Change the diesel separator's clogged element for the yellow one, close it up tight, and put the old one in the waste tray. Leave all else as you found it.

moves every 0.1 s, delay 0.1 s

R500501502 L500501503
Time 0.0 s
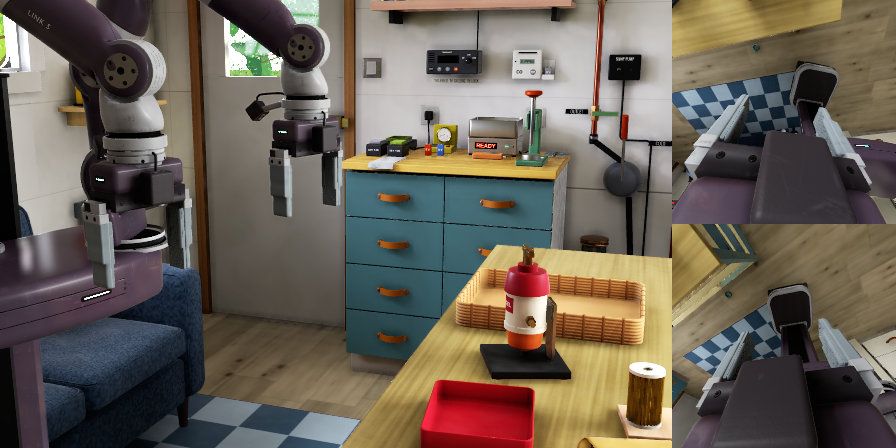C512 R444562480500600500433500425094e384469489 L489556549500600501434500425094e429466561

R500499502 L500499503
R500494502e504495495 L500494502e505494497
R500486502e505487495 L500487502e506486497
R500480502e505481495 L500481503e505480497
R500476503e503480495 L500477503e504479498
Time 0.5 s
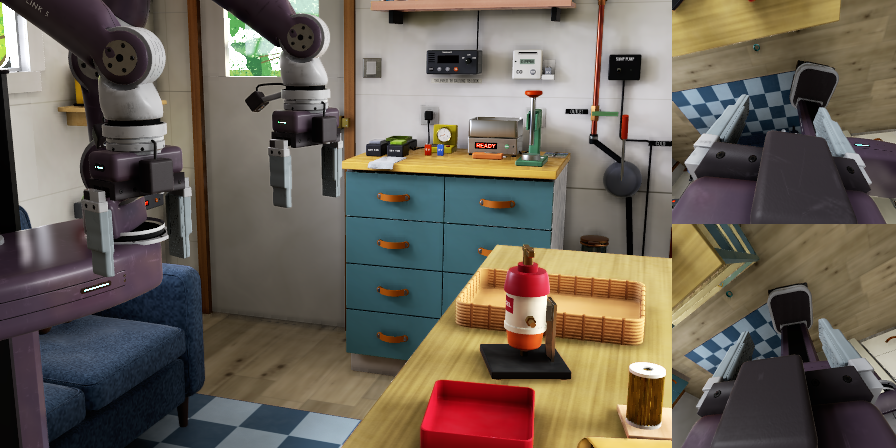C512 R444557480501600500433501425094e384466489 L489552549500600501434501425094e428463561

R500474503e502480495 L500475503e503478497
R500477502e504480495 L500478502e505479497
R500481502e506480495 L500481502e506480497
R500480502e505480495 L500480503e506479497
R500479502e505480495 L500479503e505479497
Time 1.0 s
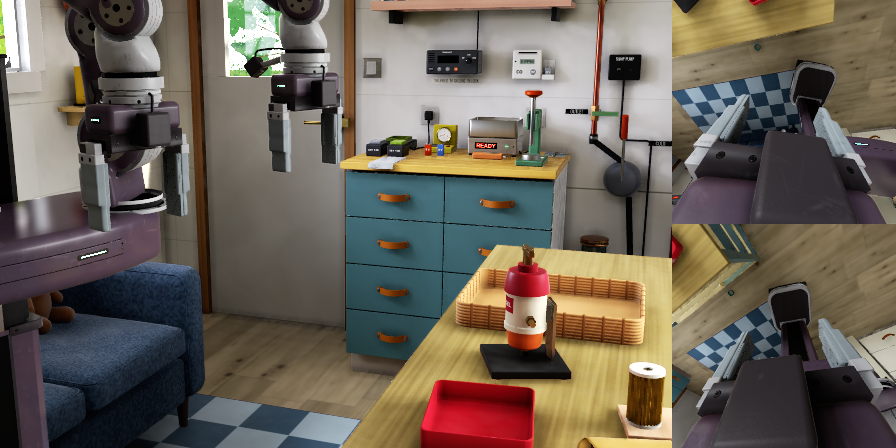C512 R444545480500600500433500425094e383455489 L489539549500600501434501425094e428451561

R500479503e505480495 L500479503e505479497
R500480503e505481495 L500480503e506479497
R500479502e505481495 L500480503e506479497
R500479502e505480495 L500480503e506479497
R500482503e506480495 L501482502e506480497
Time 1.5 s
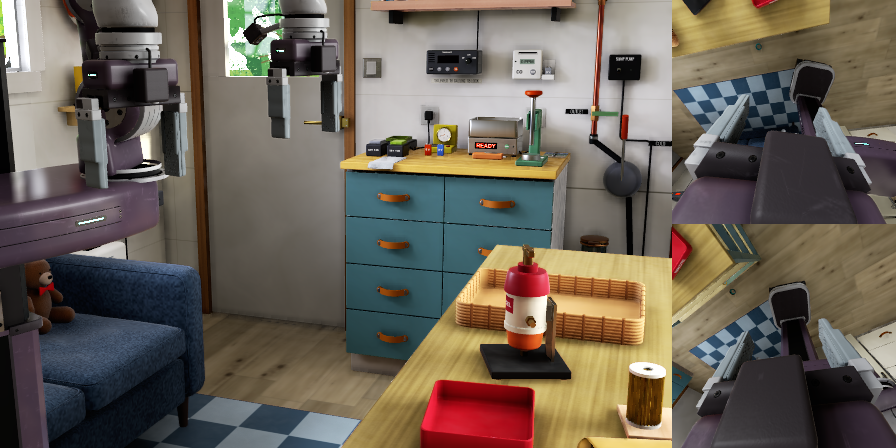C512 R444533480501600500433501425094e383443490 L489527549500600501434501425094e428439561

R500487503e508483494 L501488502e508482497
Re507492494 L500495503e507490497
hold
hold
hold
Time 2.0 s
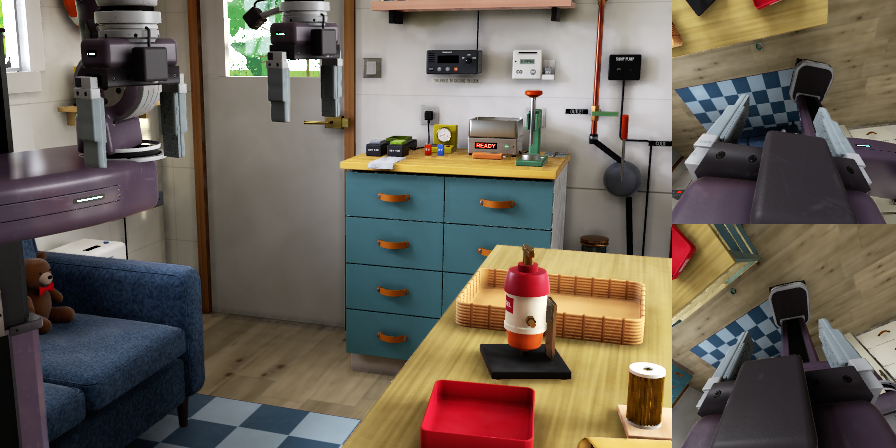C512 R444528480500600500433500425094e384436490 L489523549500600501434501425094e429432561

hold
hold
B502504504
B505511513
B510520523
B514530534
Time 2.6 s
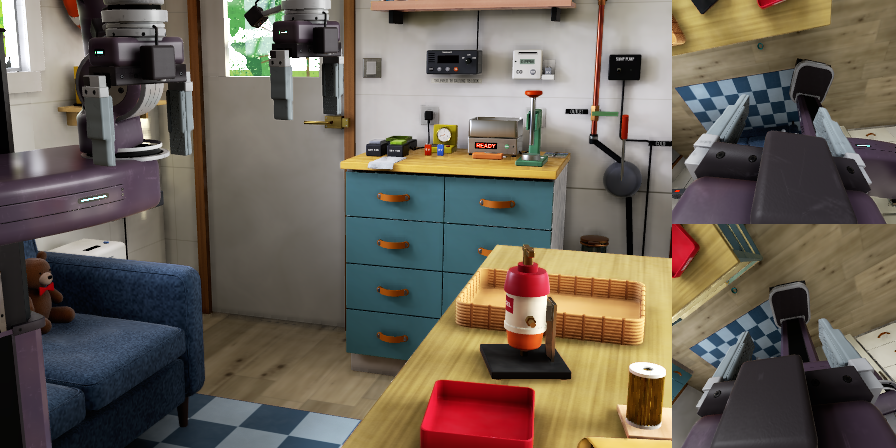C512 R450528484501600500436501423094e390436492 L492522555500600501437501423094e432432565

B518539543
B521546552
B524552558
B526558564
B527561568
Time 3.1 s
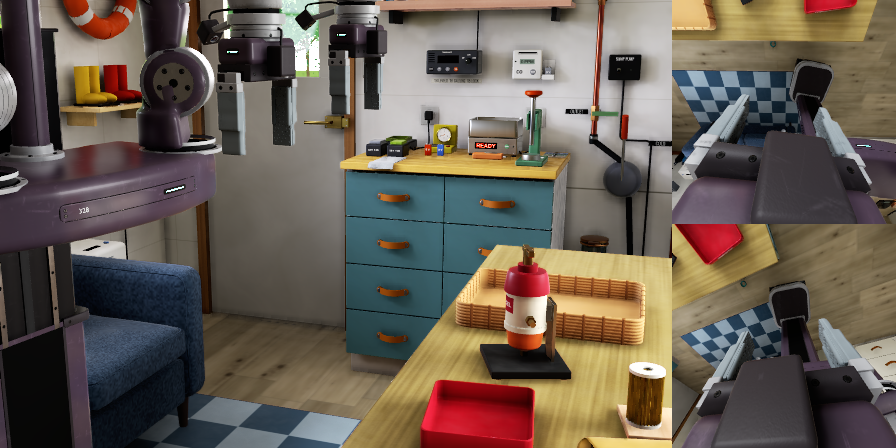C512 R480528508500600500450501413094e415436503 L510523585500600501451501413094e446432582

B527562570
B527563570
B527562569
B526560565
B524557560
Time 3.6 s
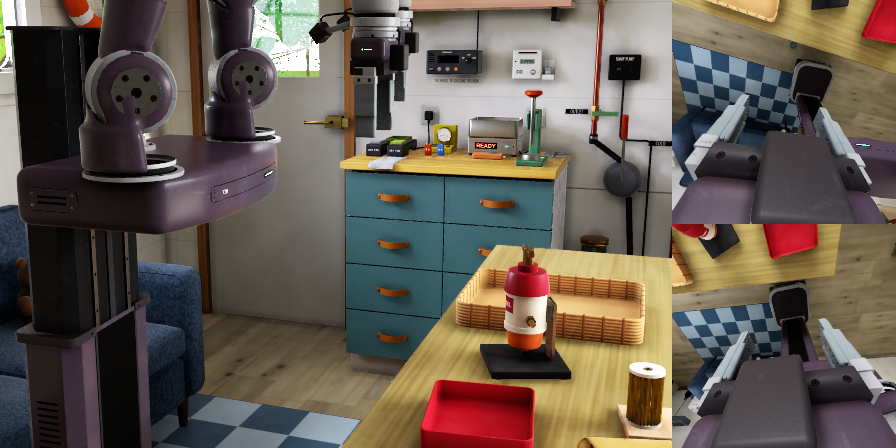C512 R522529559499600500476500403094e458435537 L528524641498600500477500403094e464432621

B522550555
B518541548
B515532538
B511524529
B508515518
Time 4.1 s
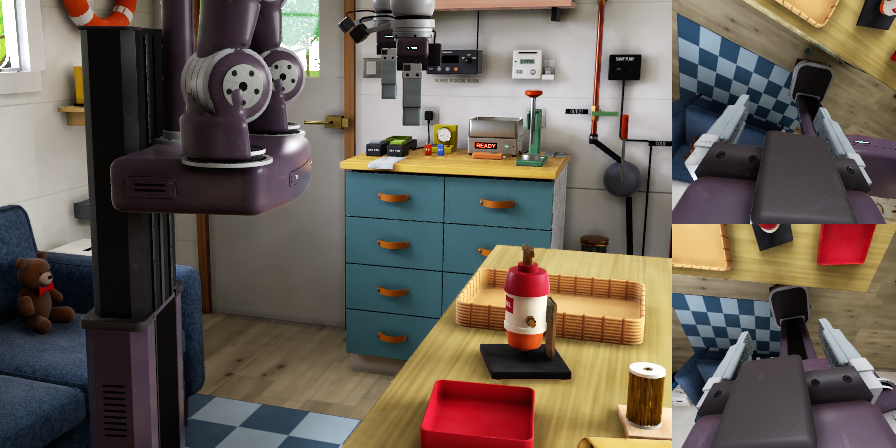C512 R532528590501600500492500400094e473434556 L526523672500600500492500400094e466432640

hold
hold
hold
hold
hold
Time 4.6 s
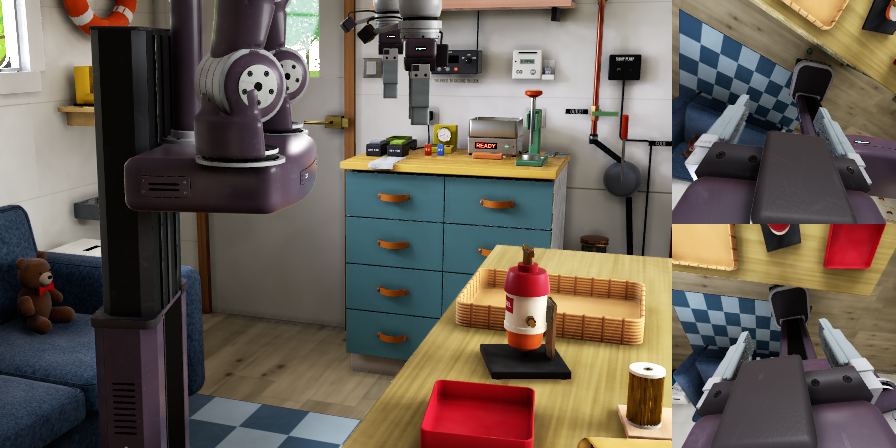C512 R534528593500600501494501400094e477434561 L527523675499600501494501400094e467432645

hold
hold
hold
hold
hold
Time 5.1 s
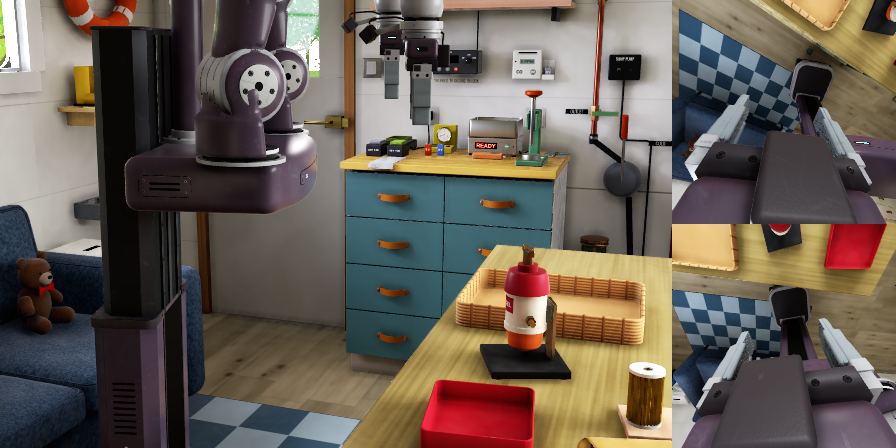C512 R535528594500600500494500400094e478434561 L527523676499600500494500400094e468432645

R501511496502498496500 L502506490500507499462
R506522494504497492460 L509512481500513499500
R510535491505496490460 L516518470499516500500
R512545489504496489460 L520522461499516500500
R514550488504496489460 L523524457500516499500
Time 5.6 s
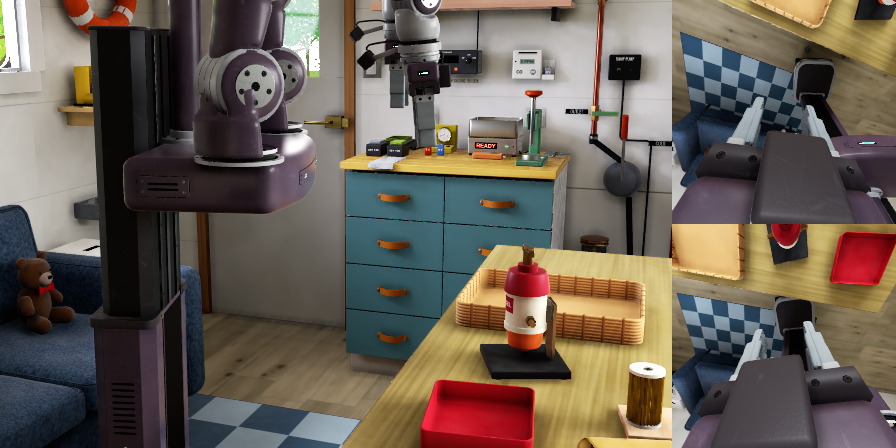C512 R538539591511599506499506400040e479435561 L532529666499600500476500403056e471432646

R514550488504496488464 L523525455500516499500
R513549489504497488500 L522524456499516499500
R509549494502497488500 L521524456499516499500
R512550490502497488500 L522524456499516499500
R516550485500497487500 L523525455499516499500
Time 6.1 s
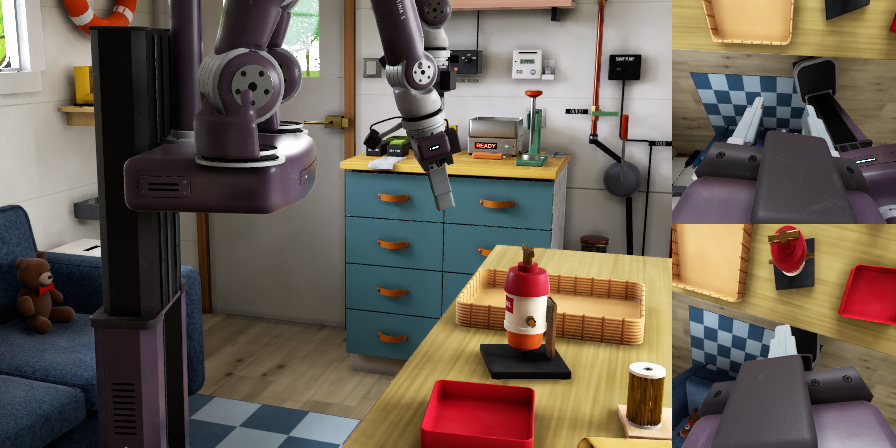C512 R548568584531594514509512401000e499449566 L547543642499600501447501415056e489437642

R516551488499497486500 L523526455499517499500
R515551487499497486500 L523526455499517499500
R515550488498498486500 L523525455499516499500
R515550488497498487500 L522525455499516499500
R516550488497498487500 L522526455499516499500
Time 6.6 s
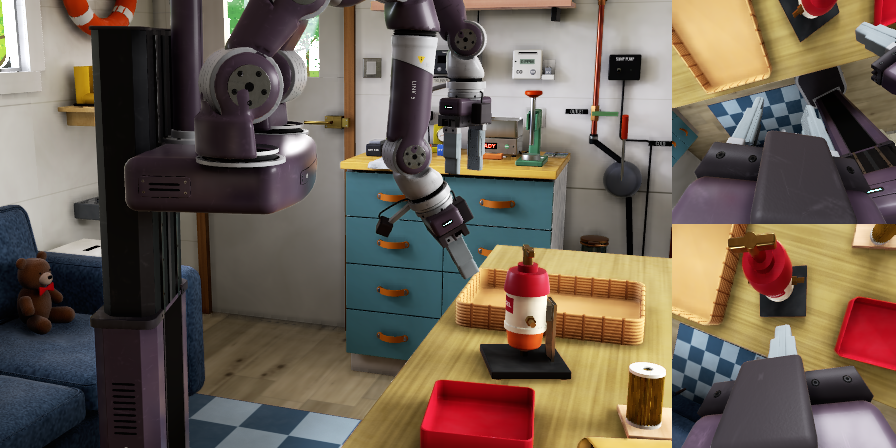C512 R556592578549586513515507401000e515469568 L559555621500600501426500433056e504445633

R517550488498498487500 L523526455499516499500
R517548490499498487500 L523525455499517499500
R517545492500497487500 L523525455499517499500
R515535495500497488500 L522525457500516499500
R512523498501497489500 L520524460500516499500
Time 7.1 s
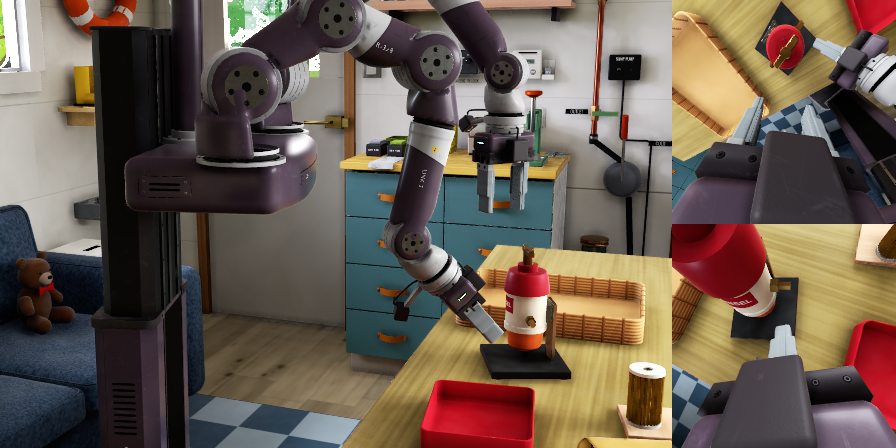C512 R566617572567573514520500402000e527502566 L572568597499600501409500458056e518459619

R506511500501498492500 L514518469499516499500
R501504501 L509512479499516499500
L504506489499510499500
L500502496499504499500
hold
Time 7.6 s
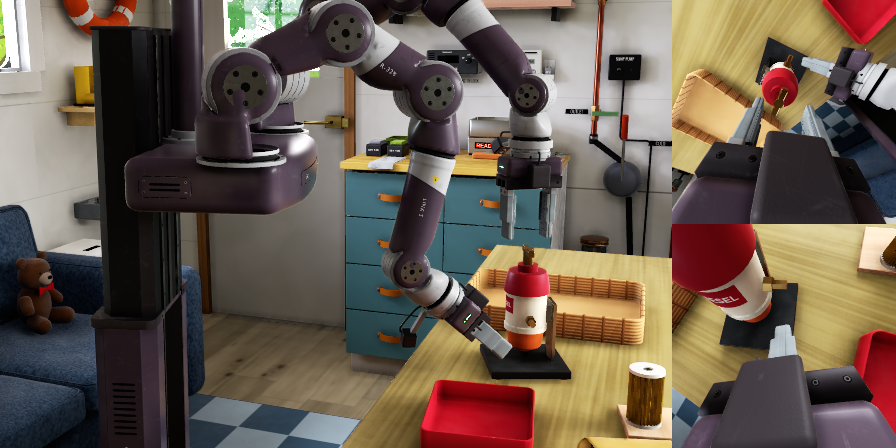C512 R569621572573567516523499403000e527512564 L579576585500600501402500481056e525472610

L498501500
hold
hold
hold
R498505502500499500500 L499509503500506500500
R497509503 L500518504500512500500
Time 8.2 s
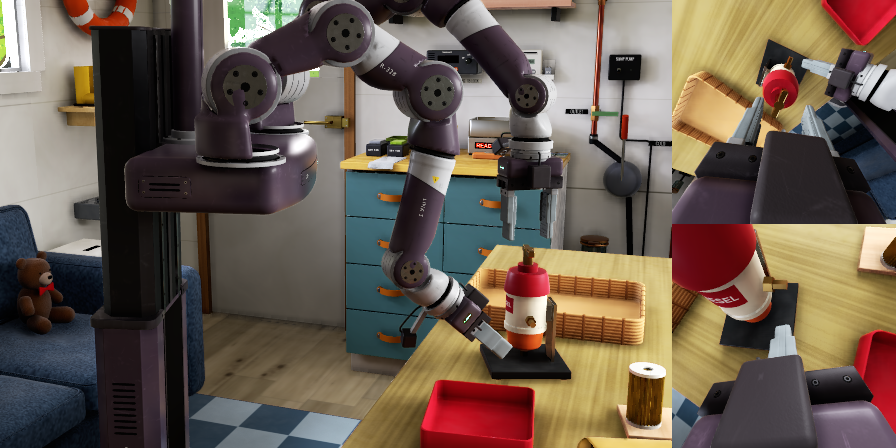C512 R569621572573567516523499403000e527513564 L579576585500600500402500482056e525473610

R498511503 L500521505500515500500
R498511502 L500519504500515499460
R499509501 L499512503500509499460
R499508501 L498504501500503500460
R500508501 L497500501500500500477
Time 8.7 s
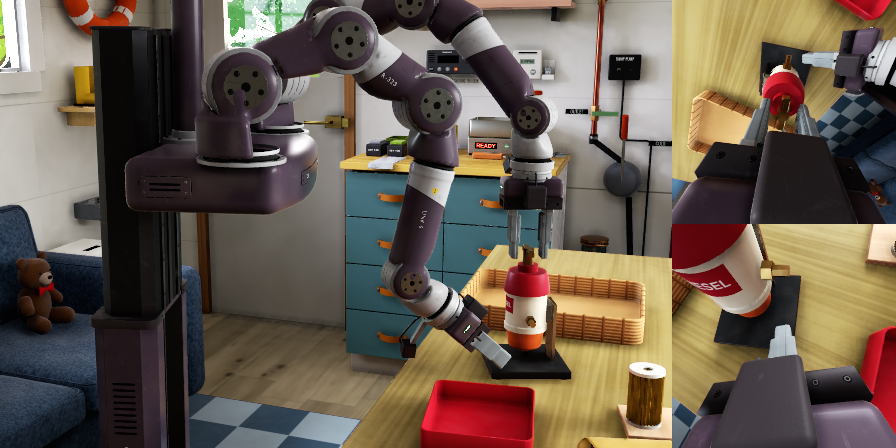C512 R569626573572567517523499403000e527517565 L580585586500600500400500503023e528478610

R499509501
R497510500
L497500501500496500500
R495510500 L497500501500477500500
L497500501500457500500
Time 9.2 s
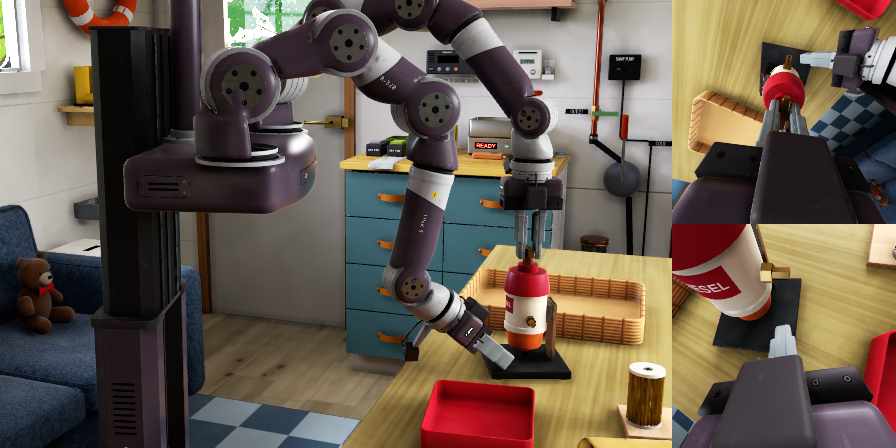C512 R571626573574565517523499403000e527519564 L580585586500600500400500502016e528479610

L497500501500447500500
L497500500500445500500
L497500500500445500500
L497500500500449500540
L497500501500467501500
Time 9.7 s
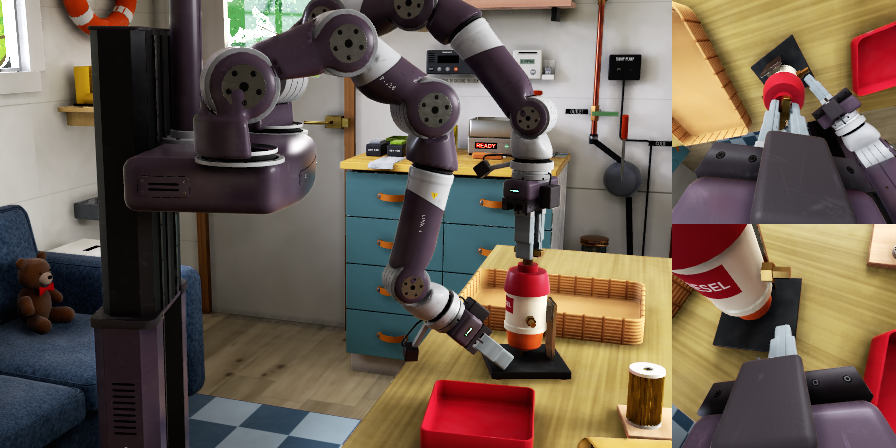C512 R570626573574565517523499403000e527519565 L580585586500600500443500418017e528479610

L498500500500487500500
hold
hold
hold
hold
L514500504
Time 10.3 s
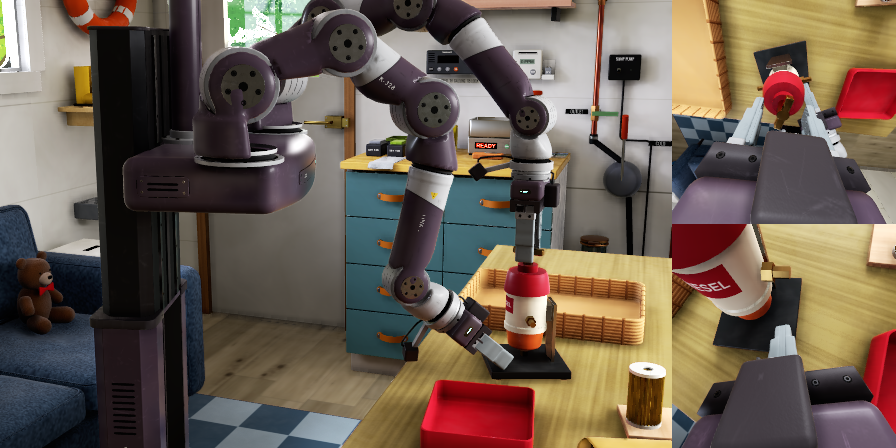C512 R570626573574565517523499403000e527519565 L580585586500600500461500408056e528479610

L528500508500499500500
L527500514
L517500519500499500500
L502500524500498499500
L489500526
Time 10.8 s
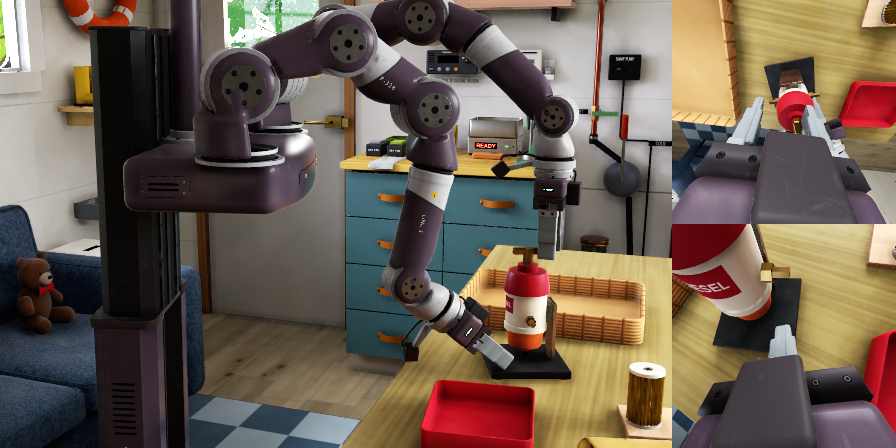C512 R570626573574565517523499403000e527519565 L591584593500600500462500407056e533484615

L476500522500499500500
L469500515500499500500
L467501503
L471501492501499500500
L482500482
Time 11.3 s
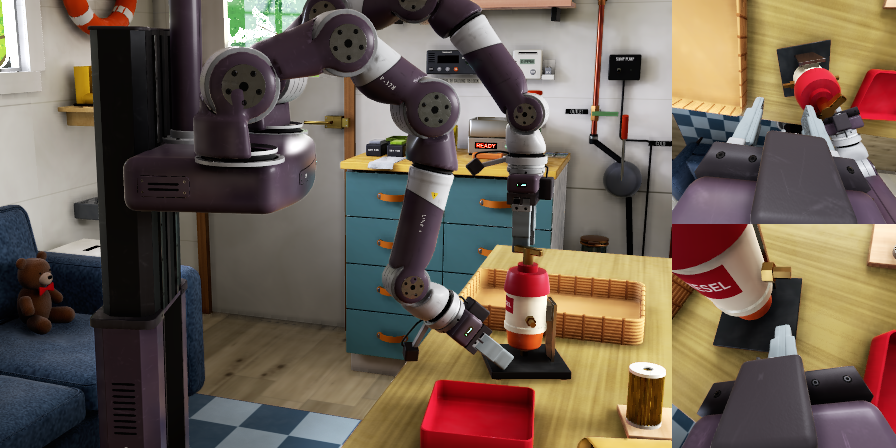C512 R570626573574565517524499403000e527519565 L580584600501600499464500407056e528475618

L495500476500499501500
L509501476500498501500
L520500479
L527500488
L530500498499499500500
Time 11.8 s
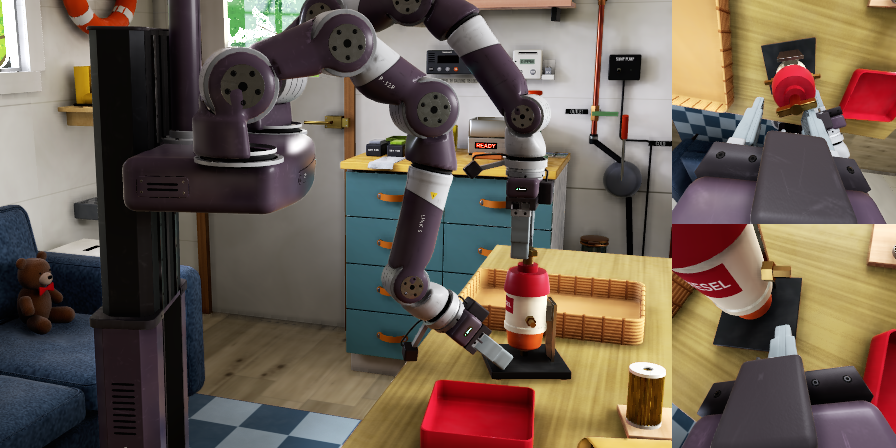C512 R570626573574565517523499403000e527519565 L581584589500600501467501406056e529480611

L524501510
L513501520500498499500
L499500525
L486500525500498499500
L475500519
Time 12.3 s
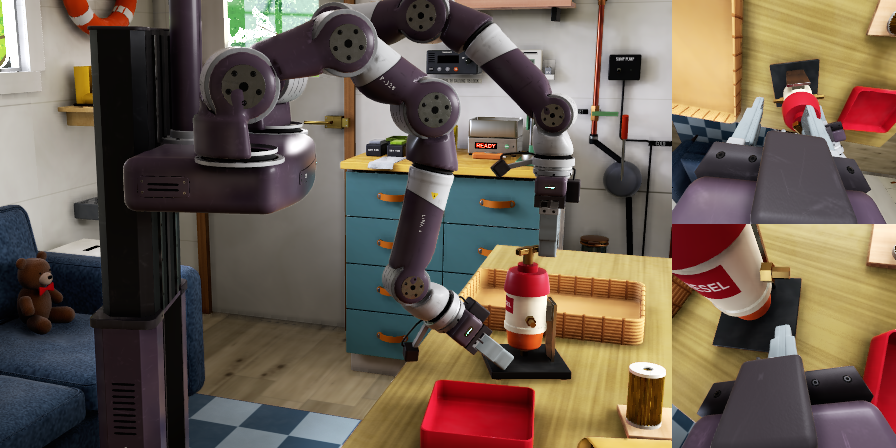C512 R570626573574565517523499403000e527519565 L590584595500600500469500405056e532483615

L468501512500499500500
L467501500
L472500489501499500500
L484500481501498500500
L497501476
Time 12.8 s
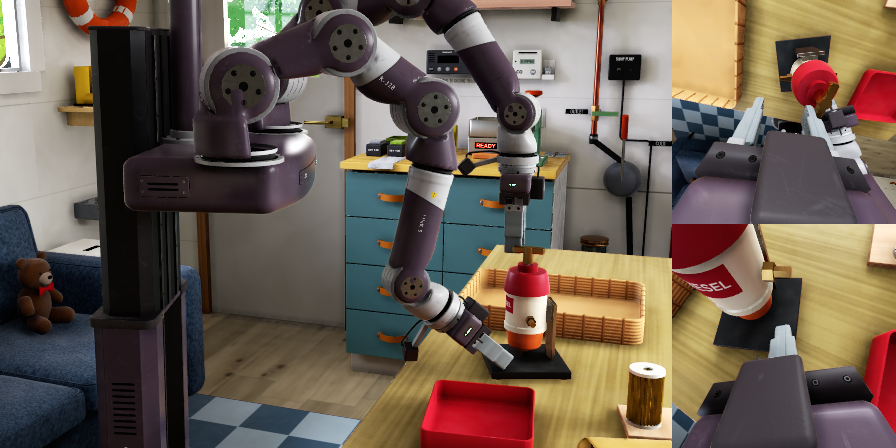C512 R570626573574565517524499403000e527519565 L576584599501600500471500404056e527473616

L512501476500499501500
L522501481
L529500491499499500500
L530500501
L522500513500498499500
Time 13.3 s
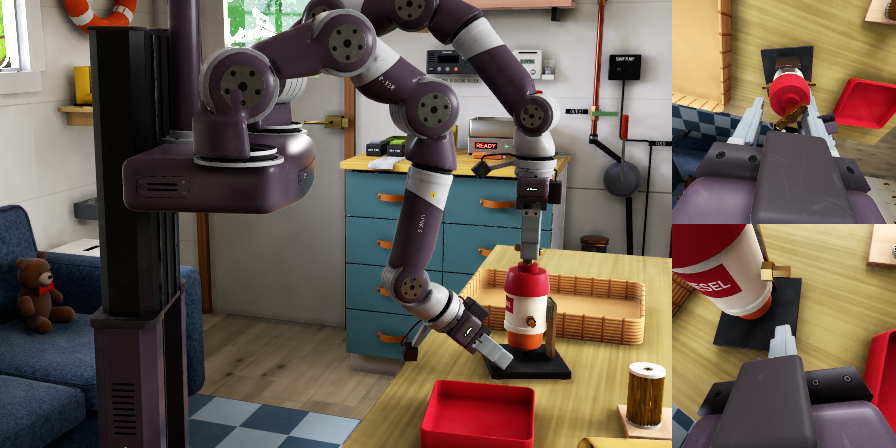C512 R570626573574565517523499403000e527519565 L583584589499600501473500404056e529481611

L511500521500498499500
L496500525
L484500524500499499500
L473501517500498500500
L466501509
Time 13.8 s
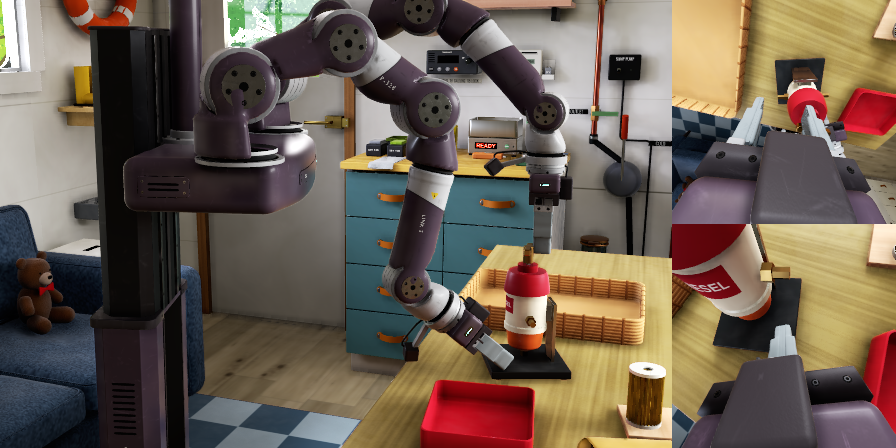C512 R570626573574565517523499403000e527519564 L587584598500600500476500403056e531480617

L467501497501499500500
L474500487501499500500
L487501479
L500501475500499501500
L514501478
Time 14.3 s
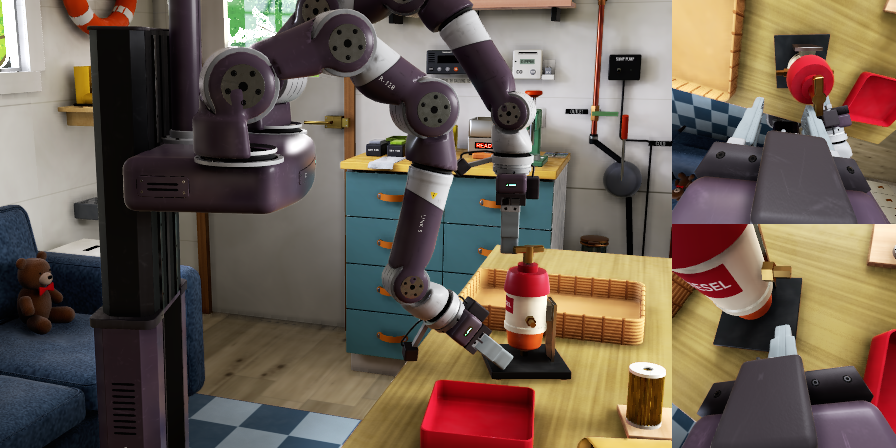C512 R570626573574565517523499403000e527519565 L574583594500600501478501402056e526474613

L524500484500499500500
L530500494499498499500
L529500505
L520501515500499500500
L509501522500499500500
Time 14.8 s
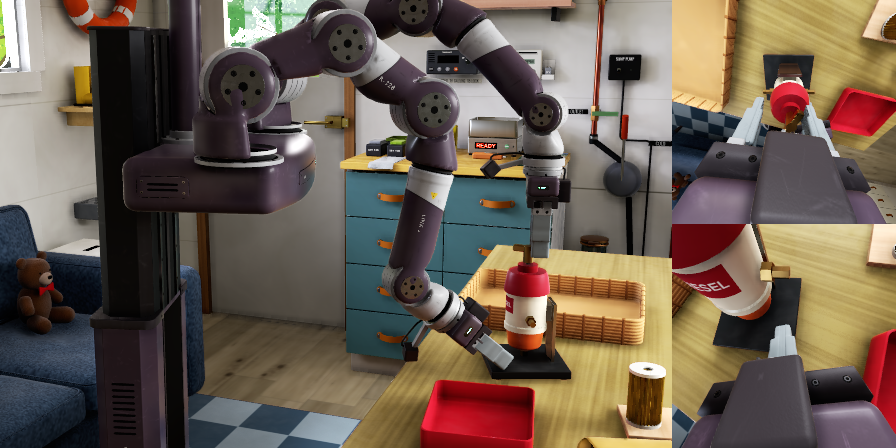C512 R570626573574565517523499403000e527519565 L587583590500600500480500402056e531482612

L494500525500498499500
L481500523
L471500515500499500500
L466501505500499500500
L468501493501499500500
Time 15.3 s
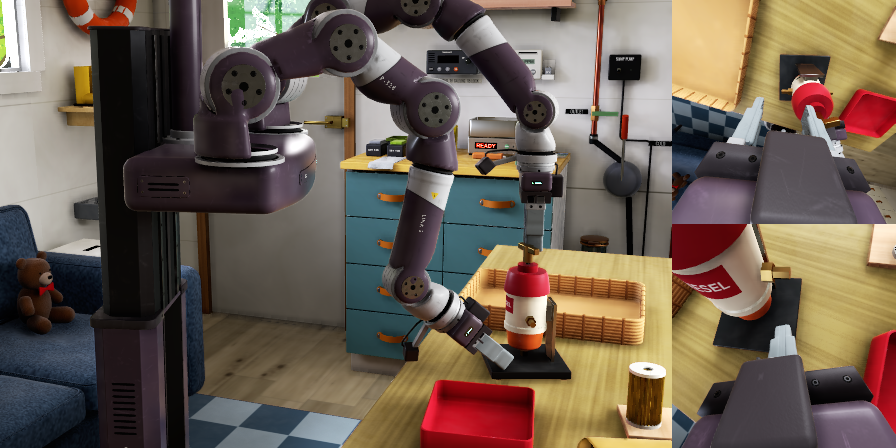C512 R570626573574565517524499403000e527519565 L583583600500600500483500402056e529476618

L475501484501499500500
L489501478500499501500
L503501476500499501500
L517500479500499500500
L526500486500498500500
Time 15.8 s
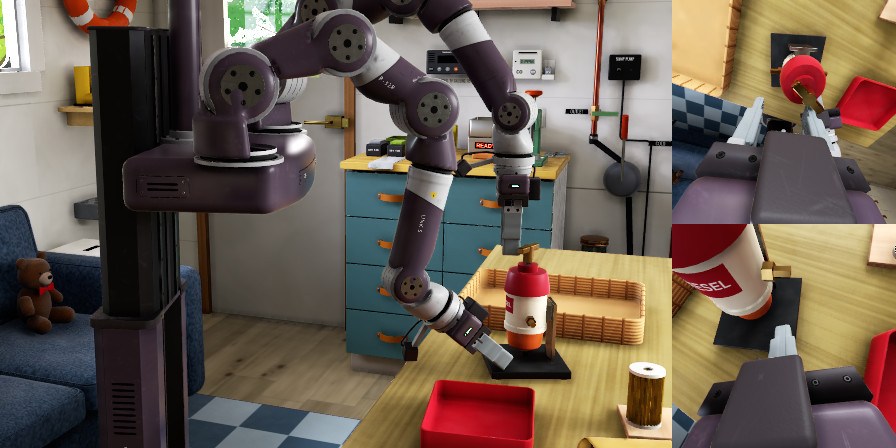C512 R570626573574565517523499403000e527519565 L576583591500600501485501401056e526476612

L530500497
L527501509
L518500518499499500500
L505500523500498499500
L490500523500498499500
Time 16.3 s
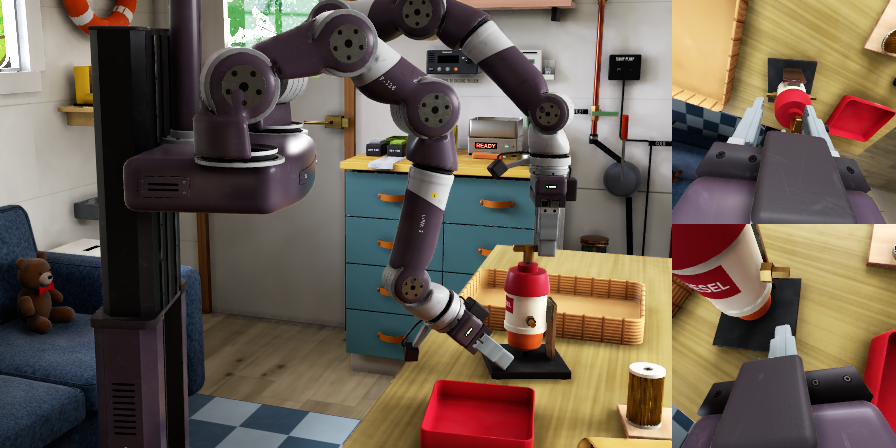C512 R570626573574565517523499403000e527519565 L589583592499600500487500401056e532482614

L479501519
L471501511500499500500
L467501502
L470501491501499500500
L478501482501498500500
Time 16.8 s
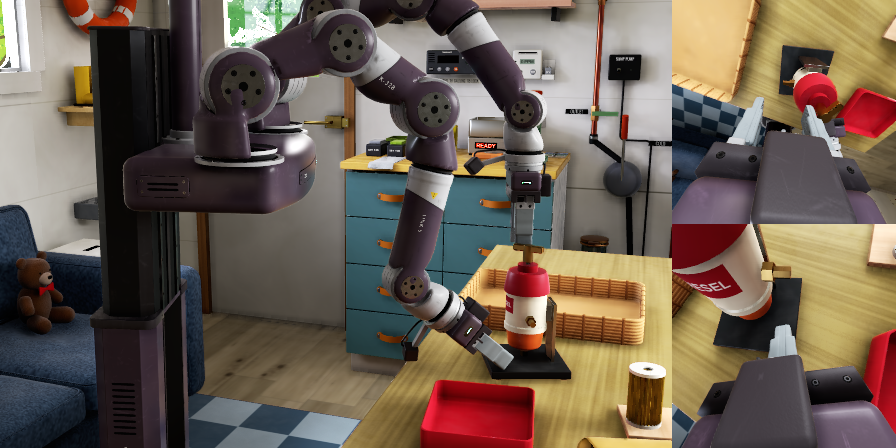C512 R570626573574565517523499403000e527519565 L576583600500600500489500401056e526473617

L492501477
L506500477500499501500
L519501483
L527501490499498500500
L529501501
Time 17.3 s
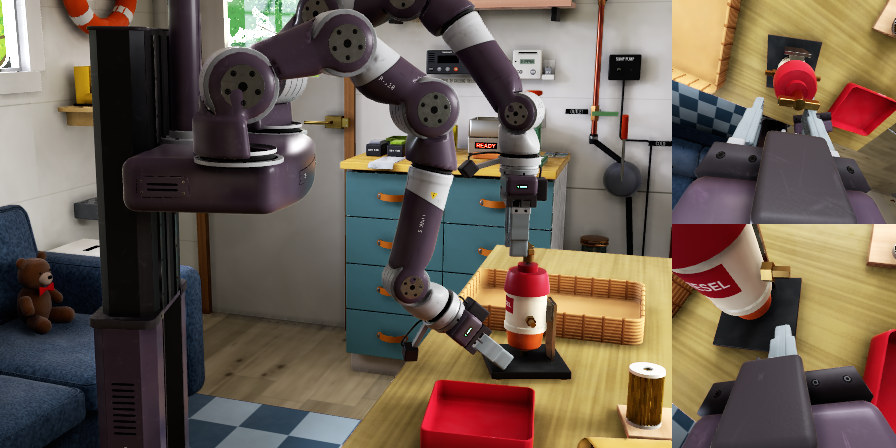C512 R570626573574565517523499403000e527519565 L577583590500600501492501400056e526476612

L525500509
L515500509
hold
hold
hold
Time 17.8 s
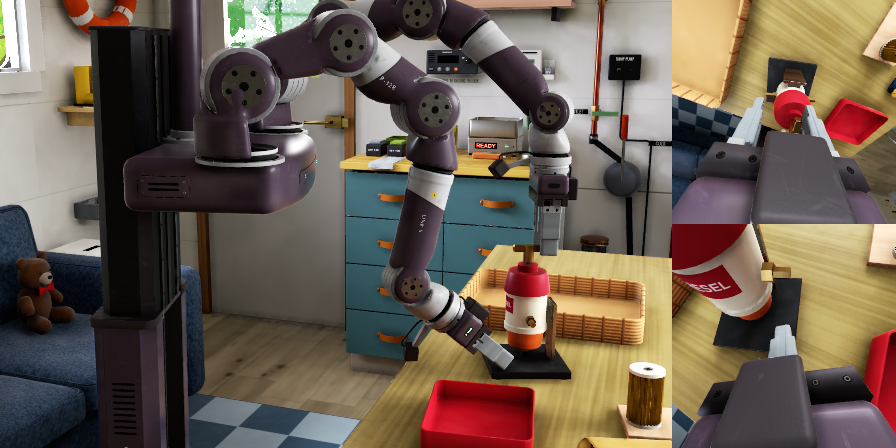C512 R570626573574565517523499403000e527519565 L588583592500600500493500400056e531482614

hold
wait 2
L498502501
hold
Le514523498
hold
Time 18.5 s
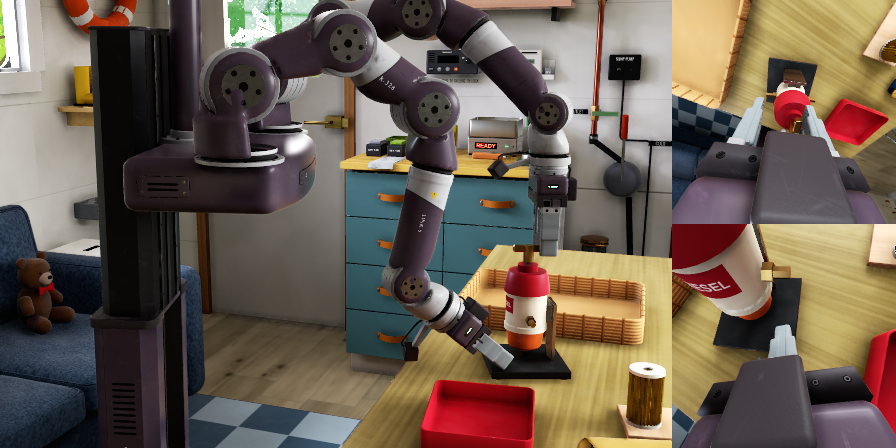C512 R570626573574565517523499403000e527519565 L588583592500600500493500400056e531482614

hold
L490503495
L482505490
L479505488
L481504489
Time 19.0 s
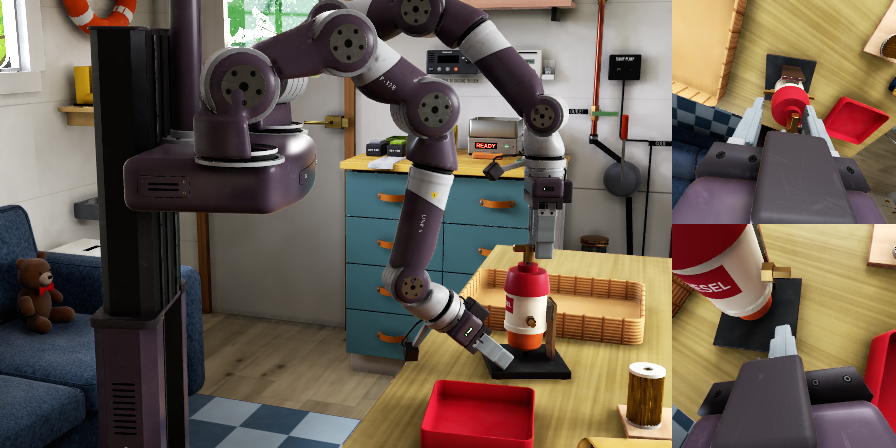C512 R570626573574565517523499403000e527519565 L585584590500600500493500400056e530481612

L488503493
L495502498
hold
L498501501500499500460
L498501501500499500460
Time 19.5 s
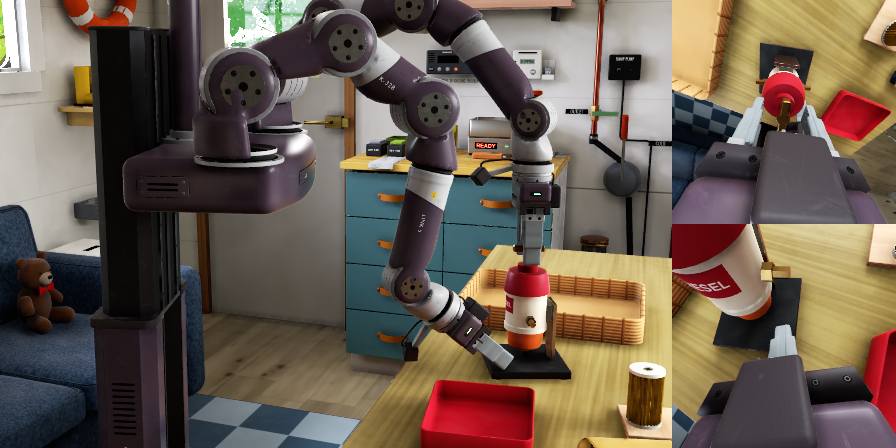C512 R570626573574565517523499403000e527519565 L580585586500600500493500400056e528480610

L498500500501500500460
L498501500501500500484
L499501501500500500500
hold
L498501501500497500500
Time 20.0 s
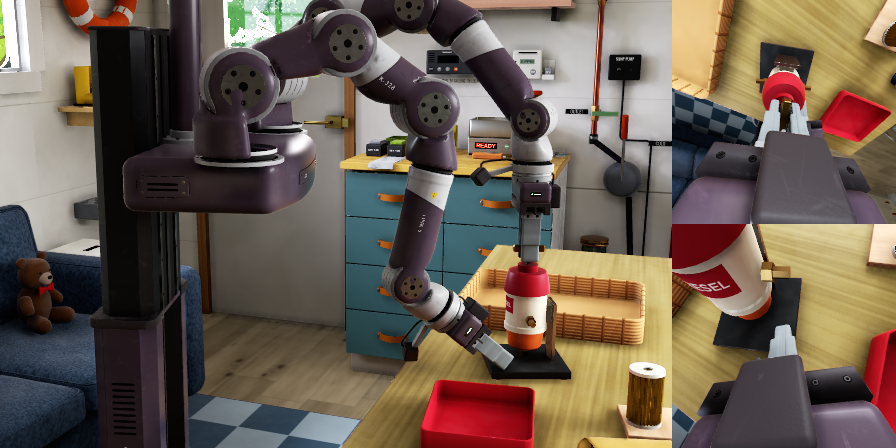C512 R570626573574565517523499403000e527519565 L580585587500600500494500400016e528480610

L498500500500481500500
L499499500500465500500
L499495500500466500500
L498492501500476500500
L498490501500488500500
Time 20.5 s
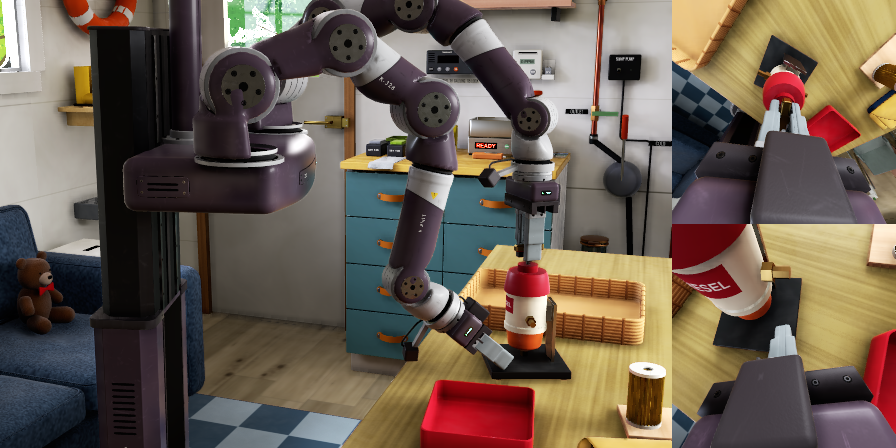C512 R570626573574565517523499403000e527519565 L580584586500600500531500405016e528479610

L497491502
L491491508
R495509499499500504500 L483494517
R488504499498500509500 L475504527
R482495498496499514500 L469516533
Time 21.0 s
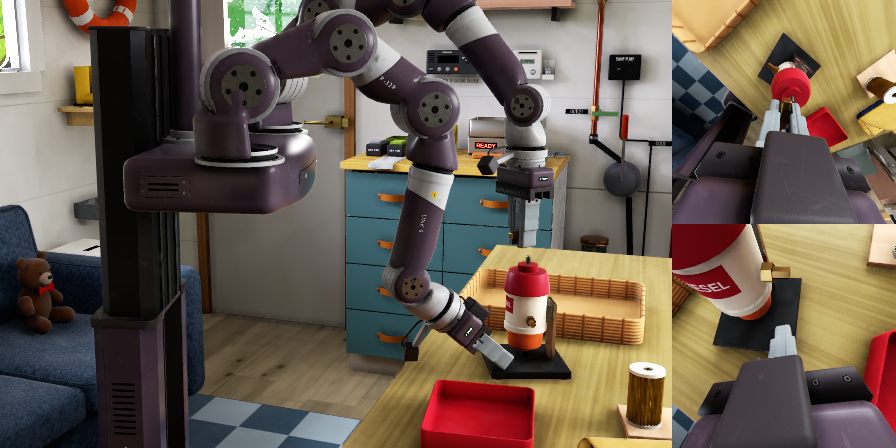C512 R570626573573566517524499403000e527518564 L577580590500600500541500409016e525473612

R480476500496499516500 L469525534
R482459502496499516500 L470531531
R487452506496499517500 L472538528
R494450510497499517540 L475543524
R501450513497499517540 L480547520
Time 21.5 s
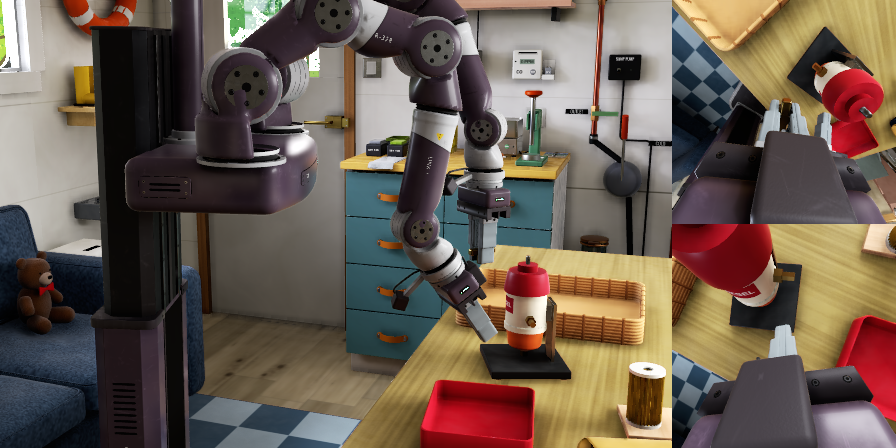C512 R562612573552584513525499403000e526493566 L562593607499600500541500409016e526473619

R507452514496499516540 L485549515
R512454520496499516531e498482499 L489551511e526551501
R520457517496499516500 L491551508e524553500
R527464516495500516500 L493547505
R530474516494499516500 L497539502
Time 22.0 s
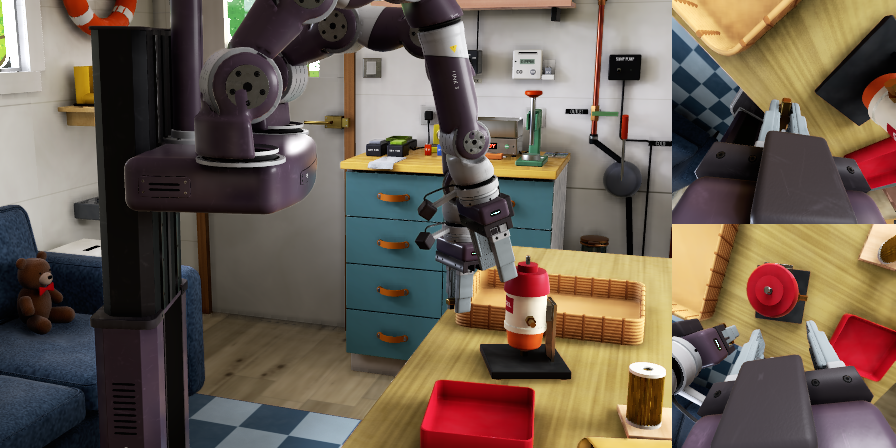C512 R569587580526596508527501404062e518468567 L555619614499600500541500409016e535493619

R524487512495499516500 L498528501
R515497507496499514500 L499518500
R506501502497500509500 L498509500
R500501500
R498501500500500500500
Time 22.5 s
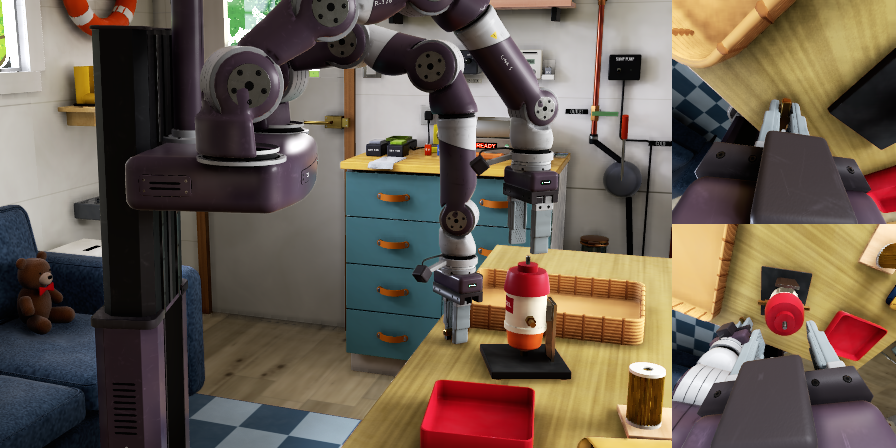C512 R580581585500600500528500404062e525475570 L555632615499600500541500409016e536505619

hold
hold
hold
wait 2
R497501499
hold
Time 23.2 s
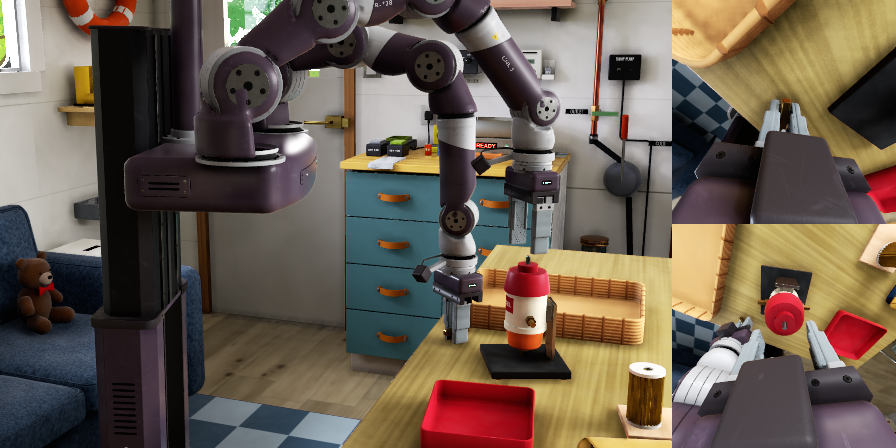C512 R580581585500600500528500404062e525475570 L555632615499600500541500409016e536505619

hold
hold
R498509500 L498503500
R498518500499500500500 L498502500501500499534
R498522499
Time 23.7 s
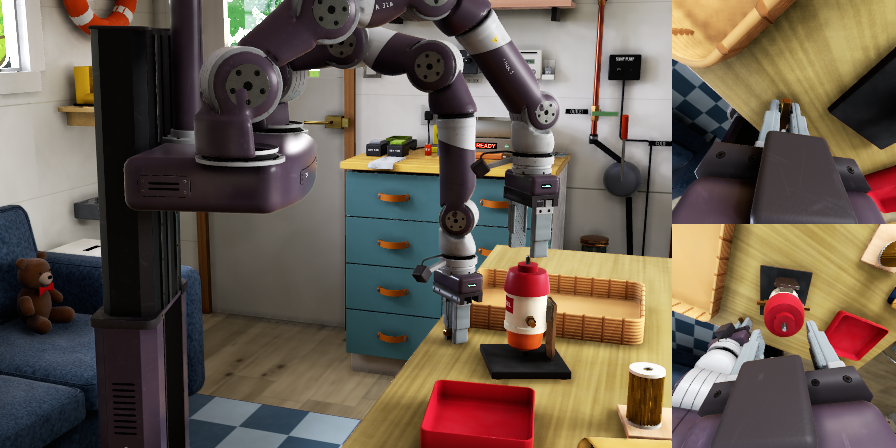C512 R580583585500600500528500404062e525476570 L555632615500600500541500409016e536505619

R498519499
R497511499
R497504500501500499500
hold
R497500500500500500465
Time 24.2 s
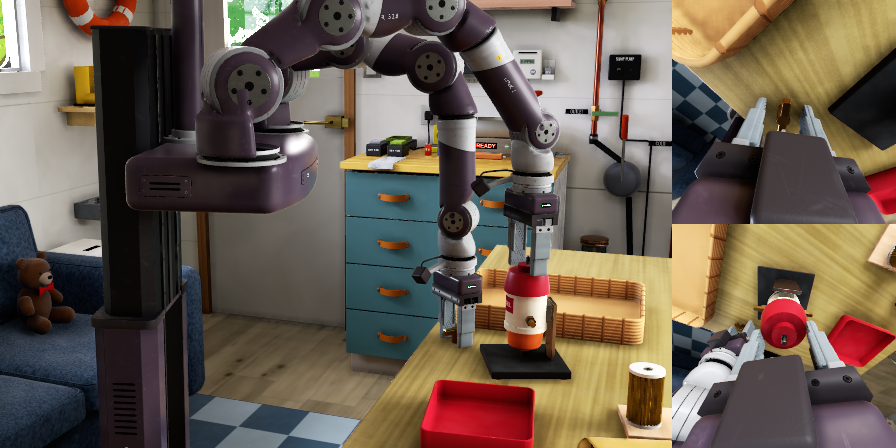C512 R580590585500600500528500404062e527481571 L554632615500600500541500409050e536505619

hold
hold
hold
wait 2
L498498500
L498484501
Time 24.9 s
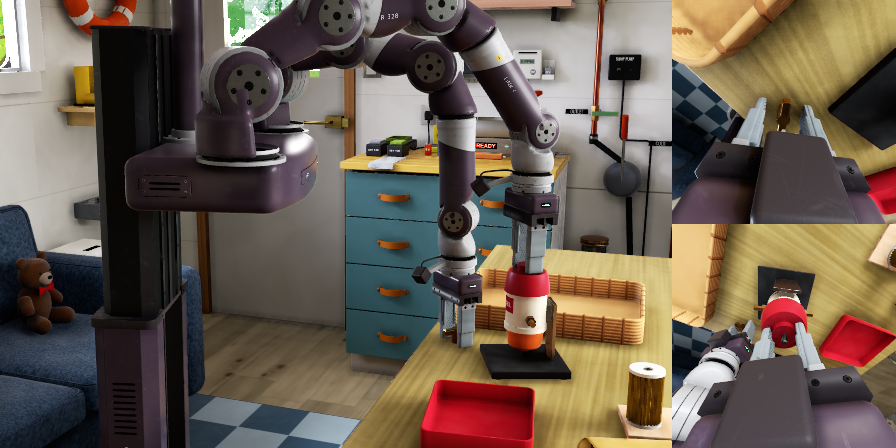C512 R580590585500600500528500404033e527481571 L555632615500600500541500409050e536505619

R498499499 L498471501500500499500
R498492499 L498473499499505495500
R498483500499500499500 L495482496498510491460
R497474500 L475497501499512493460
R497470499 L477501499499512492460
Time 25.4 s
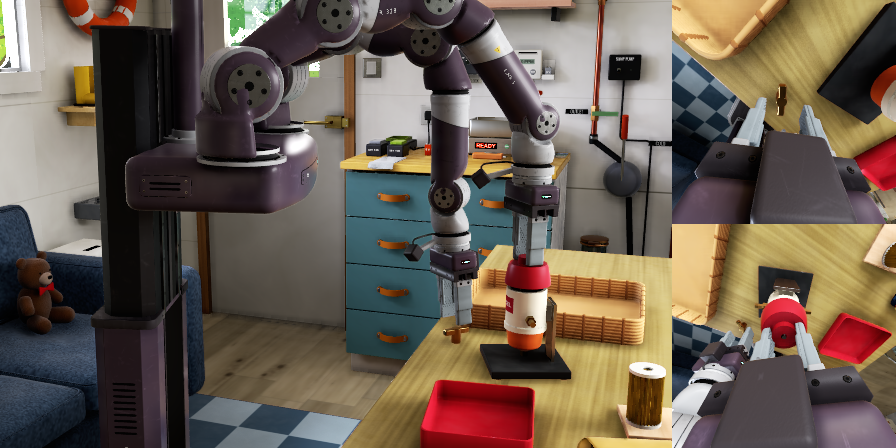C512 R580585585500600499528499404033e526478570 L554621614508600496532494405035e534494619

R497469500 L492499490498513489480
R496470499 L506497485497513487500
R487475494 L510498484497512487500
R476483488 L522494478495512485500
R463496483 L525496477496512483500
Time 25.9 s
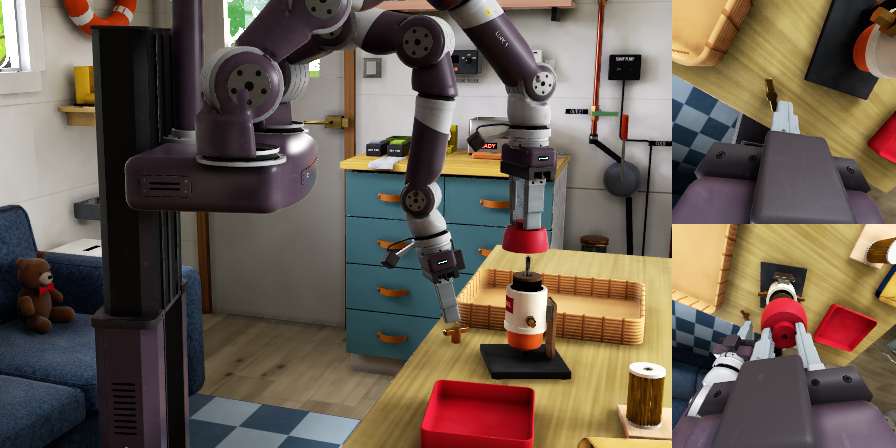C512 R577570583501600499528499404033e520467569 L553620609527596489508487401000e531494616

R454508479 L519503484499511484500
R454522478 L515509491503510485500
R459532480 L514511493504510485500
R466541484 L512511494505510485500
R472547487 L510509495504510485500
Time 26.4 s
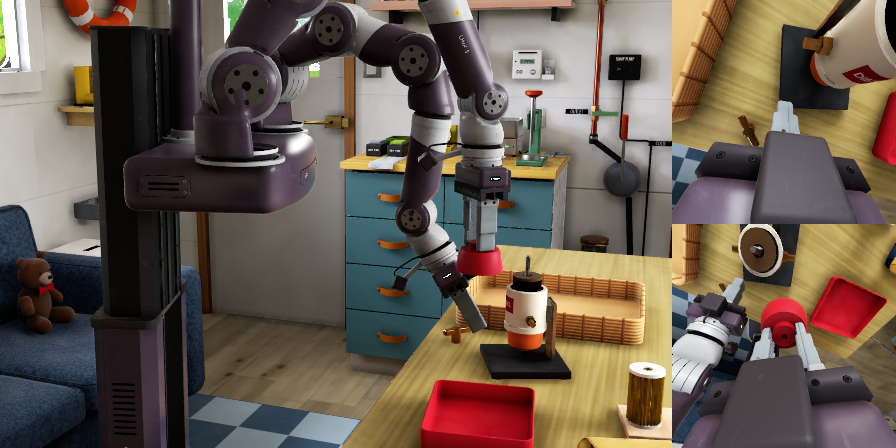C512 R554582572500600499528499404033e515462564 L565623602552584483481491402000e530505612

R477551490 L509507496503509485500
R482552493 L507505496502510485500
R487553495 L505504496500511486500
R491553497e520536499 L503503496498510488500e453529537
R494549498 L500505498498506493500
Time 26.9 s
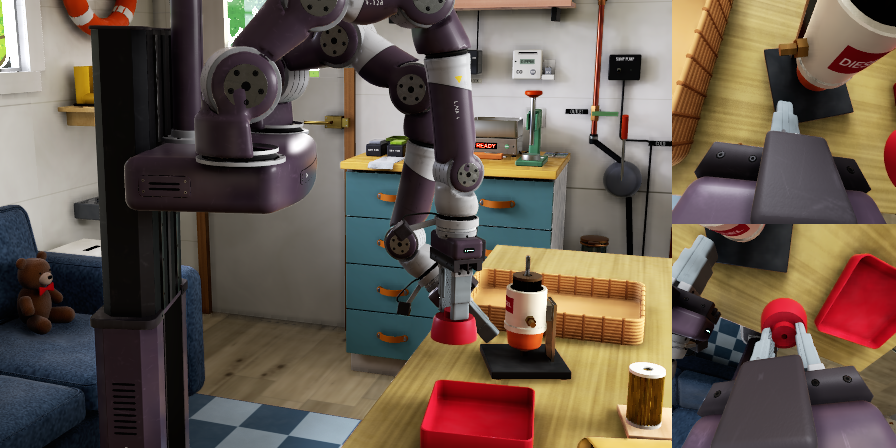C512 R547607569499600500528500404033e523478565 L569626600566571474464500407000e529514612

R496542499 L496504500499504496500
R498530500500500499500 L495508501
R499520500 L499512499
R501510499e508517497 L498513500e493519508
hold
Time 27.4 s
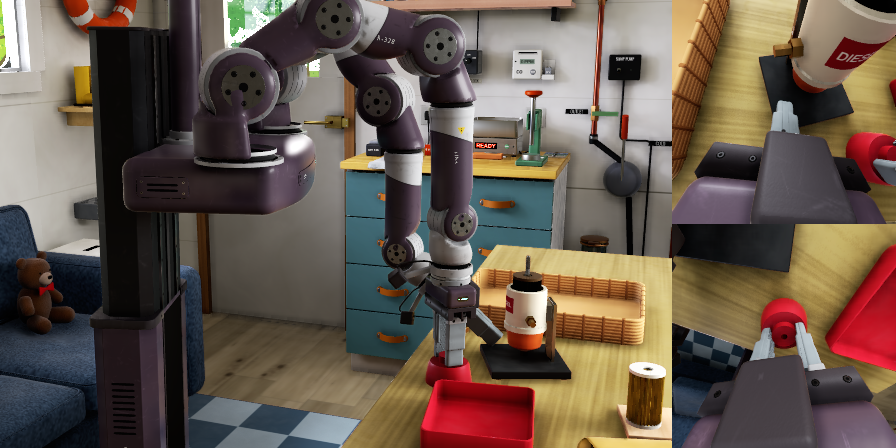C512 R545624569500600500528500404033e529496566 L571626599570565470460501408000e516520620

hold
hold
R500502500500500500500
R500502500500500500519
hold
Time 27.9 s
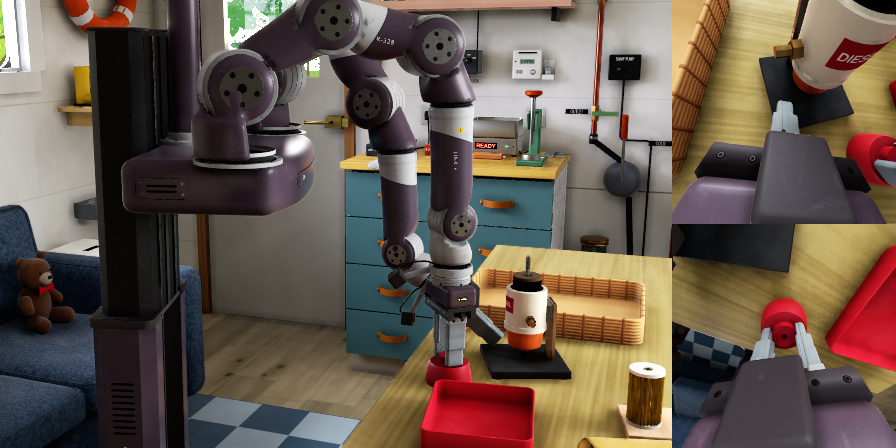C512 R545624569500600500528500404034e529496566 L571626599571564470460501408000e512521622

R500501500
hold
R500499500
R500491499499500500500
R500481499499500500520
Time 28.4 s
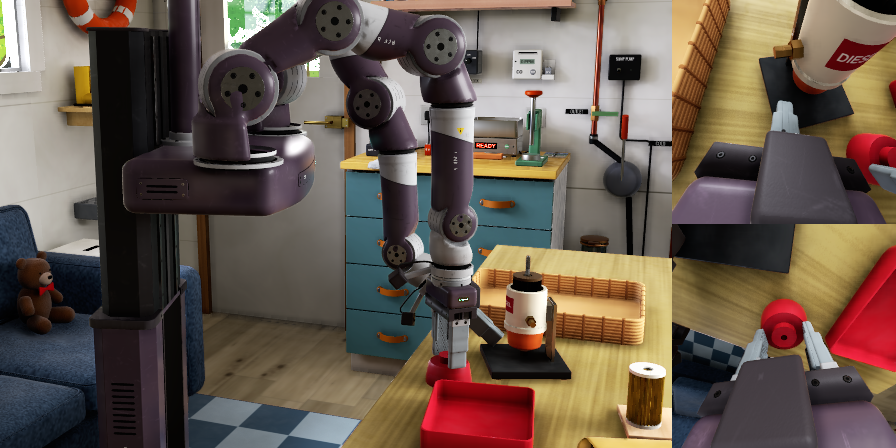C512 R546623569500600500528501404052e529496566 L571626599571564470460501408000e512521622

R502466501
R504454503
R509449506499500500500
R516450508
R523453512
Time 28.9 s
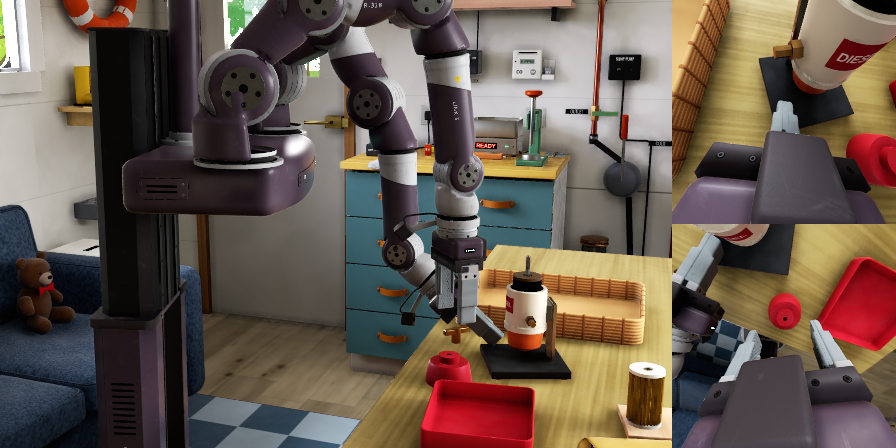C512 R549602570501600500528500404072e523479565 L571626599571564470460501408000e512521622

R529456515
R535462518
R539468520
R542480522
R542491522
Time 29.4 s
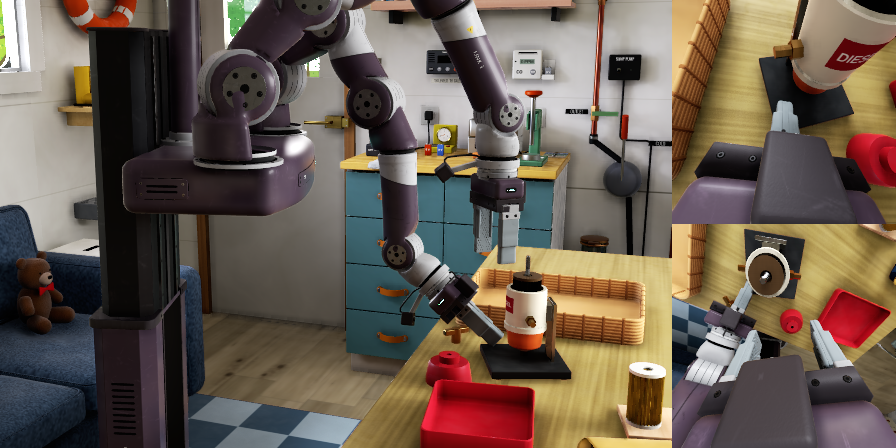C512 R569581580500600499528499404072e520469568 L571626599571564470460501408000e512521622

R532501517
R520506511501500500500
R509506505
hold
R499501500
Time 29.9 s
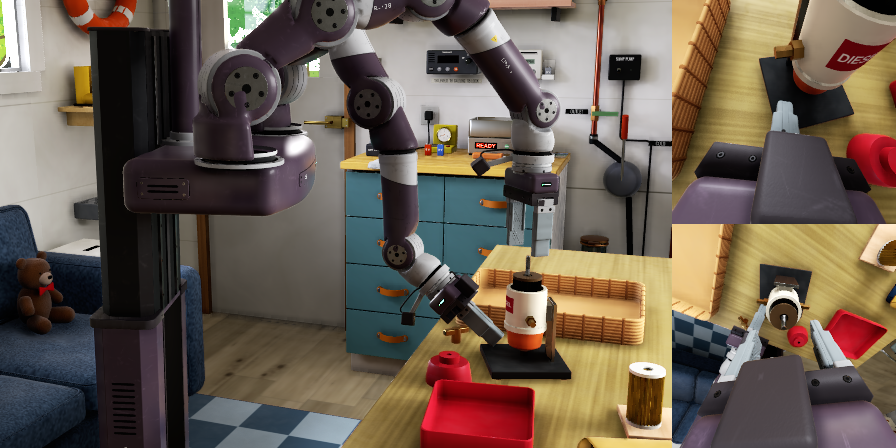C512 R580582585499600500528500404072e525476570 L571626599571564470460501408000e512521622

hold
hold
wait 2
R499502500
hold
hold
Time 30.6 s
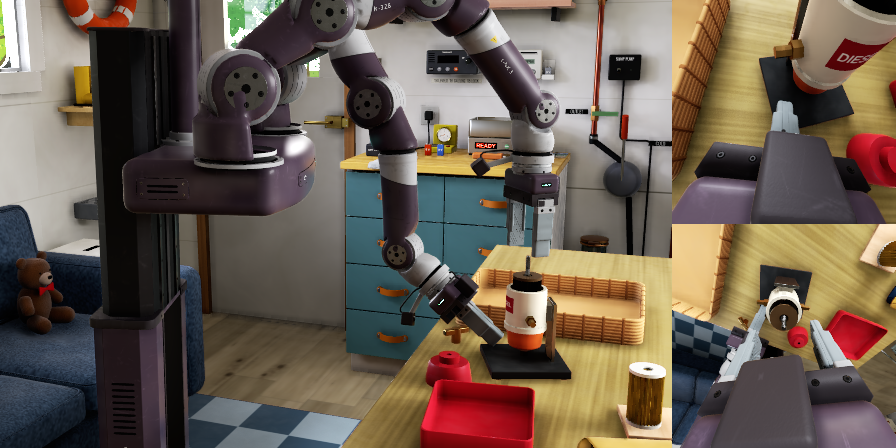C512 R580582585500600500528500404072e525476570 L571626599571564470460501408000e512521622

R499501500
hold
R499502500
R499509500
R499518500
R500526500
R500529500
R499526500
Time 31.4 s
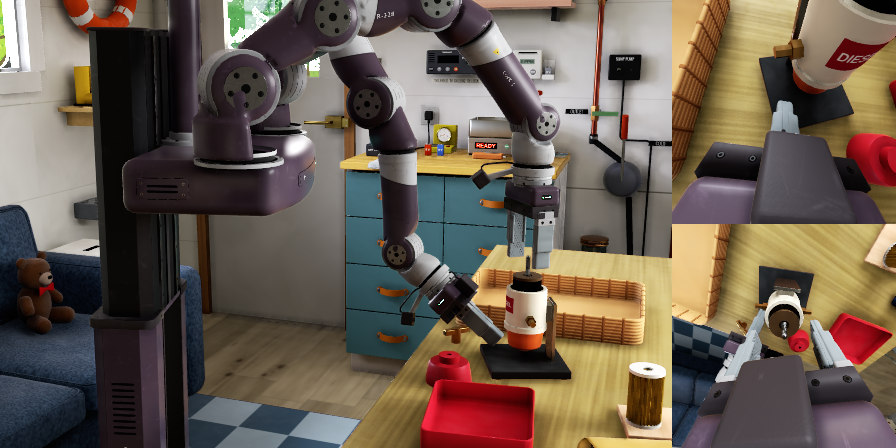C512 R580588585499600500528500404072e527481570 L571626599571564470460501408000e512521622

R499521500
R499512500
hold
hold
R498500500500500500460
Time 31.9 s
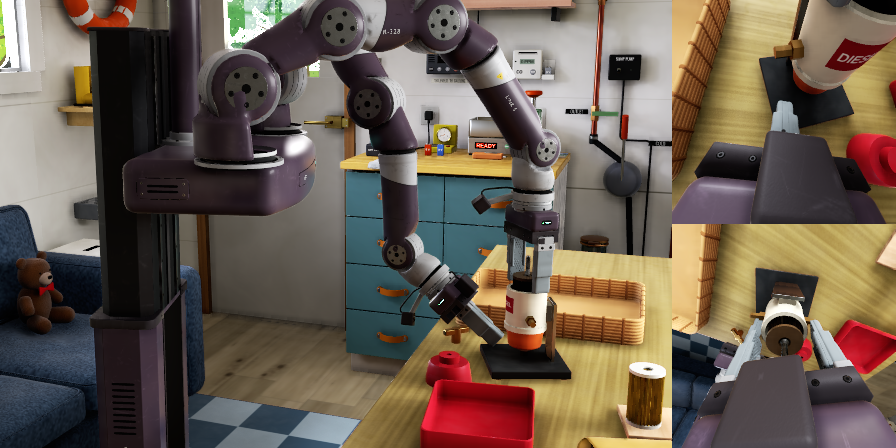C512 R581597585500600500528500404072e529488571 L571626599571564470460501408000e512521622

R498501500500500500460
R499501500500500500460
R499501500500500500490
R499500500500500499490
R499493500500500499490
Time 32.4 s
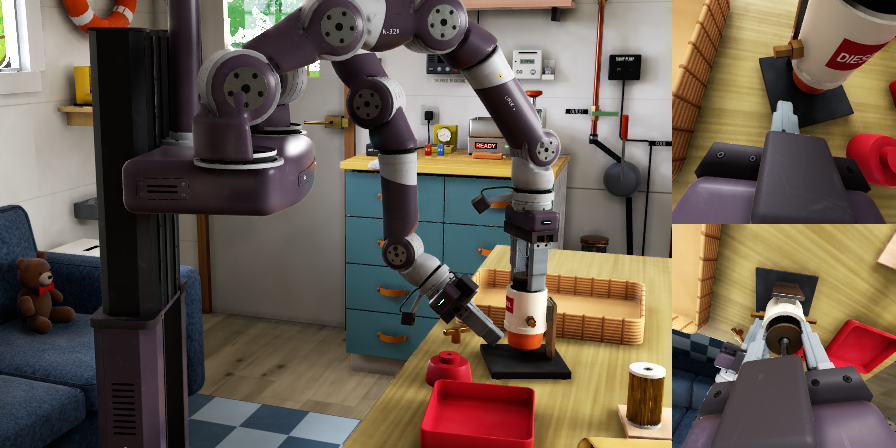C512 R581597585500600500528500404047e530488571 L571626599571564470460501408000e512521622

R499484500
R499476500
R499472500
R499468500
R499468500
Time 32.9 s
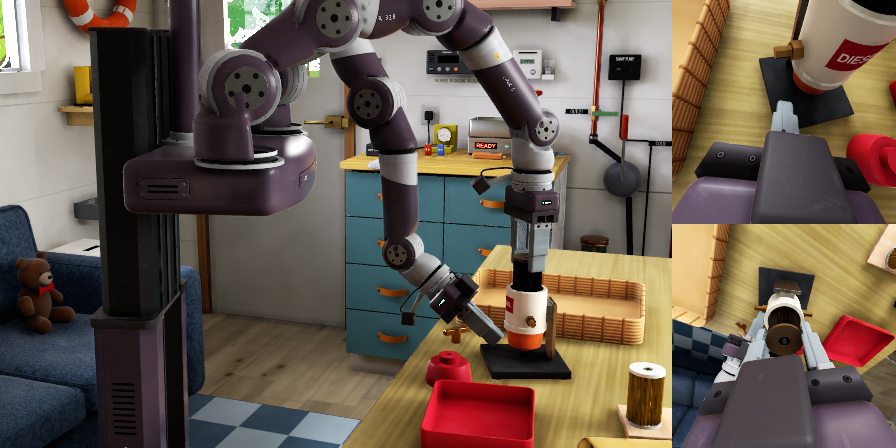C512 R581587585500600500528500404047e527481570 L571626599571564470460501408000e512521622

R499470500
R499471500
R499471500
R499472500
R498479500
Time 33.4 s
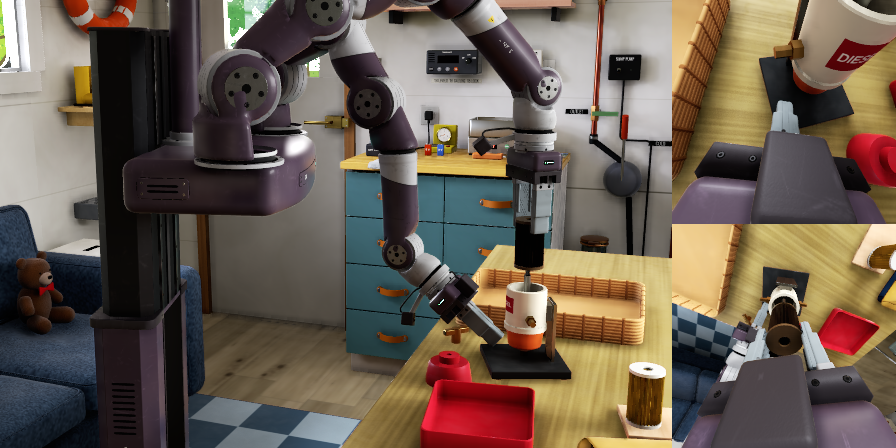C512 R581571585501600500528500404047e522471569 L571626599571564470460501408000e512521622

R498486500
R499493500
R499498500
hold
hold
hold
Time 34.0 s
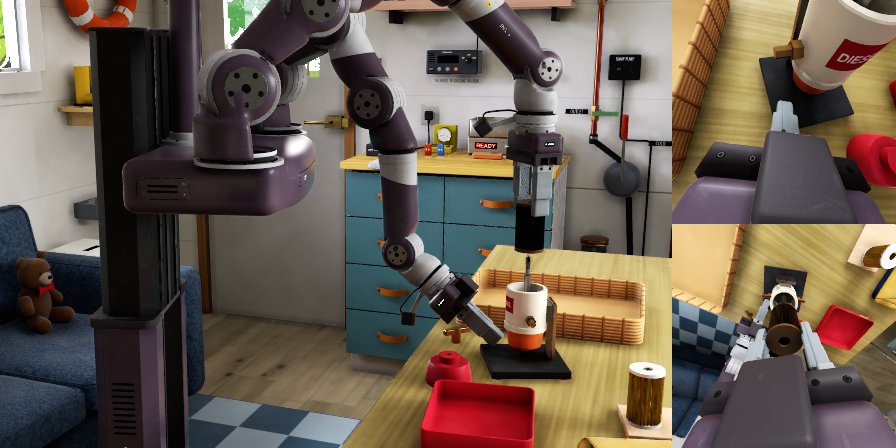C512 R581565585500600500528500404047e520467568 L571626599571564470460501408000e512521622

R495498494
R492496486
R487502474
R482512464
R479519459
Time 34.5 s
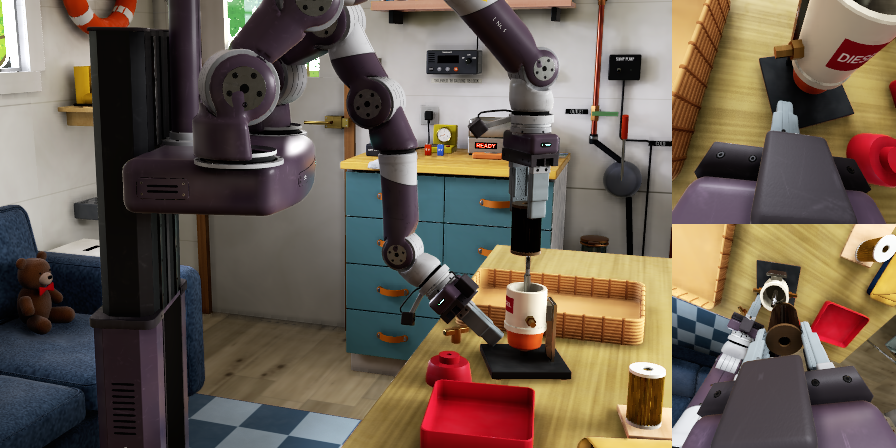C512 R577566577500600500528500404047e518463565 L571626599571564470460501408000e512521622

R479522458
R479524459
R480525460
R480527461
R481528462
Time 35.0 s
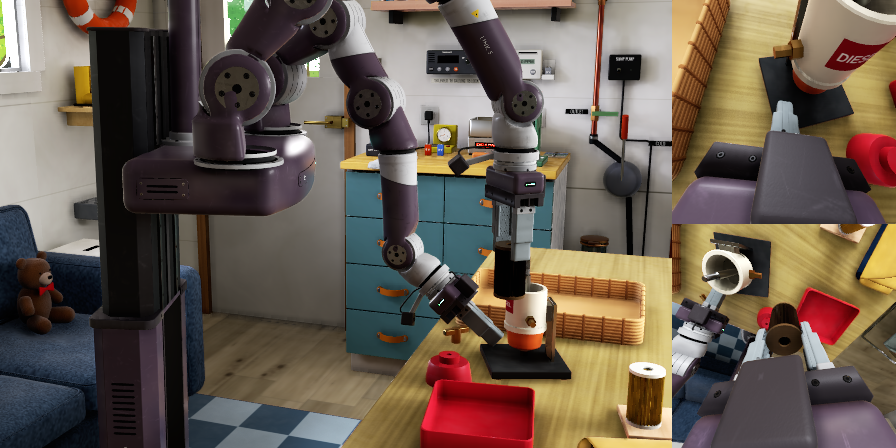C512 R566578555500600501528500404047e518463554 L571626599571564470460501408000e512521622

R480529462
R480530462
R481532464
R483534466
R486533473
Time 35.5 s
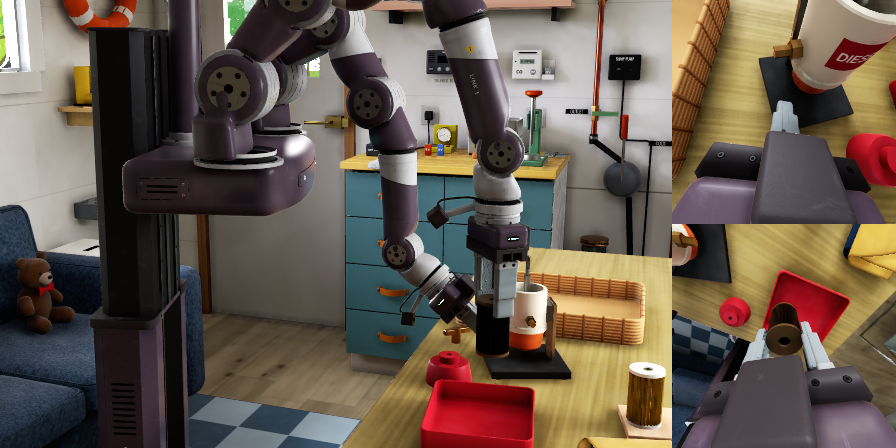C512 R556594535500600501528500404047e521470541 L571626599571564470460501408000e512521622

R490531481
R495532491
R498532498
R499529501
R499523502
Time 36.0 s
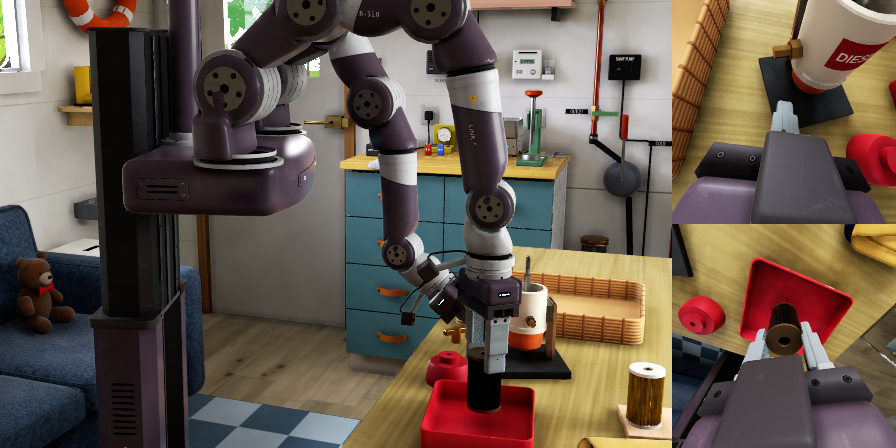C512 R553611528500600500528500404047e526484533 L571626599571564470460501408000e512521622

R499516502
R500510501
R499505501
hold
hold
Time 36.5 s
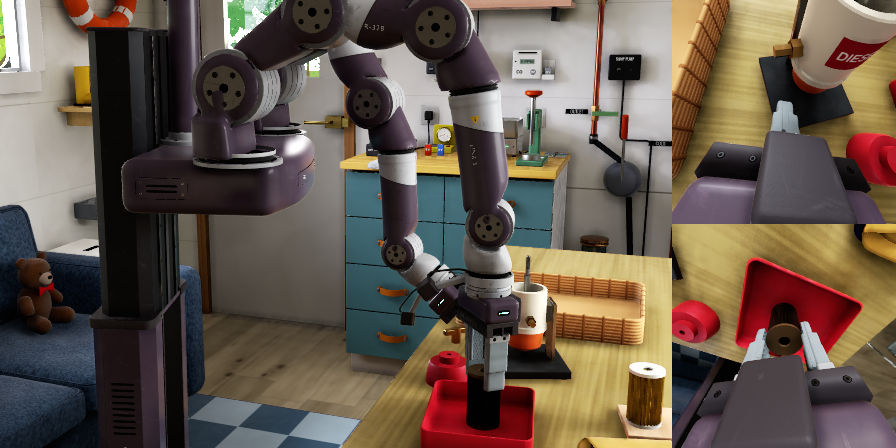C512 R553616528500600500528500404047e528490533 L571626599571564470460501408000e512521622

R499504501
R499502501500500500530
hold
hold
hold
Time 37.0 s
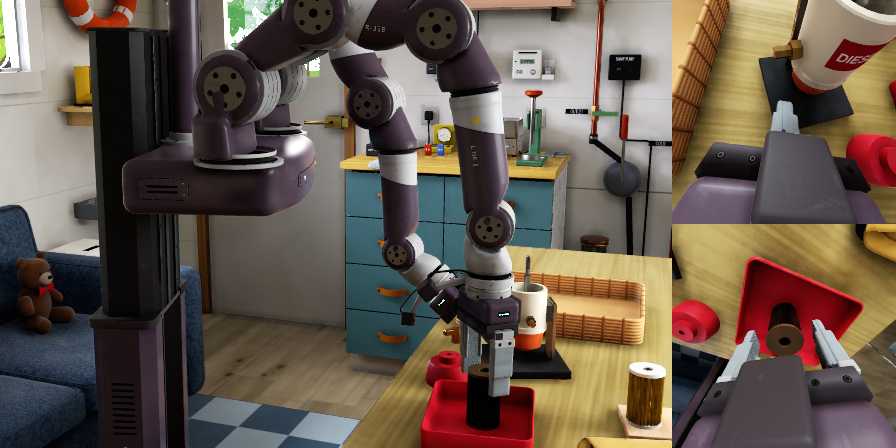C512 R553616528500600500528500404077e528491533 L571626599571564470460501408000e512521622

R499498501
R499487501
R501476500499501499500
R512477500499504497500
R526484500499508496500
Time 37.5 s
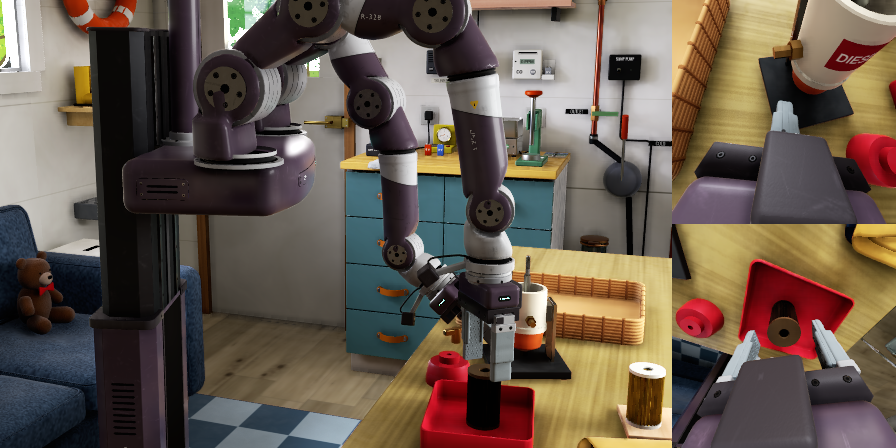C512 R555608528502600499526499403077e526484534 L571626599571564470460501408000e512521622

R541491499499510495500
R549496498500510494500
R553498498500509493500
R553499499500509493500
R553500499500510493500
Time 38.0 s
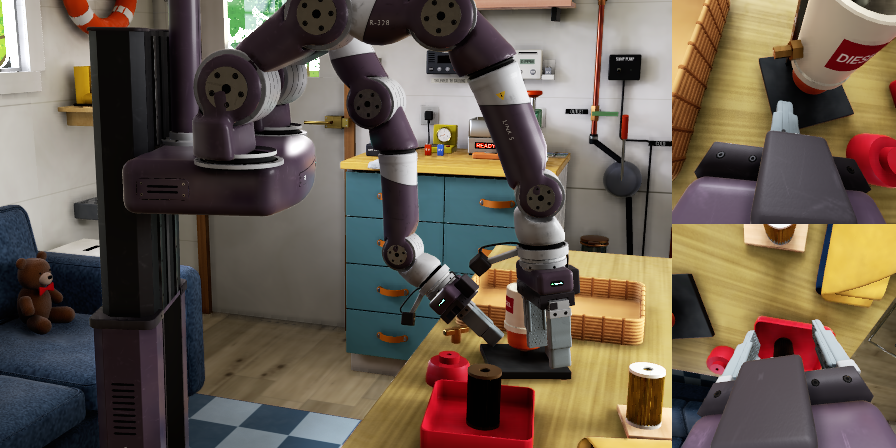C512 R578605527511599497510496401077e529487535 L571626599571564470460501408000e512521622

R552501499501510493500
R551502499501509493500
R547502499501509493500
R535501499501510492500
R522500500501509492500
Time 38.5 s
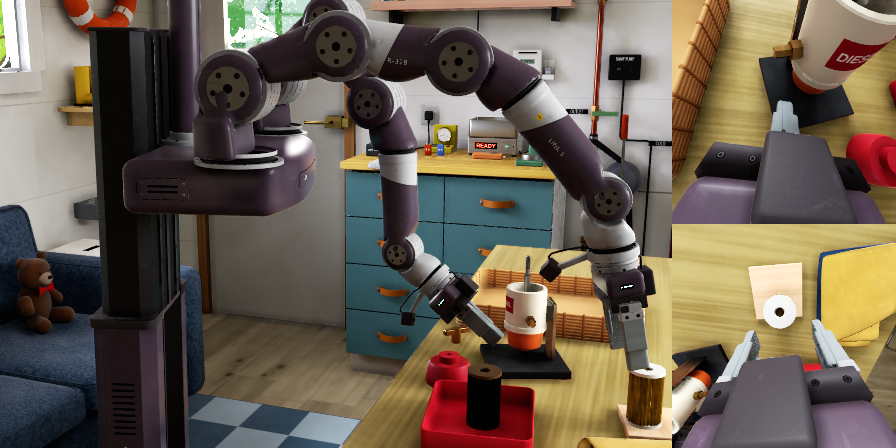C512 R606606525521598496492498400077e535501537 L571626599571564470460501408000e512521622

R510500501501505495500
hold
R497500501500500499500
hold
hold
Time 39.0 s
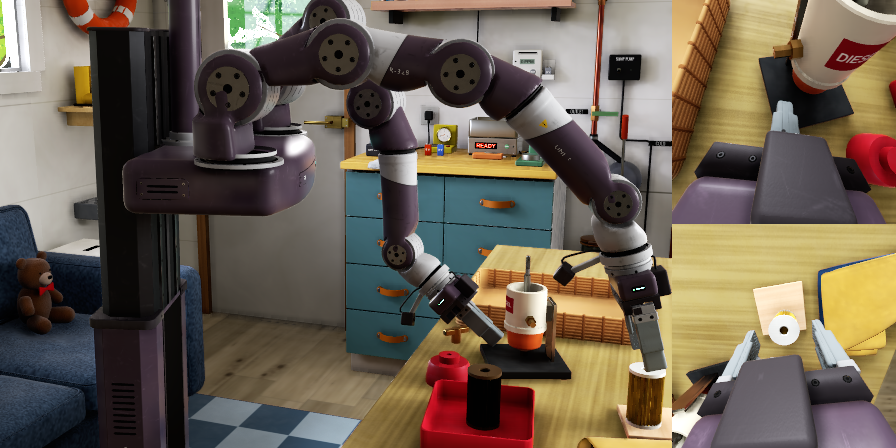C512 R610606525527596495485499401077e536505537 L571626599571564470460501408000e512521622

R497500501
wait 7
R496506502
R497513502
R497517502
R496514502
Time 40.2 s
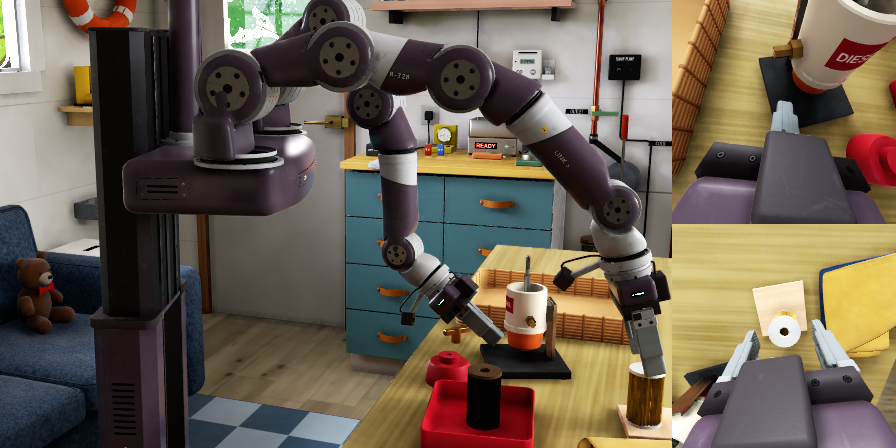C512 R611610526527596495485499401077e537510537 L571626599571564470460501408000e512521622

R495508502
hold
hold
R496499501500500500460
R496499501500500500460
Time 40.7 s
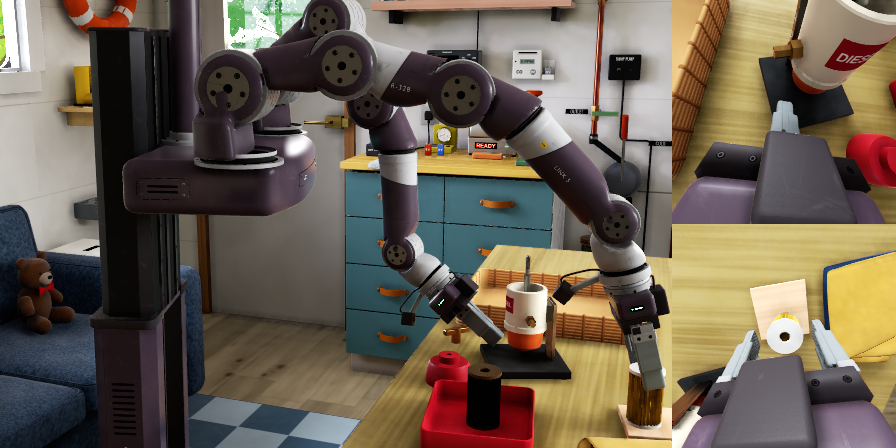C512 R611613526527596495485499401077e537512537 L571626599571564470460501408000e512521622

R495499501500500500460
R495499501500500500460
R495498502500499500490
R493491508499497500490
R490481515499494500490
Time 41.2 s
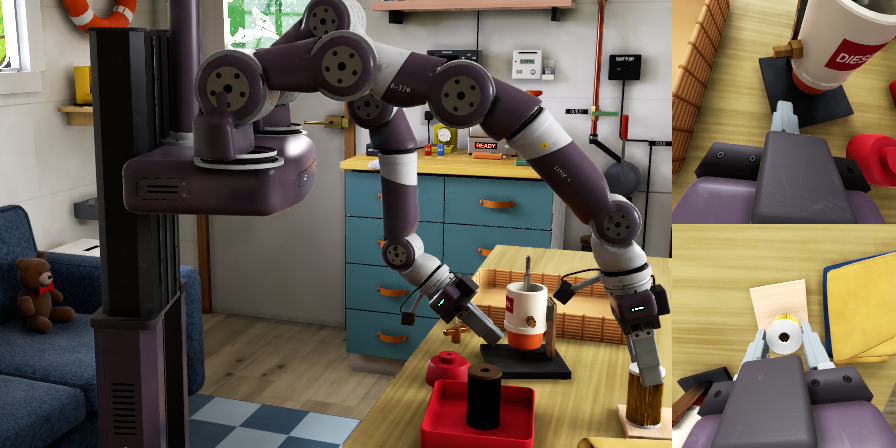C512 R611613526526596496486499401048e537512537 L571626599571564470460501408000e512521622

R487469524499493499500
R483461532499492500500
R481458536500492500500
R480459538500492501500
R480460538500492501500
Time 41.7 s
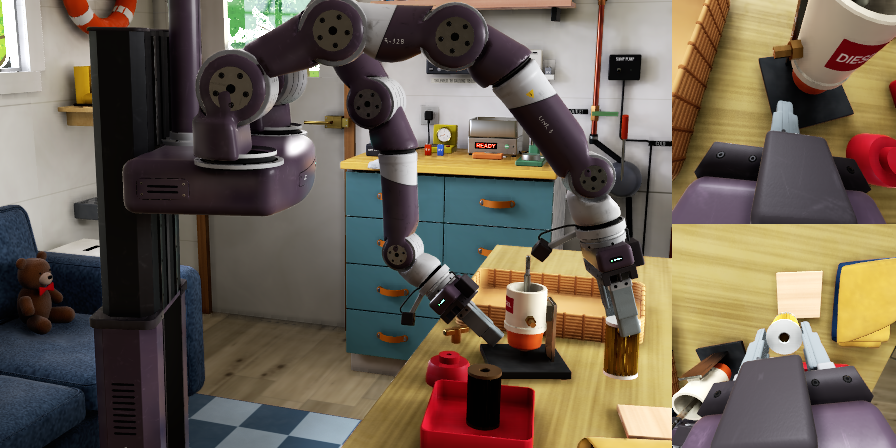C512 R604597539528596498498498400048e533490544 L571626599571564470460501408000e512521622

R480461539500492501500
R480462540501492501500
R479463542501492501500
R478466543501492500500
R477469545500492500500e494488520
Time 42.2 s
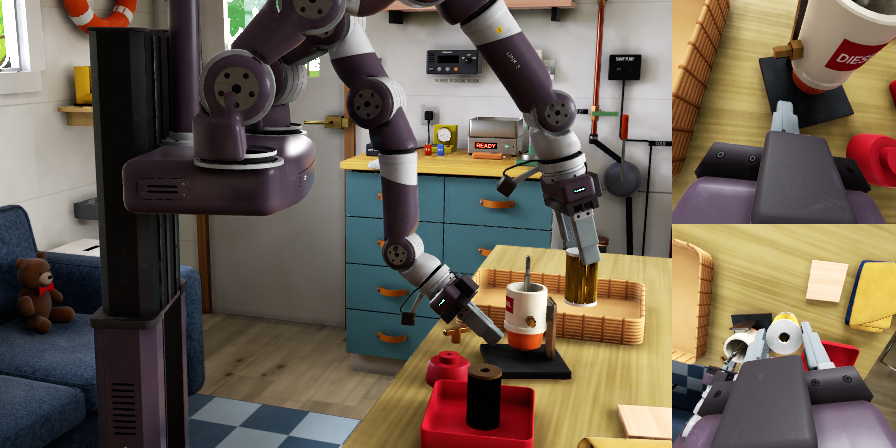C512 R594576560528596502513498401048e523470554 L571626599571564470460501408000e512521622

R476475546501492501500e496492521
R477481546501492501500e498498520
R481491537501492501500e503506516
R487497526500493500500e508511512
R492501514500495500500e512514507
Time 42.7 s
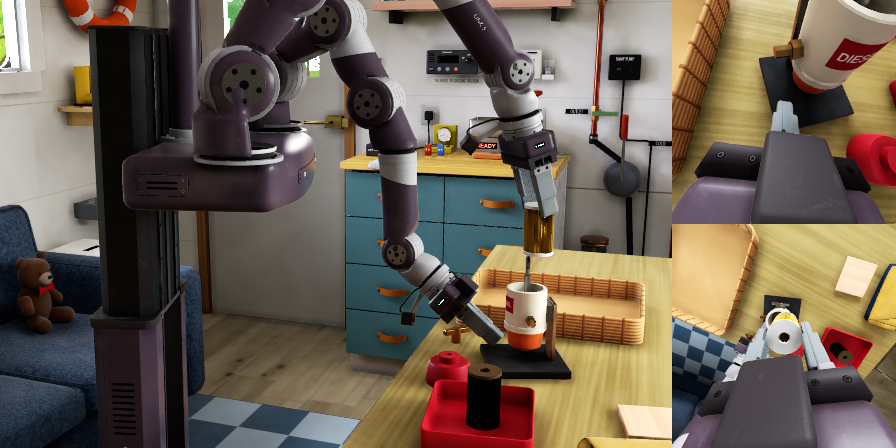C512 R583564582527596507527499404048e513459564 L571626599571564470460501408000e512521622

Re514515503
hold
hold
hold
R499504501
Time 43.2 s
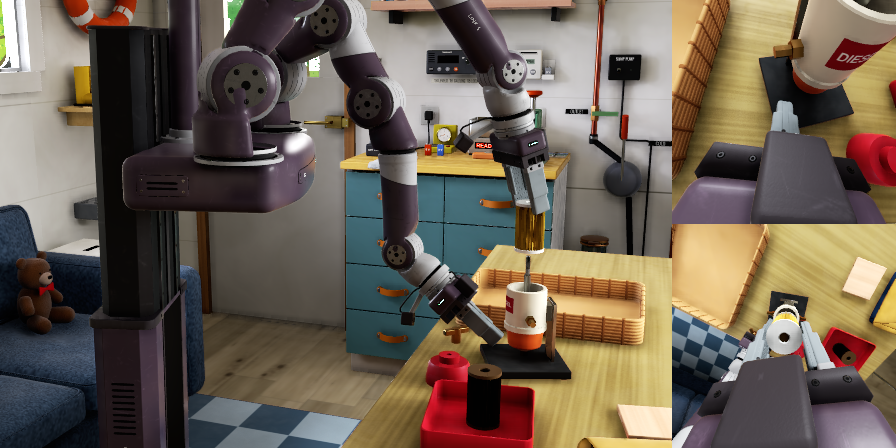C512 R581564585527596508531499405048e512459566 L571626599571564470460501408000e512521622

R499508502
R499513501
R498518500
R498522500
R499523500
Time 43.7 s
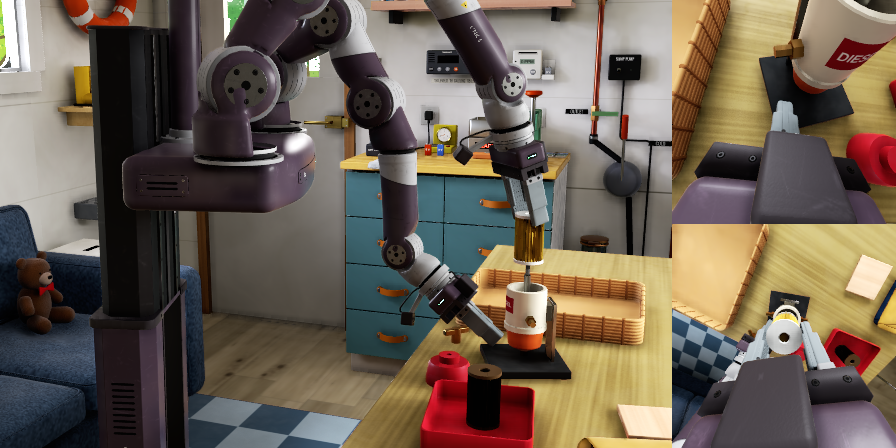C512 R581571586527596508531500405048e515463567 L571626599571564470460501408000e512521622

R499524500
R499524500
R498525501
R498525500
R499524500
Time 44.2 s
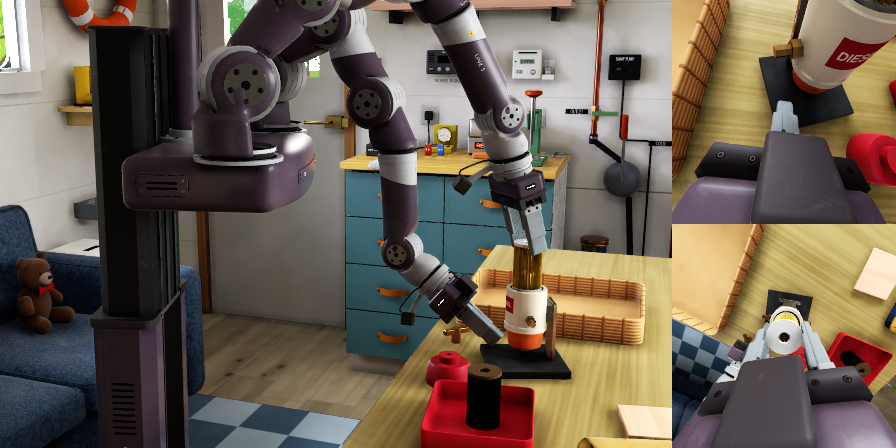C512 R581582586527596508531499405048e519469568 L571626599571564470460501408000e512521622

R499525500
R499524501
R499523501
R499518501
R499513501
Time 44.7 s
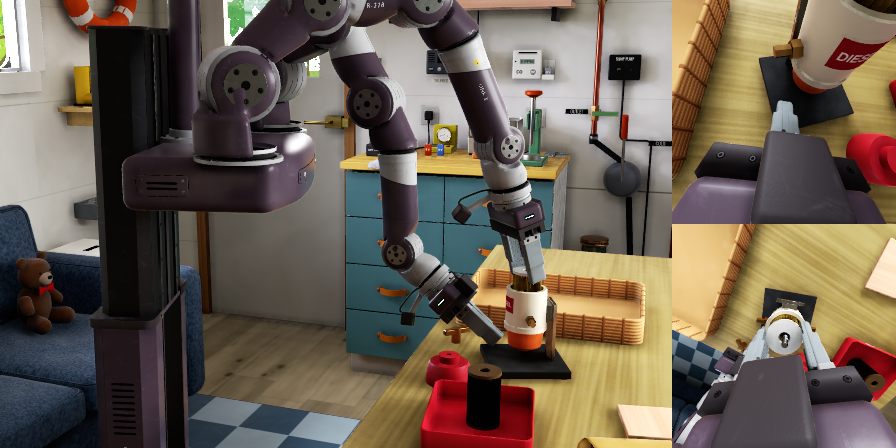C512 R581594586527596508531500405048e524478570 L571626599571564470460501408000e512521622

R499507501
hold
hold
R499509501
R499512501
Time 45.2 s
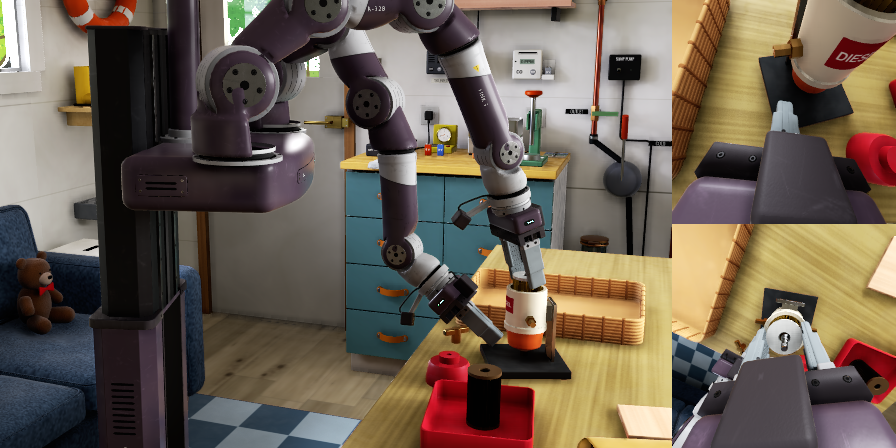C512 R581595586527596509531500405048e524480570 L571626599571564470460501408000e512521622

R499513501
hold
hold
R499507501 L494512504502495509500
R498502501499500501525 L491510506502490515500
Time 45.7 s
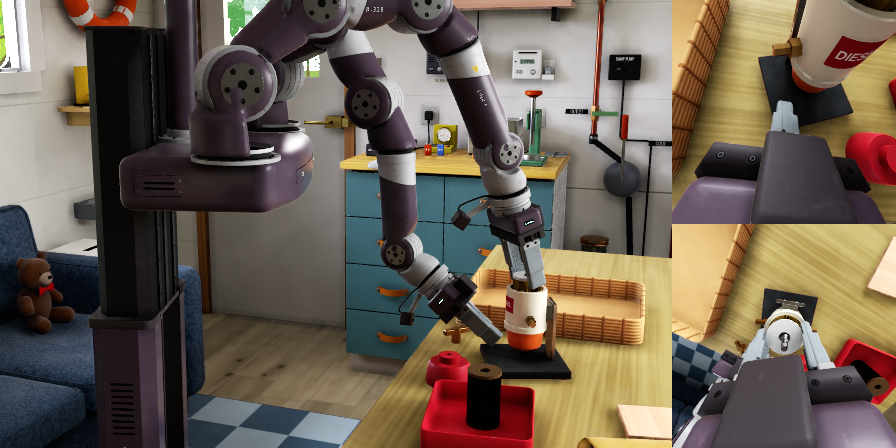C512 R581595586527596509531500405048e525481570 L571626599570565470460501408000e512522622

R498501501 L487506507501488517500
L484500508500489517500
L480492510499489517500
L481483510497489516500
L485479510496490515500
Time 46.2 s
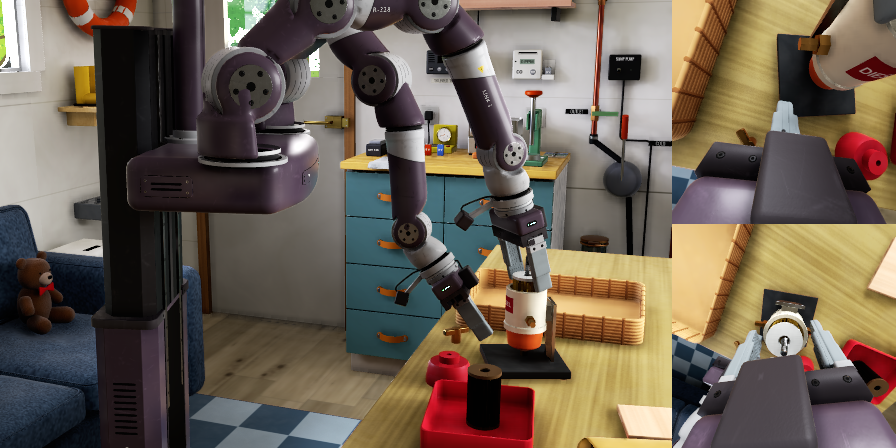C512 R581595586526596508532500405073e524480570 L565623603553583483482491402000e512507620

R498499499 L487481510496490516540
R500490499 L489484510497489516540
R499479500 L490487510499488515540
R498468500e507504498 L488493509500488514516e519493501
R495464499499501500490e505504496 L487499508501487514500e525498497
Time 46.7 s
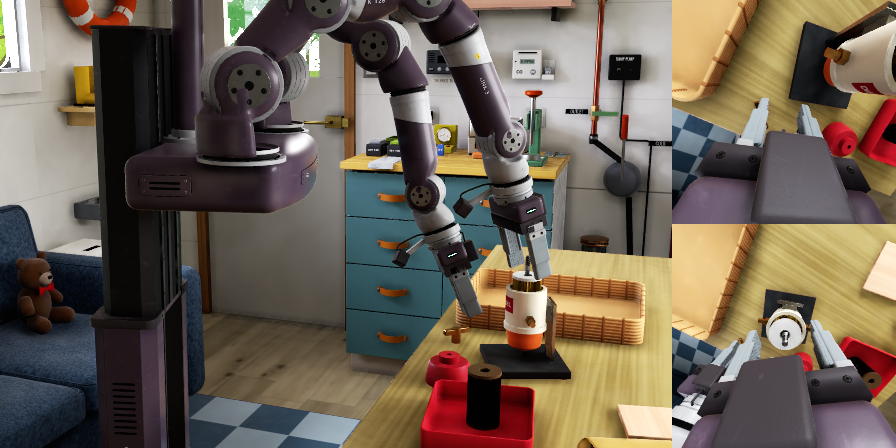C512 R582587586526596508531500405073e521474569 L560616609532594488505485401050e514495624

R488468495499501502500 L489506510502487513500
R479478491498500504500 L491512510502487513500
R468493485498500505500e509505497 L491514506503488513500e519523499
R460507481498500505500 L491514504503488513500e518524499
R458520480498500505500 L493511504503488512500
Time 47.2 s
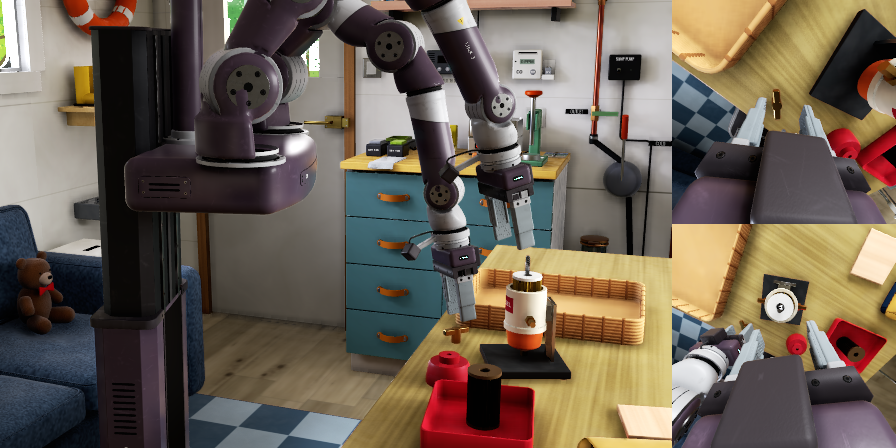C512 R572578581521598506531499405063e514465566 L557620614513599496528492404050e519496624

R461531481498500505500 L493507503503488511500
R466538484497500505500 L496503502502492507500
R470542487497501506500
R474545489498501506500
R477546490498500505500 L498500500
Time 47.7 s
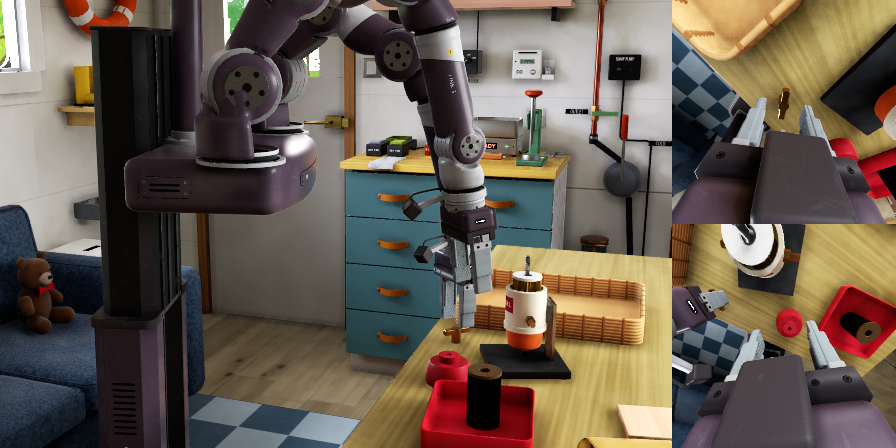C512 R554596573511599503531499405063e516470565 L555623615500600500542500409050e523500624

R480545491498500504500
R484542493498500504500
R488532495498500505500
R492521497499500504500
R495511499499500502500
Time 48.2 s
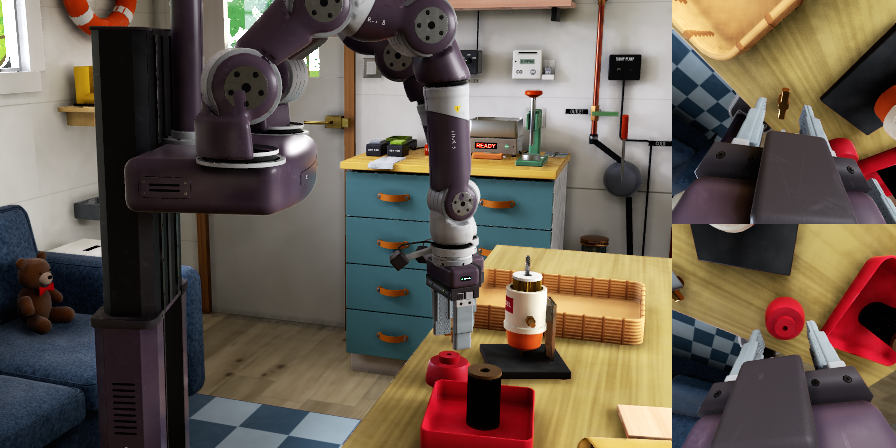C512 R546616569501600501531500405063e524489565 L555623615500600500541500409050e523500624

hold
R498501500500500500500
hold
hold
hold
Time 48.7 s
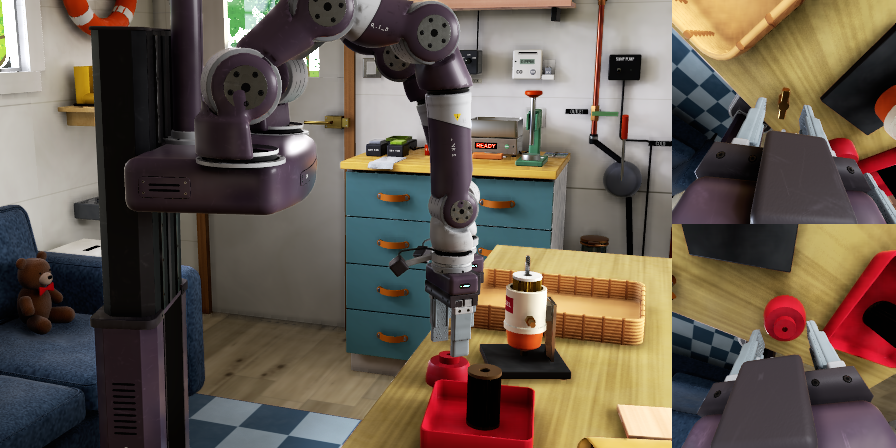C512 R546618569500600501531501405063e525491565 L555623615500600500541500409050e523500624

R498510500
R498518500499500500464
R498514500
R499505499
R498502499500500499500
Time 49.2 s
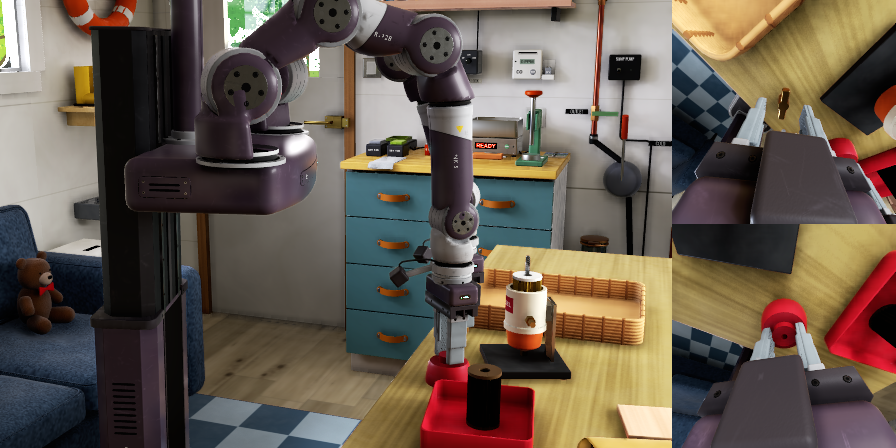C512 R546623569499600500531500405033e526496566 L555623615500600500541500409050e523500624

R498501499
R498497499
R498490500
R499474500
R501460501499500500500
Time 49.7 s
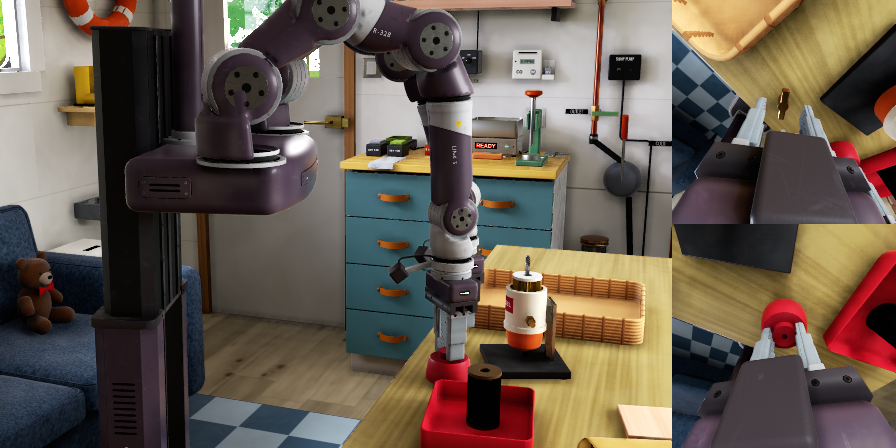C512 R546620569500600501531501405033e526494566 L555623615500600500541500409050e523500624

R504451503
R507448505
R512448506499500500500
R517449508
R521452511
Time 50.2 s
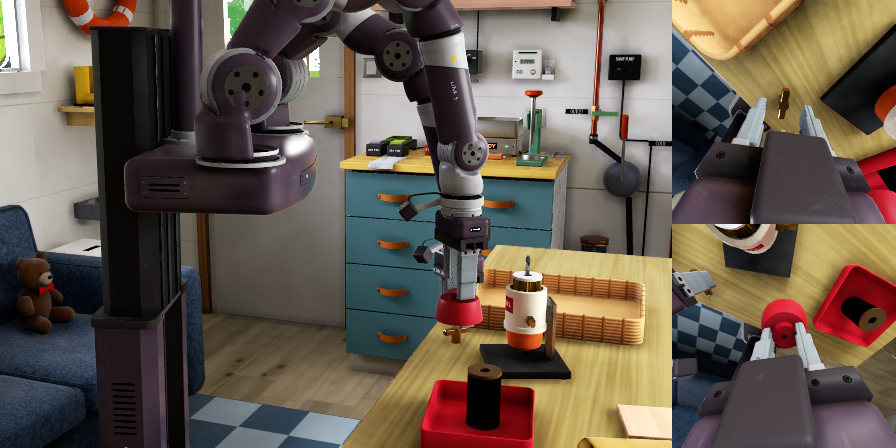C512 R551594571501600500531499405033e518473565 L555623615500600500541500409050e523500624

R525455514
R531459516
R535465518
R539474520
R539483520
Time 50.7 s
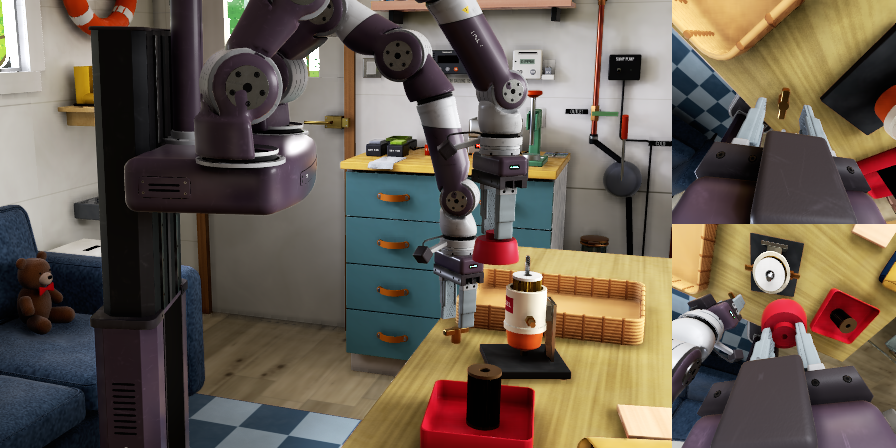C512 R570571580500600499531499405033e516463566 L555623615500600500541500409050e523500624

R531497516
R521510511
R509520506
R501523502501500499500
R497521500
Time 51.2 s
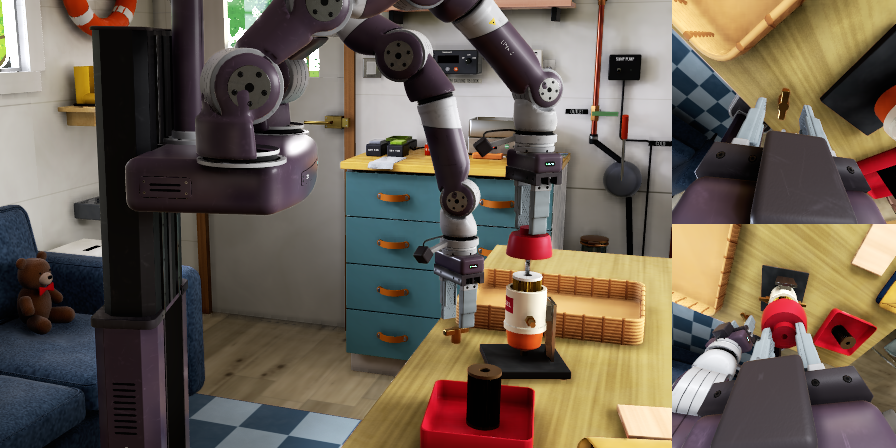C512 R581575585500600499531499405033e522471569 L555623615500600500541500409050e523500624

R497514499
R497508499
R497503500500500500500
R497501500
hold
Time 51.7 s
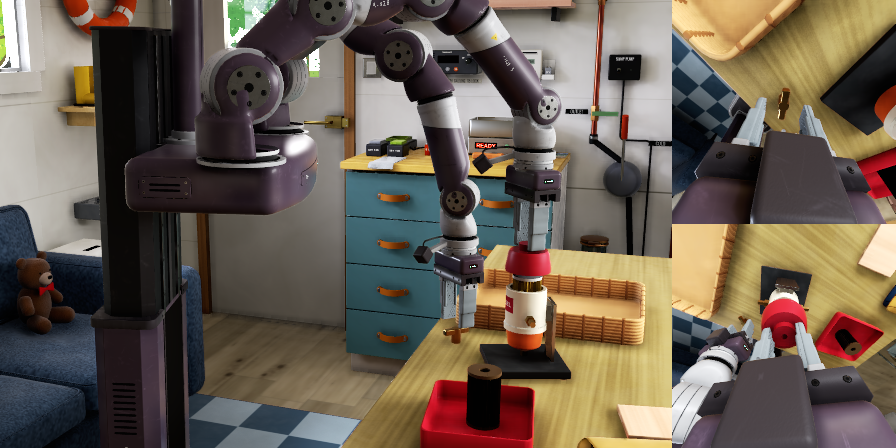C512 R581580585500600500531500405033e524476570 L555623615500600500541500409050e523500624

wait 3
R497499499
hold
R497499499
hold
hold
R497502500 L498509500
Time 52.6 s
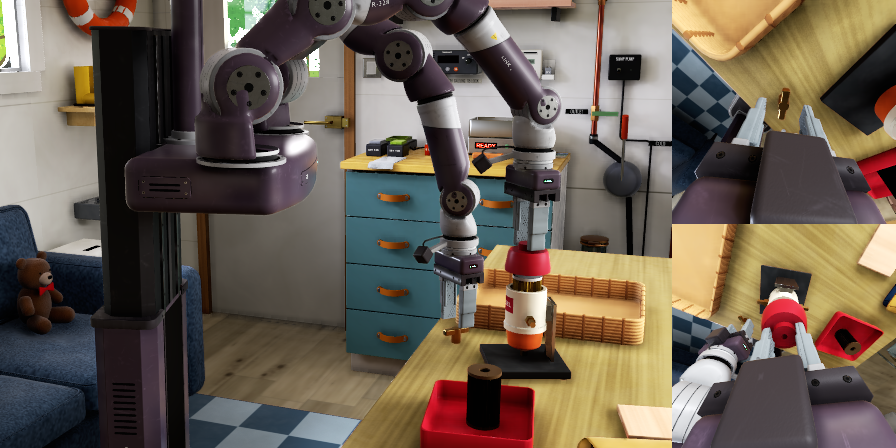C512 R580580585500600500531500405033e524475569 L555623615500600500541500409050e523500624

R497504500 L498518500
R497508500 L498521500
R498511500 L498518500500499499460
R497513499 L497511500500499499460
R497513499 L497503500500500500460
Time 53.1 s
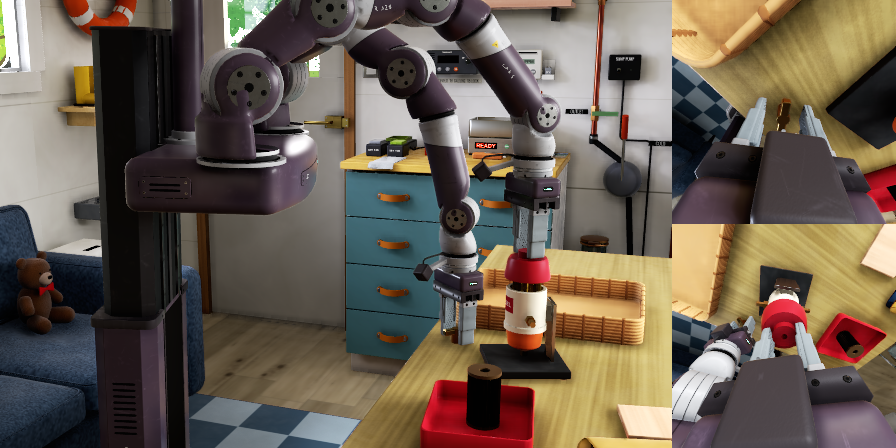C512 R581584585500600500531500405033e525478570 L555632615500600500542500409035e524508623

R497513500 L498499500500500500480
R497512500
R497507500
hold
hold
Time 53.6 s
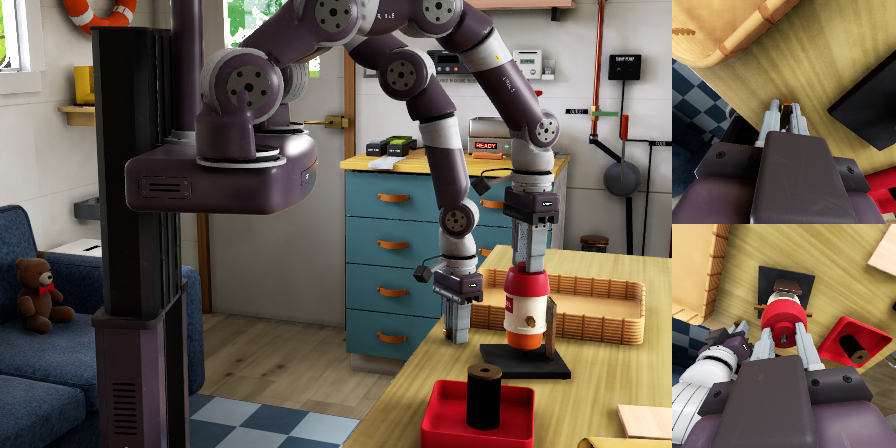C512 R580589585500600500531500405033e526482570 L555632615500600500542500409016e524508623

hold
hold
L497499500
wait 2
L498499500
hold
R498502499500500500529
hold
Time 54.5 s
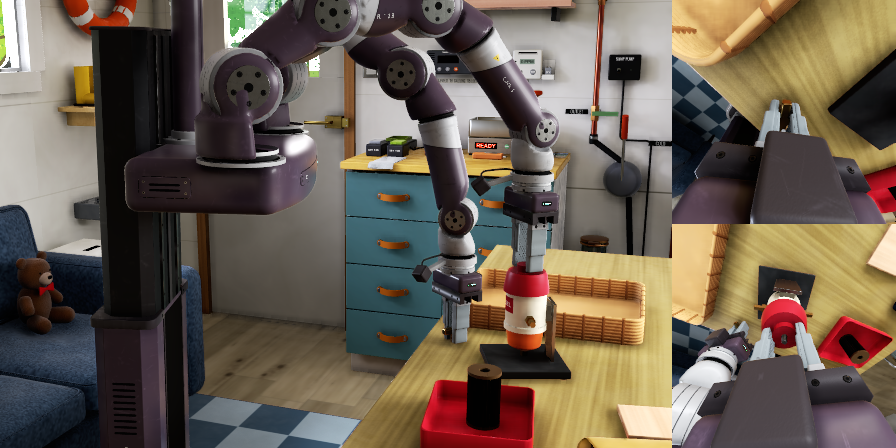C512 R580589585500600500531500405036e526482570 L554632615500600500542500409016e524508623

hold
R497499500
R497498500
R497494500
R497488500
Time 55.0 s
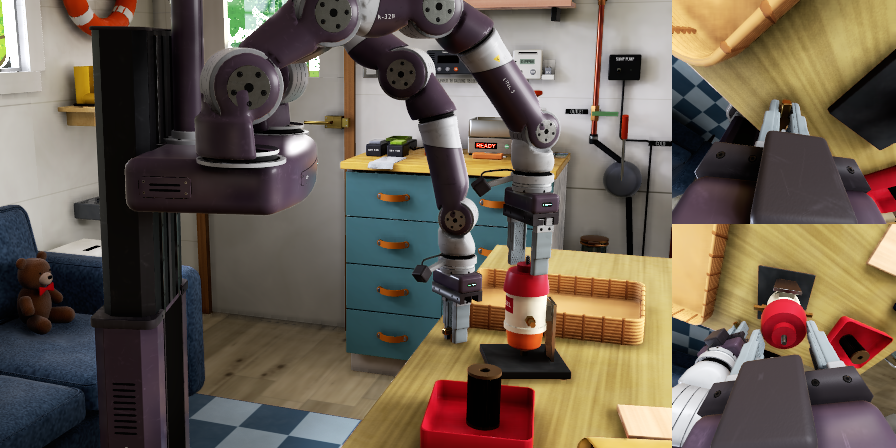C512 R580589585500600500531500405062e526482570 L554632615500600500542500409016e524508623

R498482499
R496479499499500498500 L498499499
R486486496501501493500 L498495499
R474497492504501488460 L498488500
R467511487505501485460 L498474499501502500500
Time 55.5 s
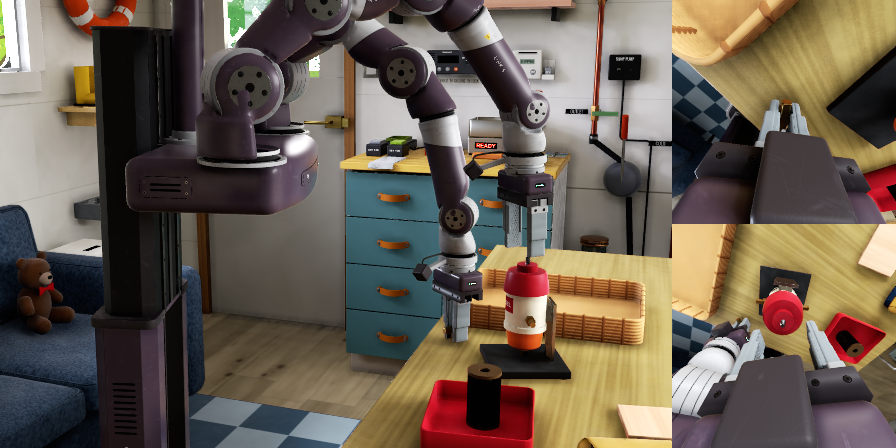C512 R577582584507600501530499405062e522473569 L555630615500600499542500409016e524507623

R466521484505502485460 L499461498500504500500
R471527488504502487479 L502457496500505500500
R478530493503500487500 L504458494500504500500
R486534488503501487500 L506458491501504501500
R490539486502503485500 L509454487501505501500
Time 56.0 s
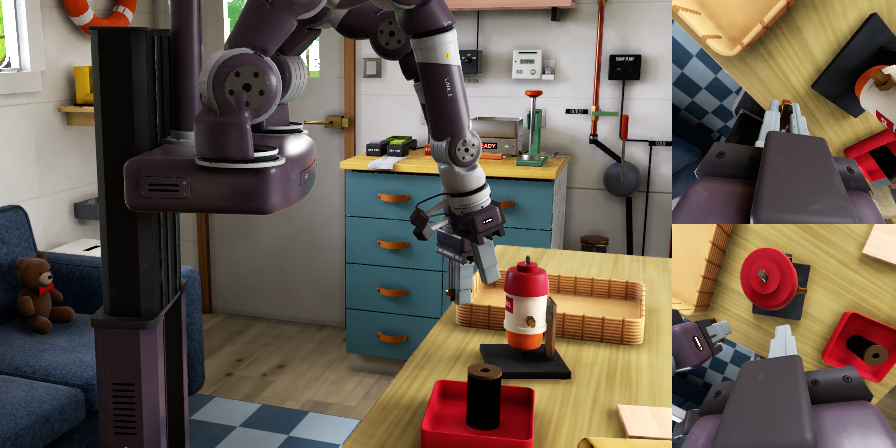C512 R563596576534594510528500404000e517475565 L557608613500600500536500407016e520488623

R492543489504502484500 L513452483500505500500
R497545491504502484500 L516454479500505500500
R503545494504502484500 L520458475500505501500
R511542497504501484500 L524463470500505501500
R515534499504501484500 L527471467500505500500
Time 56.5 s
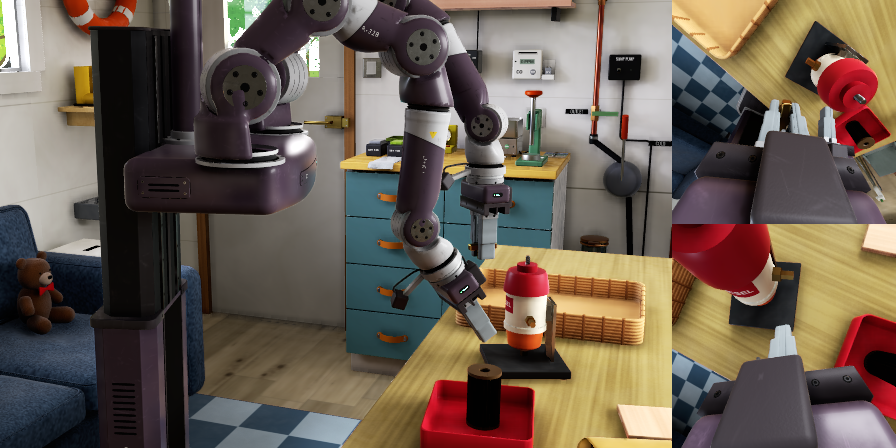C512 R563617572557581514525499403000e522496564 L566587603500600500528500404016e517477621

R515523501504502483500 L527480466500505500500
R511514502503501486500e498539495 L524489469500505500500e522523489
R505510501 L517497477500505499500e528529485
R501509501 L510502486500504499500e525528489
R500509501500500499500 L503502495e521524494
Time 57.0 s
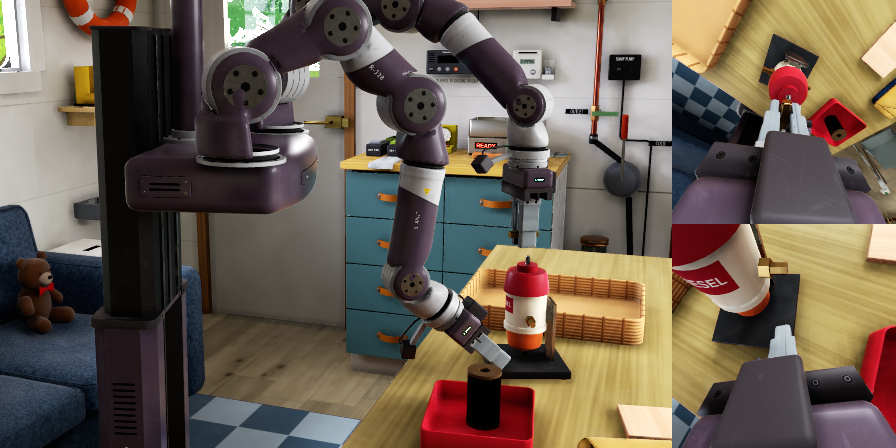C512 R569626572572567517524499403000e521517563 L579580587499600501519501402016e522479613

R499511501 Le517521498
R498512500
hold
hold
hold
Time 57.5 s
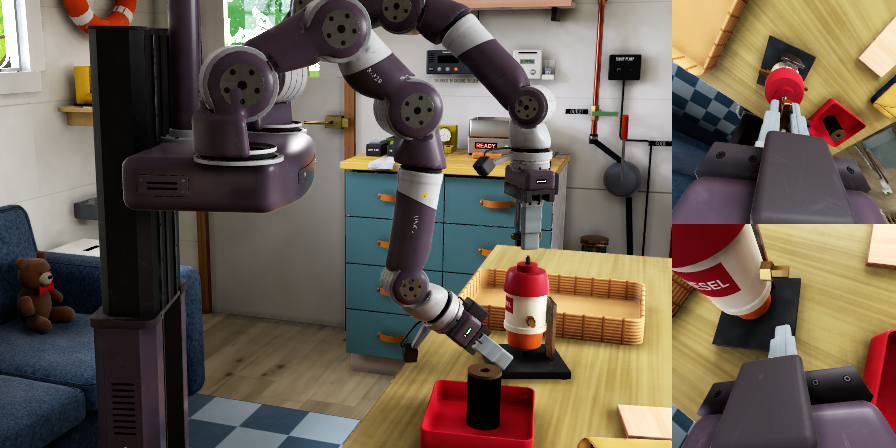C512 R570626573575564518524499403000e521519563 L579580587500600500518500402016e524480612

L501504500
L503508500
L502510501
L500509501
L498506501
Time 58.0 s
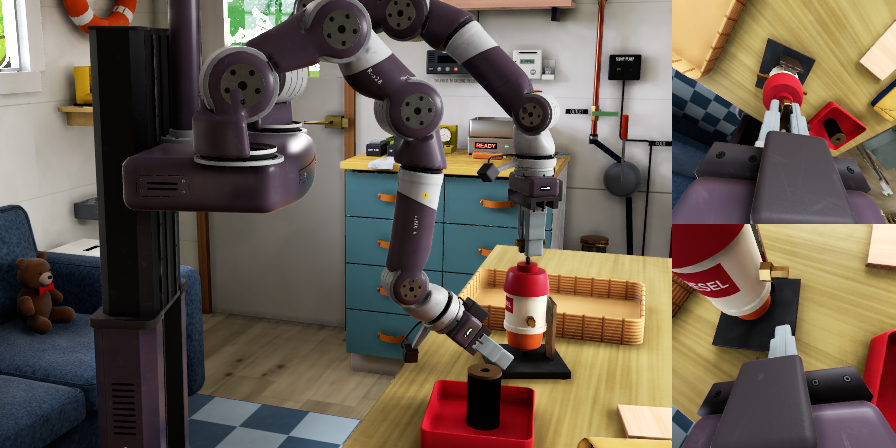C512 R570626573575564518524499403000e521519563 L581583586500600500518500402016e525483611

hold
hold
hold
L497501501
L496498501
L497499500
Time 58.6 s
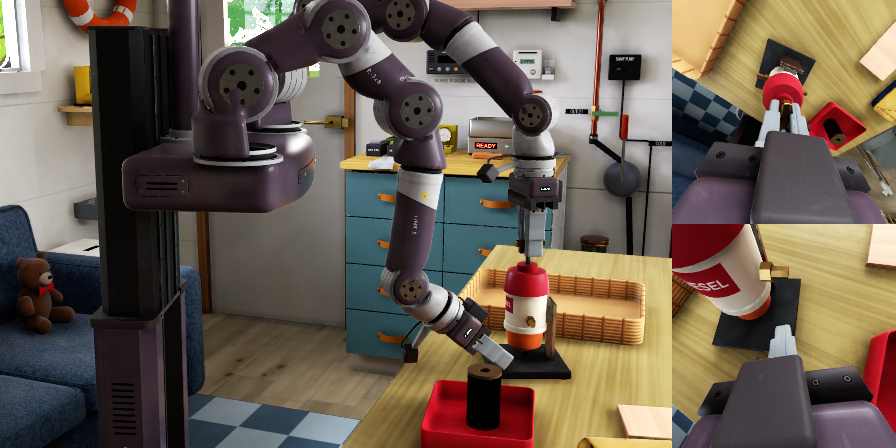C512 R570626573575564518524499403000e521519563 L581583587500600500518500402016e525483612

L498501500
L498503500
L498504501
L498504500
hold
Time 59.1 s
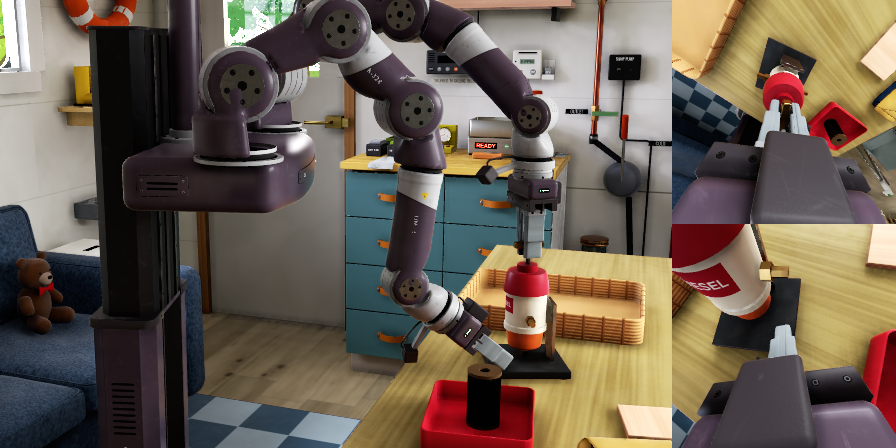C512 R570626573575564518524499403000e521519563 L580584587500600500518500402016e525484611

L499500500
hold
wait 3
L500501500
hold
hold
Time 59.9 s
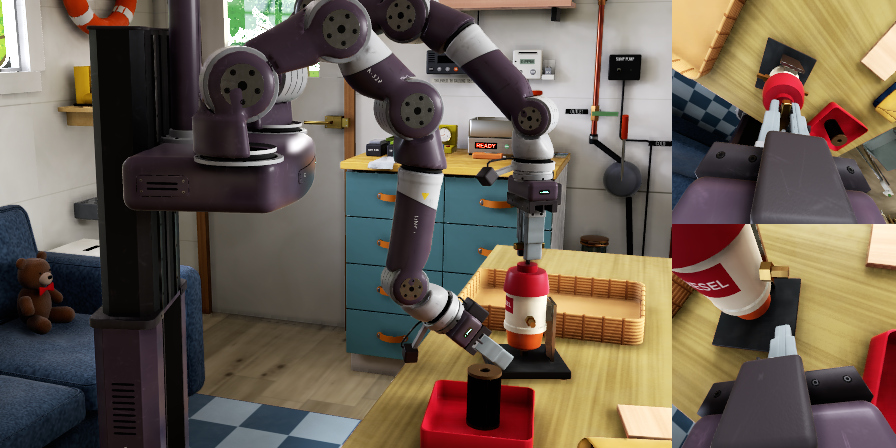C512 R570626573575564518524499403000e521519563 L581585587500600500518500402016e525484611

hold
L500503500
L500506500500504500500
L500506500500523499500
L501503500500543499500
L501503500500552499500
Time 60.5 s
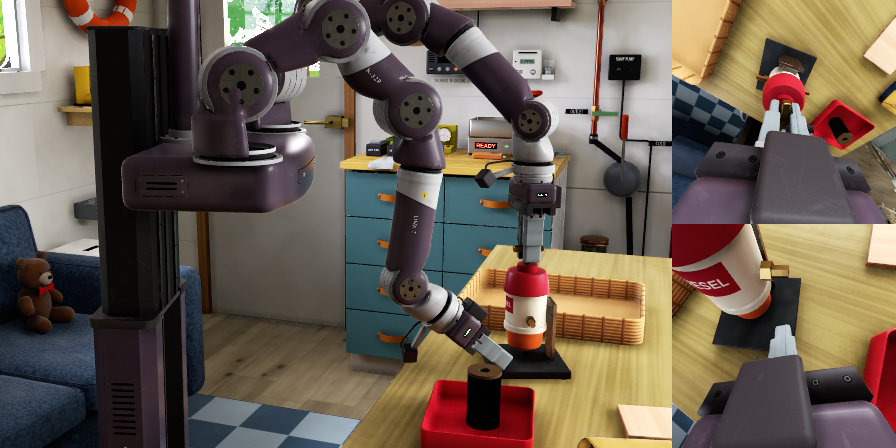C512 R570626573575564517524499403000e521519563 L580586587500600500504500400016e526485611

L501503500500551499540
L501503500500533499500
hold
hold
hold
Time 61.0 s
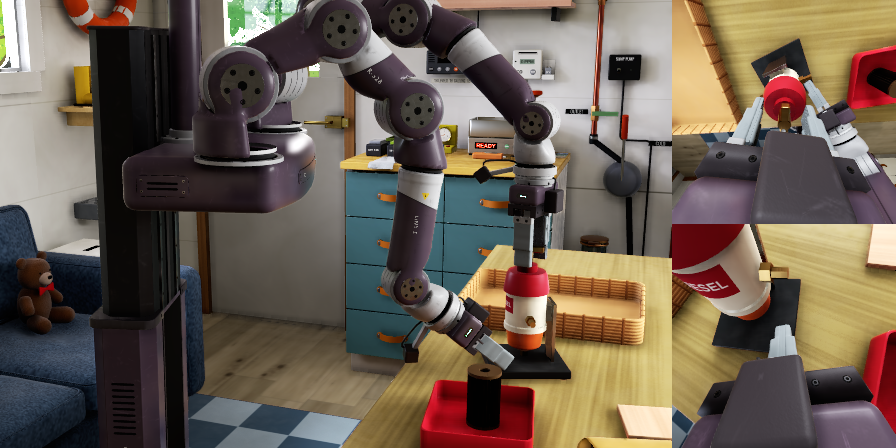C512 R571626573575564518524499403000e521519563 L581587586500600500441500419056e526486611

L497500501500500500500
hold
hold
hold
hold
hold
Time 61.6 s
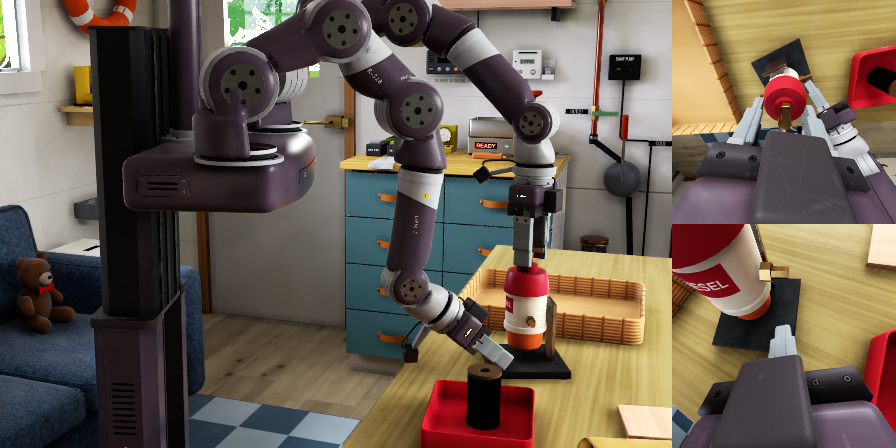C512 R570626573575564518524499403000e521519563 L581587587500600500441500419056e526485611

hold
L497501500
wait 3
L490494515500495500500
L484490528500489500500
L488492531500486500500
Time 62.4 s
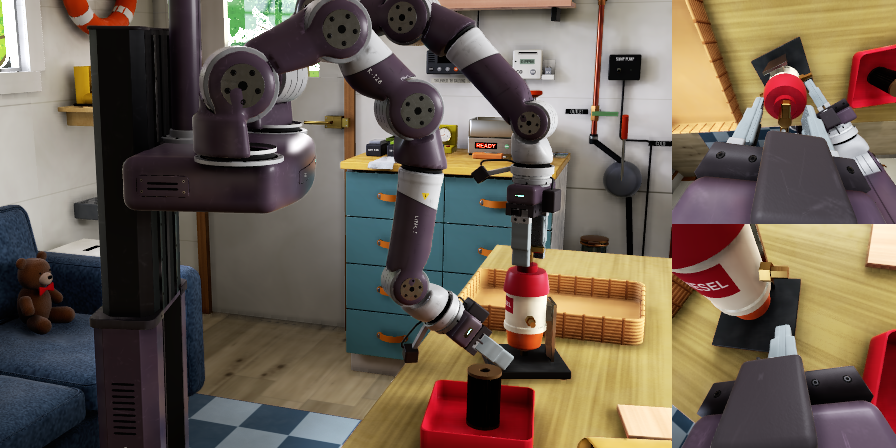C512 R570626573575564518524499403000e521519563 L579586589500600500444500417056e525483612

L496497526500486500500
L508500518501487500500
L517501511501487500500
L523501503500487500500
L524501495500487500500
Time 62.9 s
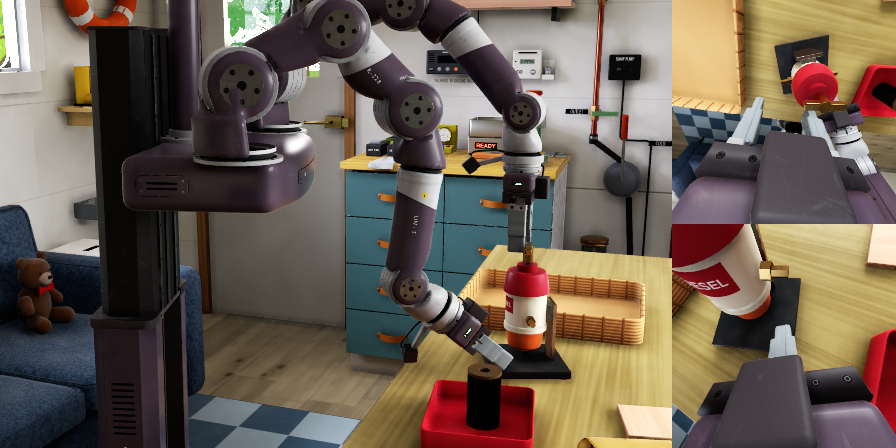C512 R570626573575564518524499403000e521519563 L580584600500600500465500406056e525479619

L520500487500487500500
L512501482500487500500
L499501480500486499500
L487500480500486499500
L476500484500487499500
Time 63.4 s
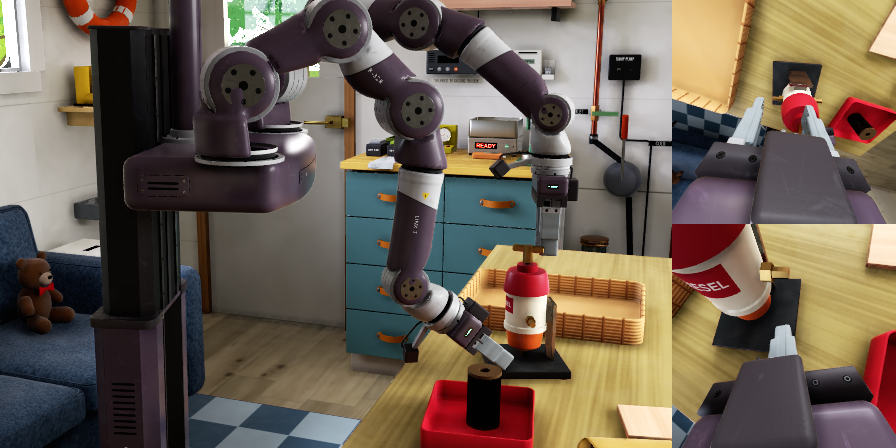C512 R570626573575564518524499403000e521519563 L589584594499600500490500401056e530487615

L468501490500487500500
L465501497500487500500
L466501504500487500500
L473501512500487501500
L483501517499487501500
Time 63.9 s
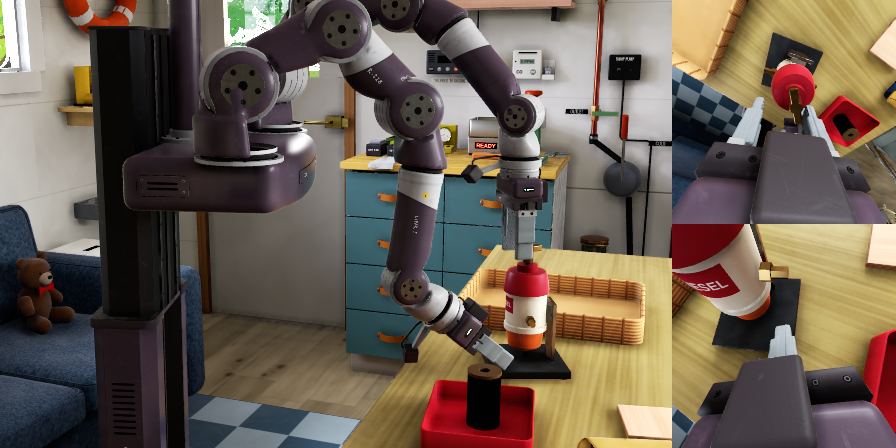C512 R570626573575564518524499403000e521519563 L573584590501600501517500401056e521477614

L496501520500487501500
L508501521500487501500
R496512500 L517501518500487500500
L523500513500487500500
L525500503501487500500
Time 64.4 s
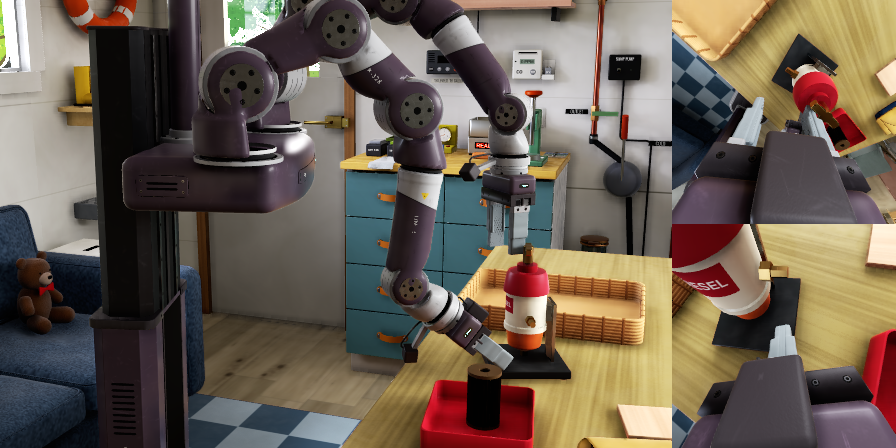C512 R570626573575564518524499403000e521519563 L574584599500600500537500407056e523477618

L520501494501487500500
L510501484500487499500
L501500478500487499500
L490500473500487499500
L480500472500487500500
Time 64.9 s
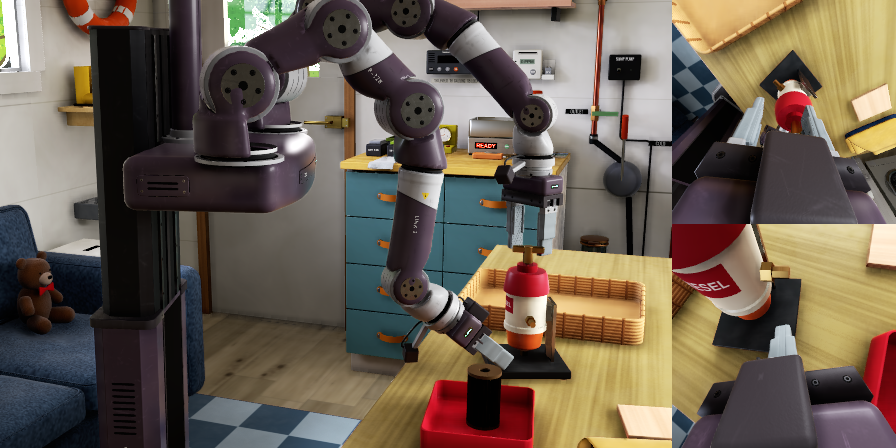C512 R570626573575564517524499403000e521519563 L583584595500600500559501419056e527482616

L473501476499487500500
L470501483499487500500
L472501494500487500500
L477501505500487500500
L485501515500487501500
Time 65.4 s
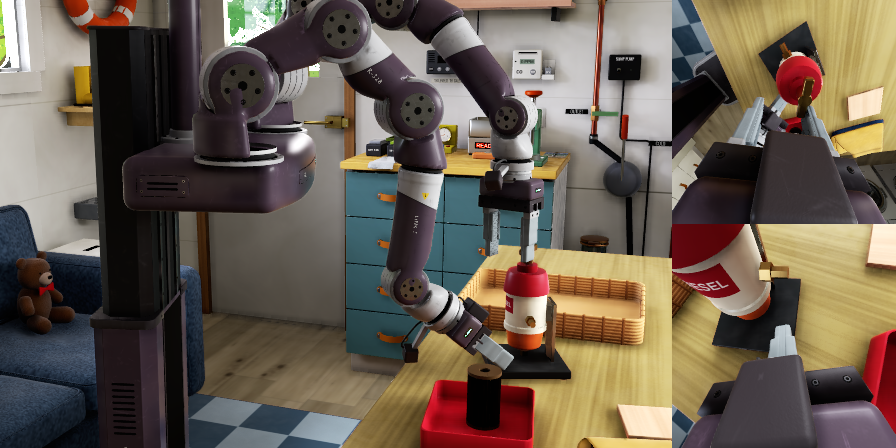C512 R570626573575564518524499403000e521519563 L571584585501600500577500436056e520478610

L494501523500487501500
L504501526500487500500
L511501525500486500500
L517500518500487500500
L520500508500487500500
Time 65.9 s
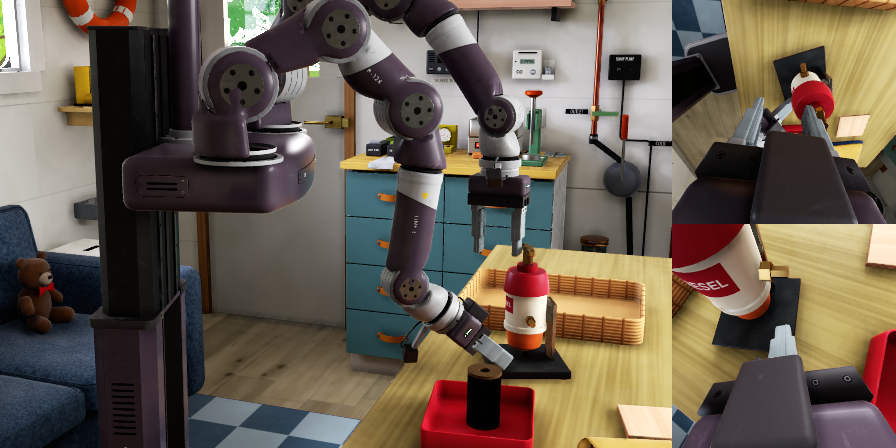C512 R570626573575564518524499403000e521519563 L569584595500600500590500457056e520475616

L518501495500487500500
L514500483500487500500
L507500472501487500500
L500501466500487500500
L492501466500487499500
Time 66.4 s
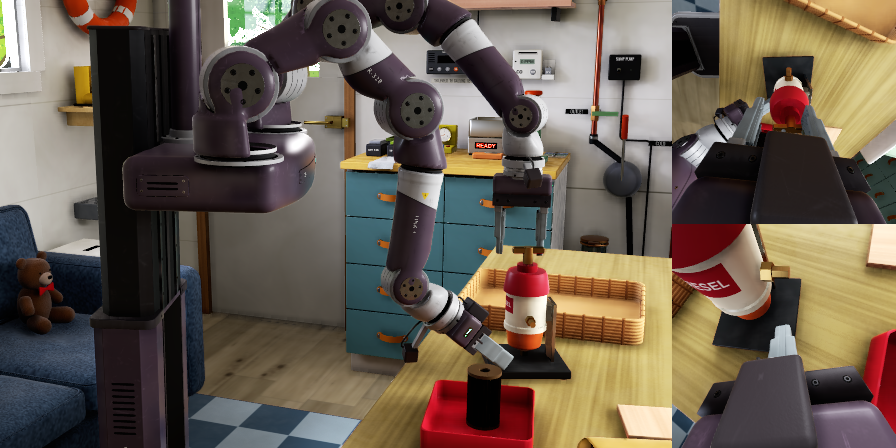C512 R570626573575564517524499403000e521519563 L578584591499600500598501480056e525481613

L486501470500487499500
L481501480500487500500
L479501491499487500500
L479501504499487500500
L481501515500487500500
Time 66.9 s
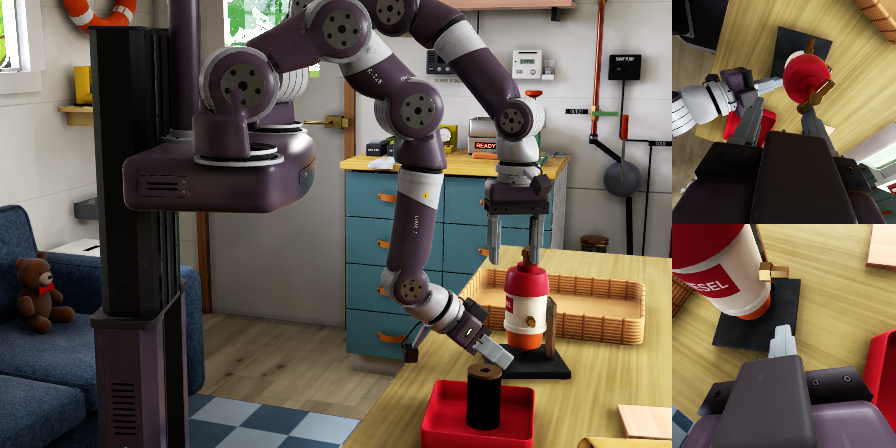C512 R570626573575564518524499403000e521519563 L572585578500600500600500504056e521481606

L487501524500487500500
L495501528500487500500
L504501526500486501500
L512500519500487501500
L518501507501487500500
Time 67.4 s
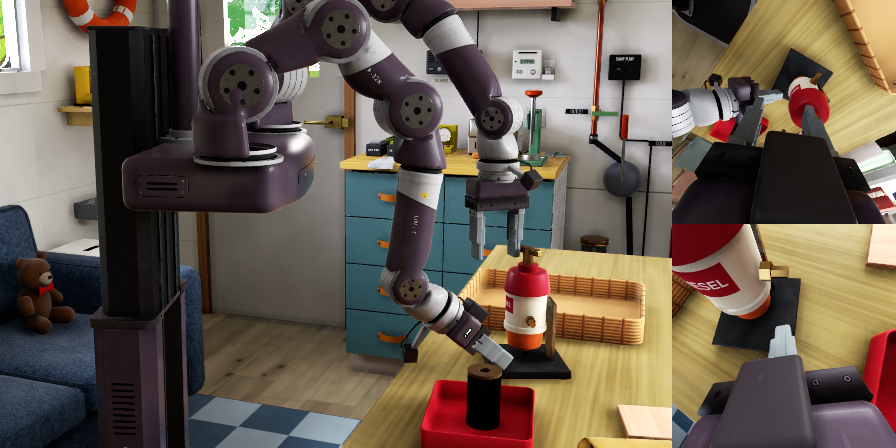C512 R570626573575564518524499403000e521519563 L567585589500600500596500529056e519476612

L522500495501487500500
L522500484500487500500
L520500475500487499500
L513501470500487499500
L506501472500488499500
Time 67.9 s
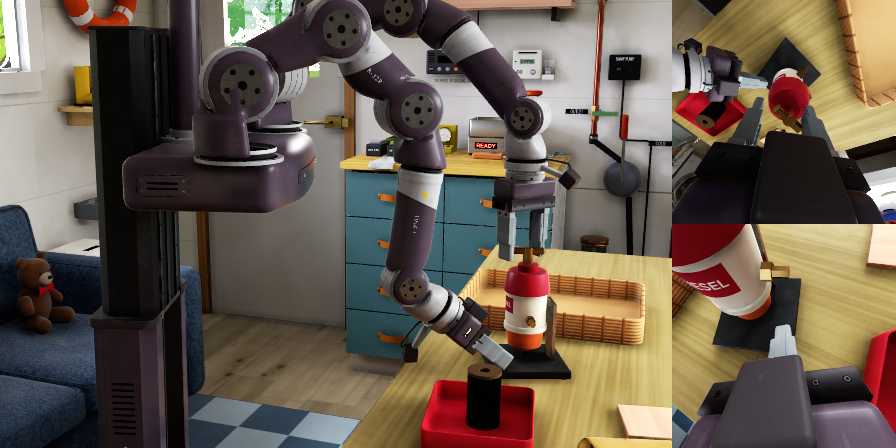C512 R570626573575564517524499403000e521519563 L578585585499600500586500551056e525483610

L501501491500492499500
L498500511
L498501522
L498501521
L498501514
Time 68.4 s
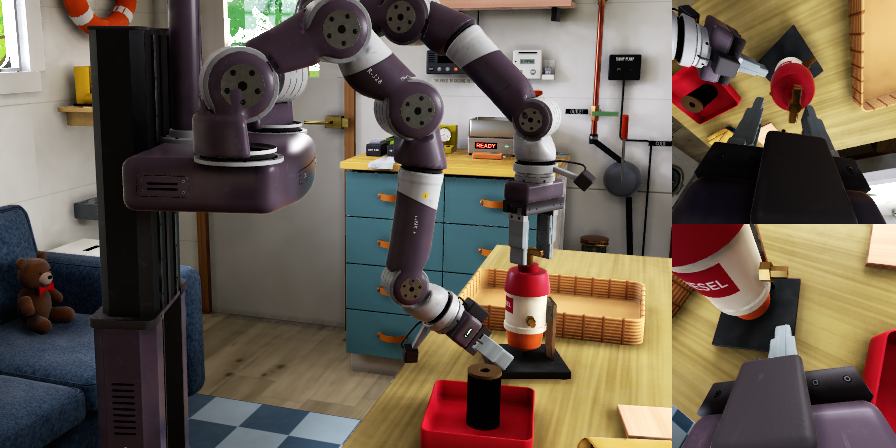C512 R570626573575564518524499403000e521519563 L580585584500600500579500561056e525484610

hold
L498501501
hold
hold
hold
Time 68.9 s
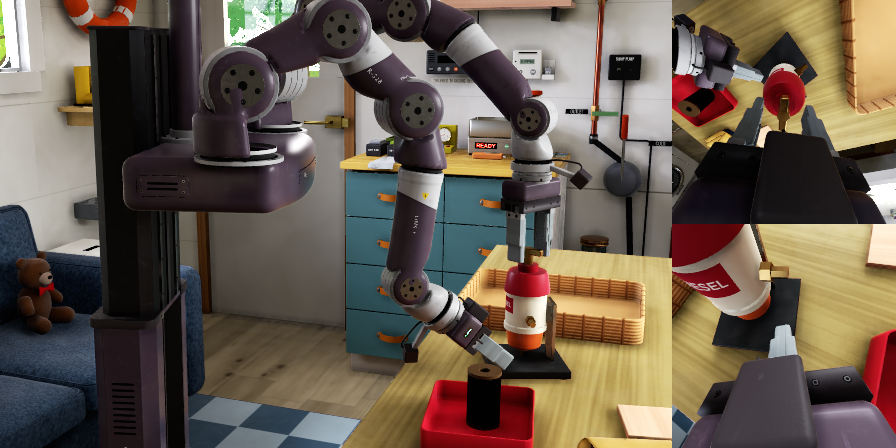C512 R570626573575564518524499403000e521519563 L580585586500600500579500561056e526483611

L498500501500500500460
L498500501500500500460
L499501500500500500460
L499501500500500500484
hold
hold
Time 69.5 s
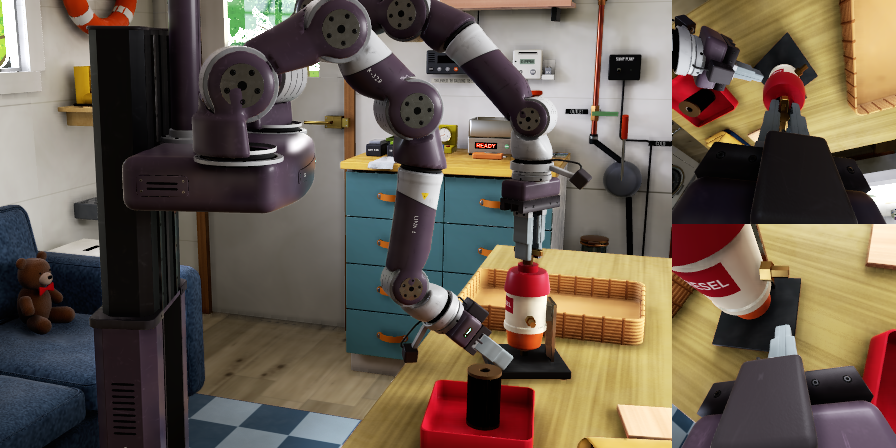C512 R570626573575564518524499403000e521519563 L580585587500600500579500561016e526483611

L499501500500512500500
L499501500500533500500
L499501500500548500500
L499501501500554500500
L499501501500554500500
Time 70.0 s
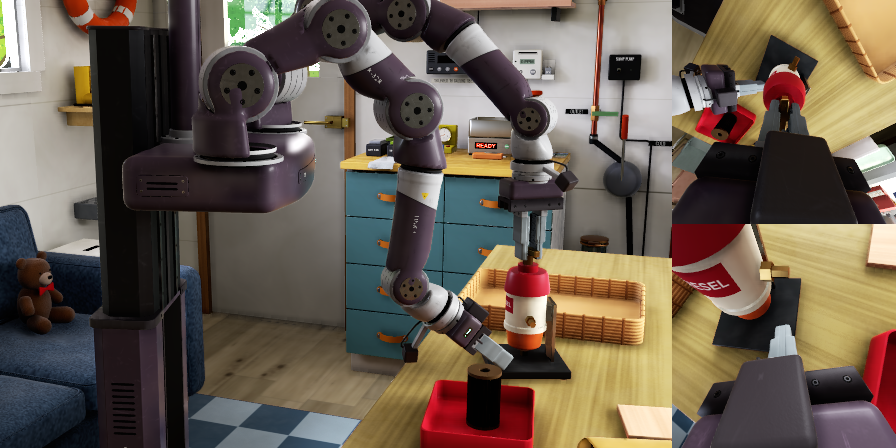C512 R570626573575564518524499403000e521519563 L580585587500600500599500514016e526483611

L499501500500554499500
L499501500500555499500
L499501500500554499500
L499501500500542499500
L499501500500520499500
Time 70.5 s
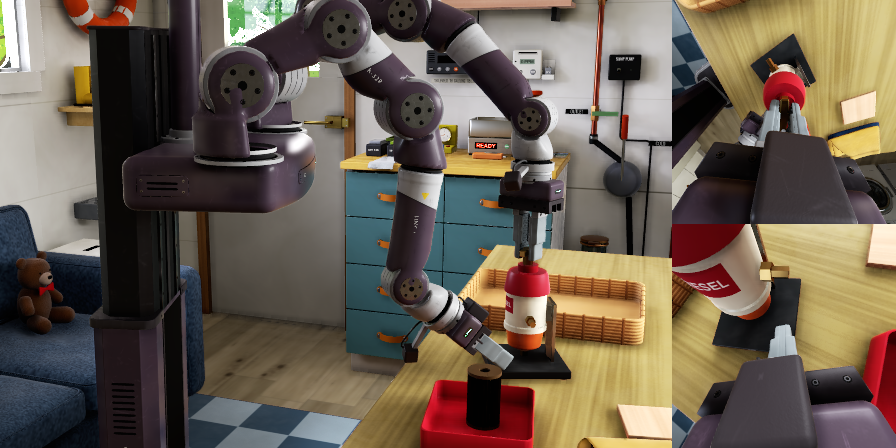C512 R570626573575564518524499403000e521519563 L580585587499600500567501426016e526483611

L499501500500505499500
hold
hold
L499501500500522499500
L499501500500543499500
L499500500500551499500
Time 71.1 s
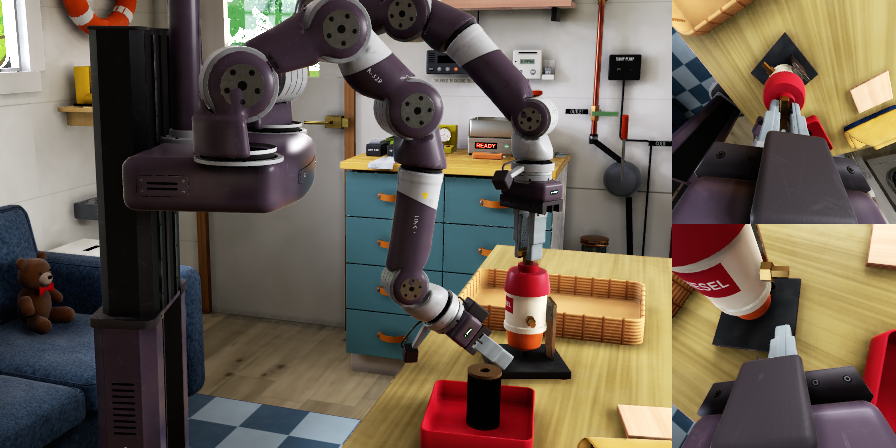C512 R570626573575564518524499403000e521519563 L580585587499600500549501413016e526483611

L499500500500551499500
L499500500500552499500
L499500500500549499500
L499500500500530499500
L499500500500511499500
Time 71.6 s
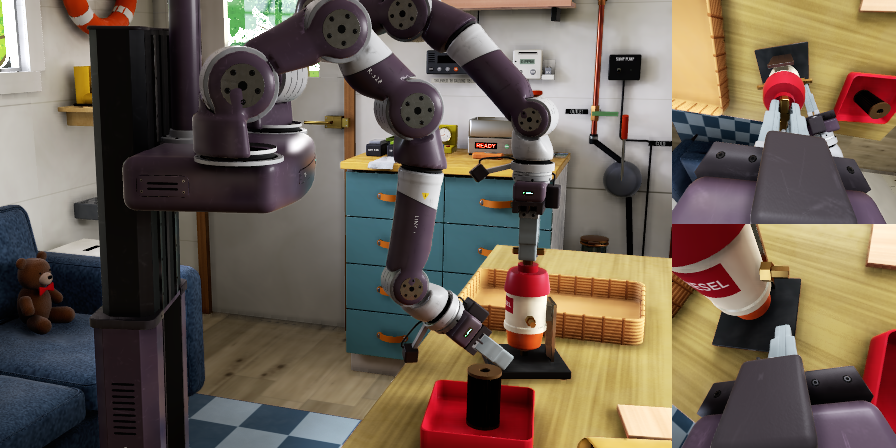C512 R570626573575564518524499403000e521519563 L580585587499600501459500409016e526483611

hold
hold
L499500501500518500500
L499500501500534500500
L499500501500540500500
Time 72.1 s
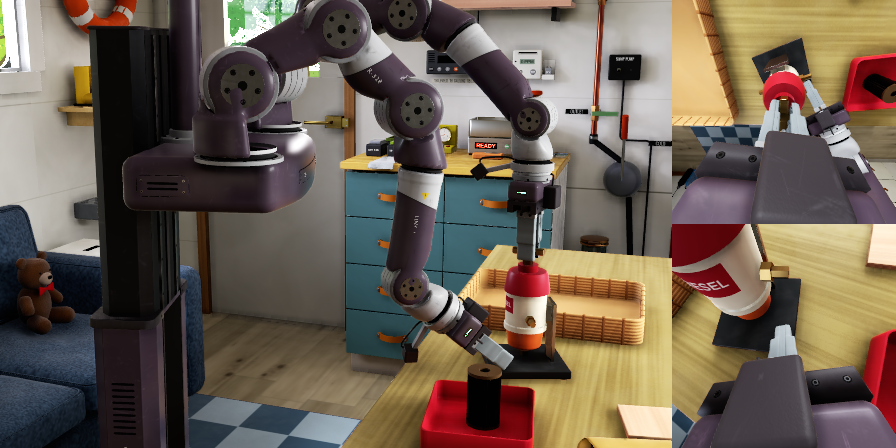C512 R570626573575564518524499403000e521519563 L580585587500600501443500418016e526483611

L499500501500539500500
L499500501500527499500
hold
hold
hold
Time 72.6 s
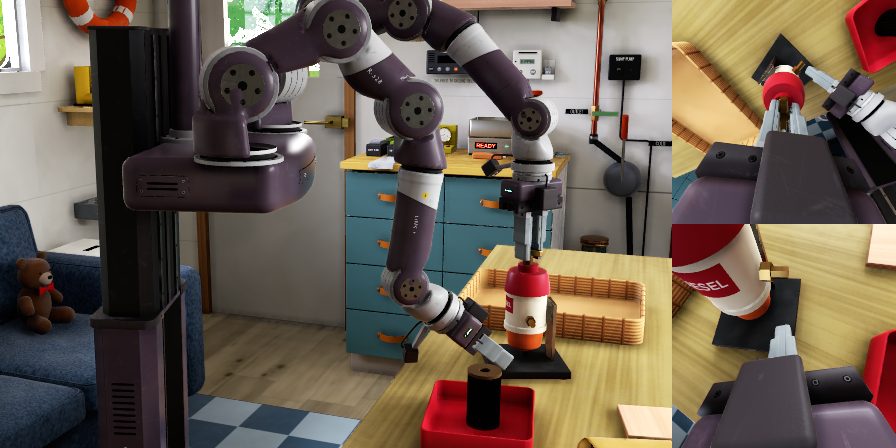C512 R570626573575564518524499403000e521519563 L580585586500600500412500453016e526483611

L499500501500515499500
L499500501500525499500
L498500501500520500500
hold
hold
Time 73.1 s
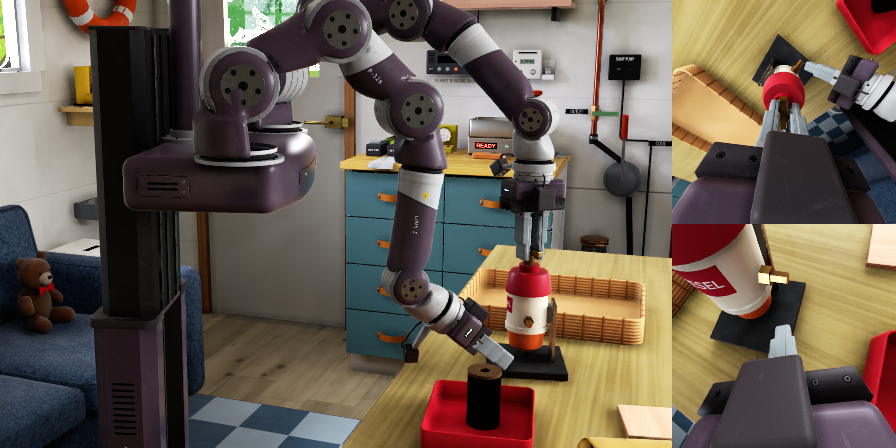C512 R570626573575564518524499403000e521519563 L581585586500600500404500473016e526483611

R496514500 L497503502
R497516500 L498505502500504500500
L498505502500508500500
L498505502500513500500
L498505502501518500500
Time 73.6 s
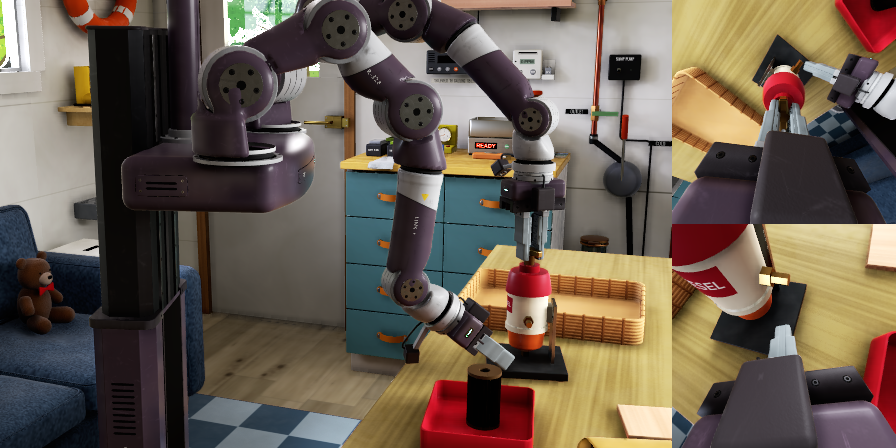C512 R571626573575564518524499403000e521520563 L581585586500600500403500475016e526484611

L498505502501520500500
L498505502501516500500
hold
hold
R491513497497501512500 L498505502500505500540
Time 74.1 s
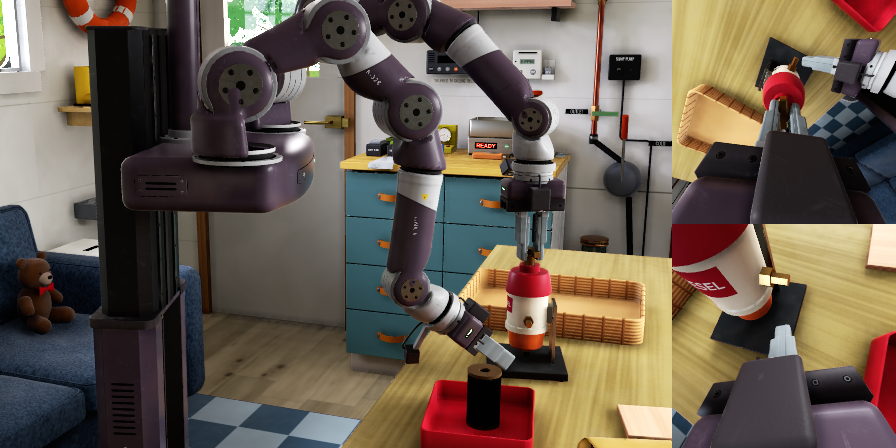C512 R571626573575563518524499403000e521520563 L581585586500600500400500493016e526484611

R487509493495501519500
R483501490494501521500 L498505502
R477491485494501521540
R474479483494501519540
R476474484494501517540 L494497500
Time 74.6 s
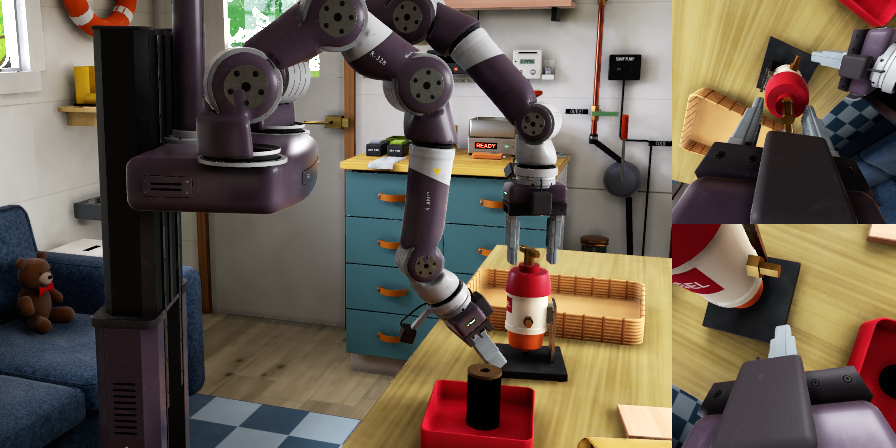C512 R565625569556582512523499403003e523507561 L582587587499600500400499497056e526484611

R478477486494500518522 L495493501
R482481488495500518500 L497488501
R486486491495500518500 L499481501
R488490493496501518500 L497475501
R491494497498501512500 L490473504
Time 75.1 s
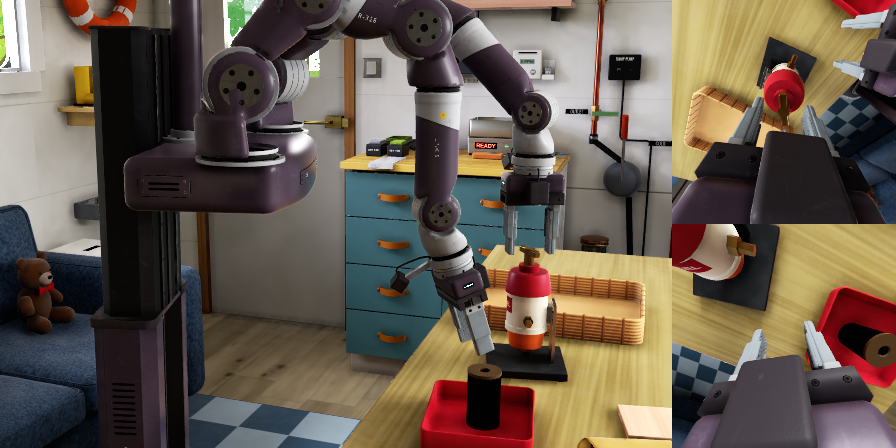C512 R555614561528596503523496403056e522489558 L581581586500600500400500498056e525480612

R494498499 L482474508
L474477512
L471481514
L474488512
L481494509
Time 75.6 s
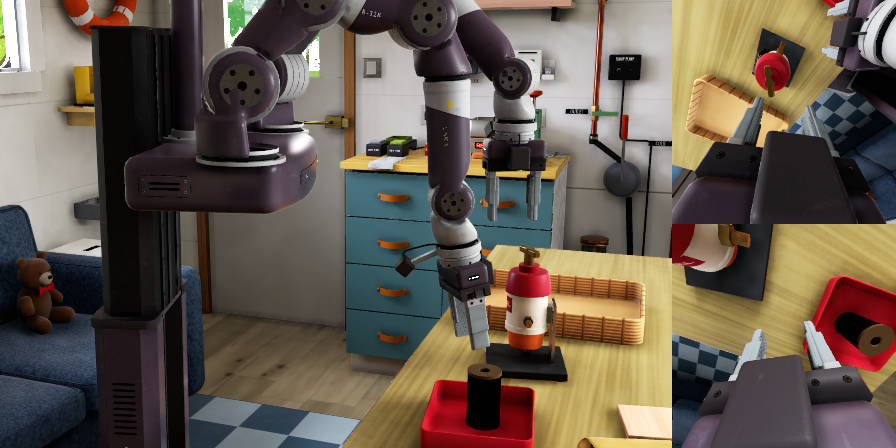C512 R554612561517599501523497403056e523486558 L572568591500600500400500498056e516466616

L490498505
L496500502
hold
hold
hold
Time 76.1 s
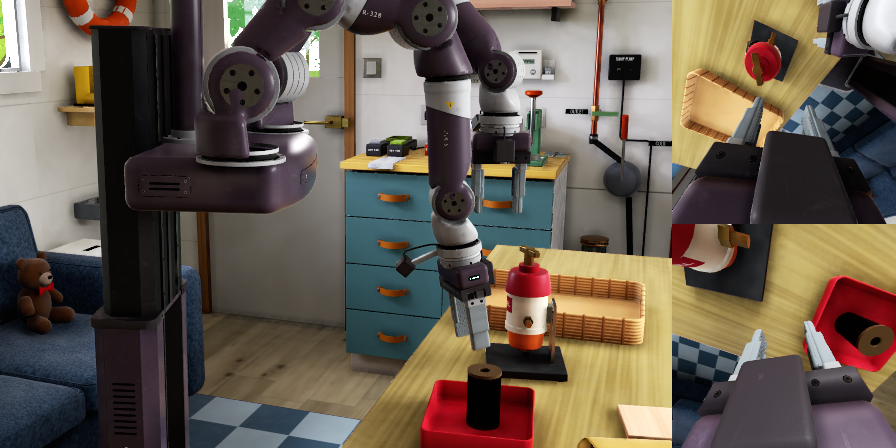C512 R554612561517599501523497403056e524486558 L568566593500600500400500498056e513463617

hold
hold
hold
hold
hold
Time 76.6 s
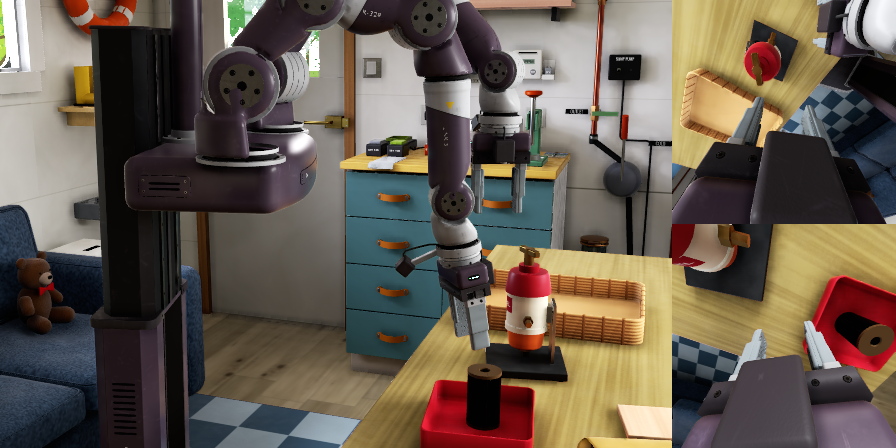C512 R554612561517599501523497403056e524486558 L568566593500600500400500498056e513463617

L497500500
hold
hold
hold
hold
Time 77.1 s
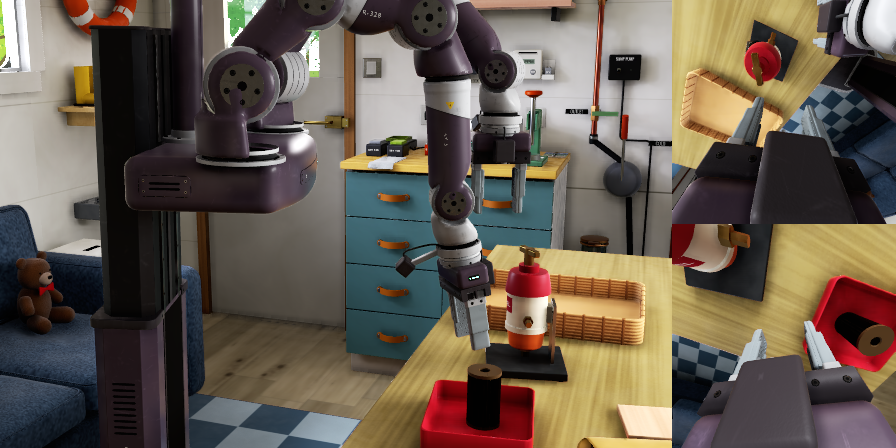C512 R554612561517599501523497403056e524486558 L568566593500600500400500498056e513463617

done
